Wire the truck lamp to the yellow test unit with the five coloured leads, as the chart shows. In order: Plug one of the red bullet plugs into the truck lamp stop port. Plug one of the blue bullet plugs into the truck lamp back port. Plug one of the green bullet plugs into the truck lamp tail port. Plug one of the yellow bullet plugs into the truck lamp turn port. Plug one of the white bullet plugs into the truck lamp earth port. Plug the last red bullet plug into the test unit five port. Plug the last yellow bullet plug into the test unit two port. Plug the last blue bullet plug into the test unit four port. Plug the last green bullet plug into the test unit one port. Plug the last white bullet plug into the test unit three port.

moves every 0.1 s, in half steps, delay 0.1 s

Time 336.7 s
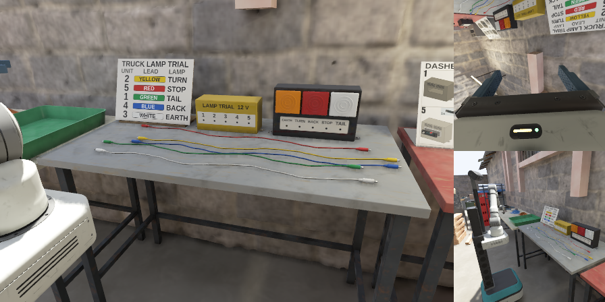C524 R347526456586507551449500586110e351455390

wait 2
R506504500498502501500
R513512500495506504500
R524522501491512508500
R533530498486518512500
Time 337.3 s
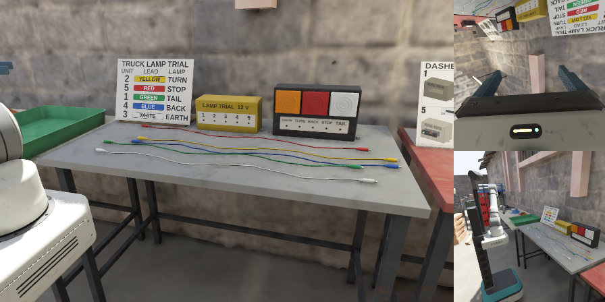C524 R349529456587511548452501588110e351455391

R540540498482522516500
R545548494480526520500
R546556490478530524500
R548562485478534529500
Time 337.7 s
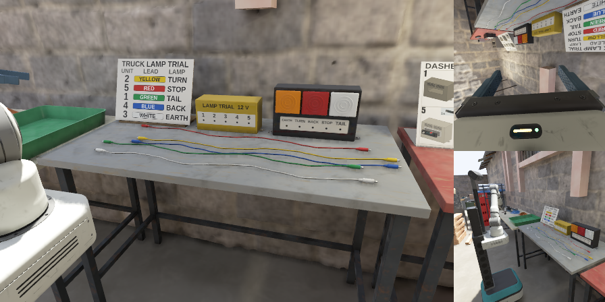C524 R358538455592527529468508594110e354456395

R547566481477538535500
R543570477478542539500
R533574474479546544500
R523576475482550550500
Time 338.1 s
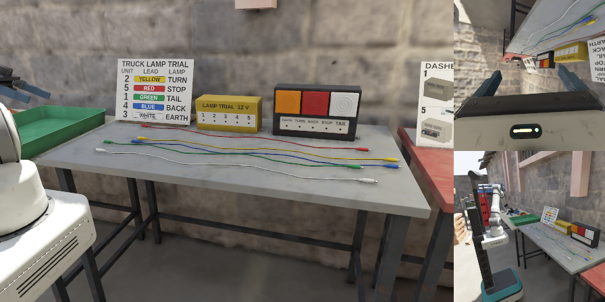C524 R366550451587549502489517598110e358456399

R512574480486554554500
R498568488490558559500
R487562503496560561500
R478554521503564563500
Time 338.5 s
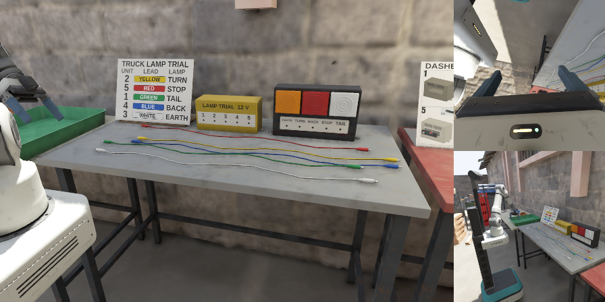C524 R367566448551578465522528593110e368456408

R477544541512568563500
R478530566519570563500
R488516591525574557500
R505504614531578555500
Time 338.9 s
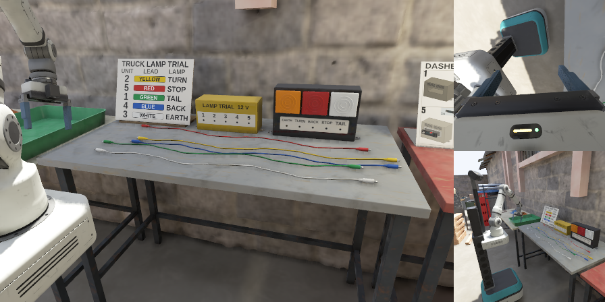C524 R362573460496593463551534579110e380457413

R529492636537582550500
R562478650540584544500
R596466657542588538500
R635458656543590529500
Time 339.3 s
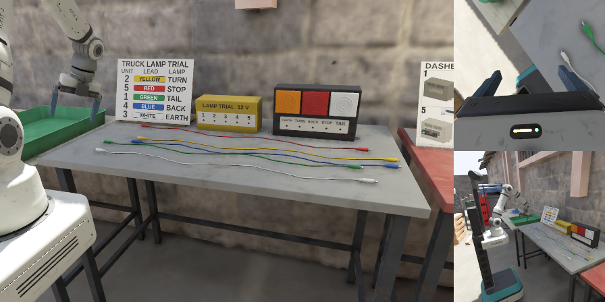C524 R373570489456590502578537549110e394458415

R671452643543592523500
R705448625541594518500
R745462604541590502500
R773492578535574476500
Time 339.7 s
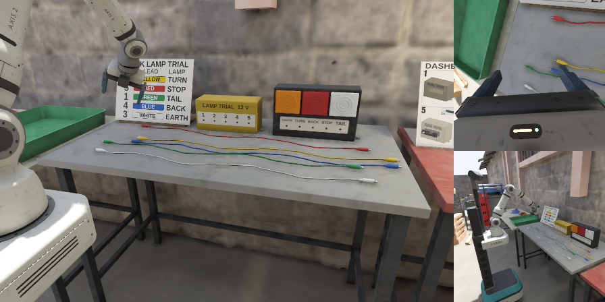C524 R412561515464577554592539505110e409458414

R785512555526564457500
R781510532521566456500
R766500505516572466500
R748498473511574475500
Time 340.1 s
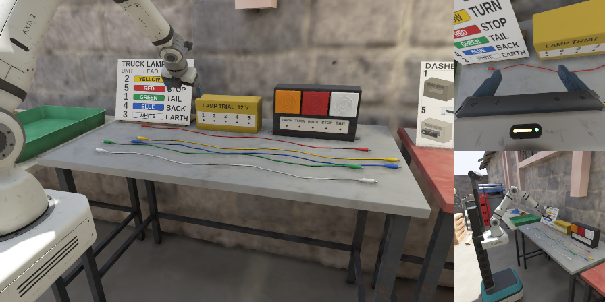C524 R468562522513570570592517466110e423465417

R725502450504570480500
R702508429498566486500
R676510416494560490500
R651514409492554494500
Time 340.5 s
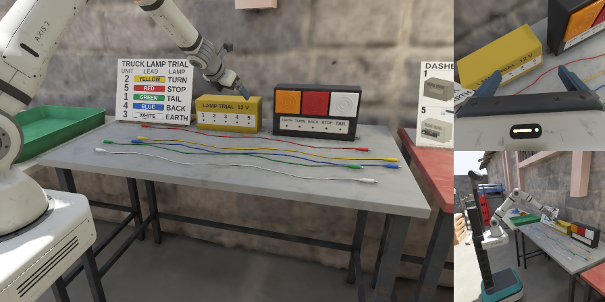C524 R509564509549567556569509428110e434470417

R627518408490548498500
R604522412490544501500
R582520420488538502500
R561520430490530503500
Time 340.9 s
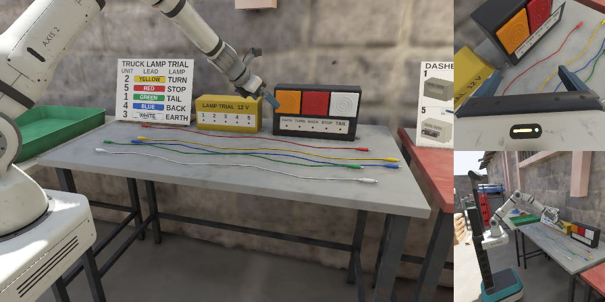C524 R532568491563570534544504410110e441474416

R547518441493524504500
R534514453494518502500
R521510469495514504500
R511504482
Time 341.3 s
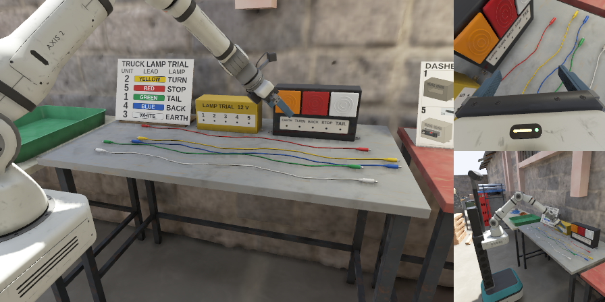C524 R539572482565573522531500405110e445476415

hold
hold
hold
hold
hold
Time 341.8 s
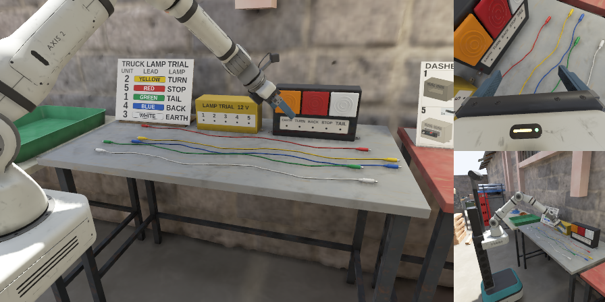C524 R540572481565573521530500405110e445477415

B502500498
B509500491
B518500482
B527499470
R502504499 B535499459
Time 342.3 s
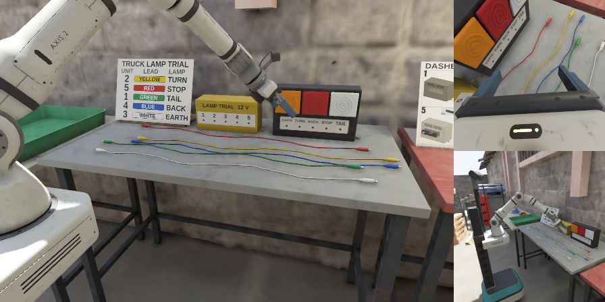C524 R543572483565573520529500404110e449477420

R503500497 B541498450
B546496444
R503500500500502500500 B548495440
B548494441
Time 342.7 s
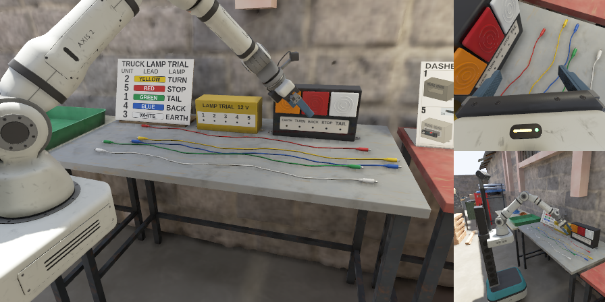C524 R561572482567573513519500402110e461477429

R500500497 B547492446
B543491455
R500502500 B536490469
B527489482
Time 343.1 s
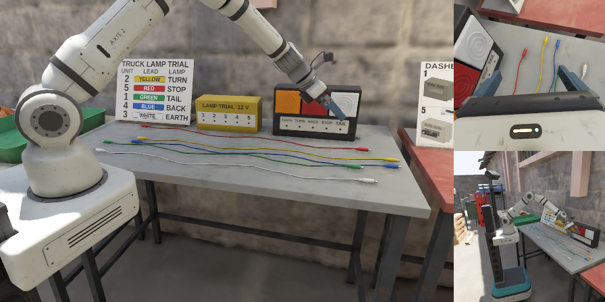C524 R583572471568573502502500400110e476477434

R496496499 B518488495
R499498502
R498498503
hold
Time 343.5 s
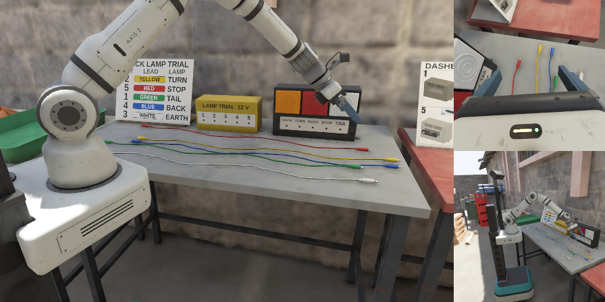C524 R588572471568573500499500400110e478477437

hold
hold
hold
hold
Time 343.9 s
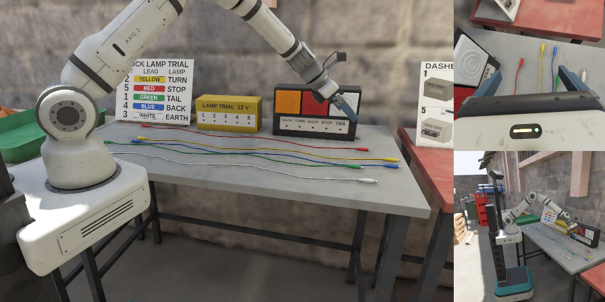C524 R587572471568573500500500400110e478477437

R511510512499500502460 B500500500
R525522528501500503460
R545532541499498502460
R564536548500498500460
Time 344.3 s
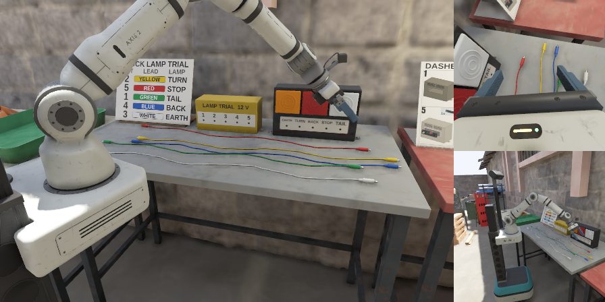C524 R590574474567574500500501400096e481483439

R570546542499500497460
R565548525500500496460
R547542511499500497460
R533532504
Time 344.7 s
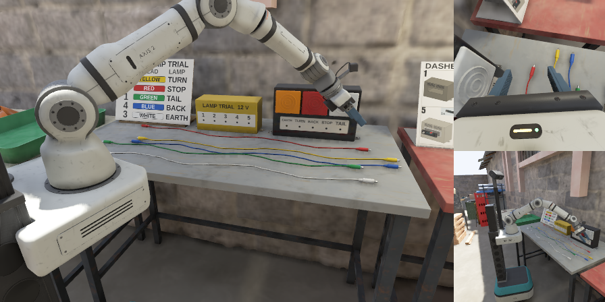C524 R603583482568573500500500400060e490499444

R516516501
R506506499
hold
hold
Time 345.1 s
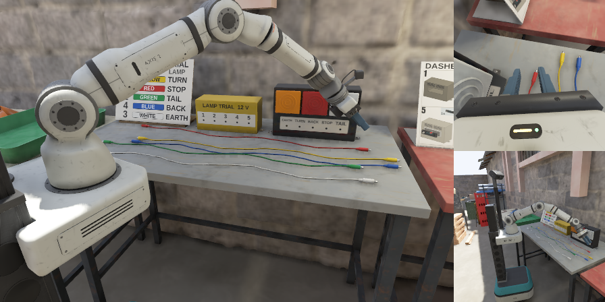C524 R606587482568573500500500400034e492502445

hold
hold
R501498498
hold
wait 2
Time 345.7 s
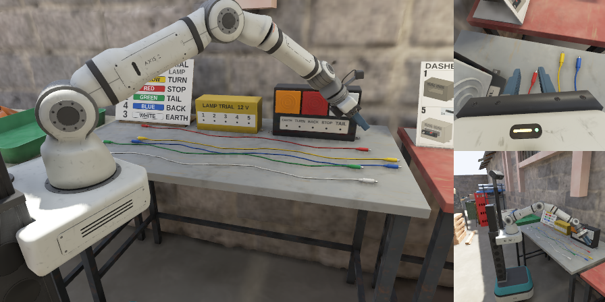C524 R607587482568573500500500400034e492502445

R498502499500506500494
R499504497500512500500
R500508496500520500500
R502512494500524500500
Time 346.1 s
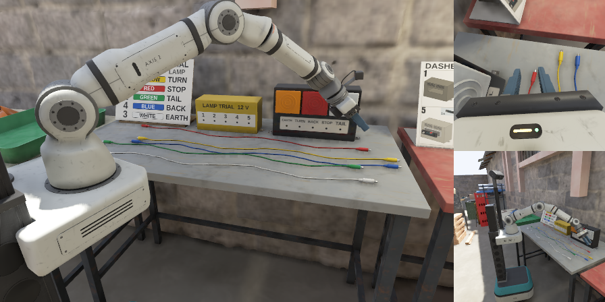C524 R607588482568573495493500400028e492504446

R500520493500530500500
R500526493501532498500
R499534494501530498500
R499540494500524500500
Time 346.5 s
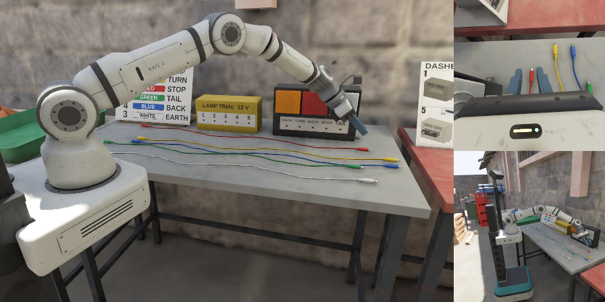C524 R606593480566573481472500404028e493512450

R500538496500516500500
R499532497500508500500
R498518499
hold
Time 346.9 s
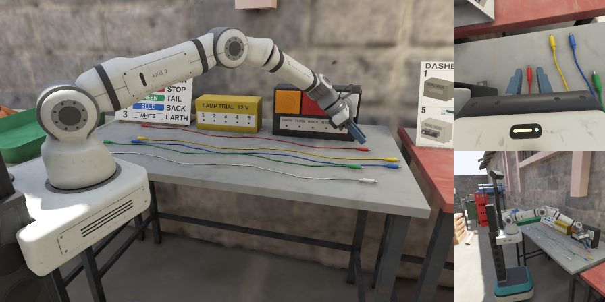C524 R606599480564573476465500406028e495518451

R500498500500500500500
hold
hold
R504510500500502500494
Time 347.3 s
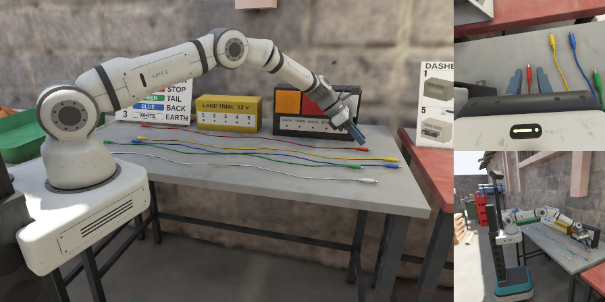C524 R606599480564573476465500406028e495518452

R507520500
R507528500
R503528499
R500522500
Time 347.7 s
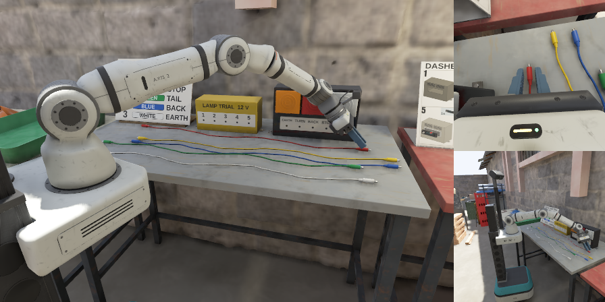C524 R607604480564573476464500407022e496523452

R500516500
R502506501
hold
hold
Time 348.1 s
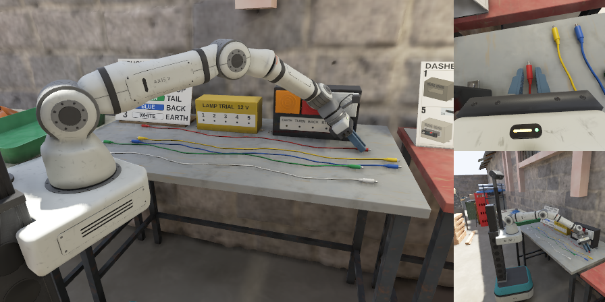C524 R608606480564573476464500407022e496525452

R500500500500500500479
hold
hold
hold
hold
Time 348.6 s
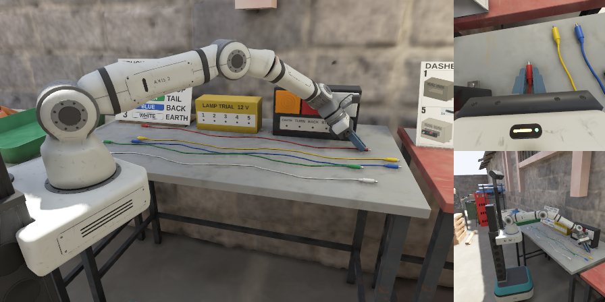C524 R608606480564573476464500407011e496525452

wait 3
R498480499
R495460497500498500500
R484434495501494498500
R469426490499488497500
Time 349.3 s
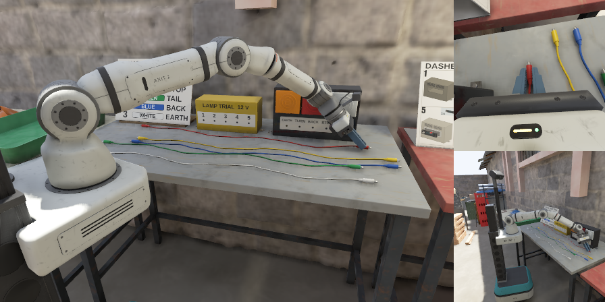C524 R607601480564573476465500406011e495518451

R443434485497480493500
R420456477498472492500
R411476479498466492500
R421486483499462494500
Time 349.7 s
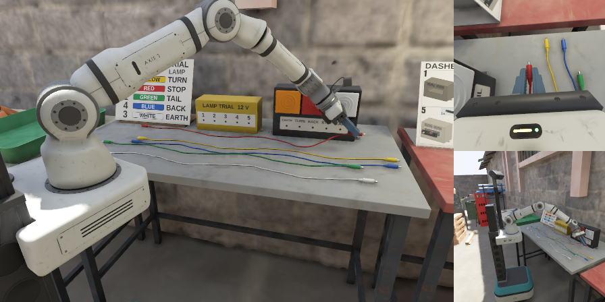C524 R595590476571569486480501402011e486493446

R431494489498460496500
R444498495499460497500
R455498500501460498500
R465500504500462500500
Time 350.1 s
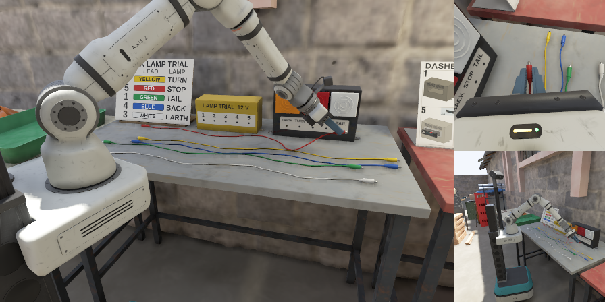C524 R582588475574567506507500400011e480481440

R472500506500464500500
R479498508500466500500
R483498508500466500500
R486498508499468502500
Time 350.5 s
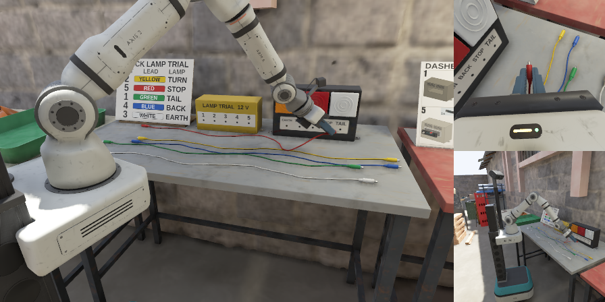C524 R577588476571567524531501405011e479478435

R489498510499468502500
R491498511499468502500
R493500512499466502500
R496500514499464502500
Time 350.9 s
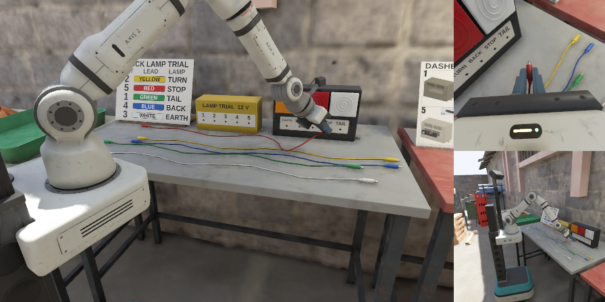C524 R575587477564567536549500413011e480477432

R499500516497464501500
R499500516496462502500
R503500521496456502500
R509500523495450504500
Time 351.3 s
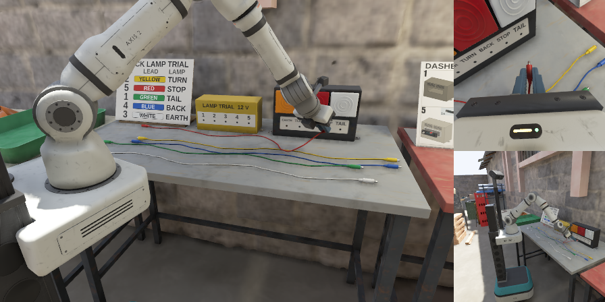C524 R574587481551569552571500430011e484480429

R513508527495448504500
R514514530495448504500
R514528535496456502500
R516536538494464501500
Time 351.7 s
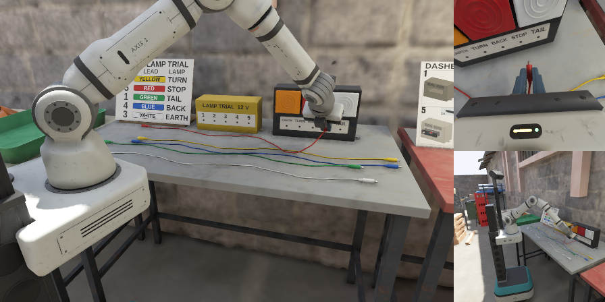C524 R577589487528572564591500459011e492490428

R512538536497478501500
R508530529
R504516517501498498500
R501504506
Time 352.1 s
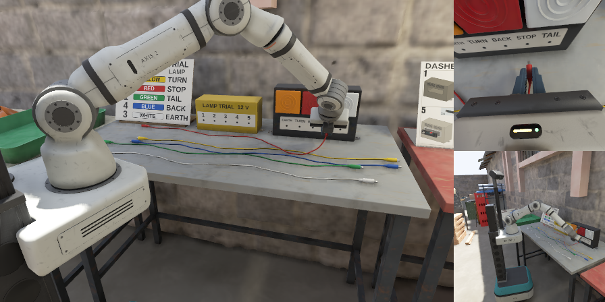C524 R579596493519573566596500471011e496499431

R500500500500500500500
hold
hold
R503498507
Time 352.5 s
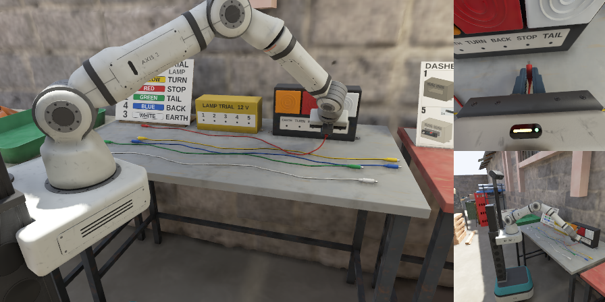C524 R579597494519573566596500472011e496499431

R505496515
R507496523
R508498529500502500500
R508498529
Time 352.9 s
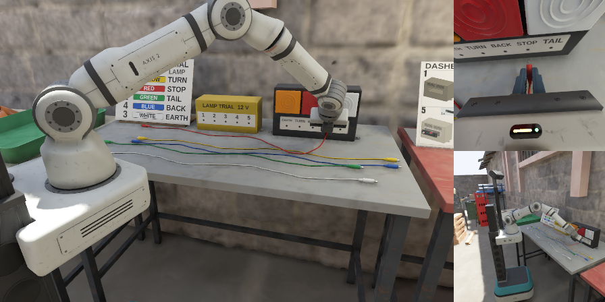C524 R580596497519573566596500471011e496500433

R507498526
R507498519
R506498516
R505498515
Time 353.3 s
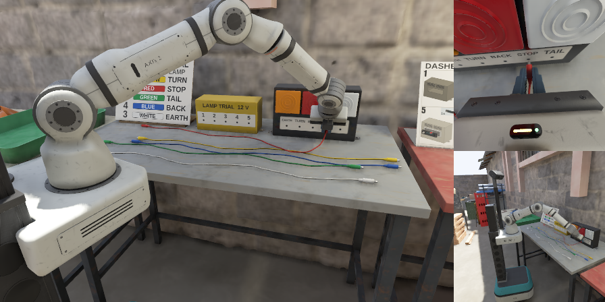C524 R582596502520573565596500471011e496503436

R503498514
R506498516
R505498518
R507498519
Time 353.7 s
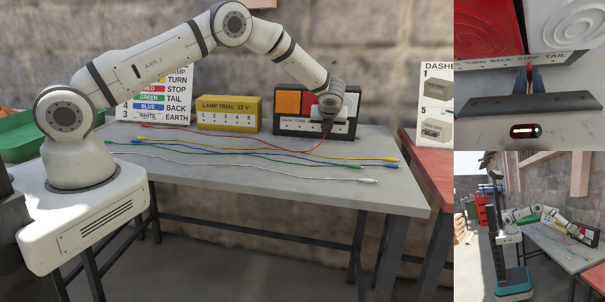C524 R582596503519574565596501471011e497504437

R508498521
hold
hold
R503498507
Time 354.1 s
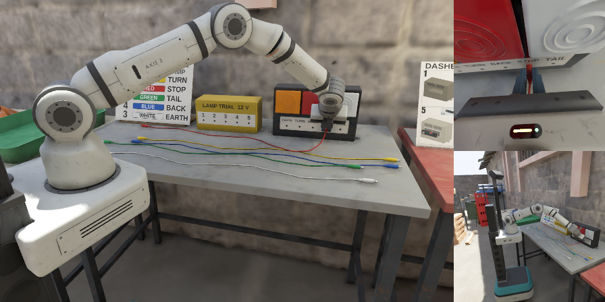C524 R582596504519574565596501471011e497505437

R502498501
R499498497
R499498494
hold
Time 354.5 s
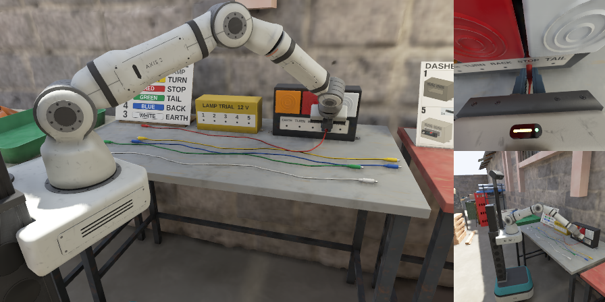C524 R582596504520573565596500471011e497504437

hold
R498498499
hold
hold
hold
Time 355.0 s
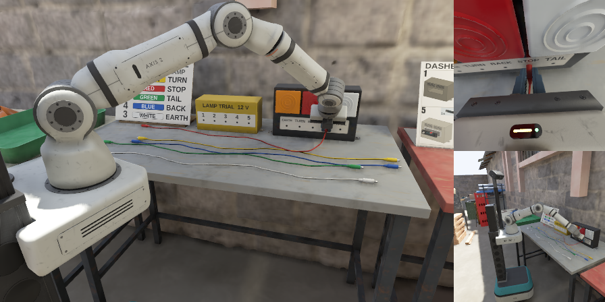C524 R582596504520573565596500471011e496504437

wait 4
R500498500500500500511
hold
hold
hold
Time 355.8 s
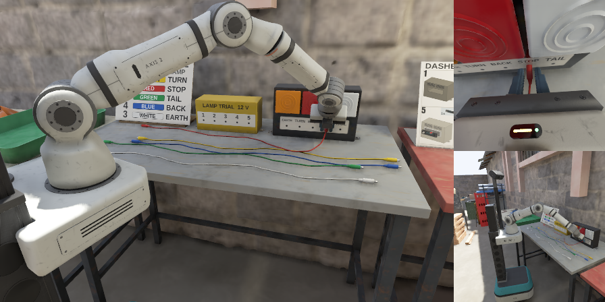C524 R582596504520573565596500471022e496504437

hold
R498490489500502500500
R494476472500506500500
R489456453501516498500
R485442441504526498500
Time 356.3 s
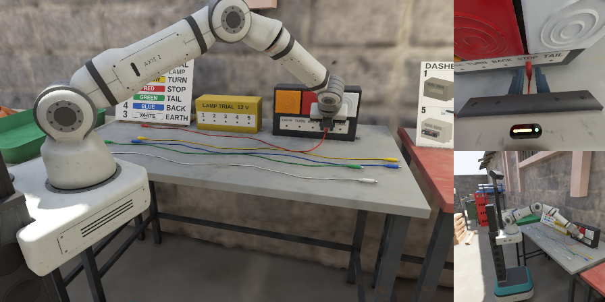C524 R582592500523573564594500466022e494498435

R483438433507536497500
R483442425507546497500
R486456429508552495500
R488468440508552495500
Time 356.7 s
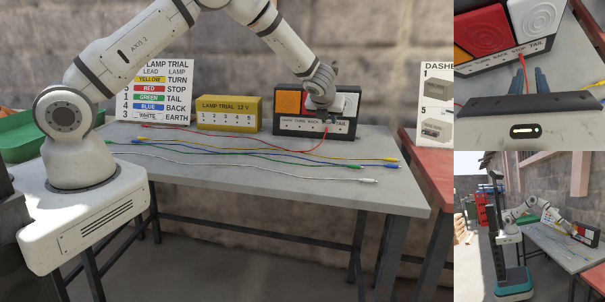C524 R579580486544569558580500440022e485480429

R491482447506548494500
R495486452505542496500
R496490455503538495500
R499490457502534497500
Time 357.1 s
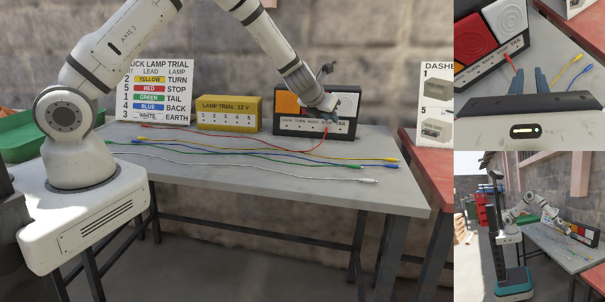C524 R577577477560566546561500421022e479474428

R502494452502536497500
R505496447502536497500
R507498445501538498500
R513500442500538500500
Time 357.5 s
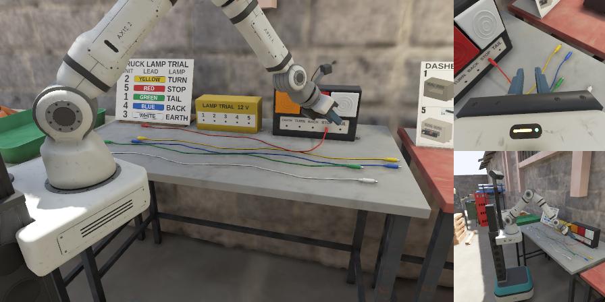C524 R578576466572563529537500407022e476471427

R524504440502540501500
R533510436501542503500
R545516448500538504500
R554520463498534506500
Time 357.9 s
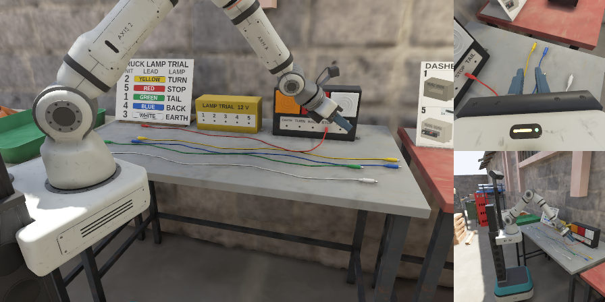C524 R584578454576565509511501401022e478473427

R563520471500532507500
R569524477499530509500
R576528484501528510500
R582534490501526510500
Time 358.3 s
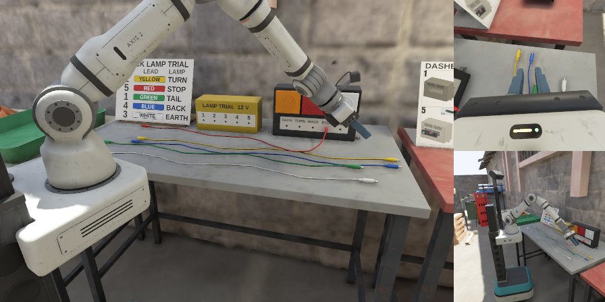C524 R598583449572569493490500401022e487484430

R581540492502524508500
R572544491500520507500
R554544494501514506500
R536536495501510503500
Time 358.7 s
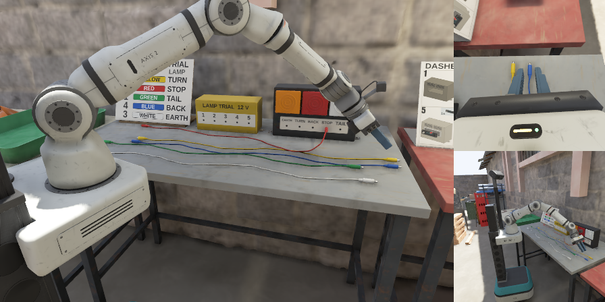C524 R612592448566573484476500403022e497501432

R518522495
R507508497
hold
hold
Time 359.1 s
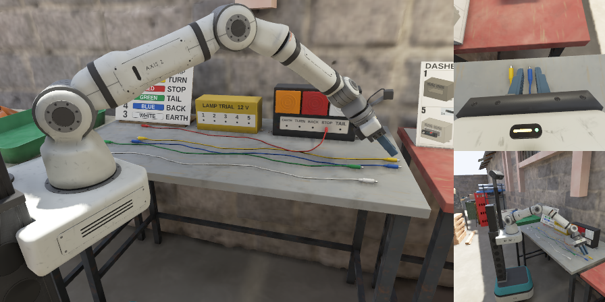C524 R614595448566573482474500403022e499506433

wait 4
R499498502
hold
hold
hold
R503510499500502500500
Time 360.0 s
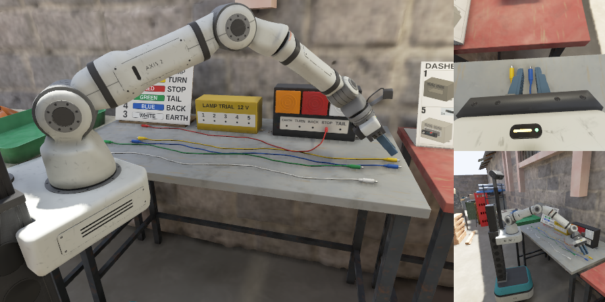C524 R614595448566573482474500403022e499505433

R506522499500504500500
R506534499500504500500
R506538499500504500500
R504536498
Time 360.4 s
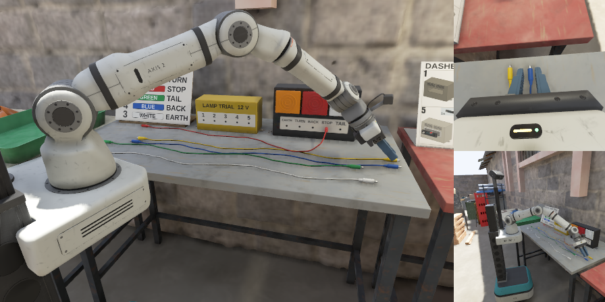C524 R615600448565573481471500404022e500510433

R503534499
R501524498
R500516500
R500508500
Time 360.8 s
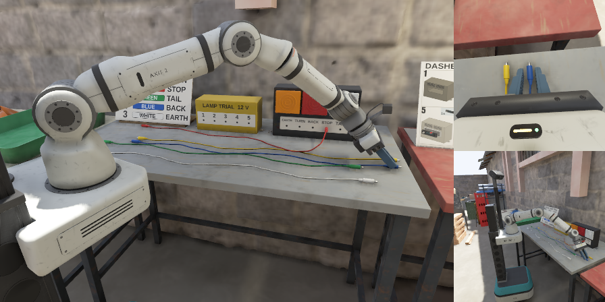C524 R616606447565573480471500404022e502514434

hold
hold
R500500500500500500479
hold
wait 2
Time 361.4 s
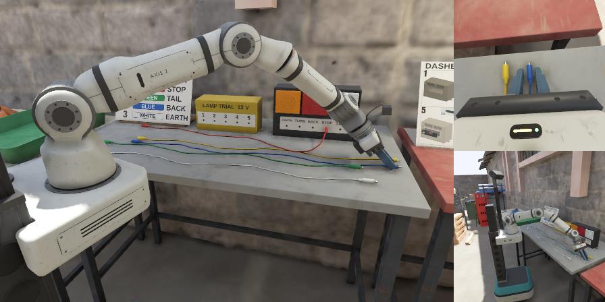C524 R616606448565573480471500404012e502515434

hold
hold
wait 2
R497480498
R491456499
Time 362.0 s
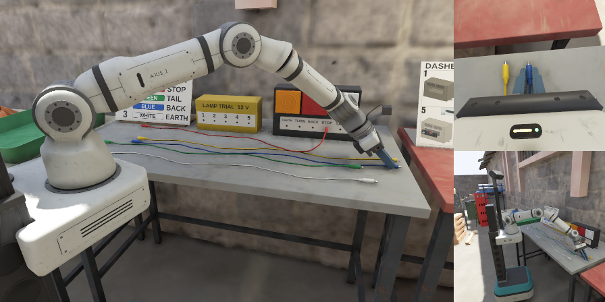C524 R616605447565573480471500404010e501514434

R476428501499498497500
R455420504499496497500
R422422507499494494500
R395432509498490492500
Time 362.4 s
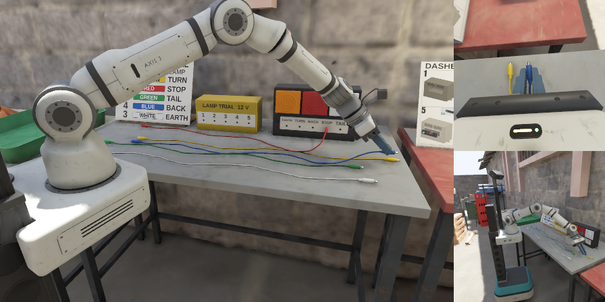C524 R607591448568571482473500404010e494497433

R378450517496480491500
R377466526498472492500
R395482535500464493500
R419492539500458496500
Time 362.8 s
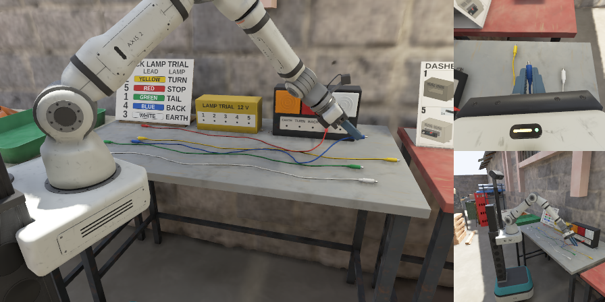C524 R584582453575566493491500400010e480476432

R441498541499454497500
R457502539500454500500
R464504539500456500500
R469506537500456500500
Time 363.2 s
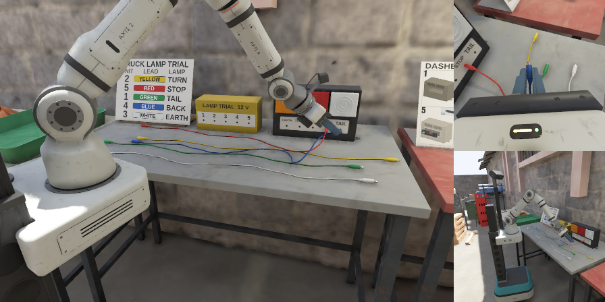C524 R574582461574565517522500402010e476471429

R473506539500456500500
R474506541500456500500
R474506545499452502500
R474508548499450502500
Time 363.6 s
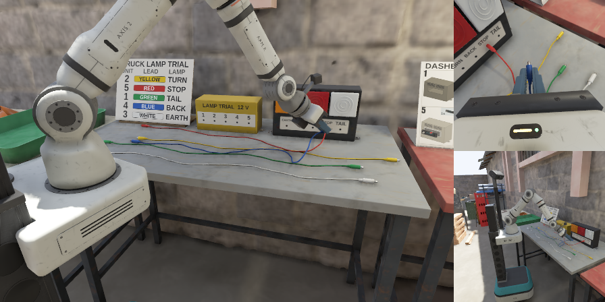C524 R569583469565565538550500413010e476471427

R478508553498448503500
R481512559495446504500
R489514569494444506500
R497520579491442506500
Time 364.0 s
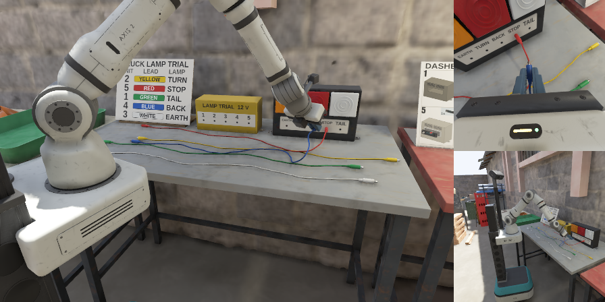C524 R565585480546568557578500437010e480475427

R507530583491446506500
R511542576491454504500
R513548562493466503500
R509540546497478501500
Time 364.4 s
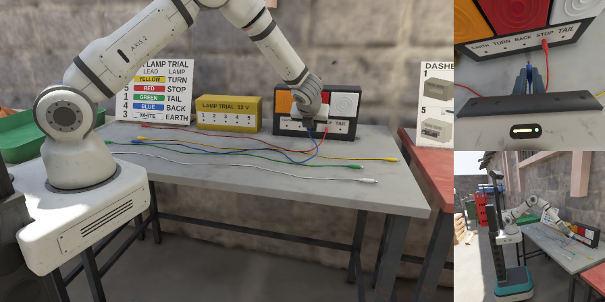C524 R567593495524573564594500465010e488487433

R505528529500488500500
R501512513501494498500
hold
hold
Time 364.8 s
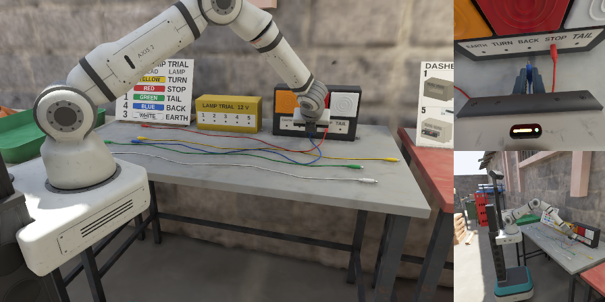C524 R567597499520573565596500471010e491492435

R502498504
R507496511
R510496518
R510494521
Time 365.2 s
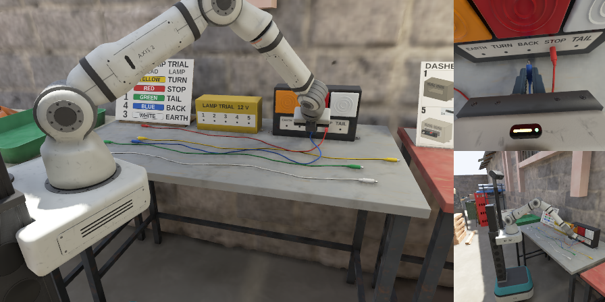C524 R569596501520573565596500471010e491493436

R509496520
R509496520
R505500518
R504498517
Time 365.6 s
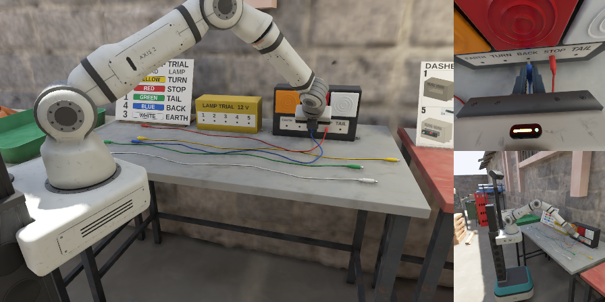C524 R570596505520573565596500471010e491495438

R503500514
R505498515
R505498518
R507498519
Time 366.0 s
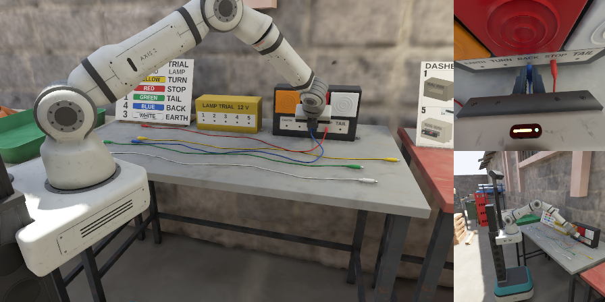C524 R571596507520574565596500471010e491496439

R508498521
R508498521
hold
R506498516
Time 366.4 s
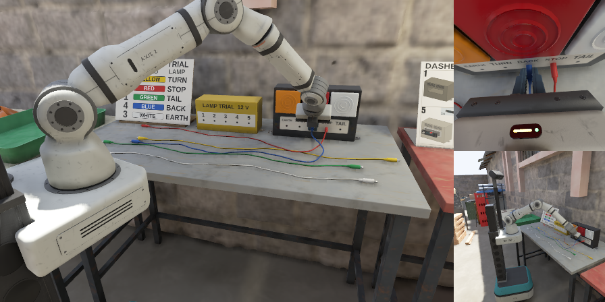C524 R571596508519574564596500471010e491497440

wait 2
R504498509
R501498503
R499498497
R499498494
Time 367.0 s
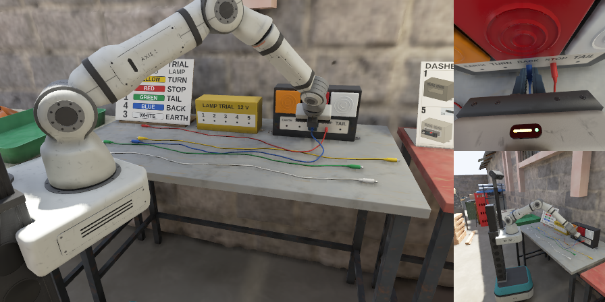C524 R571596508520573565596500471010e491496439

hold
hold
R498498499
hold
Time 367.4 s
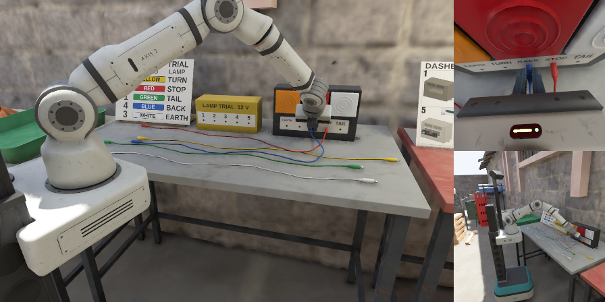C524 R571596508520573565596500471010e491496439

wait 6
R500498500500500500511
hold
hold
hold
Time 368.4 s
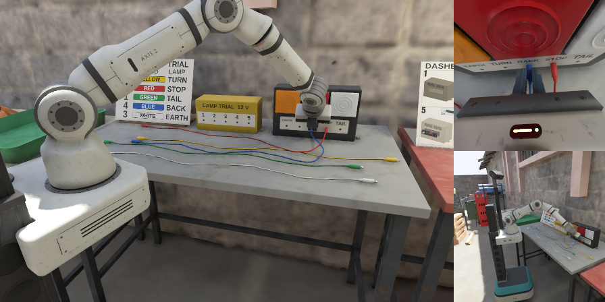C524 R571596508520573565596500470017e491496439

R498500499
R498490489500502500500
R493476474500506500500
R488454455502514501500
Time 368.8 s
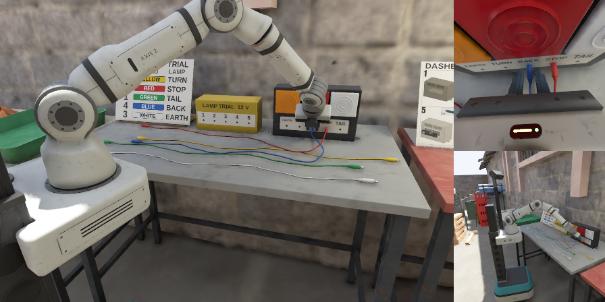C524 R571595507521573565595500470021e490494438

R483440437503524499500
R482434424507536497500
R475436416508546495500
R477448412510550495500
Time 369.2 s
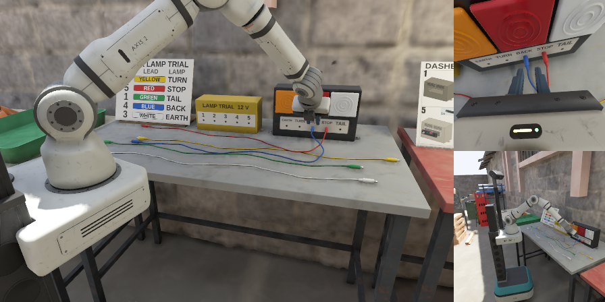C524 R567583494534571562588500452021e481477431

R480464416509550494500
R487480416506548494500
R501494401505552496500
R515504386502554497500
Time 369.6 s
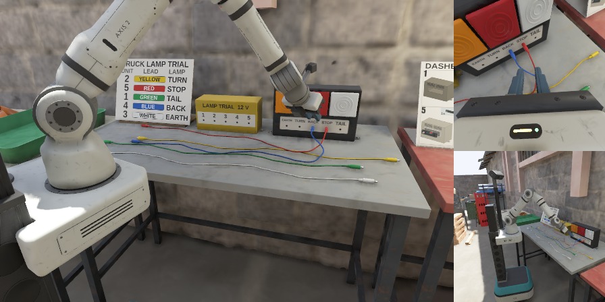C524 R564576477556566550567500425021e472467425

R528514397500554500500
R534520424498550503500
R534522450498546506500
R533520466498540506500
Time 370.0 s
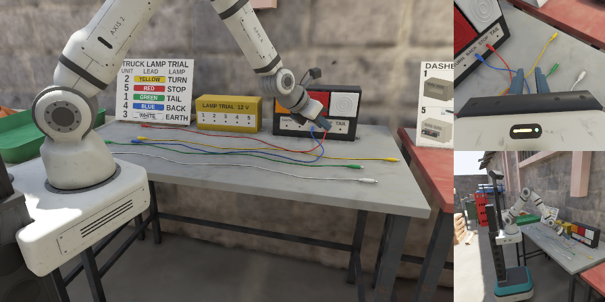C524 R569580458570566527536500407021e473468424

R531514477498534506500
R528516482498534506500
R530518483498534506500
R532522483500536507500
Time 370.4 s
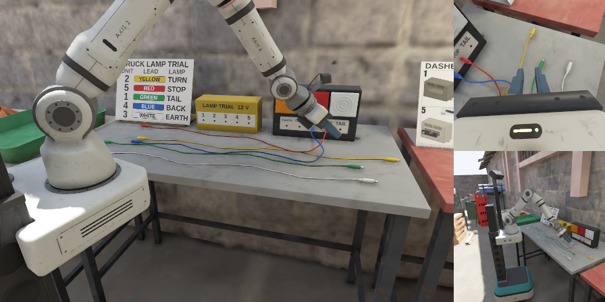C524 R575583454572569509512500401021e477472428

R534526484500536507500
R537536483500536507500
R540542482500534507500
R536542485501526506500
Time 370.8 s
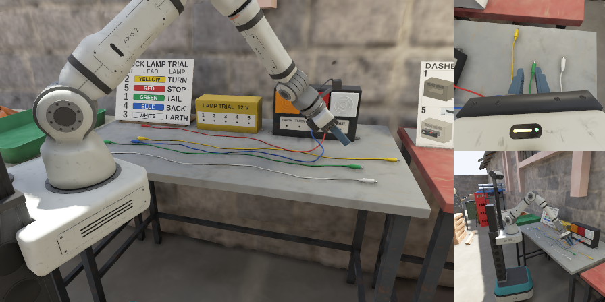C524 R582589450568573492488500401021e483480432

R526534488501516503500
R513518494500508500500
hold
hold
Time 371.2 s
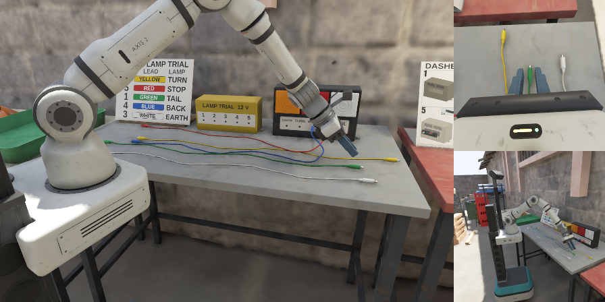C524 R587595448565574485478500403021e487485433

hold
R503510499500502500500
R506522499500506500500
R508534498500510500500
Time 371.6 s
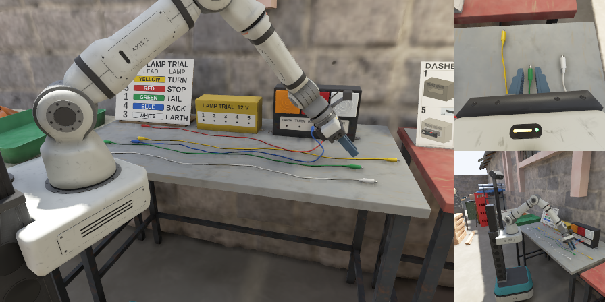C524 R587596448565574485477500403021e488487434

R511536498500510500500
R508536498500506500500
R506532499500504500500
R501524498
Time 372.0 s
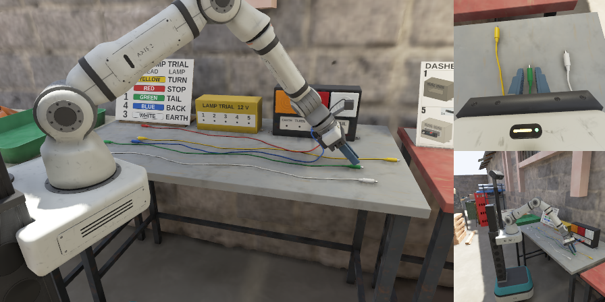C524 R589603448564574481471500404021e491493435

R500516500
R500508500
R500504500
hold
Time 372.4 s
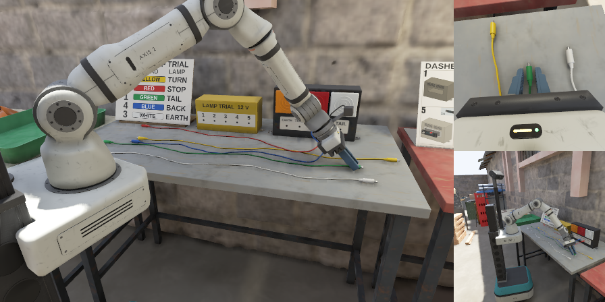C524 R589606448564574480471500404021e492494436

R500504500500500500479
hold
hold
hold
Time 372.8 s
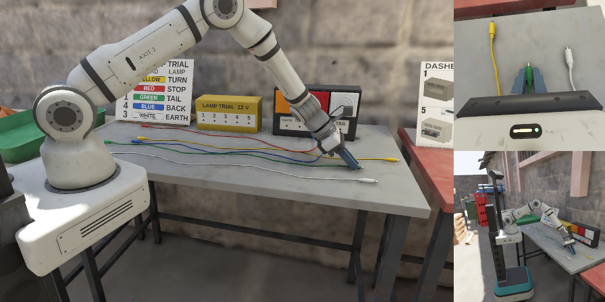C524 R589606448564574480471500404011e492494436

hold
hold
R500484500500496500500
R499464502500492500500
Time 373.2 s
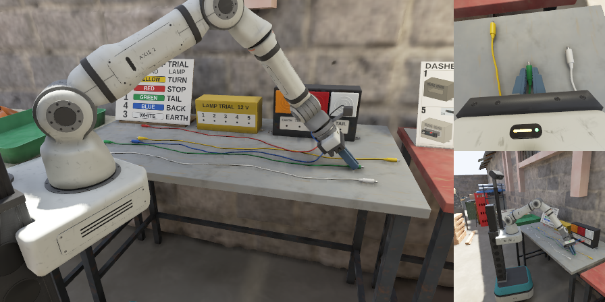C524 R589606448565574480471500404011e492494436

R493438503501484498500
R484428506500474496500
R477438509499464494500
R474454512499460494500
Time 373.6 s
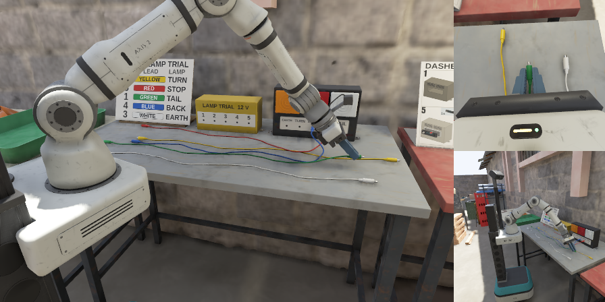C524 R587594449568572489484500401011e486483432

R474472512499460494500
R477482509500464496500
R477490509500468496500
R479492510500470496500
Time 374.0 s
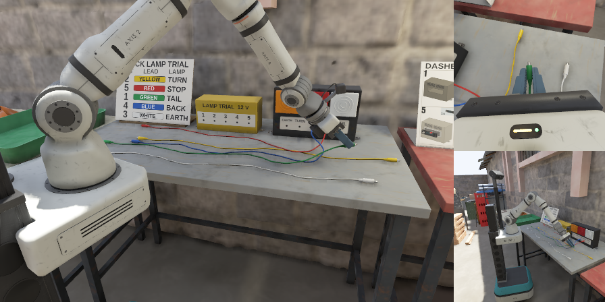C524 R582589451571570507510500401011e482477427

R477492514502468494500
R478490517502466494500
R476490520500464496500
R475484539500460496500
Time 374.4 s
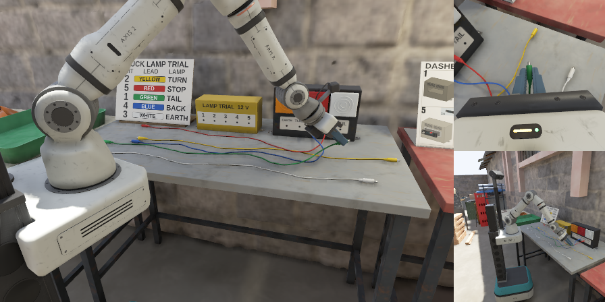C524 R578587454570567524532500405011e480474423

R474474564503454495500
R489478578501452498500
R508490576498454503500
R527500569497456505500
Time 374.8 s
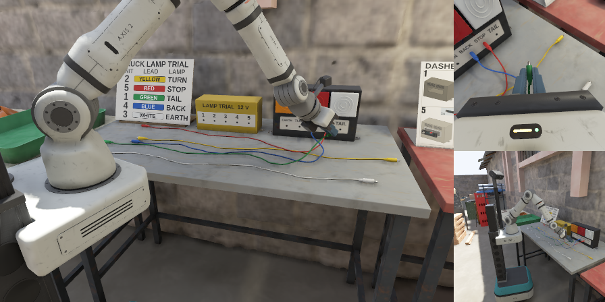C524 R574583466561565544559500419011e481474424

R537508561494454506500
R541514555492454505500
R547524553492452505500
R546532558492450505500
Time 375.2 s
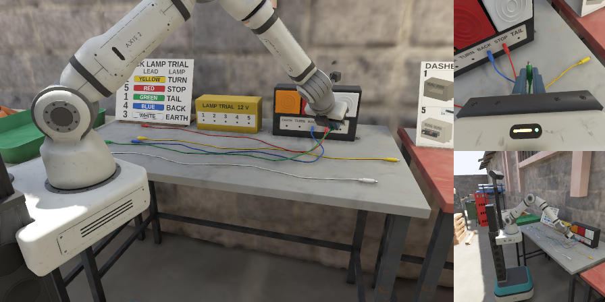C524 R582585478542570558581500441011e490486426

R540540556492456505500
R532546554493464503500
R523542543497476501500
R514534530498486499500
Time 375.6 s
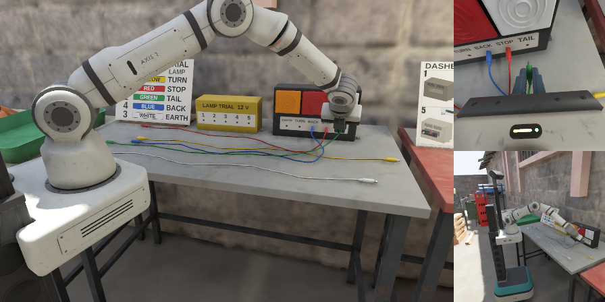C524 R589593490522574564594500466011e499505430

R506518516501494498500
R500506507
hold
R500500500
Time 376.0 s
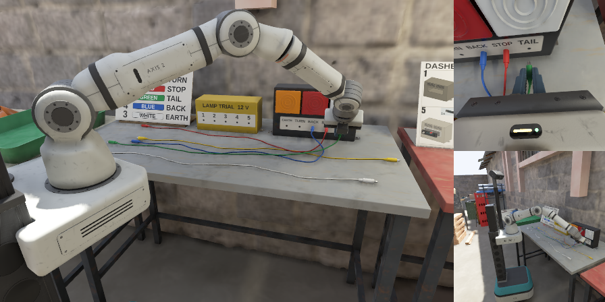C524 R591597493520573565596500470011e500509431

hold
R502500501
R503496507
R506496513
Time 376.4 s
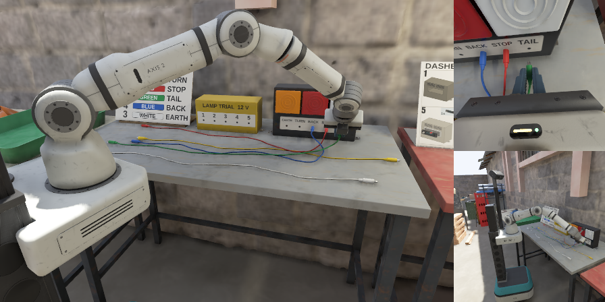C524 R591597493520573565596500470011e501509431

R509496520
R510498521
R510498521
R507498519
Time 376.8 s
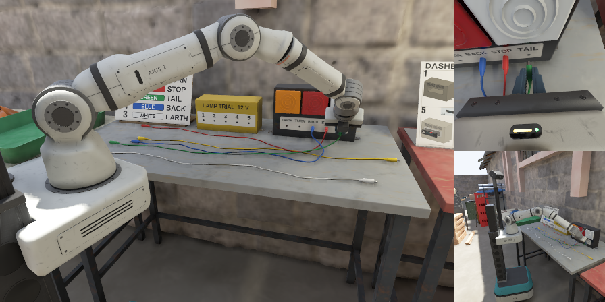C524 R592596497520573565596500470011e501512433

R505498518
R505498515
R505500515
R505498515
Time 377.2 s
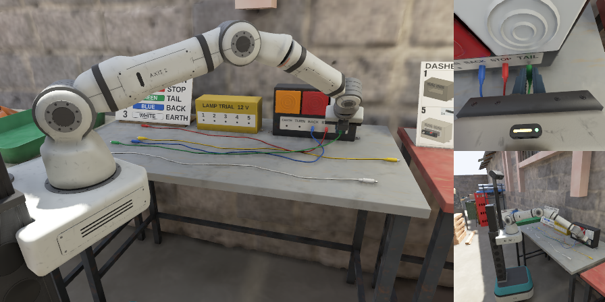C524 R593596499520574565596500471011e501515434

R507498519
R506498520
R507498523501500498500
R508498521
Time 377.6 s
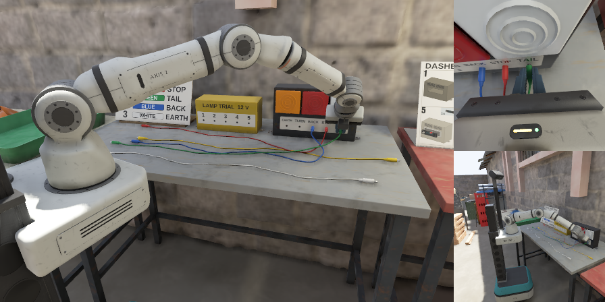C524 R594596501519574564596500471011e502516435

R505498518
hold
hold
R502498511
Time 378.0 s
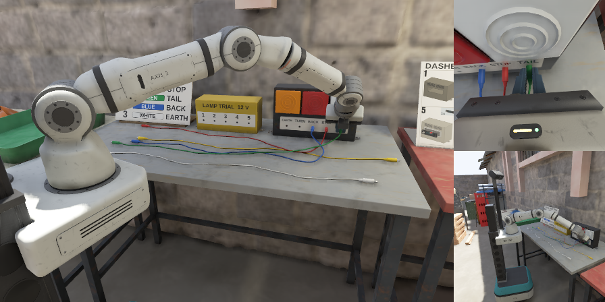C524 R594596501519575564596500471011e502517436

R501498503
R500498500
R498498496
hold
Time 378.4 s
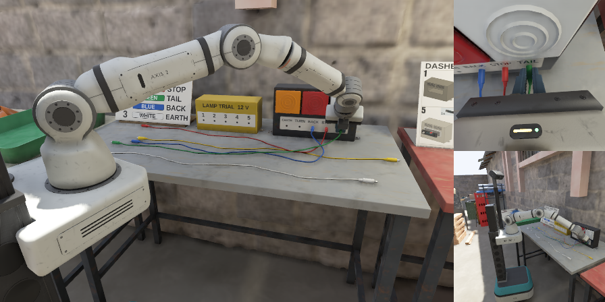C524 R594596501520574564596500471011e501516435

hold
R498498496500500500510
hold
hold
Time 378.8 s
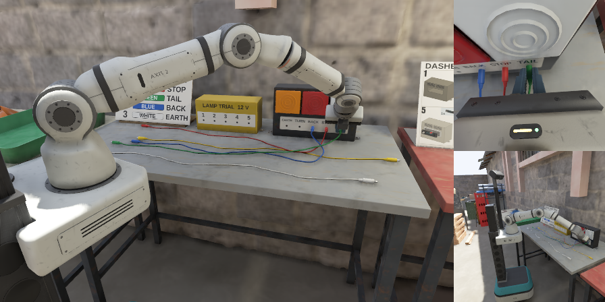C524 R594596501520574565595500470014e501515435

R499498497
R499498497
R497486486500502500500
R490468470502506501500
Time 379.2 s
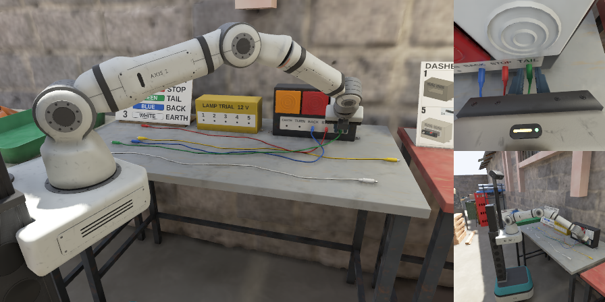C524 R594596500520574564595500470021e501514434

R486446451503516499500
R482438439504528498500
R481438436507542497500
R480448438509552496500
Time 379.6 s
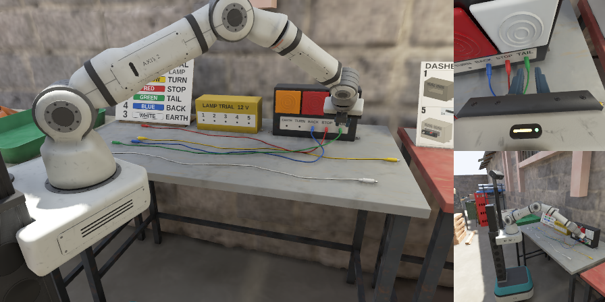C524 R591584489533571562588500453021e495495429

R482462446508556495500
R483474452506556494500
R484486462505546496500
R485494464505536496500
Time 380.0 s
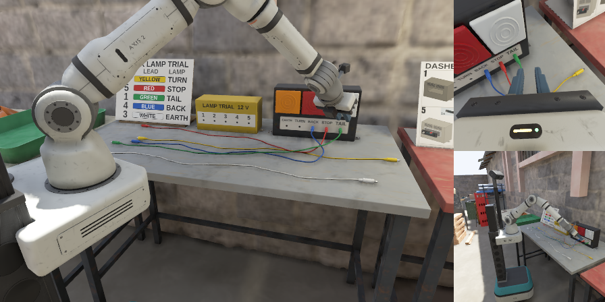C524 R587578479556567549566500425021e485481428

R487498468502528497500
R486498470502528497500
R482498469501526498500
R479504463501526498500
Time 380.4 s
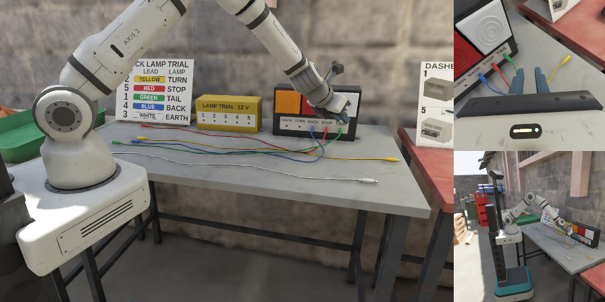C524 R584578473566565538550500413021e481476428

R476506459501524498500
R476510456501524498500
R478508456501526498500
R496514455500530500500
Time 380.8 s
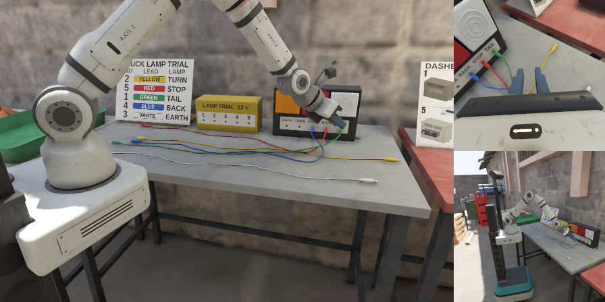C524 R580579464572564527535500406021e478473427

R517520454500534504500
R532526457498536506500
R544520471498532506500
R555512492498524506500
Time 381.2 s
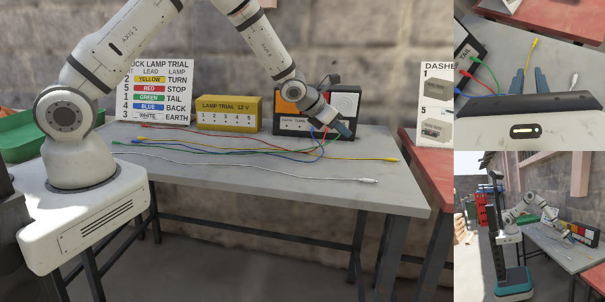C524 R585584456574566509512500401021e481477429

R563508505500516507500
R564510507500514507500
R568510508500516504500
R573512511500518504500
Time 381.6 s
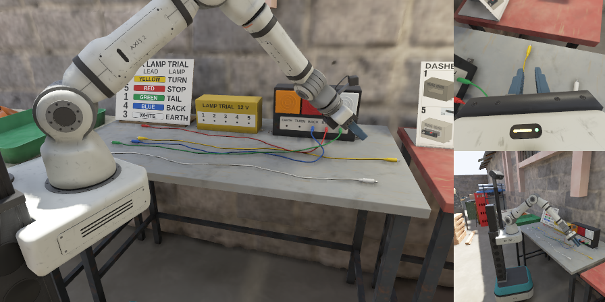C524 R598586458572569501501500400021e488486432

R578516511500520507500
R577522509500524507500
R575530505501528506500
R561534501501528503500
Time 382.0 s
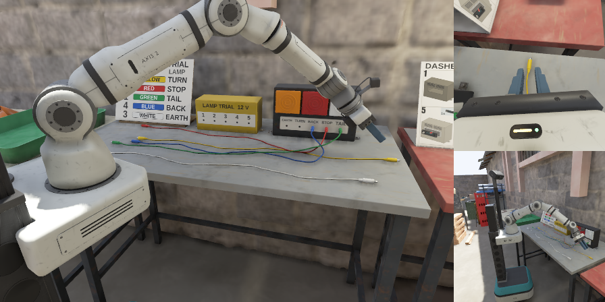C524 R613590459568573490485500401021e496503436

R540530497502524501500
R519518496500516500500
R508508495
hold
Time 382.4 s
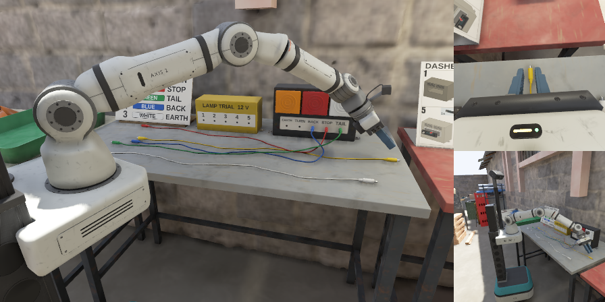C524 R619595459565574482473500404021e500516438

hold
hold
R503510499500502500500
R504520498
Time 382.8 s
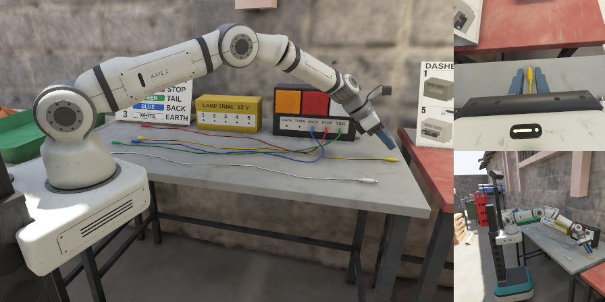C524 R619595459565573481473500404021e500516438

R506534499500502500500
R507536500501502498500
R506536499
R503532499
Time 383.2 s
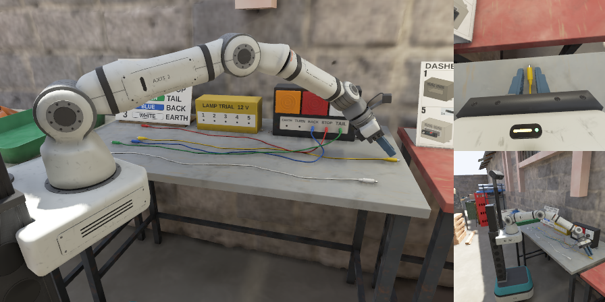C524 R620602459565573481471500404021e502523439

R501524498
R500516500
R500506500
hold
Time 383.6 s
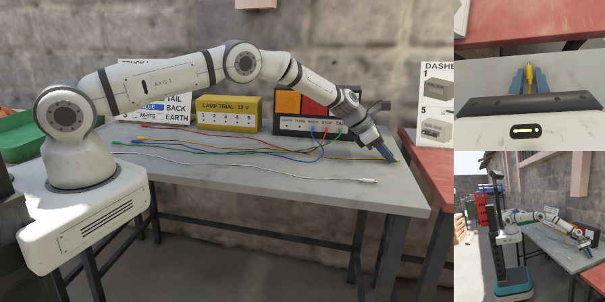C524 R620606458565573481471500404021e502525439

hold
R500500500500502500479
hold
R500500500500500500500
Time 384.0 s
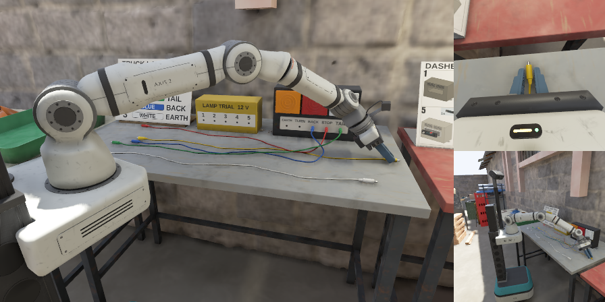C524 R620606458565573480471500404012e502526439

hold
hold
hold
R498480499
R493460500
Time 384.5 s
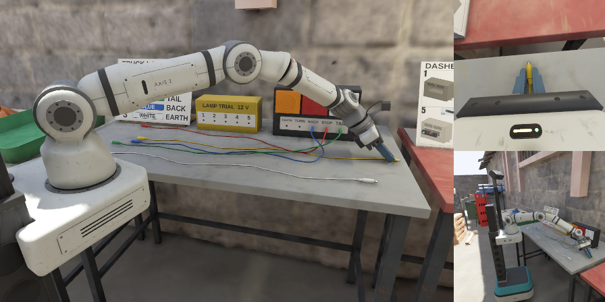C524 R620605458565573481471500404010e502525439

R477434502
R455428504498500499500
R424434508498500496500
R394454511499498494500
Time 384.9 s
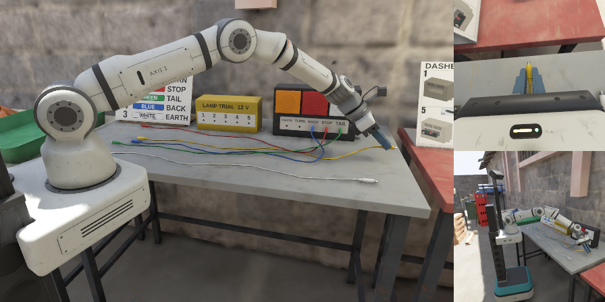C524 R612592459567572480471500404010e497507439

R375470518499492494500
R369480524498486496500
R368486533499476497500
R371486539499464497500
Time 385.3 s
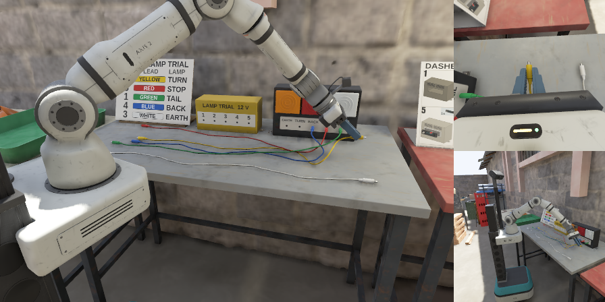C524 R587587464571569486481500402010e483484440

R380484547498454499500
R391484552499448502500
R414490554499446502500
R433496550501446503500
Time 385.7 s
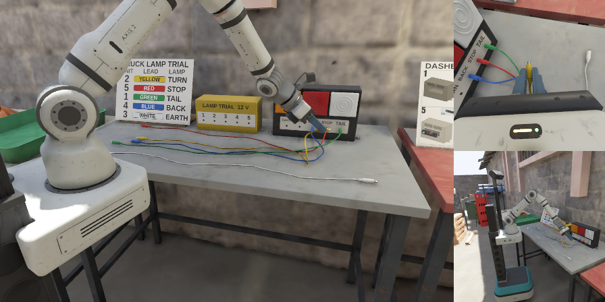C524 R565584473572568510514500401010e471471438

R454502547500452504500
R469504542498456503500
R480504539499458502500
R486506536499460502500
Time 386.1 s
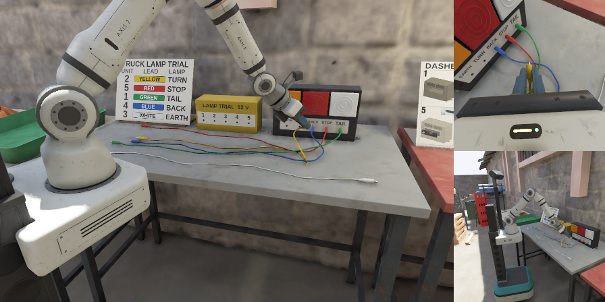C524 R558584482564570532544500410010e470469436

R493508533499462502500
R495508535498462503500
R496510536498460503500
R496514536499458502500
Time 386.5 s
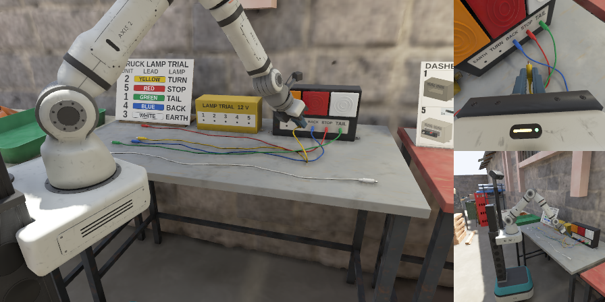C524 R556586489553571546566500425011e473471435

R497520538499456502500
R497526543497452501500
R498532544497450501500
R499536539497454501500
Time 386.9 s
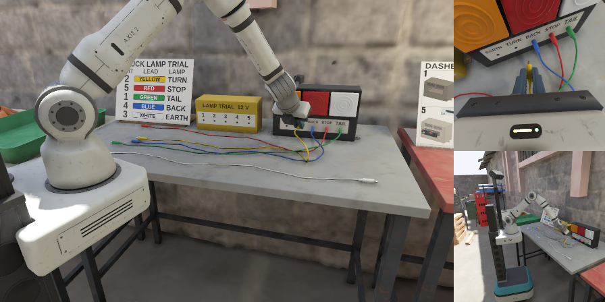C524 R556591497535572560586500450010e480478436

R500532531499462502500
R499526521499472502500
R499520513500480500500
R500510507
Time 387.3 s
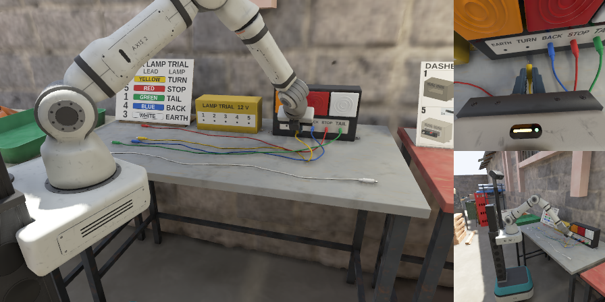C524 R556596502521573565595500469010e485486437

hold
R500498500
hold
hold
R502498504
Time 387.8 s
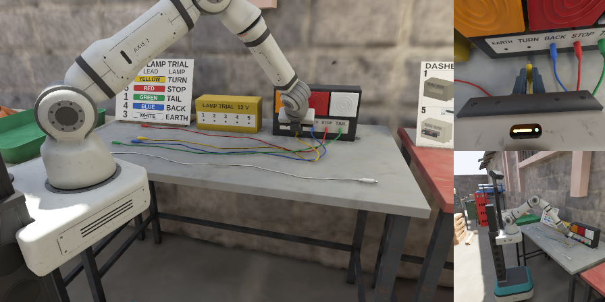C524 R556597502520573565596500471011e486486437

R504496509
R508496514
R509494520
R510496521
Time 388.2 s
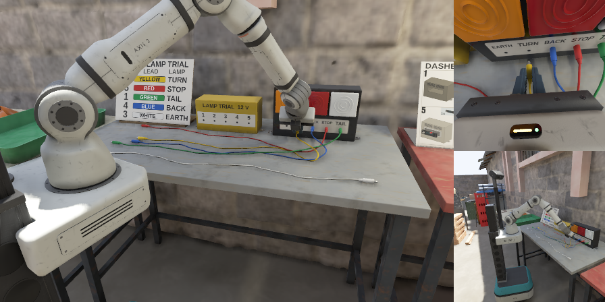C524 R557596505520573565596500471010e486487439

R509496520
R507498519
R506498516
R505500515
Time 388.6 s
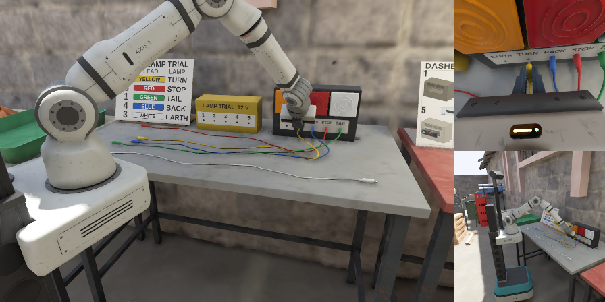C524 R559596509520573565596500471010e486489441

R505500515
R506498516
R505500518
R506500520
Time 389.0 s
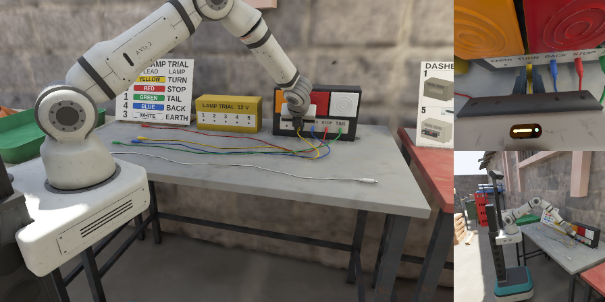C524 R559596510520574565596500471010e486490442

R508500521
R507500519
hold
hold
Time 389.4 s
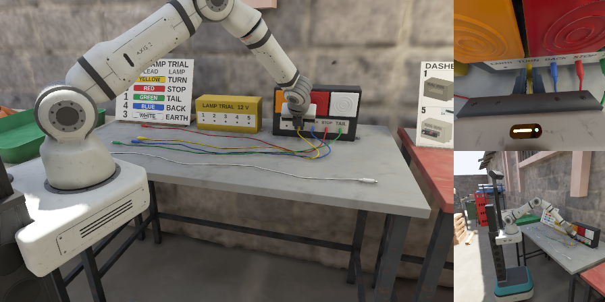C524 R559596511519574565596500471010e486490442

R504498509
R501500503
R500500500
R499498497
hold
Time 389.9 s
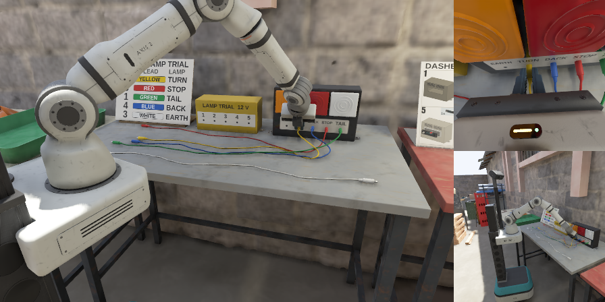C524 R559596511520573565596500471010e486490442

R500498496
hold
hold
R499498497500500500511
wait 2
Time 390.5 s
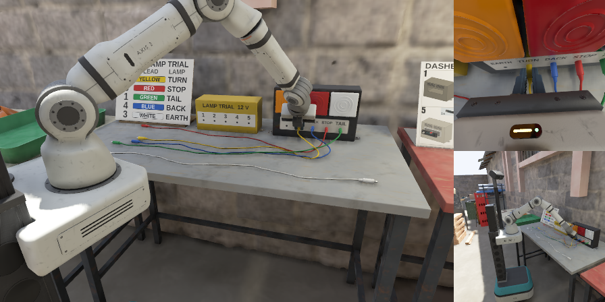C524 R559596511520573566596500471013e486490442

hold
R499500497
hold
R498492492500502500500
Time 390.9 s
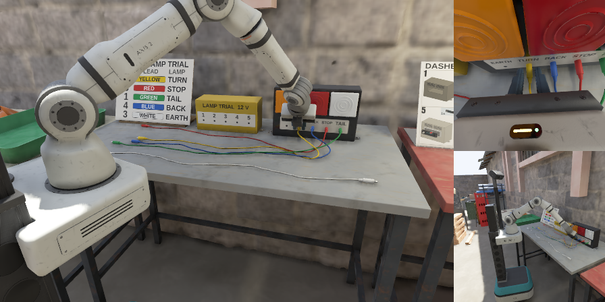C524 R559596511520573565596500471021e486490441

R495480482500506500500
R492464464500512500500
R489450446500520500500
R488442429501530498500
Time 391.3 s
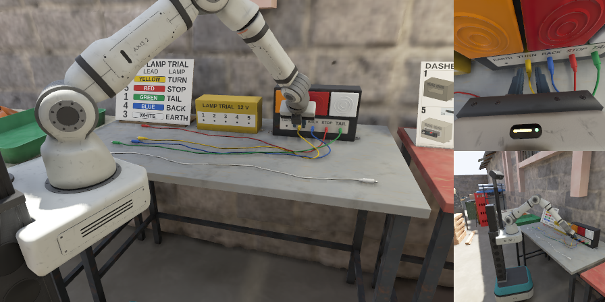C524 R558591506523573564594500465021e484486439

R488444414504542498500
R491454406504550498500
R493466406504554498500
R498478409503554499500
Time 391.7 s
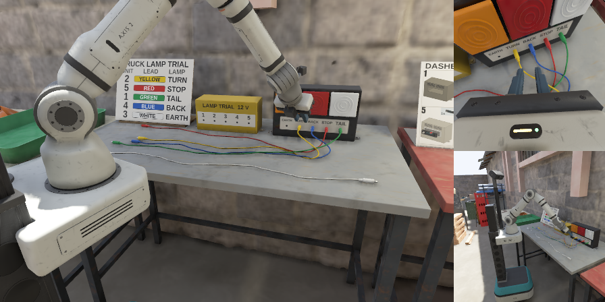C524 R557581489543571556580500440021e475472432

R503488412503552499500
R510492409501550498500
R518496400501550498500
R526498391500552500500
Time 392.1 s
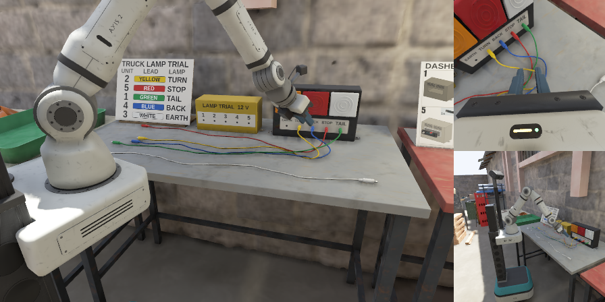C524 R558578468562569536550500413021e468464426

R539504383500554500500
R548508383499556502500
R557516392499554502500
R560522405500550504500
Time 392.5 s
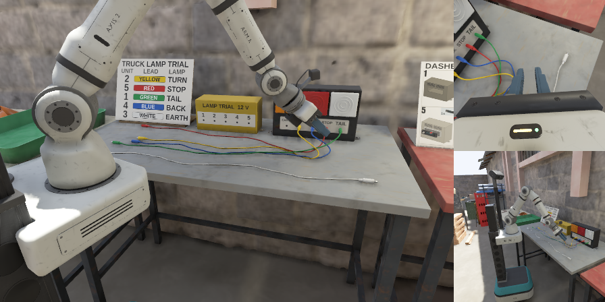C524 R567580446570570511515500401021e470465422

R567530420500548504500
R573536430501548506500
R569544444501544506500
R560548458500536504500
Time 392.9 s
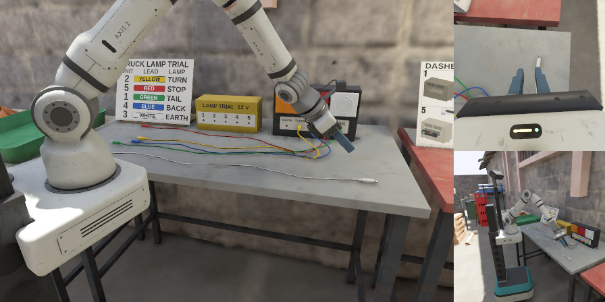C524 R579586433568573492487501401021e478471422

R544544471499528502500
R531536482499520502500
R518522490500512500500
hold
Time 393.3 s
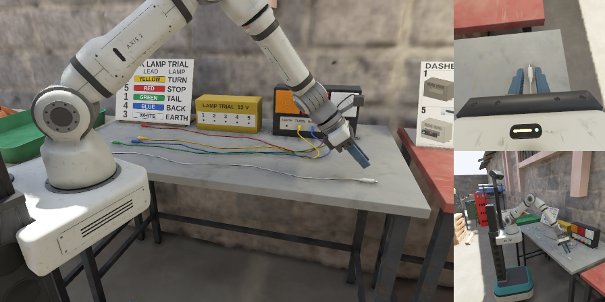C524 R587594427564574479469500405021e488482423

hold
hold
hold
R503510499
R506520499
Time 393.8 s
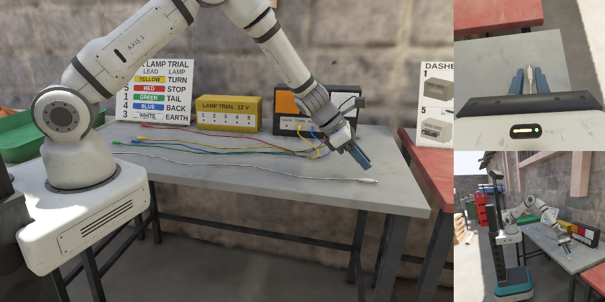C524 R587595427564574479469500405021e488483424

R508532498
R508536498500498500500
R504538498
R503532499
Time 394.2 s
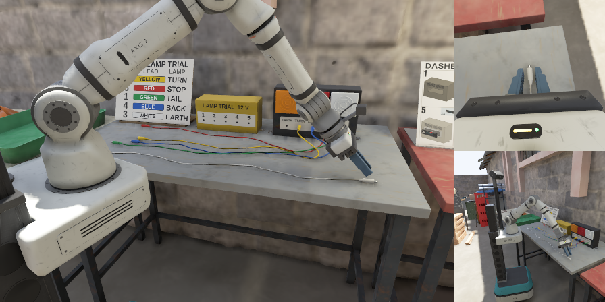C524 R589601427564574479469500405021e492488424

R502524501
R502516501
R500508500
hold
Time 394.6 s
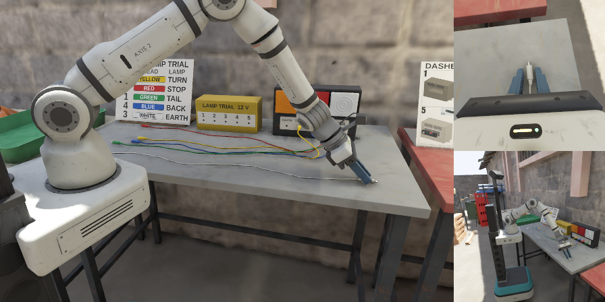C524 R589606427564574479469500405021e493490424

hold
R498500499500500500479
hold
R500500500
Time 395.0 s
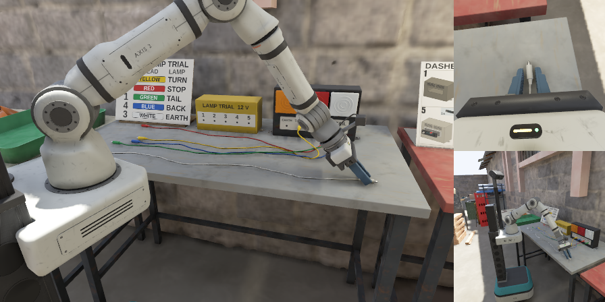C524 R589606427564574479469500405018e493490424

hold
hold
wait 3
R497480501500496500500
R493458503500492500500
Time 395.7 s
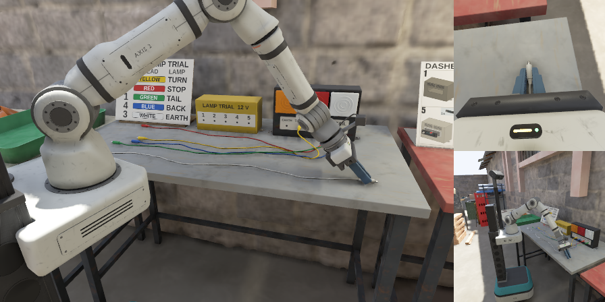C524 R589606427564574480470500405011e493490424

R477434509500484500500
R458428518500476500500
R430434529499470497500
R404450539499464497500
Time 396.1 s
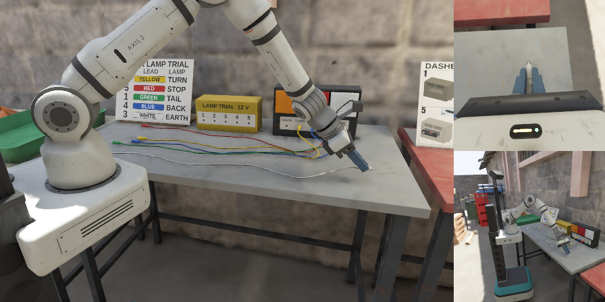C524 R583593429567574488482500402011e483477422

R390466554499460497500
R389478567499458497500
R399484588499454497500
R412486605501448498500
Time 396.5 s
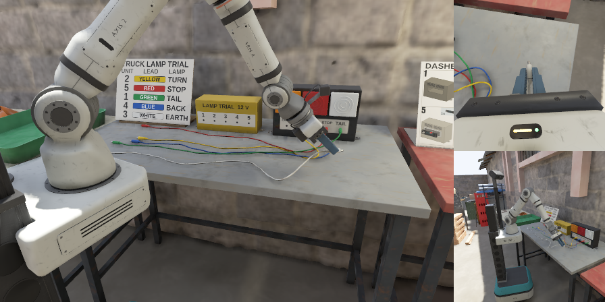C524 R565587438569572504506500400011e473467422

R427486622501444498500
R441490631502442501500
R457494636502440501500
R467500635499440502500
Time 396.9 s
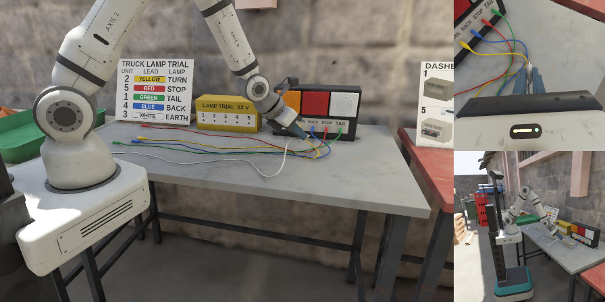C524 R548584464562571532546500411011e466463427

R479510631499440502500
R489520630498442503500
R500532616498442503500
R503540599498444503500
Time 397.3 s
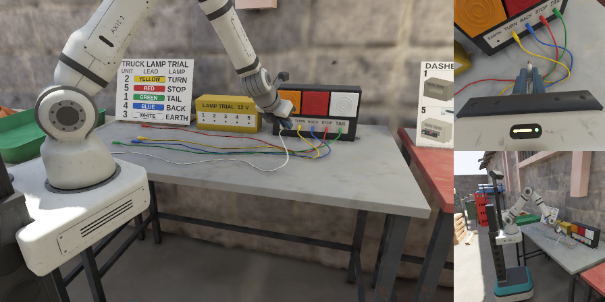C524 R544586490544573552577500436011e470469435

R505542574499450502500
R505540555500458500500
R504532538500470500500
R503524525500478500500
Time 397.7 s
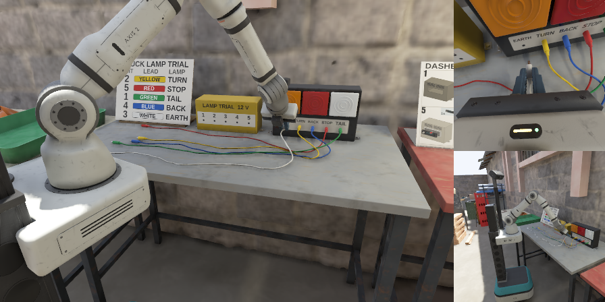C524 R544594504524574563593500464011e479479440

R501512513
hold
hold
hold
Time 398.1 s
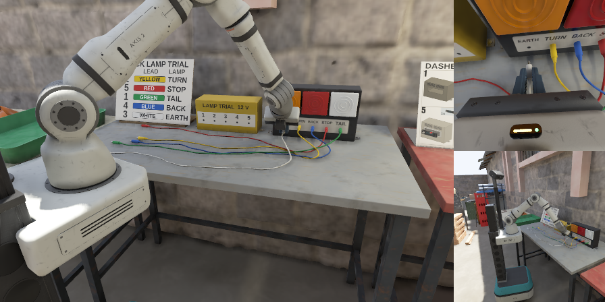C524 R545597506520574564596500470011e480481440

hold
R503498507
R506496513
R508496517
R509496520
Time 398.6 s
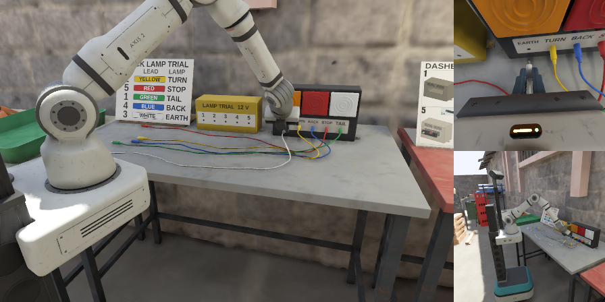C524 R545596508520574564596500470011e480482441

R509496520
R508498521
R507498519
R506498516
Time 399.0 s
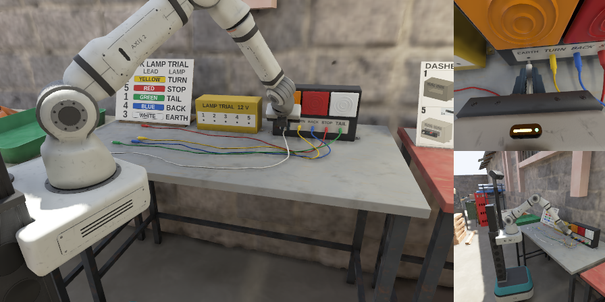C524 R547596511520574564596500470011e480483443

R506498513
R505500515501500498500
R505500518
R506500520
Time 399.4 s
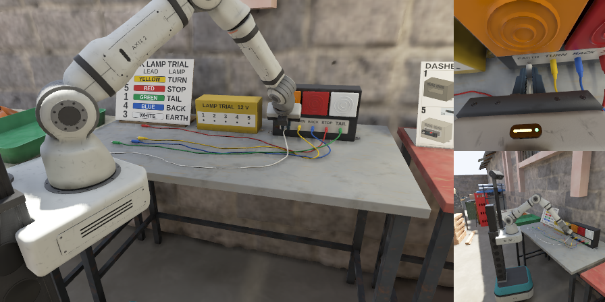C524 R548596514520574564596500471011e481484444

R507500523
R508500521
R505498518
hold
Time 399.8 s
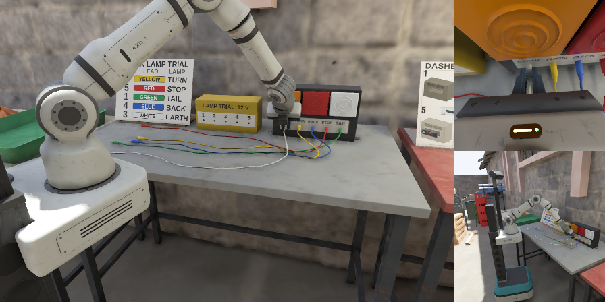C524 R548596515520575563596500471011e481485445

hold
R502498511
R502500504
R500498500
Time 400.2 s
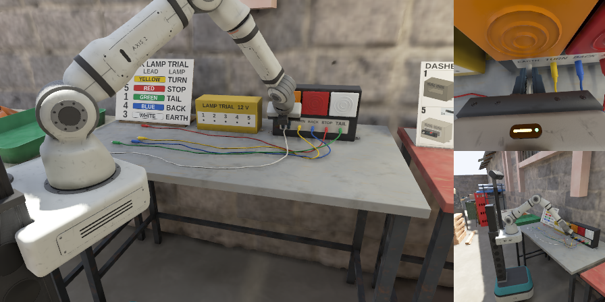C524 R548596515520575563596500471011e481485445

R499498497
hold
hold
R499498497500500500511
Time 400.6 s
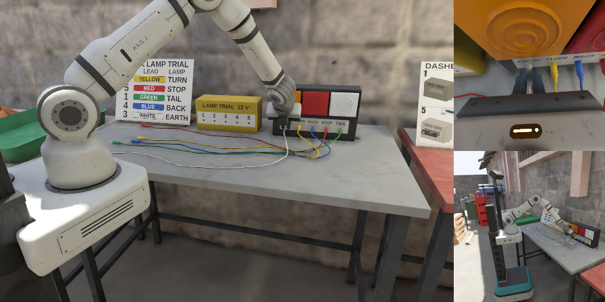C524 R548596515520574564596500471011e481485445

hold
hold
hold
R499500497
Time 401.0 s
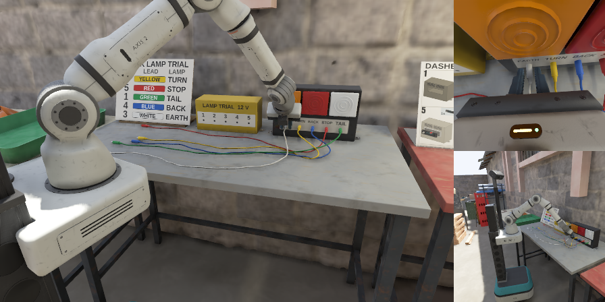C524 R548596514520574564596500471022e481484444

hold
R499498497
R493484489
R486470477500498500500
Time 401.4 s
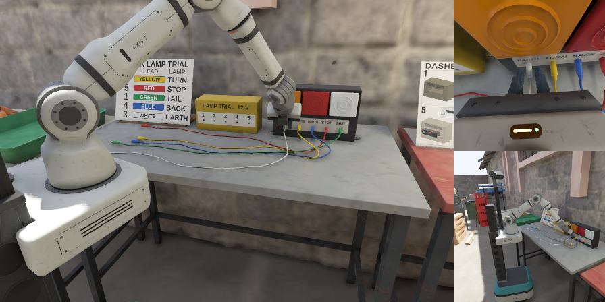C524 R548595514520574564596500471022e480484444

R465454469500496500500
R441448470499494502500
R410454485496492502500
R385466505494488501513
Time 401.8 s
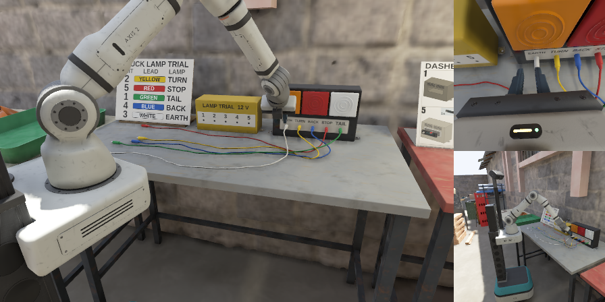C524 R537586508517575564597500474022e472473439

R370484526494484501500
R368494537494480501500
R367500541494476501500
R366502543496470502500
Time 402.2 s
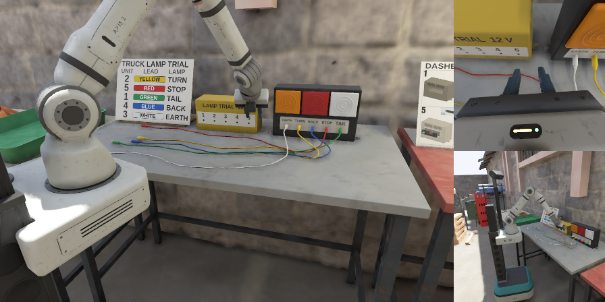C524 R511583514509577563599499486035e460465442

R364504542497464501500
R366504540497460501500
R366502540497458501500
R364504539497456501500
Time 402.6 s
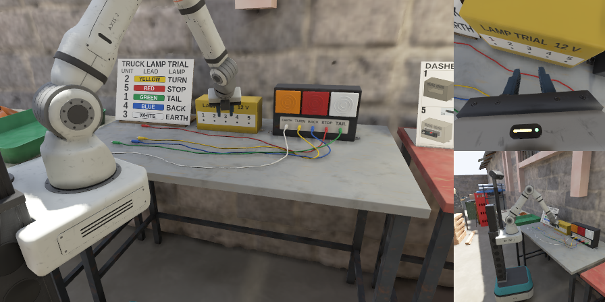C524 R484584522493578562599499512035e451462446

R362504538499452502500
R362504538499452502500
R364504539500452500500
R366504540500456500500
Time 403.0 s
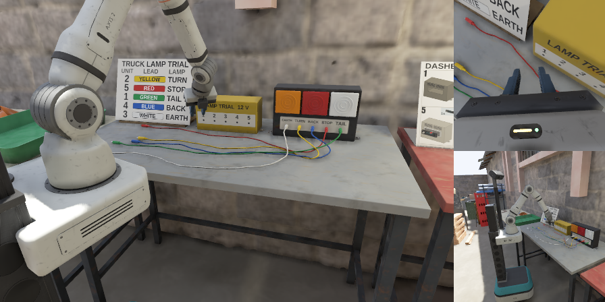C524 R457585530474579555590500543035e443462452

R367504541502460501500
R368504544501464503500
R370504545502468504500
R372504549502474504500
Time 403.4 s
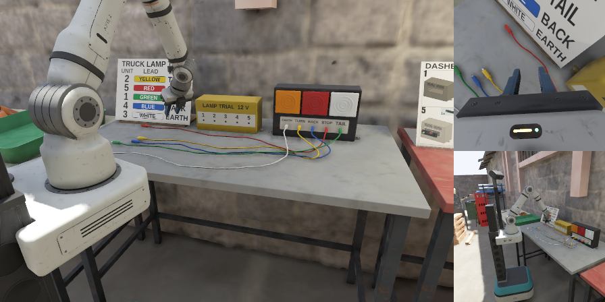C524 R430586538460578547576500565035e433464460

R378508551505480503500
R385514550505486503500
R406524547502490504500
R428530539502494504500
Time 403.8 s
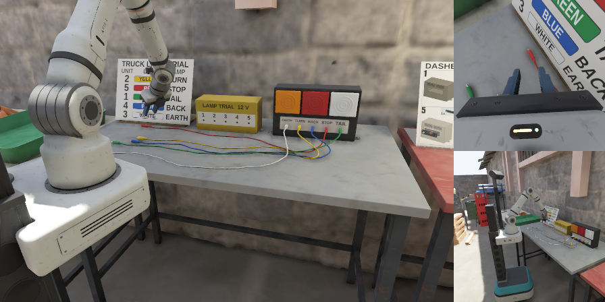C524 R408589548453577544569500573035e424468468

R453532529
R471528520
R489516510
R498504503500500500500
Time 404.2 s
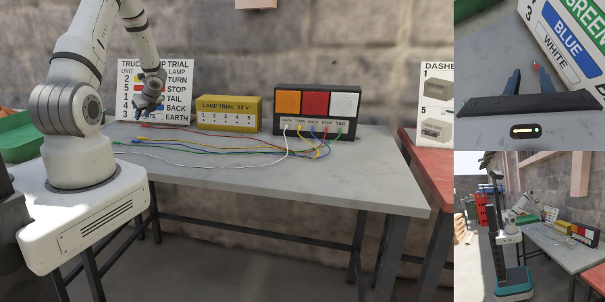C524 R401594552452576544568500574035e421473474

hold
hold
hold
R501506506
R503514514500498500500
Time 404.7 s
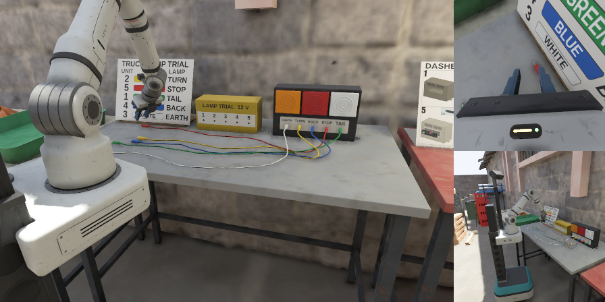C524 R401594552452576544568500574035e421473474

R503522521
R503526521500498500500
R502530520
R503532518500498500500
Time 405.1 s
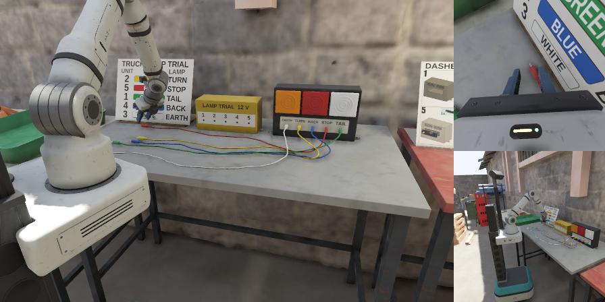C524 R401599556451576543567500575035e422478479

R503532514
R502526508
R501520503
R499512502
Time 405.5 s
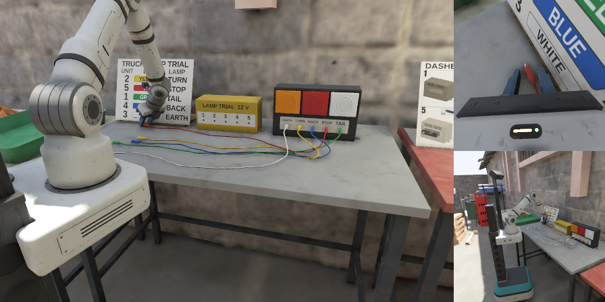C524 R402605558451576543566500575035e422483482

R500506500
R500504500500500500466
hold
hold
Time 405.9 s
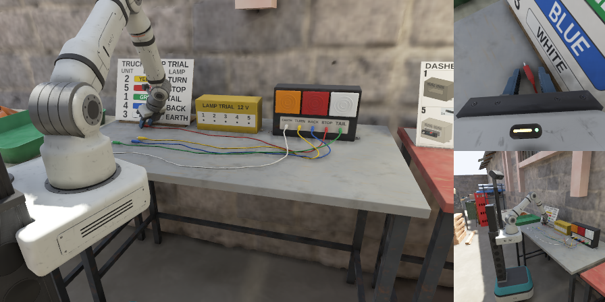C524 R402606559451576543566501575035e422483483

R500504500501500498500
hold
hold
hold
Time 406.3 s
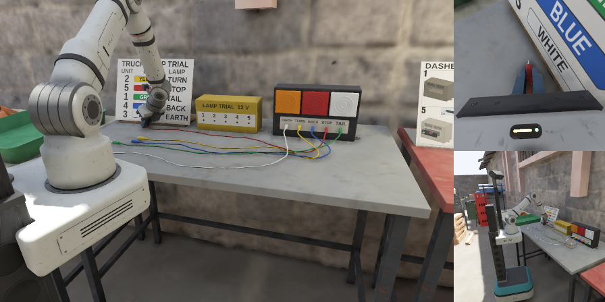C524 R401606558451576543566500575011e422483483

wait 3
R503484502
R507464500500504500500
R518440490500510500500
R536430478500516500500
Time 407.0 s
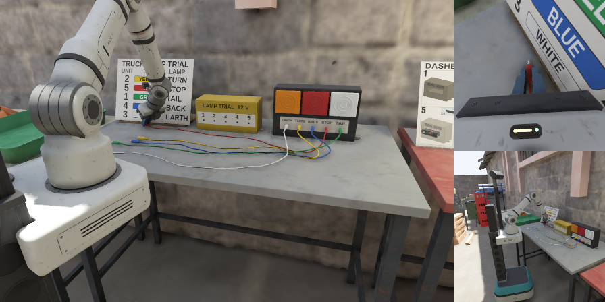C524 R402601558452576544567500574011e422478479

R565436461500524500500
R591454446500532500500
R609474436502538501500
R616488433500540500500
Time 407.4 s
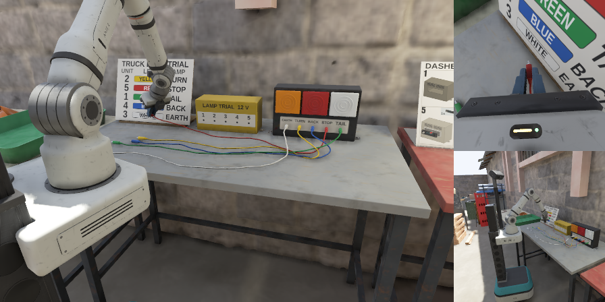C524 R417590550460575552580500560011e428468467

R618496433500542500500
R618496433500546500500
R621494432500550500500
R621494432500552500500
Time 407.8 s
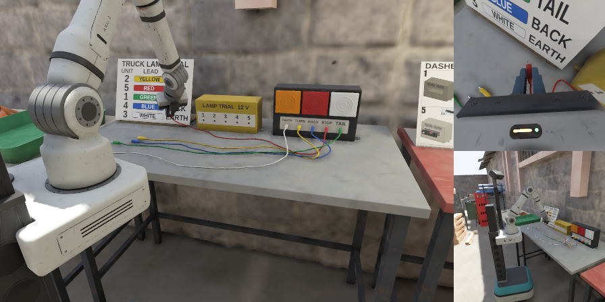C524 R440589537477575562594500534011e436462457

R623494433500552500500
R623494433500552500500
R624494434498550499500
R626496440498546499500
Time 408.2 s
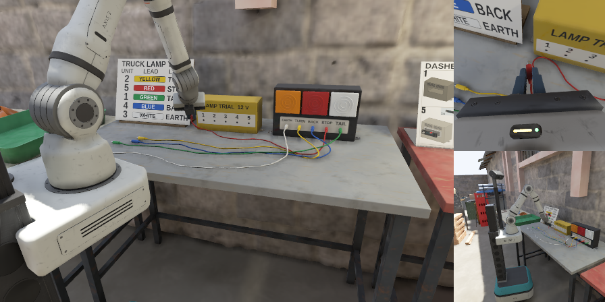C524 R464587523500575566600501499011e442459449

R629498446498538499500
R630502455498530499500
R627506467500520500500
R619514481500512500500
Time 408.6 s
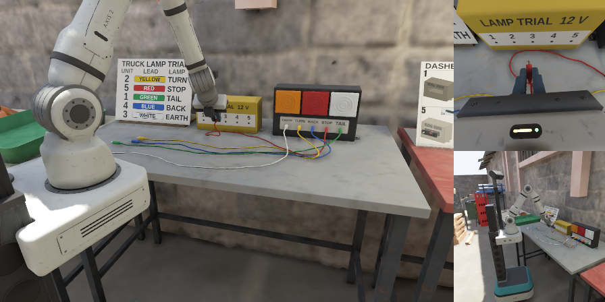C524 R490587513516576564597501475011e451461444

R596530497498506499500
R572540513
R542540520
R522530518501502498500
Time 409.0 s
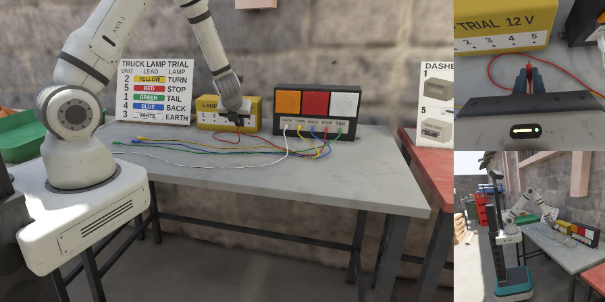C524 R507594513518576562596500472011e462469447

R505516510
hold
hold
R500500500
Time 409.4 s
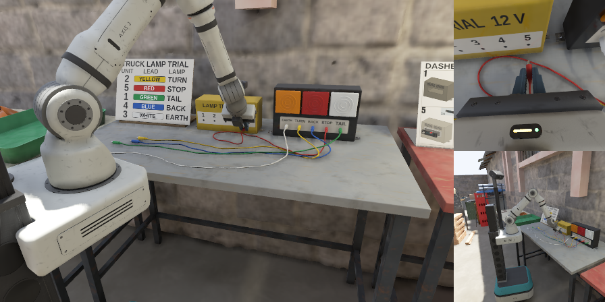C524 R509597515519575563596500471011e463471449

hold
R502500504
R505498510
R509496520
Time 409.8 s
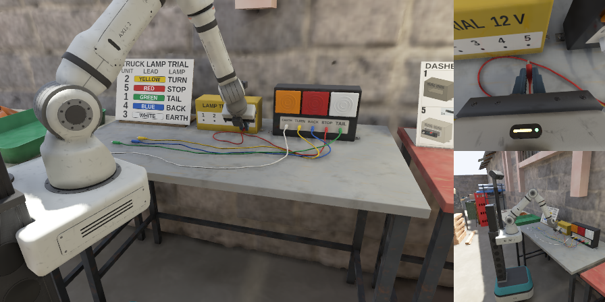C524 R509597516519575563596500471011e463471449

R511496528
R511496531
R511498528
R508498524
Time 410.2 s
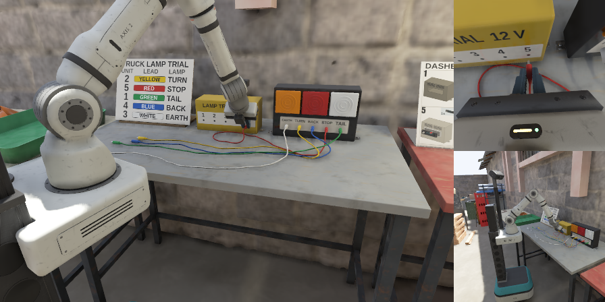C524 R512596522519576563596500471011e463473451

R507500519
R505500515
R505500518
R506500520
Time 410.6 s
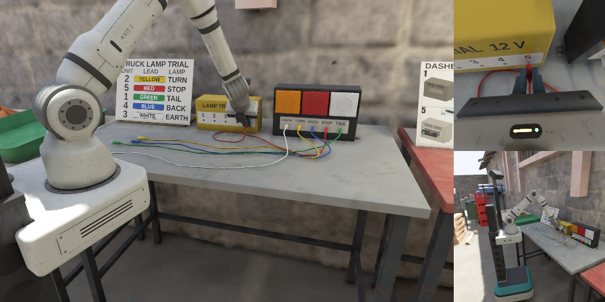C524 R512596524519576562596500471011e463474453

R507500523
R508500524
R506500520
R507500523
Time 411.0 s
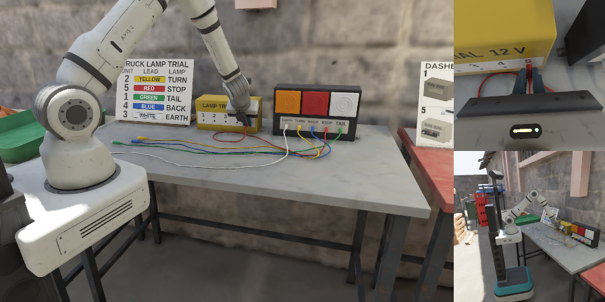C524 R513596525519577561596500471011e463474453

hold
hold
R505500515
R501500506
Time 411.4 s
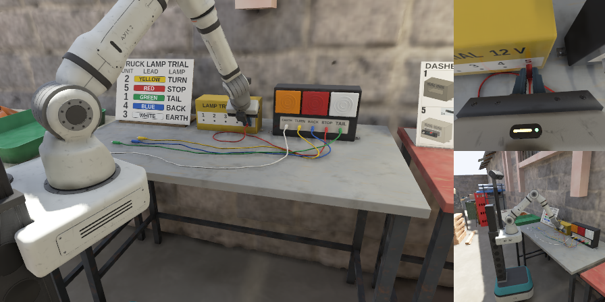C524 R513596525519577561596500471011e463474453

R502500501
R499500497
hold
hold
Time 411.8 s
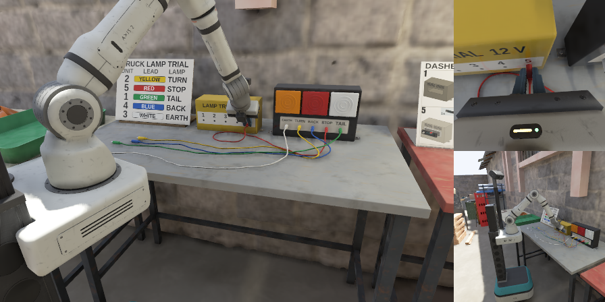C524 R513596525519575563596500471011e463474453

R499500497500500500511
hold
hold
hold
hold
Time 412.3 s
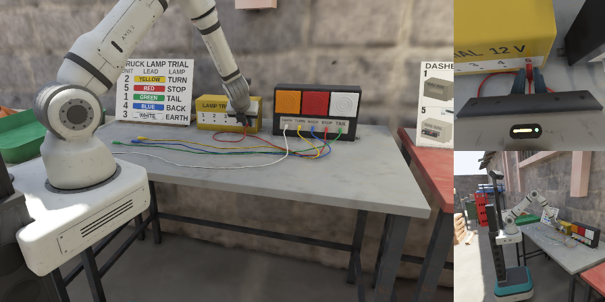C524 R513596525519575563596500471022e463474453

hold
R499496497
R496484488500498500500
R487470475500494500500
R471456463500486500500
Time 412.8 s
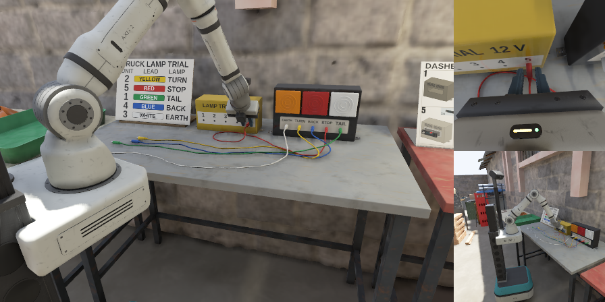C524 R512594524519575563596500472022e462471451

R453448458500478500500
R425450465497466501500
R399460476497454501500
R380476491497446501500
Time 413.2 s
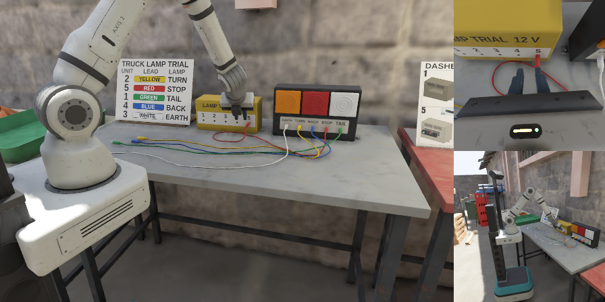C524 R501585516507576565599500489022e455462443

R374490501497444501500
R370498507497444501500
R367502508497442501500
R367502508498442499500
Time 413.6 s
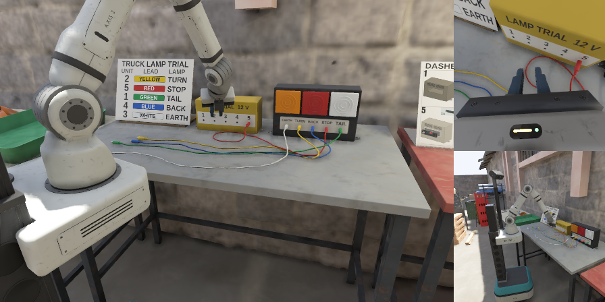C524 R476582516483577562596500526022e449459443

R366504505498442499500
R366506505499442502500
R367508504499442502500
R370508503498444499500
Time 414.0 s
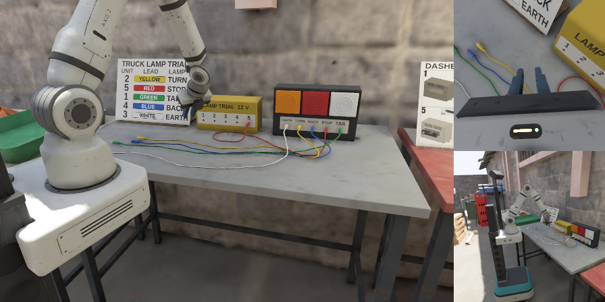C524 R450583517461577550579500561022e442459448

R373510502498444499500
R377516503498444499500
R389524503500448500500
R405532504500458500500
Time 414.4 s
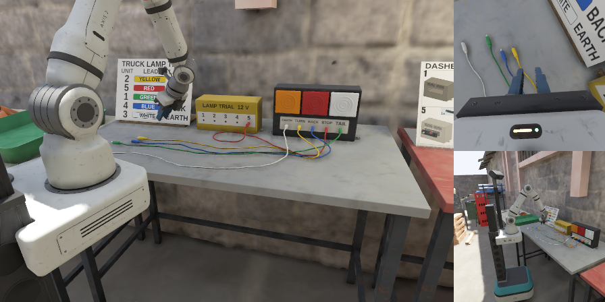C524 R425586517446578531550500587022e434461455

R426538505500468500500
R451536507500480500500
R468530506499488502500
R486516503
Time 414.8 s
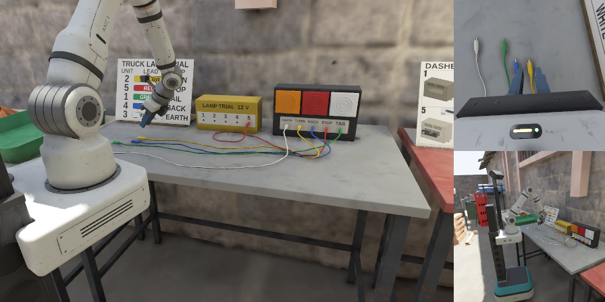C524 R412593518441579520532500595022e431466464

hold
R500500500
hold
hold
R496508502500498500500
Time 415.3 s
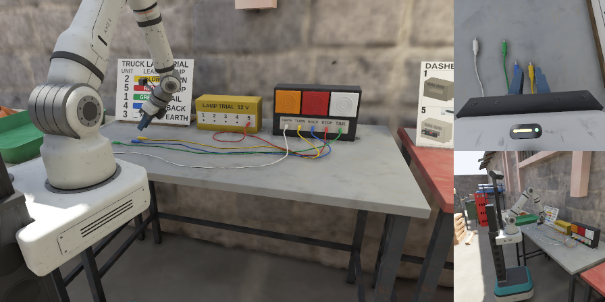C524 R411594518441578519531500595022e431466464

R495520504
R491532506500496500500
R492538505500496500500
R493538503501496498500
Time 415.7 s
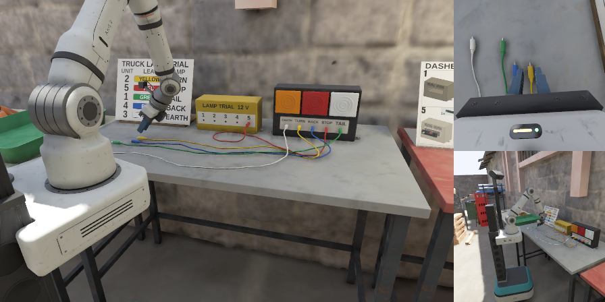C524 R409599519440578518529500596022e431470469

R496532502
R499524502500498500500
R500516500
hold
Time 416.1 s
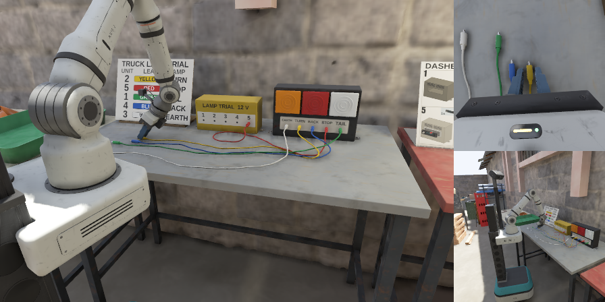C524 R409605520440578517527500596022e432474473

R500502500
R500500500500500500479
hold
hold
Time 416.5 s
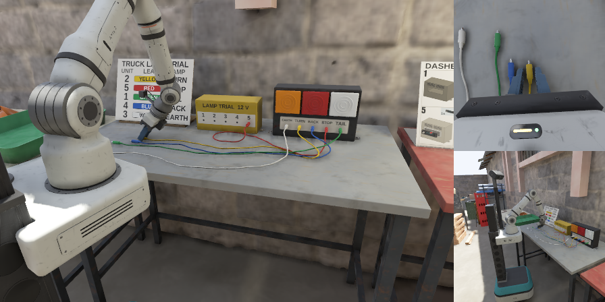C524 R409605520440578516527500596022e432474473

hold
hold
hold
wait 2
R500482500500506500500
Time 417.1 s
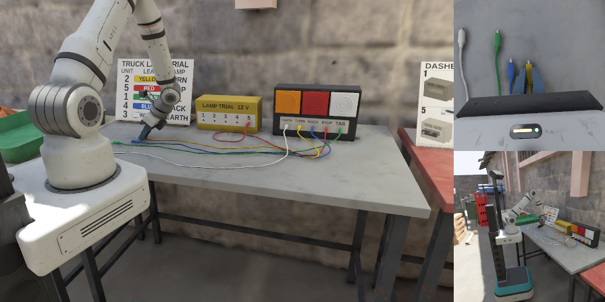C524 R409605520440578517527500596011e432474473

R503460502500514500500
R511438502500524500500
R519432503500534500500
R533440504500546500500
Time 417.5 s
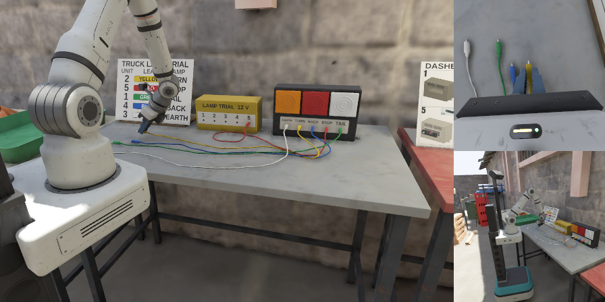C524 R411595520443578525541500591011e430466464

R543452503500552500500
R553468503500556500500
R559480504500556500500
R564490503500558500500
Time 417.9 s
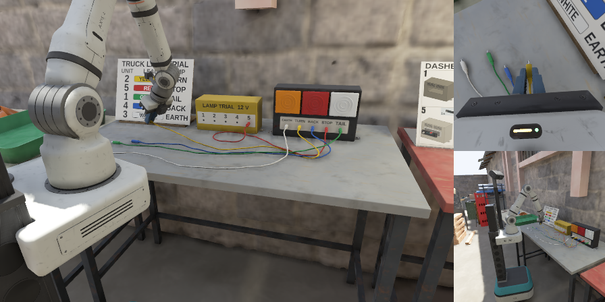C524 R421588521457578544572500570011e430459455

R567492502500558500500
R573492501500558500500
R578492500500556500500
R587494498501556498500
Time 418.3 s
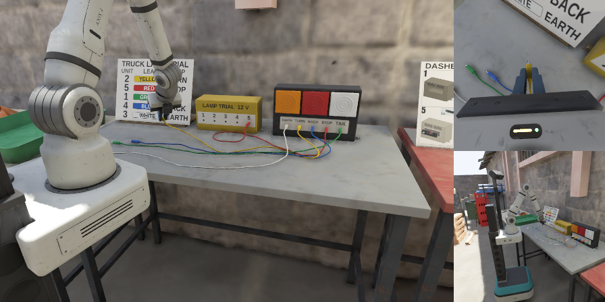C524 R435586522477578558593501536011e431457450

R589496497501558498500
R595496496500558500500
R602498496500556500500
R613506498500554500500
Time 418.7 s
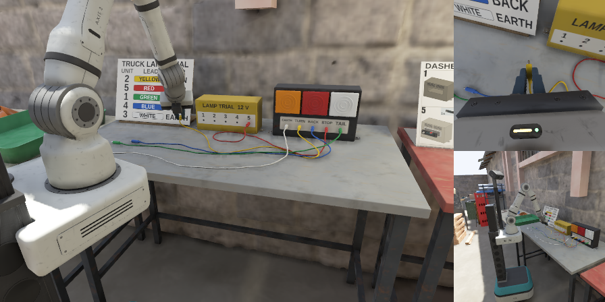C524 R454586521501578562600501498011e434456448

R615516502501548498500
R593532514501534498500
R566544527499522497500
R535544531
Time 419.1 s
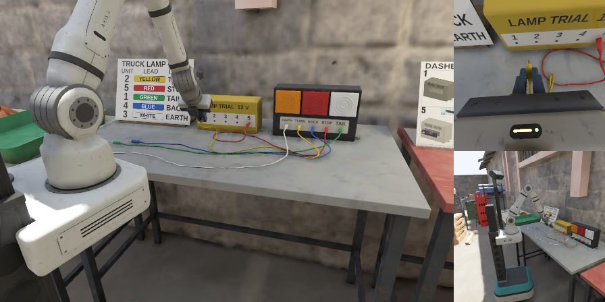C524 R472592523517578560596500472011e441462453

R517534525500504500500
R506518513
hold
hold
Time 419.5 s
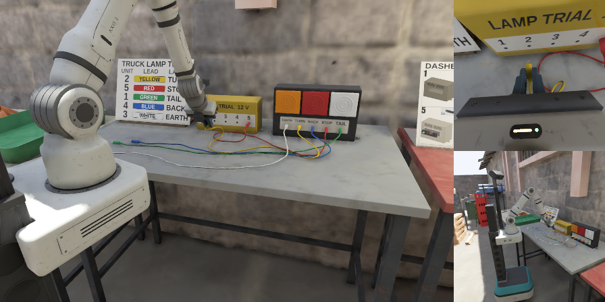C524 R475596527518578560596500470011e443466458

hold
hold
R504498505
R507498511
R510498518
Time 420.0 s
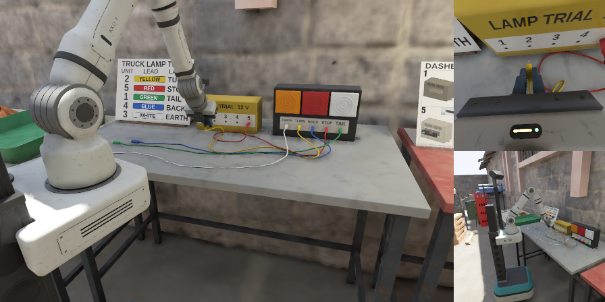C524 R475596527518578560596500471011e444466458

R510498521
R510498521
R509498520
R506498516
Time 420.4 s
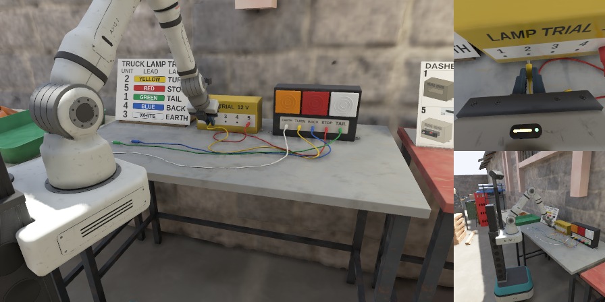C524 R477596531518578560596500471011e444467460

R505498515
R505498515
R505500515
R504500517
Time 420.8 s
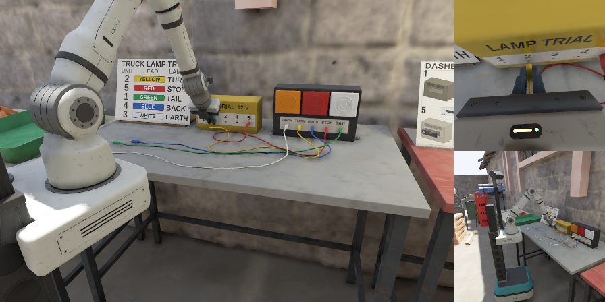C524 R478596534518578559596500471011e444468461

R505500518
R506500520
R508500521
hold
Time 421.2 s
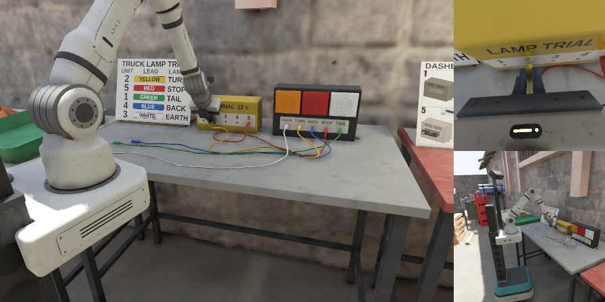C524 R478596536518579559596500471011e444469461

R505498515
hold
hold
R502498508
R501498503
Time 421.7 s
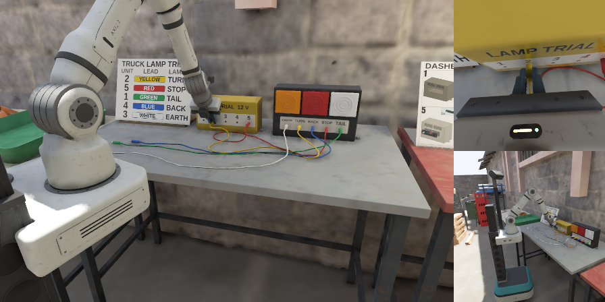C524 R478596536518579558596500470011e444469461

R499498497
R498498496
hold
hold
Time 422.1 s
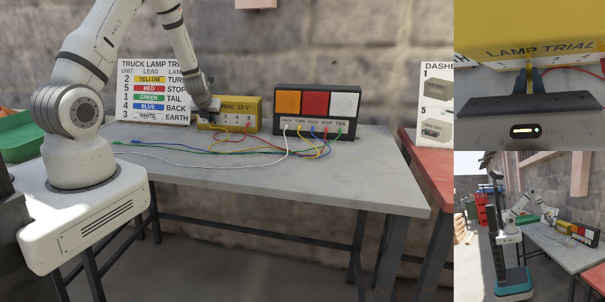C524 R478596536518578559596500471011e444468461

R498498499
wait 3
R500500500
hold
hold
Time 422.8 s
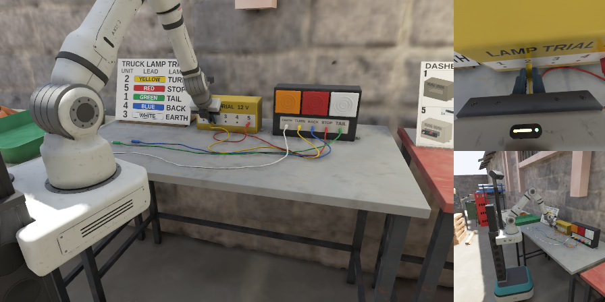C524 R478596536518578559596500470011e444468461

hold
R500500500500500500511
hold
hold
hold
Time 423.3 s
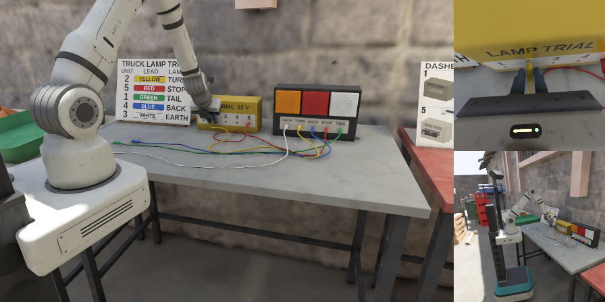C524 R479596536518578560596500471021e444469461

R498498499
R496490491500498500500
R491478477500496500500
R481460462500490500500
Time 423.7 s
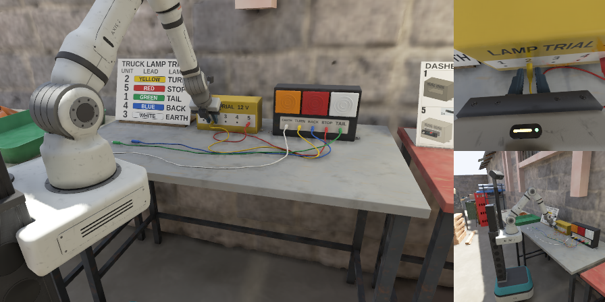C524 R478594534517578560596500472022e444467459

R471448453500484500500
R453446451501472498500
R433454456500458500500
R421468464498448499500
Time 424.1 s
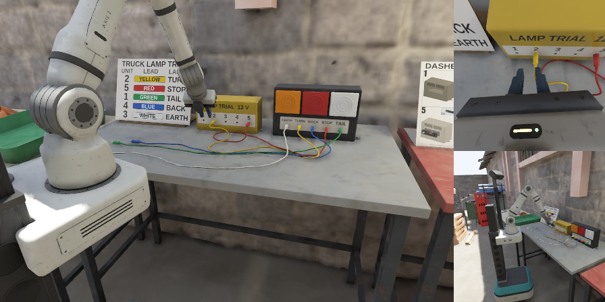C524 R469584525507578562599500490022e439458448

R416484473497446501500
R413496480499444502500
R411502484499444502500
R412504482500444500500
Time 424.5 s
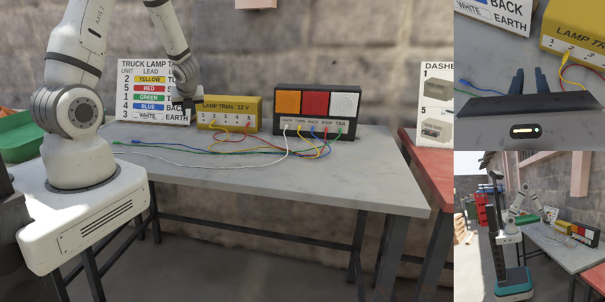C524 R452582520483578560596500527022e436455445

R410504481500444500500
R410504478500444500500
R410506478500444500500
R412508478498444499500
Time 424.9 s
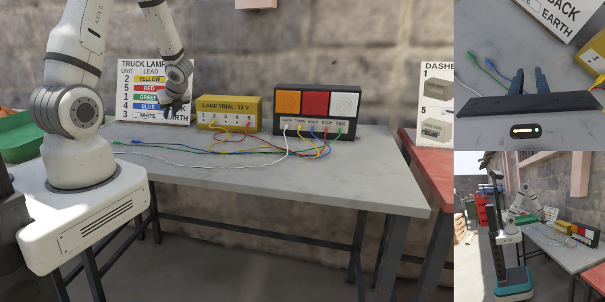C524 R434583515463578549579499561022e434455446

R415510477497444501500
R419514479499446502500
R420520480500448500500
R429526486500454500500
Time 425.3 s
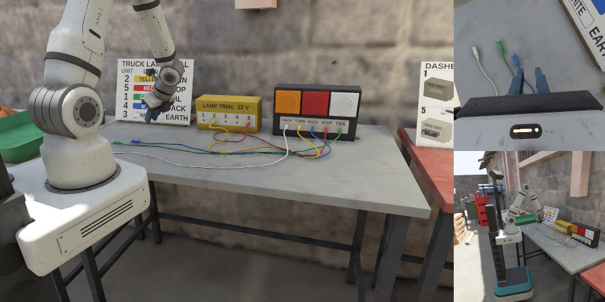C524 R420585511449579534555500583022e432457449

R436536493500462500500
R452538498499474502500
R466536502500486500500
R482522503500494500500
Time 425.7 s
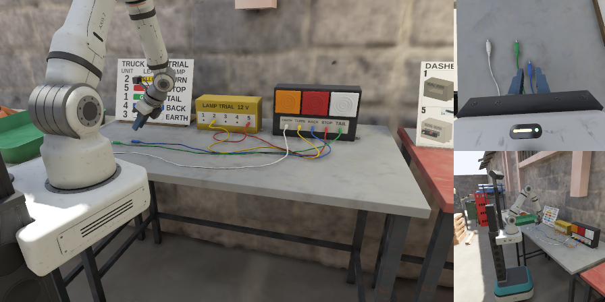C524 R407593510442579520533500594022e429462460

hold
hold
hold
hold
R497510501500498500500
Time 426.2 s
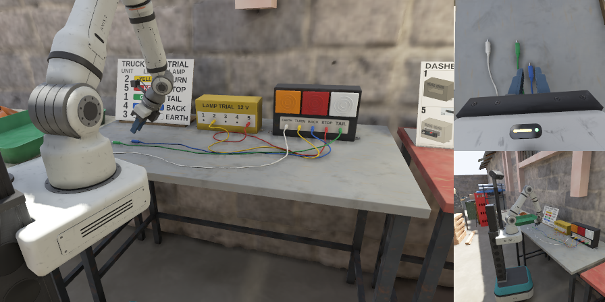C524 R406594510442579520532500595022e428463461

R493520503
R492532505500496500500
R492538505
R493538503500496500500
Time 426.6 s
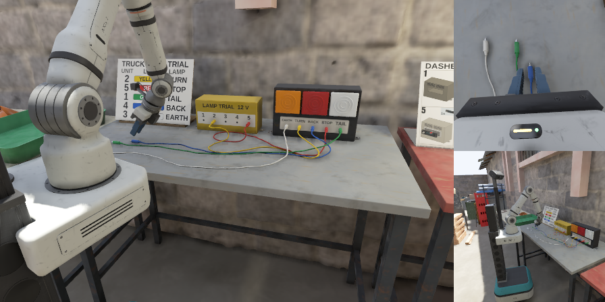C524 R405598511441579519530500595022e429467466

R496532502
R499524502
R500516500
R500508500
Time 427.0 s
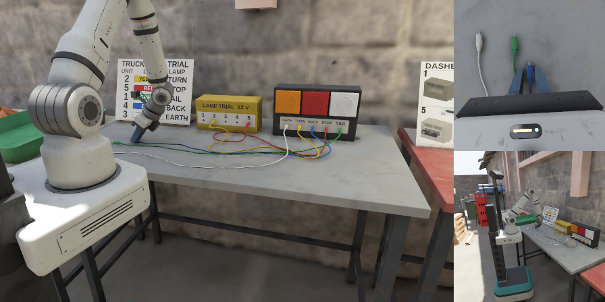C524 R405605511441579518529500596022e430471470

hold
hold
R501500498500500500479
hold
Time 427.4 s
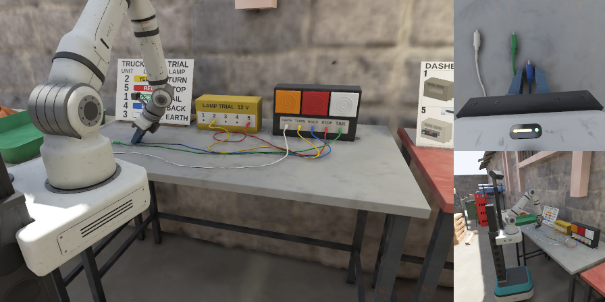C524 R405605511441579518529500596022e430471470

hold
hold
hold
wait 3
R502480501500504500500
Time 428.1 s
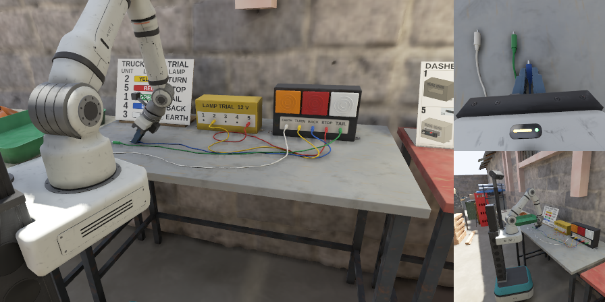C524 R405605511441579518529500596011e430471470

R504460500500508500500
R516436501500516500500
R534428503500524500500
R563434505500536500500
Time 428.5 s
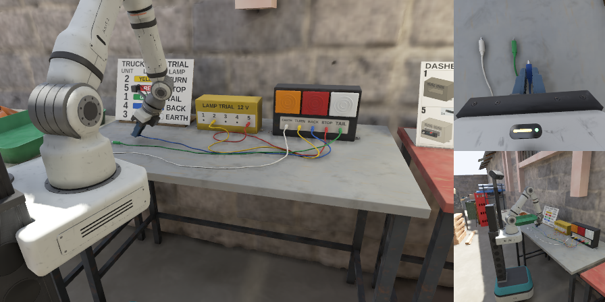C524 R408595512444579524539500592011e429463461

R589450505500546500500
R608468505500554500500
R616480504500556500500
R619490502500556500500
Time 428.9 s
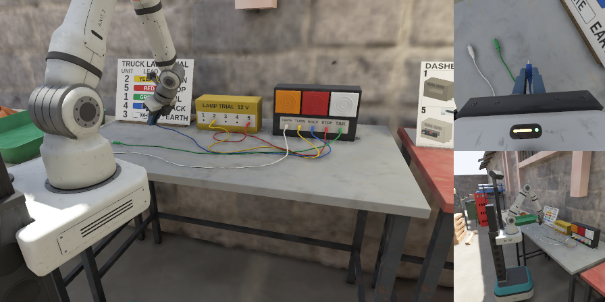C524 R428587513455579542568500573011e435458450

R622492502500556500500
R625494501500556500500
R627494502501556498500
R628498500501556498500
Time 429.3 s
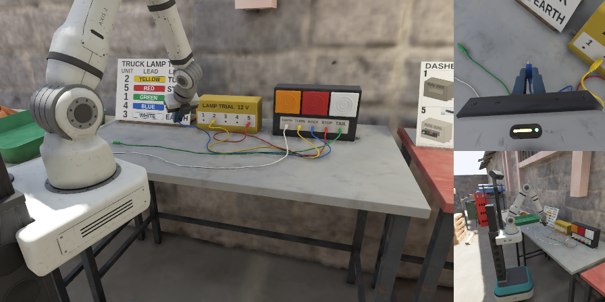C524 R453586513474579556591500542011e441457445

R625498501500556500500
R623500500500556500500
R623504500500556500500
R619510502499556497500
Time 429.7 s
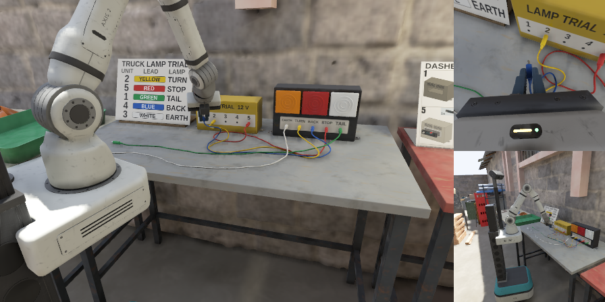C524 R477586513496579562600501505011e448459443

R609520507499552497500
R585532519498542499500
R563542528500532500500
R537540531500520500500
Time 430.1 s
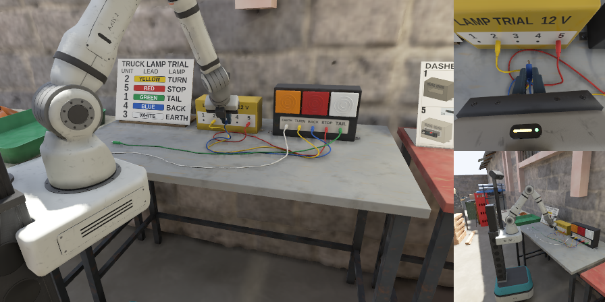C524 R496592516515579559597501475011e454464448

R517532525501510498500
R505516515
hold
hold
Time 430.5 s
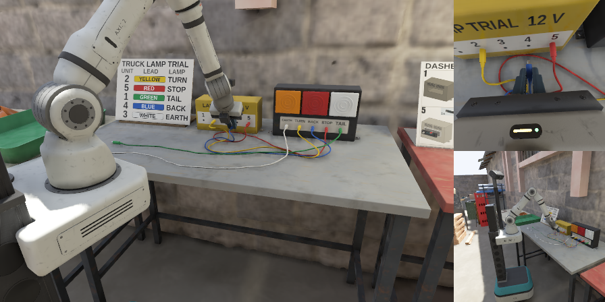C524 R498596519518579559596500471011e456468452

hold
R501500506
R506498513
R509498520
R509498520
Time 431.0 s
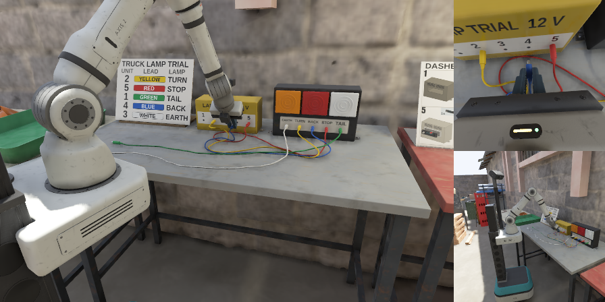C524 R498596521518579559596500471011e456468452

R509500520
R507500519
R505500518
R504498517
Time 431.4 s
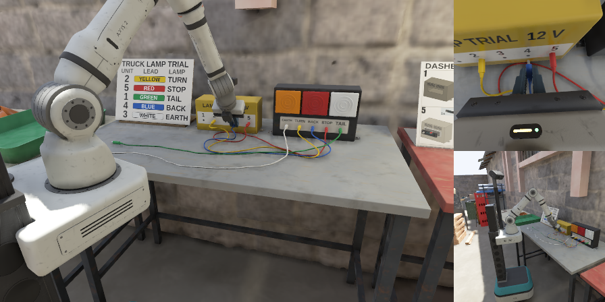C524 R500596525518579559596500471011e457470454

R505498515
R505498515
R504498517
R505498518
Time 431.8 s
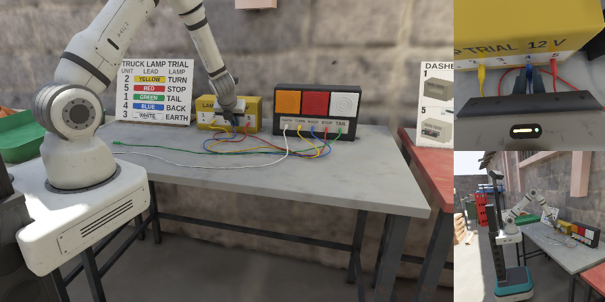C524 R501596527518579558596500471011e457471455

R506498520
R506498520
R507498519
hold
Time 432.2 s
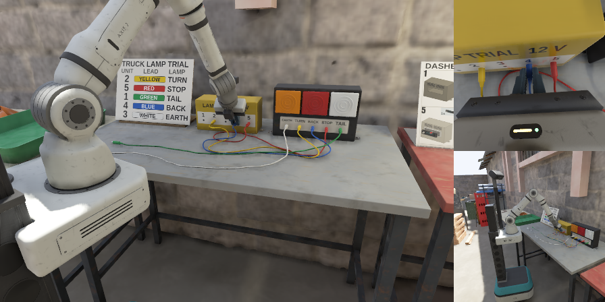C524 R501596529518580558596500471011e457472456

hold
R503498507
R501498503
R499498497
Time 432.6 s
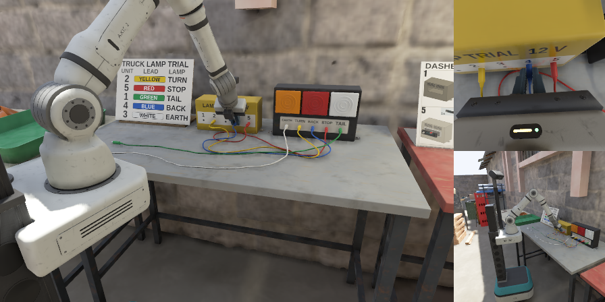C524 R501596529518579558596500471011e457471456

hold
R498498496
hold
hold
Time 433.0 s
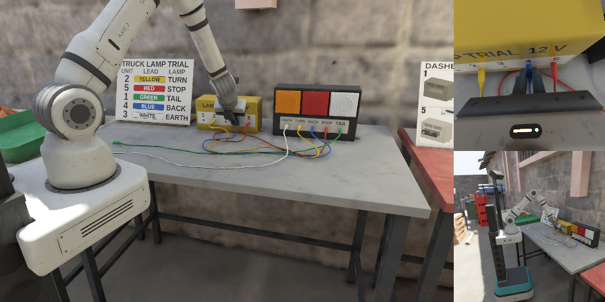C524 R501596529518579559596500471011e457471456

R498498496500500500510
hold
R499498497
hold
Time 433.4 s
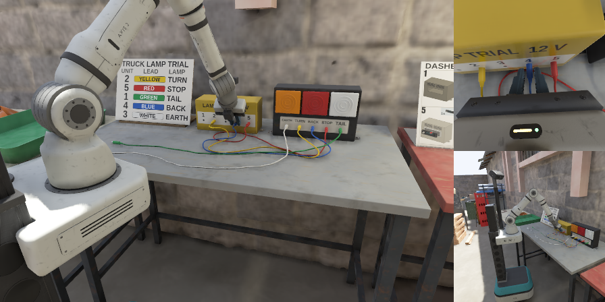C524 R501596528518579559596500471021e457471456

R499498497
R494486487500498500500
R486470474500494500500
R471454460500488500500
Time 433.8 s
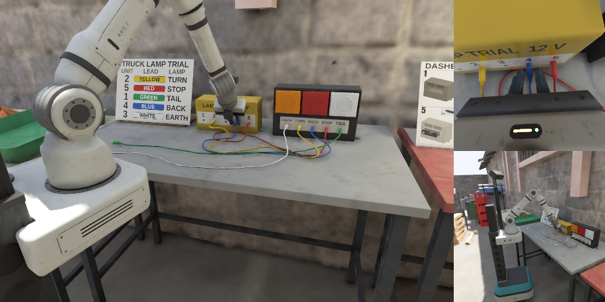C524 R500594527518579559596500472021e455469453

R452446453500480500500
R419450456500466500500
R390460464500454500500
R368478476499446502500
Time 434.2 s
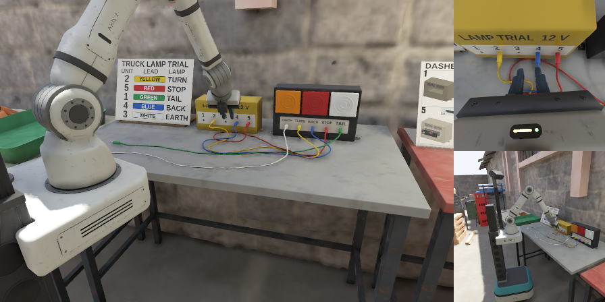C524 R489584518507579561599500489021e448459444

R359490484499444502500
R355500489500444500500
R355502489500444500500
R354502488500444500500
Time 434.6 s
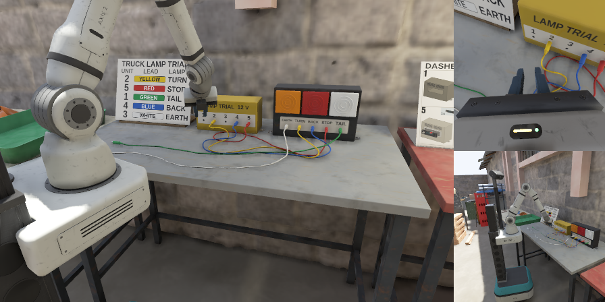C524 R461582515485579560597499526021e440455442

R355504486499444502500
R355506486499444502500
R355508486499444502500
R356508485500444500500
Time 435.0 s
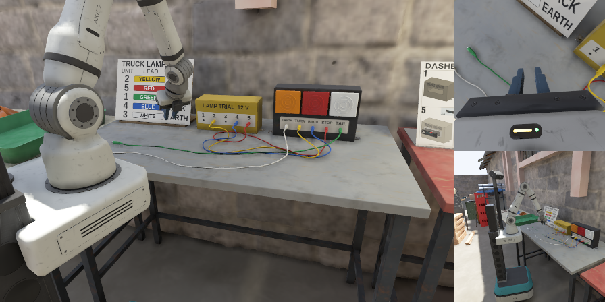C524 R433583512464579549581500559021e432454445

R359512484500444500500
R363516484500446500500
R370524489499448502500
R391532493499456502500
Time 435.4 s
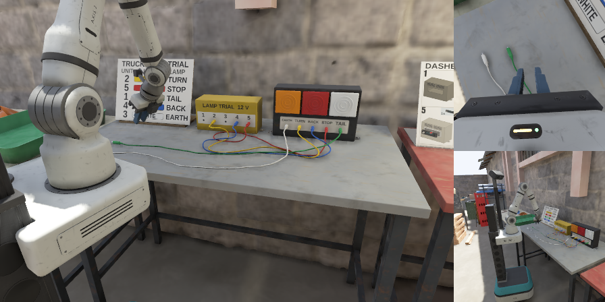C524 R406585508449579533554500584021e423456451

R416538499501468503500
R446536503502480501500
R466530505500488500500
R483518504500494500500
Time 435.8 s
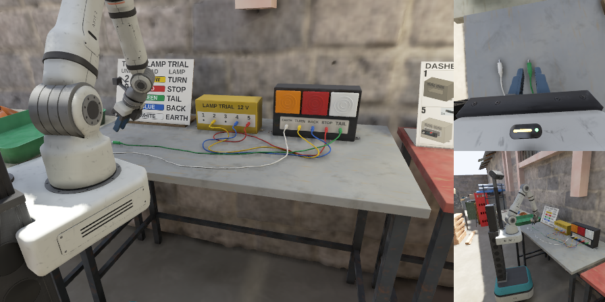C524 R391592508443579522536500593021e418461460

hold
hold
hold
R497508501
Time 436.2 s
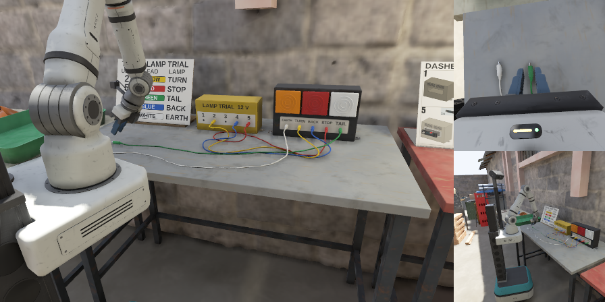C524 R389594508442579521534500594021e418461461

R493520503
R492532505500498500500
R492538505
R495538504
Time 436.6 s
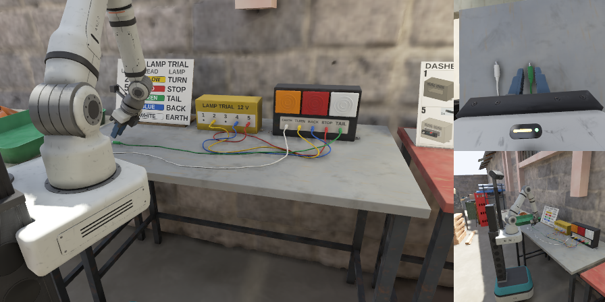C524 R388599509442579520533500594021e418465466

R496534502
R497524501
R500516500
hold
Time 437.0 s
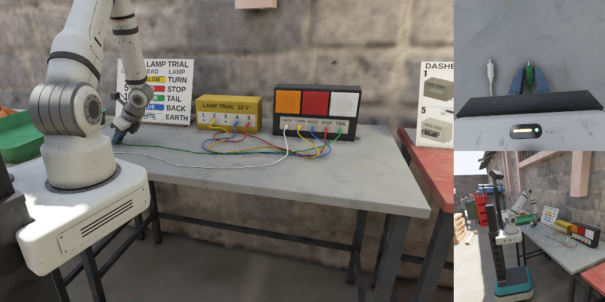C524 R387605509442579520533500594021e418469471

hold
hold
R500500500500500500479
hold
hold
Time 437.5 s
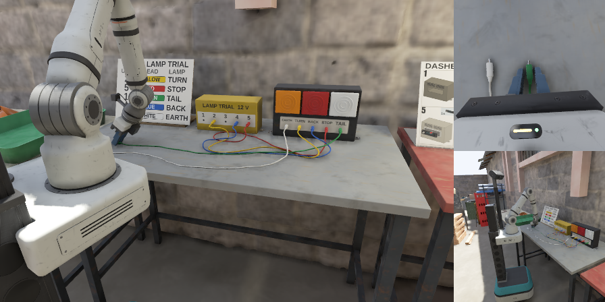C524 R387605509442579520533500594013e418469471

R500500500
hold
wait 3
R500478500500502500500
R506456502500508500500
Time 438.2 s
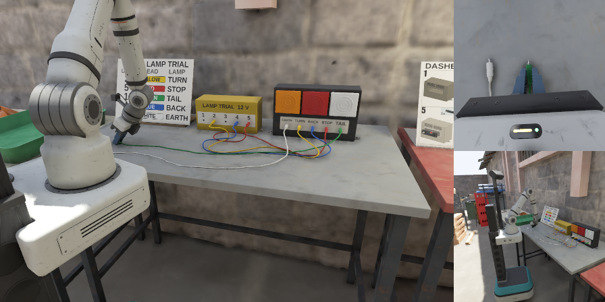C524 R387605509442579520533500594010e418469470

R518430505500518500500
R538420507500530500500
R563432516500544500500
R585454519500554500500
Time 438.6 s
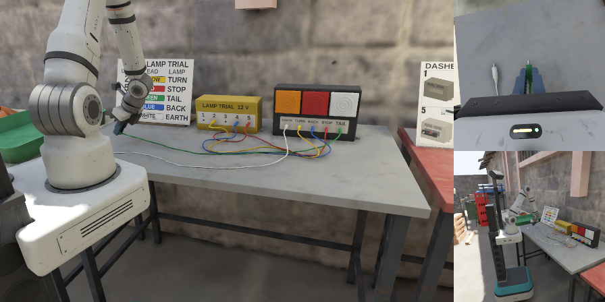C524 R393591511446579529547500588010e419458456

R601476524500558500500
R608484524500560500500
R609490522500560500500
R610492520500562500500
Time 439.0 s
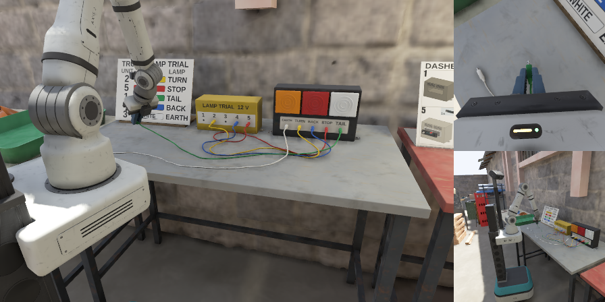C524 R412586515461579548578500563010e425455449

R612496521500562500500
R615496521501560498500
R613498520501560498500
R611500518500560500500
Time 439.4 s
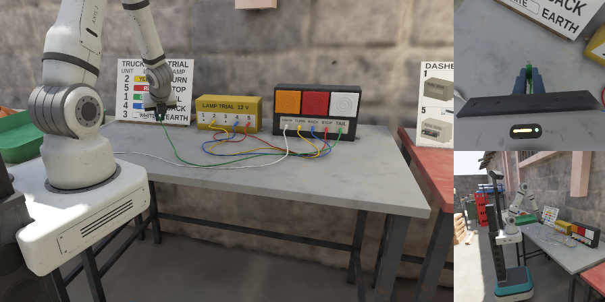C524 R435586519484579560597500526010e429455447

R609508519500560500500
R604516523500558500500
R585532530498550499500
R564542538499538497500
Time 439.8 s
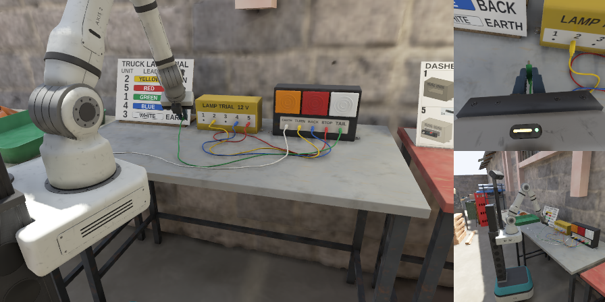C524 R456588524508579561599501485011e434458452

R539544536499522497500
R522536528501512498500
R509520515
hold
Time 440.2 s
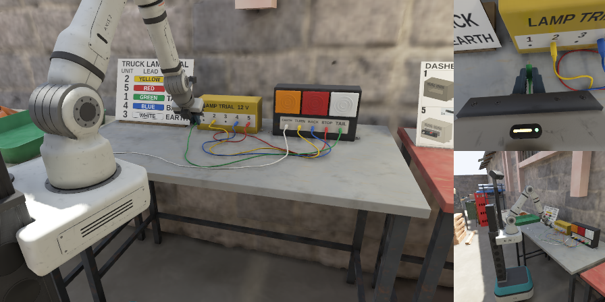C524 R463596530518579559596500471011e436465460

hold
hold
R501498506
R507498511
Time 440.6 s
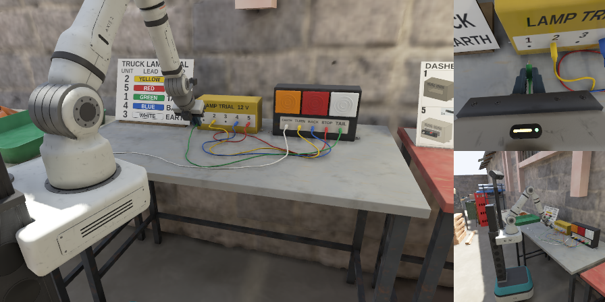C524 R464596530518579559596500471011e436465460

R510498518
R510498521
R509498520
R509498520
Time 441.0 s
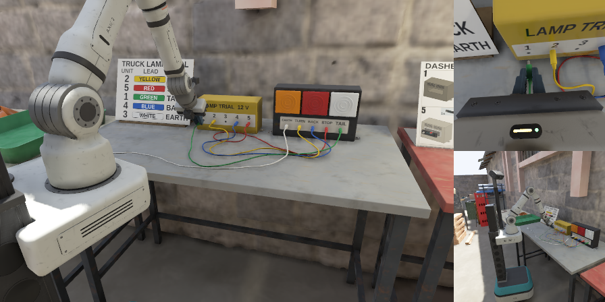C524 R465596534518579559596500471011e437466461

R507500519
R505500518
R503500514
R504498512
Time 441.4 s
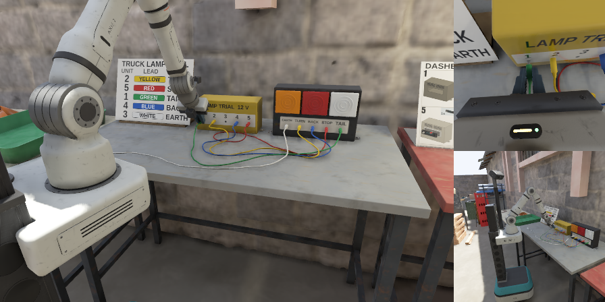C524 R467596537518579559596500471010e437467463

R505498515
R505498518
R506498520
R506500520
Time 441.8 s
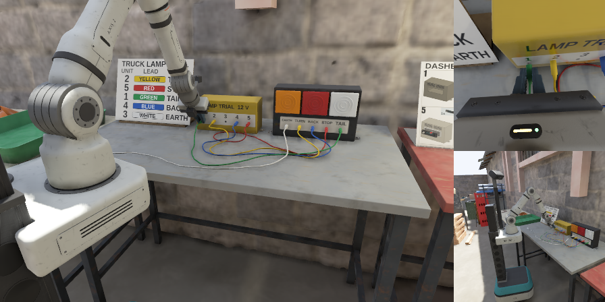C524 R467596538518580558596500471010e438468463

R506500520
hold
hold
R502498508
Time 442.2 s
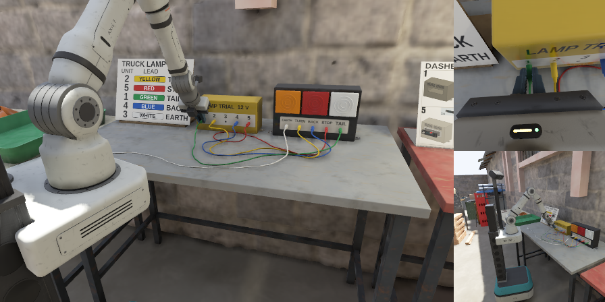C524 R467596539518579558596500471010e438468464

R499498502
R499498497
R498498496
hold
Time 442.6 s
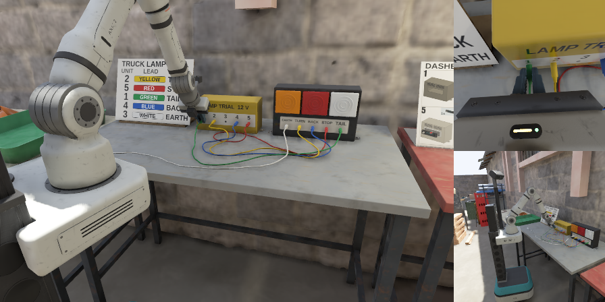C524 R467596539518579559596500471010e438468463

hold
R498498499
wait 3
R500500500
hold
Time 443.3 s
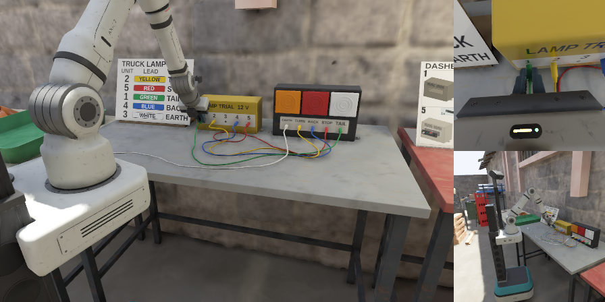C524 R467596539518579559596500471010e438468464

hold
hold
R500500500500500500511
hold
hold
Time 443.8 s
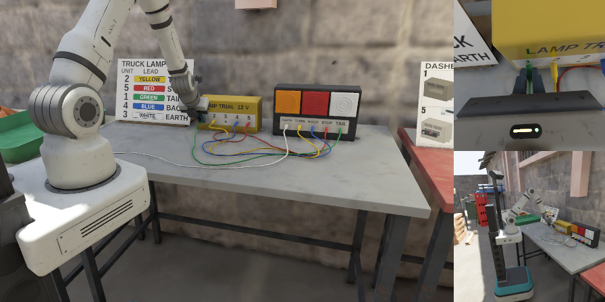C524 R467596539518579559596500471017e438468464

hold
R498498499
R495490490500498500500
R489476476500492500500
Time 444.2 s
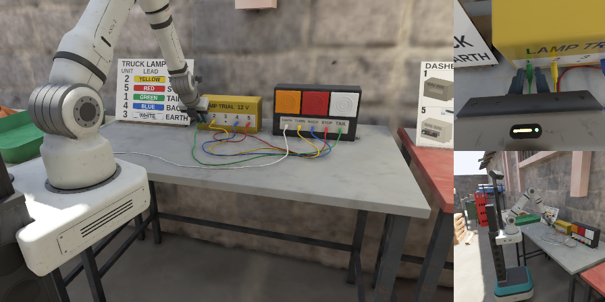C524 R467595539518579559596500471021e437467463

R478458460500484500500
R466444450500476500500
R438444449500464500500
R408456454498452499500
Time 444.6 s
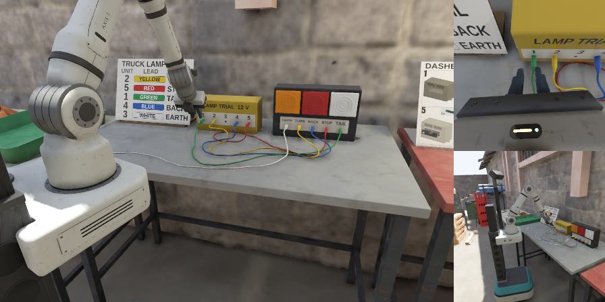C524 R460586530508578562599500487021e434459452

R391474462498444499500
R388488467499442502500
R393498470499442502500
R397502468499442502500
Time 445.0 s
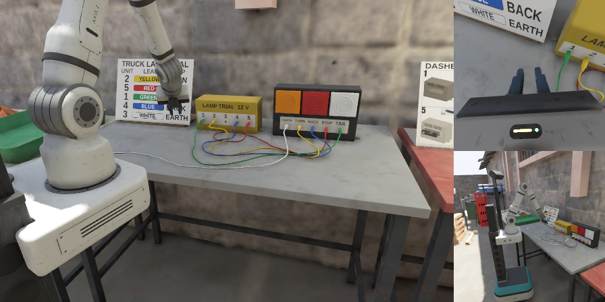C524 R439582523485579560597500525021e429454446

R401506466500440500500
R407506464500440500500
R407506460498440499500
R403506455497440501500
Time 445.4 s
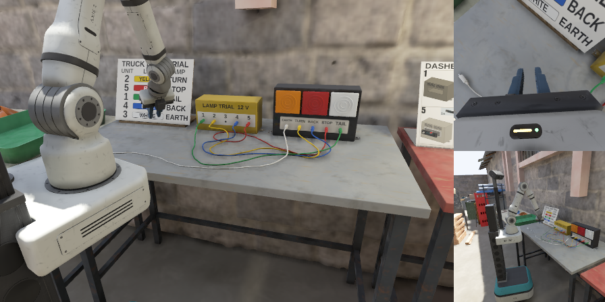C524 R420583515463579549579499561021e426454446

R396508444499442502500
R390510435500444500500
R388514427500450500500
R391516422500458500500
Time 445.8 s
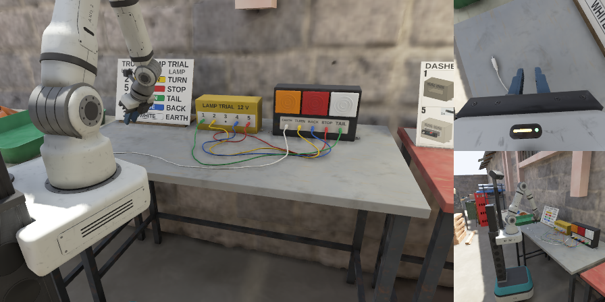C524 R399584503448580531551499586021e420453446

R405526430499468502500
R421536445500476500500
R444540469498486499500
R464536486498492499500
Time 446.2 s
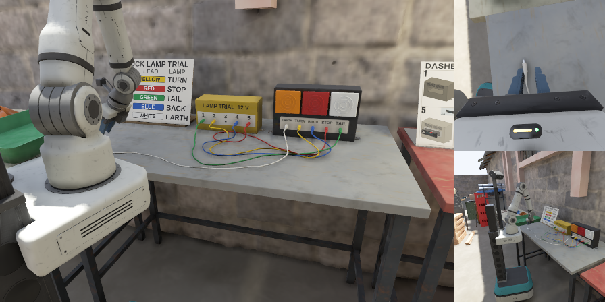C524 R384590492444580522535499594021e415454449

R482524495
R494512498
hold
hold
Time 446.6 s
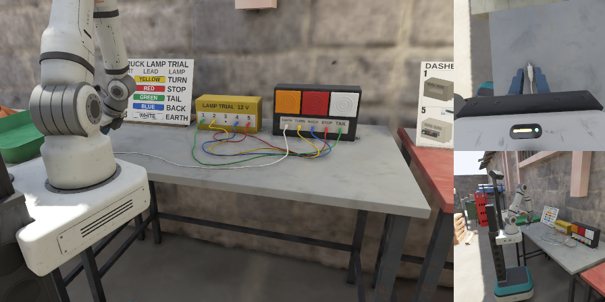C524 R380594491443580520534500594021e412457454

R496510502
R492520505500496500500
R491532504
R492538505502496501500
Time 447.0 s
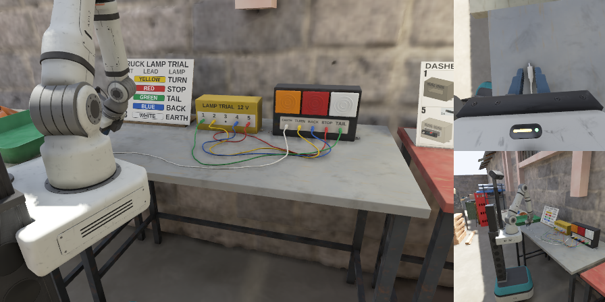C524 R379597491443580519532500595021e412460459

R494538501
R496534502500498500500
R499524502
R500516500
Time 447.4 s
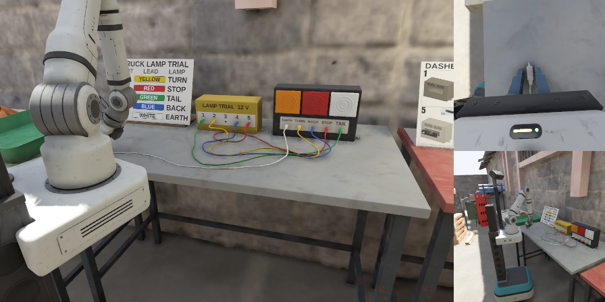C524 R378604492443580518530500595021e411465466

R500508500
hold
hold
R500502500500500500479
hold
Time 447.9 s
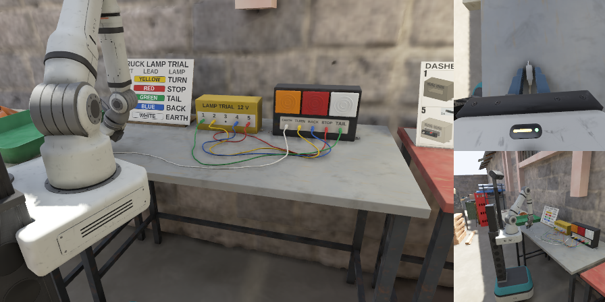C524 R378605492442580519531500595021e412466467

hold
hold
hold
hold
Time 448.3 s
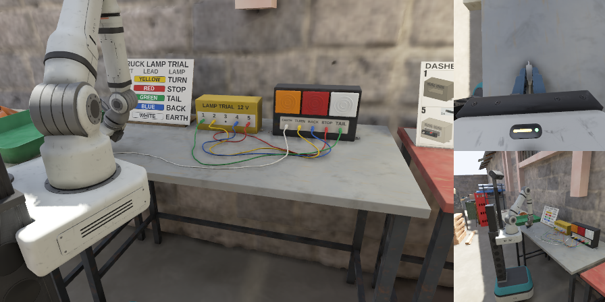C524 R378605492442580518531500595011e412466467

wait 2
R502482501
R505460503
R520434506500504500500
R541424514500510500500
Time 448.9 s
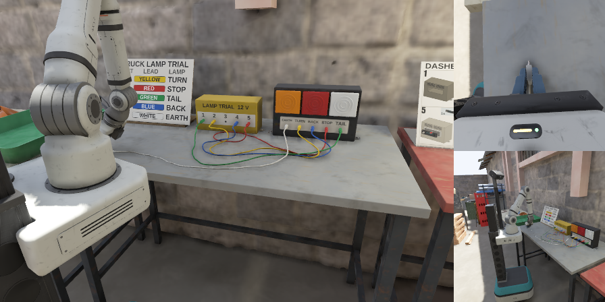C524 R379600492443580519531500595011e412460460

R574430528501518503500
R602446536501524503500
R624466540499532502500
R631478540500540500500
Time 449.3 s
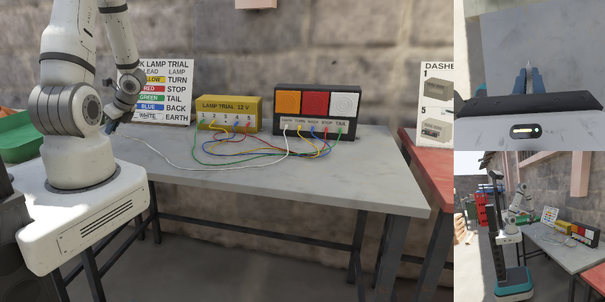C524 R395588498444579526543500590011e422454448

R636488536500548500500
R636490532501554498500
R633494525501558498500
R626496518501558498500
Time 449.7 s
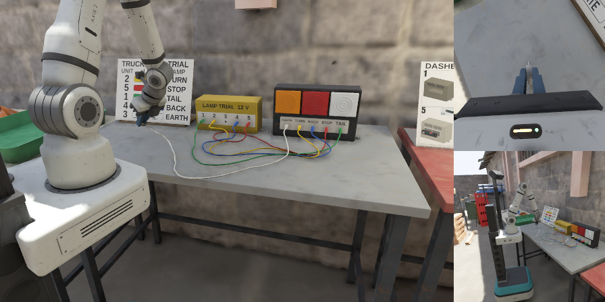C524 R422585505456579543570500571011e431454444

R621498515500560500500
R620498517500560500500
R619500518500560500500
R618502520498558499500
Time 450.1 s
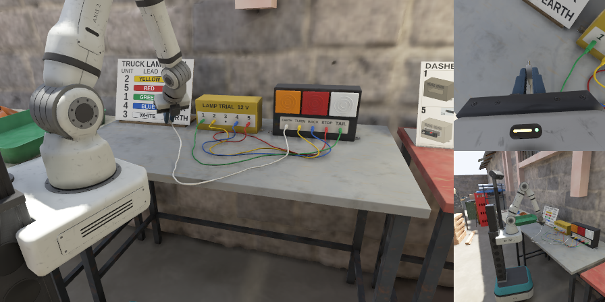C524 R446584508476579557593501538011e437454441

R616506522498558499500
R614508525498558499500
R611516530498558499500
R608524535498556499500
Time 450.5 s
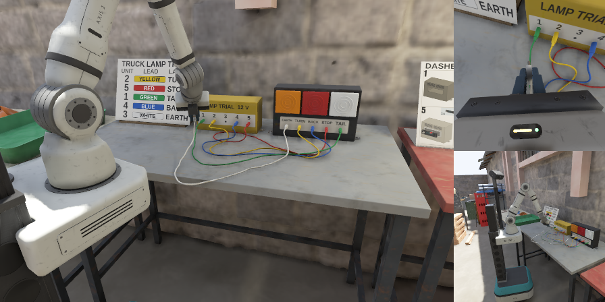C524 R469585513500579561600501499011e442457444

R589536540498544499500
R564544541500530500500
R537542535500516500500
R519534526501508498500
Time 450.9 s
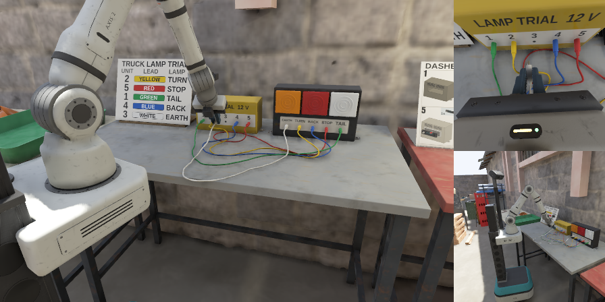C524 R484591520515580559597501474011e447462450

R508518514
hold
hold
hold
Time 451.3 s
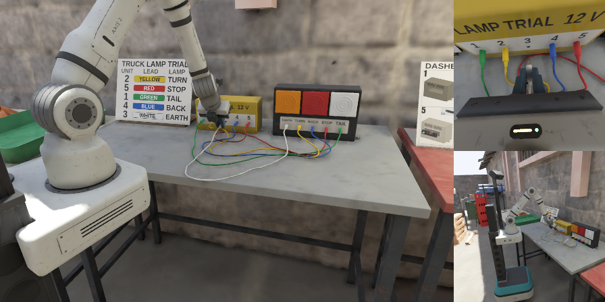C524 R487596523518579558596500471011e450466455

R501500506
R504500512
R507500519
R508498521
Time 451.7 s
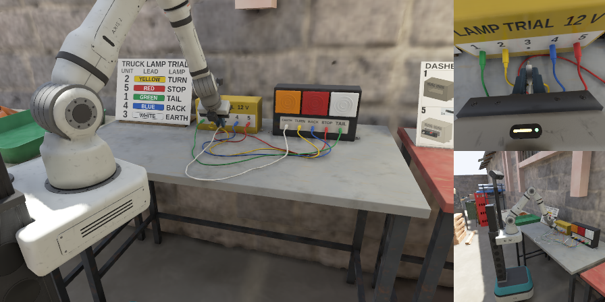C524 R487596525518579558596500471011e450467456

R509498523
R506498520
R505498518
R505500515
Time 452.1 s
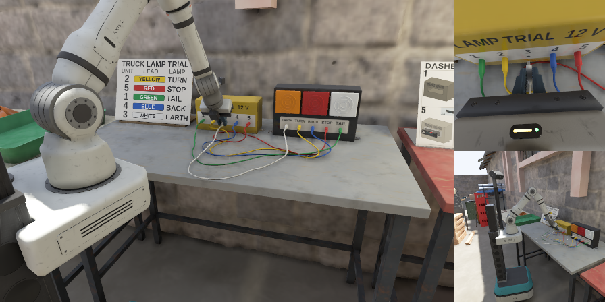C524 R489596529518579558596500471011e450468457

R506500513
R505500515
R505498515500500500500
R505498518
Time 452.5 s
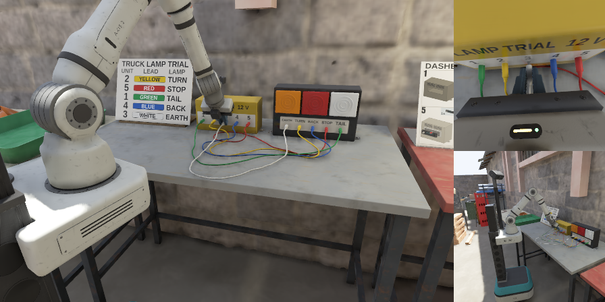C524 R489596531518580558596500471011e450469458

R505498518
R506498520
hold
hold
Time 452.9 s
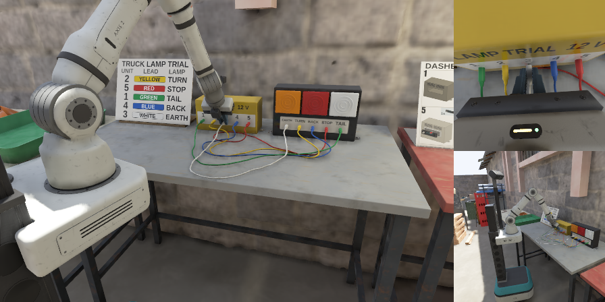C524 R490596533518580557596500471011e450470459

hold
R501498506
R500498500
R499498497
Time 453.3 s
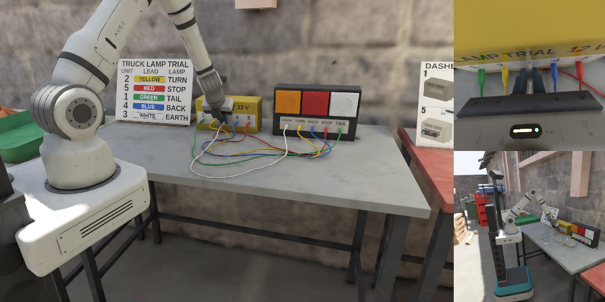C524 R490596533518580557596500471011e450470459

R498498496
hold
hold
R498498499
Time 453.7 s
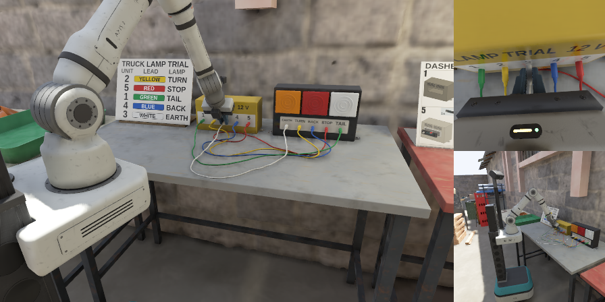C524 R490596533518579558596500471011e450470459

hold
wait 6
R500500500500500500510
hold
hold
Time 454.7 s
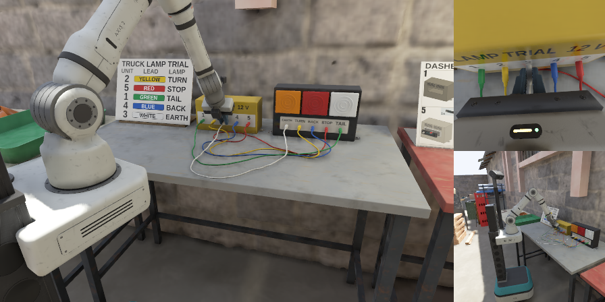C524 R490596533518580558596500471013e450470459

hold
hold
R496490491
R492478479
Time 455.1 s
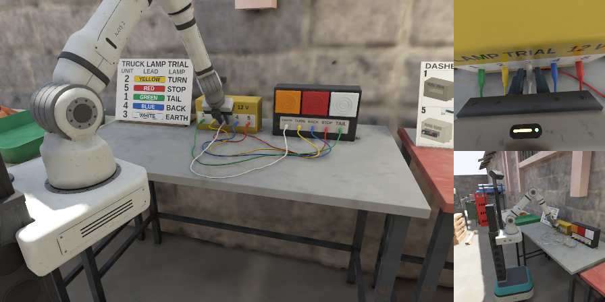C524 R490596532518580558596500471021e450469458

R489460465
R487448454500500500540
R484436447500500500540
R481428441500500500540
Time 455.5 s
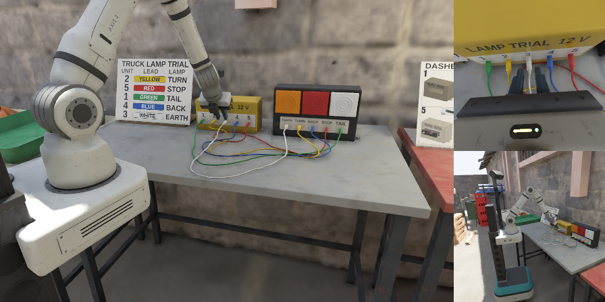C524 R487586524518579558596500471023e445461449

R480424438500500500540
R480424438500500500538
R481430443
R485440453
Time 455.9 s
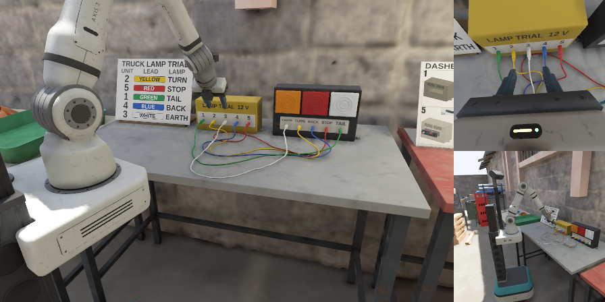C524 R483571512518579558596500471059e436451433

R490454463
R493466474
R495480485
R497492493
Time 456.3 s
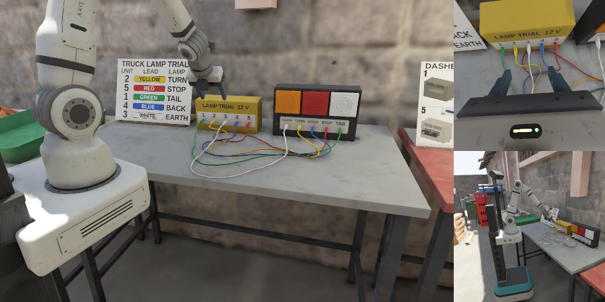C524 R482563506518579558596500471070e430447425

hold
hold
hold
hold
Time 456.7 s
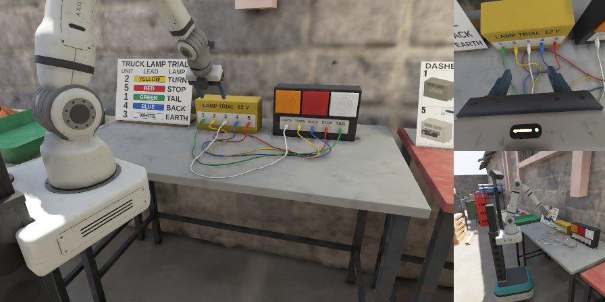C524 R482563506518579558596500471070e430447425

hold
hold
hold
hold
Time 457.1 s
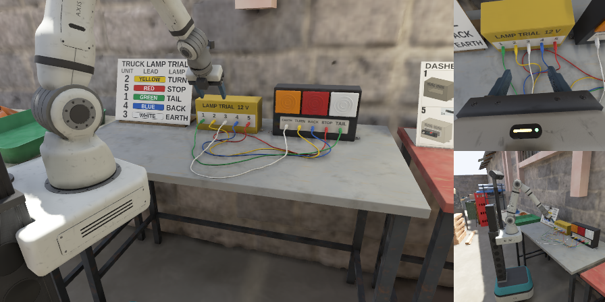C524 R482563506518579558596500471070e430447425

hold
hold
hold
hold
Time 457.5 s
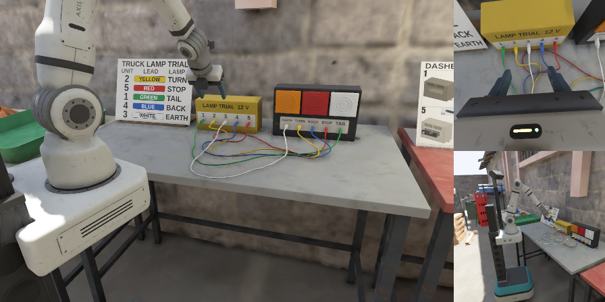C524 R482563506518579558596500471070e430447425

done
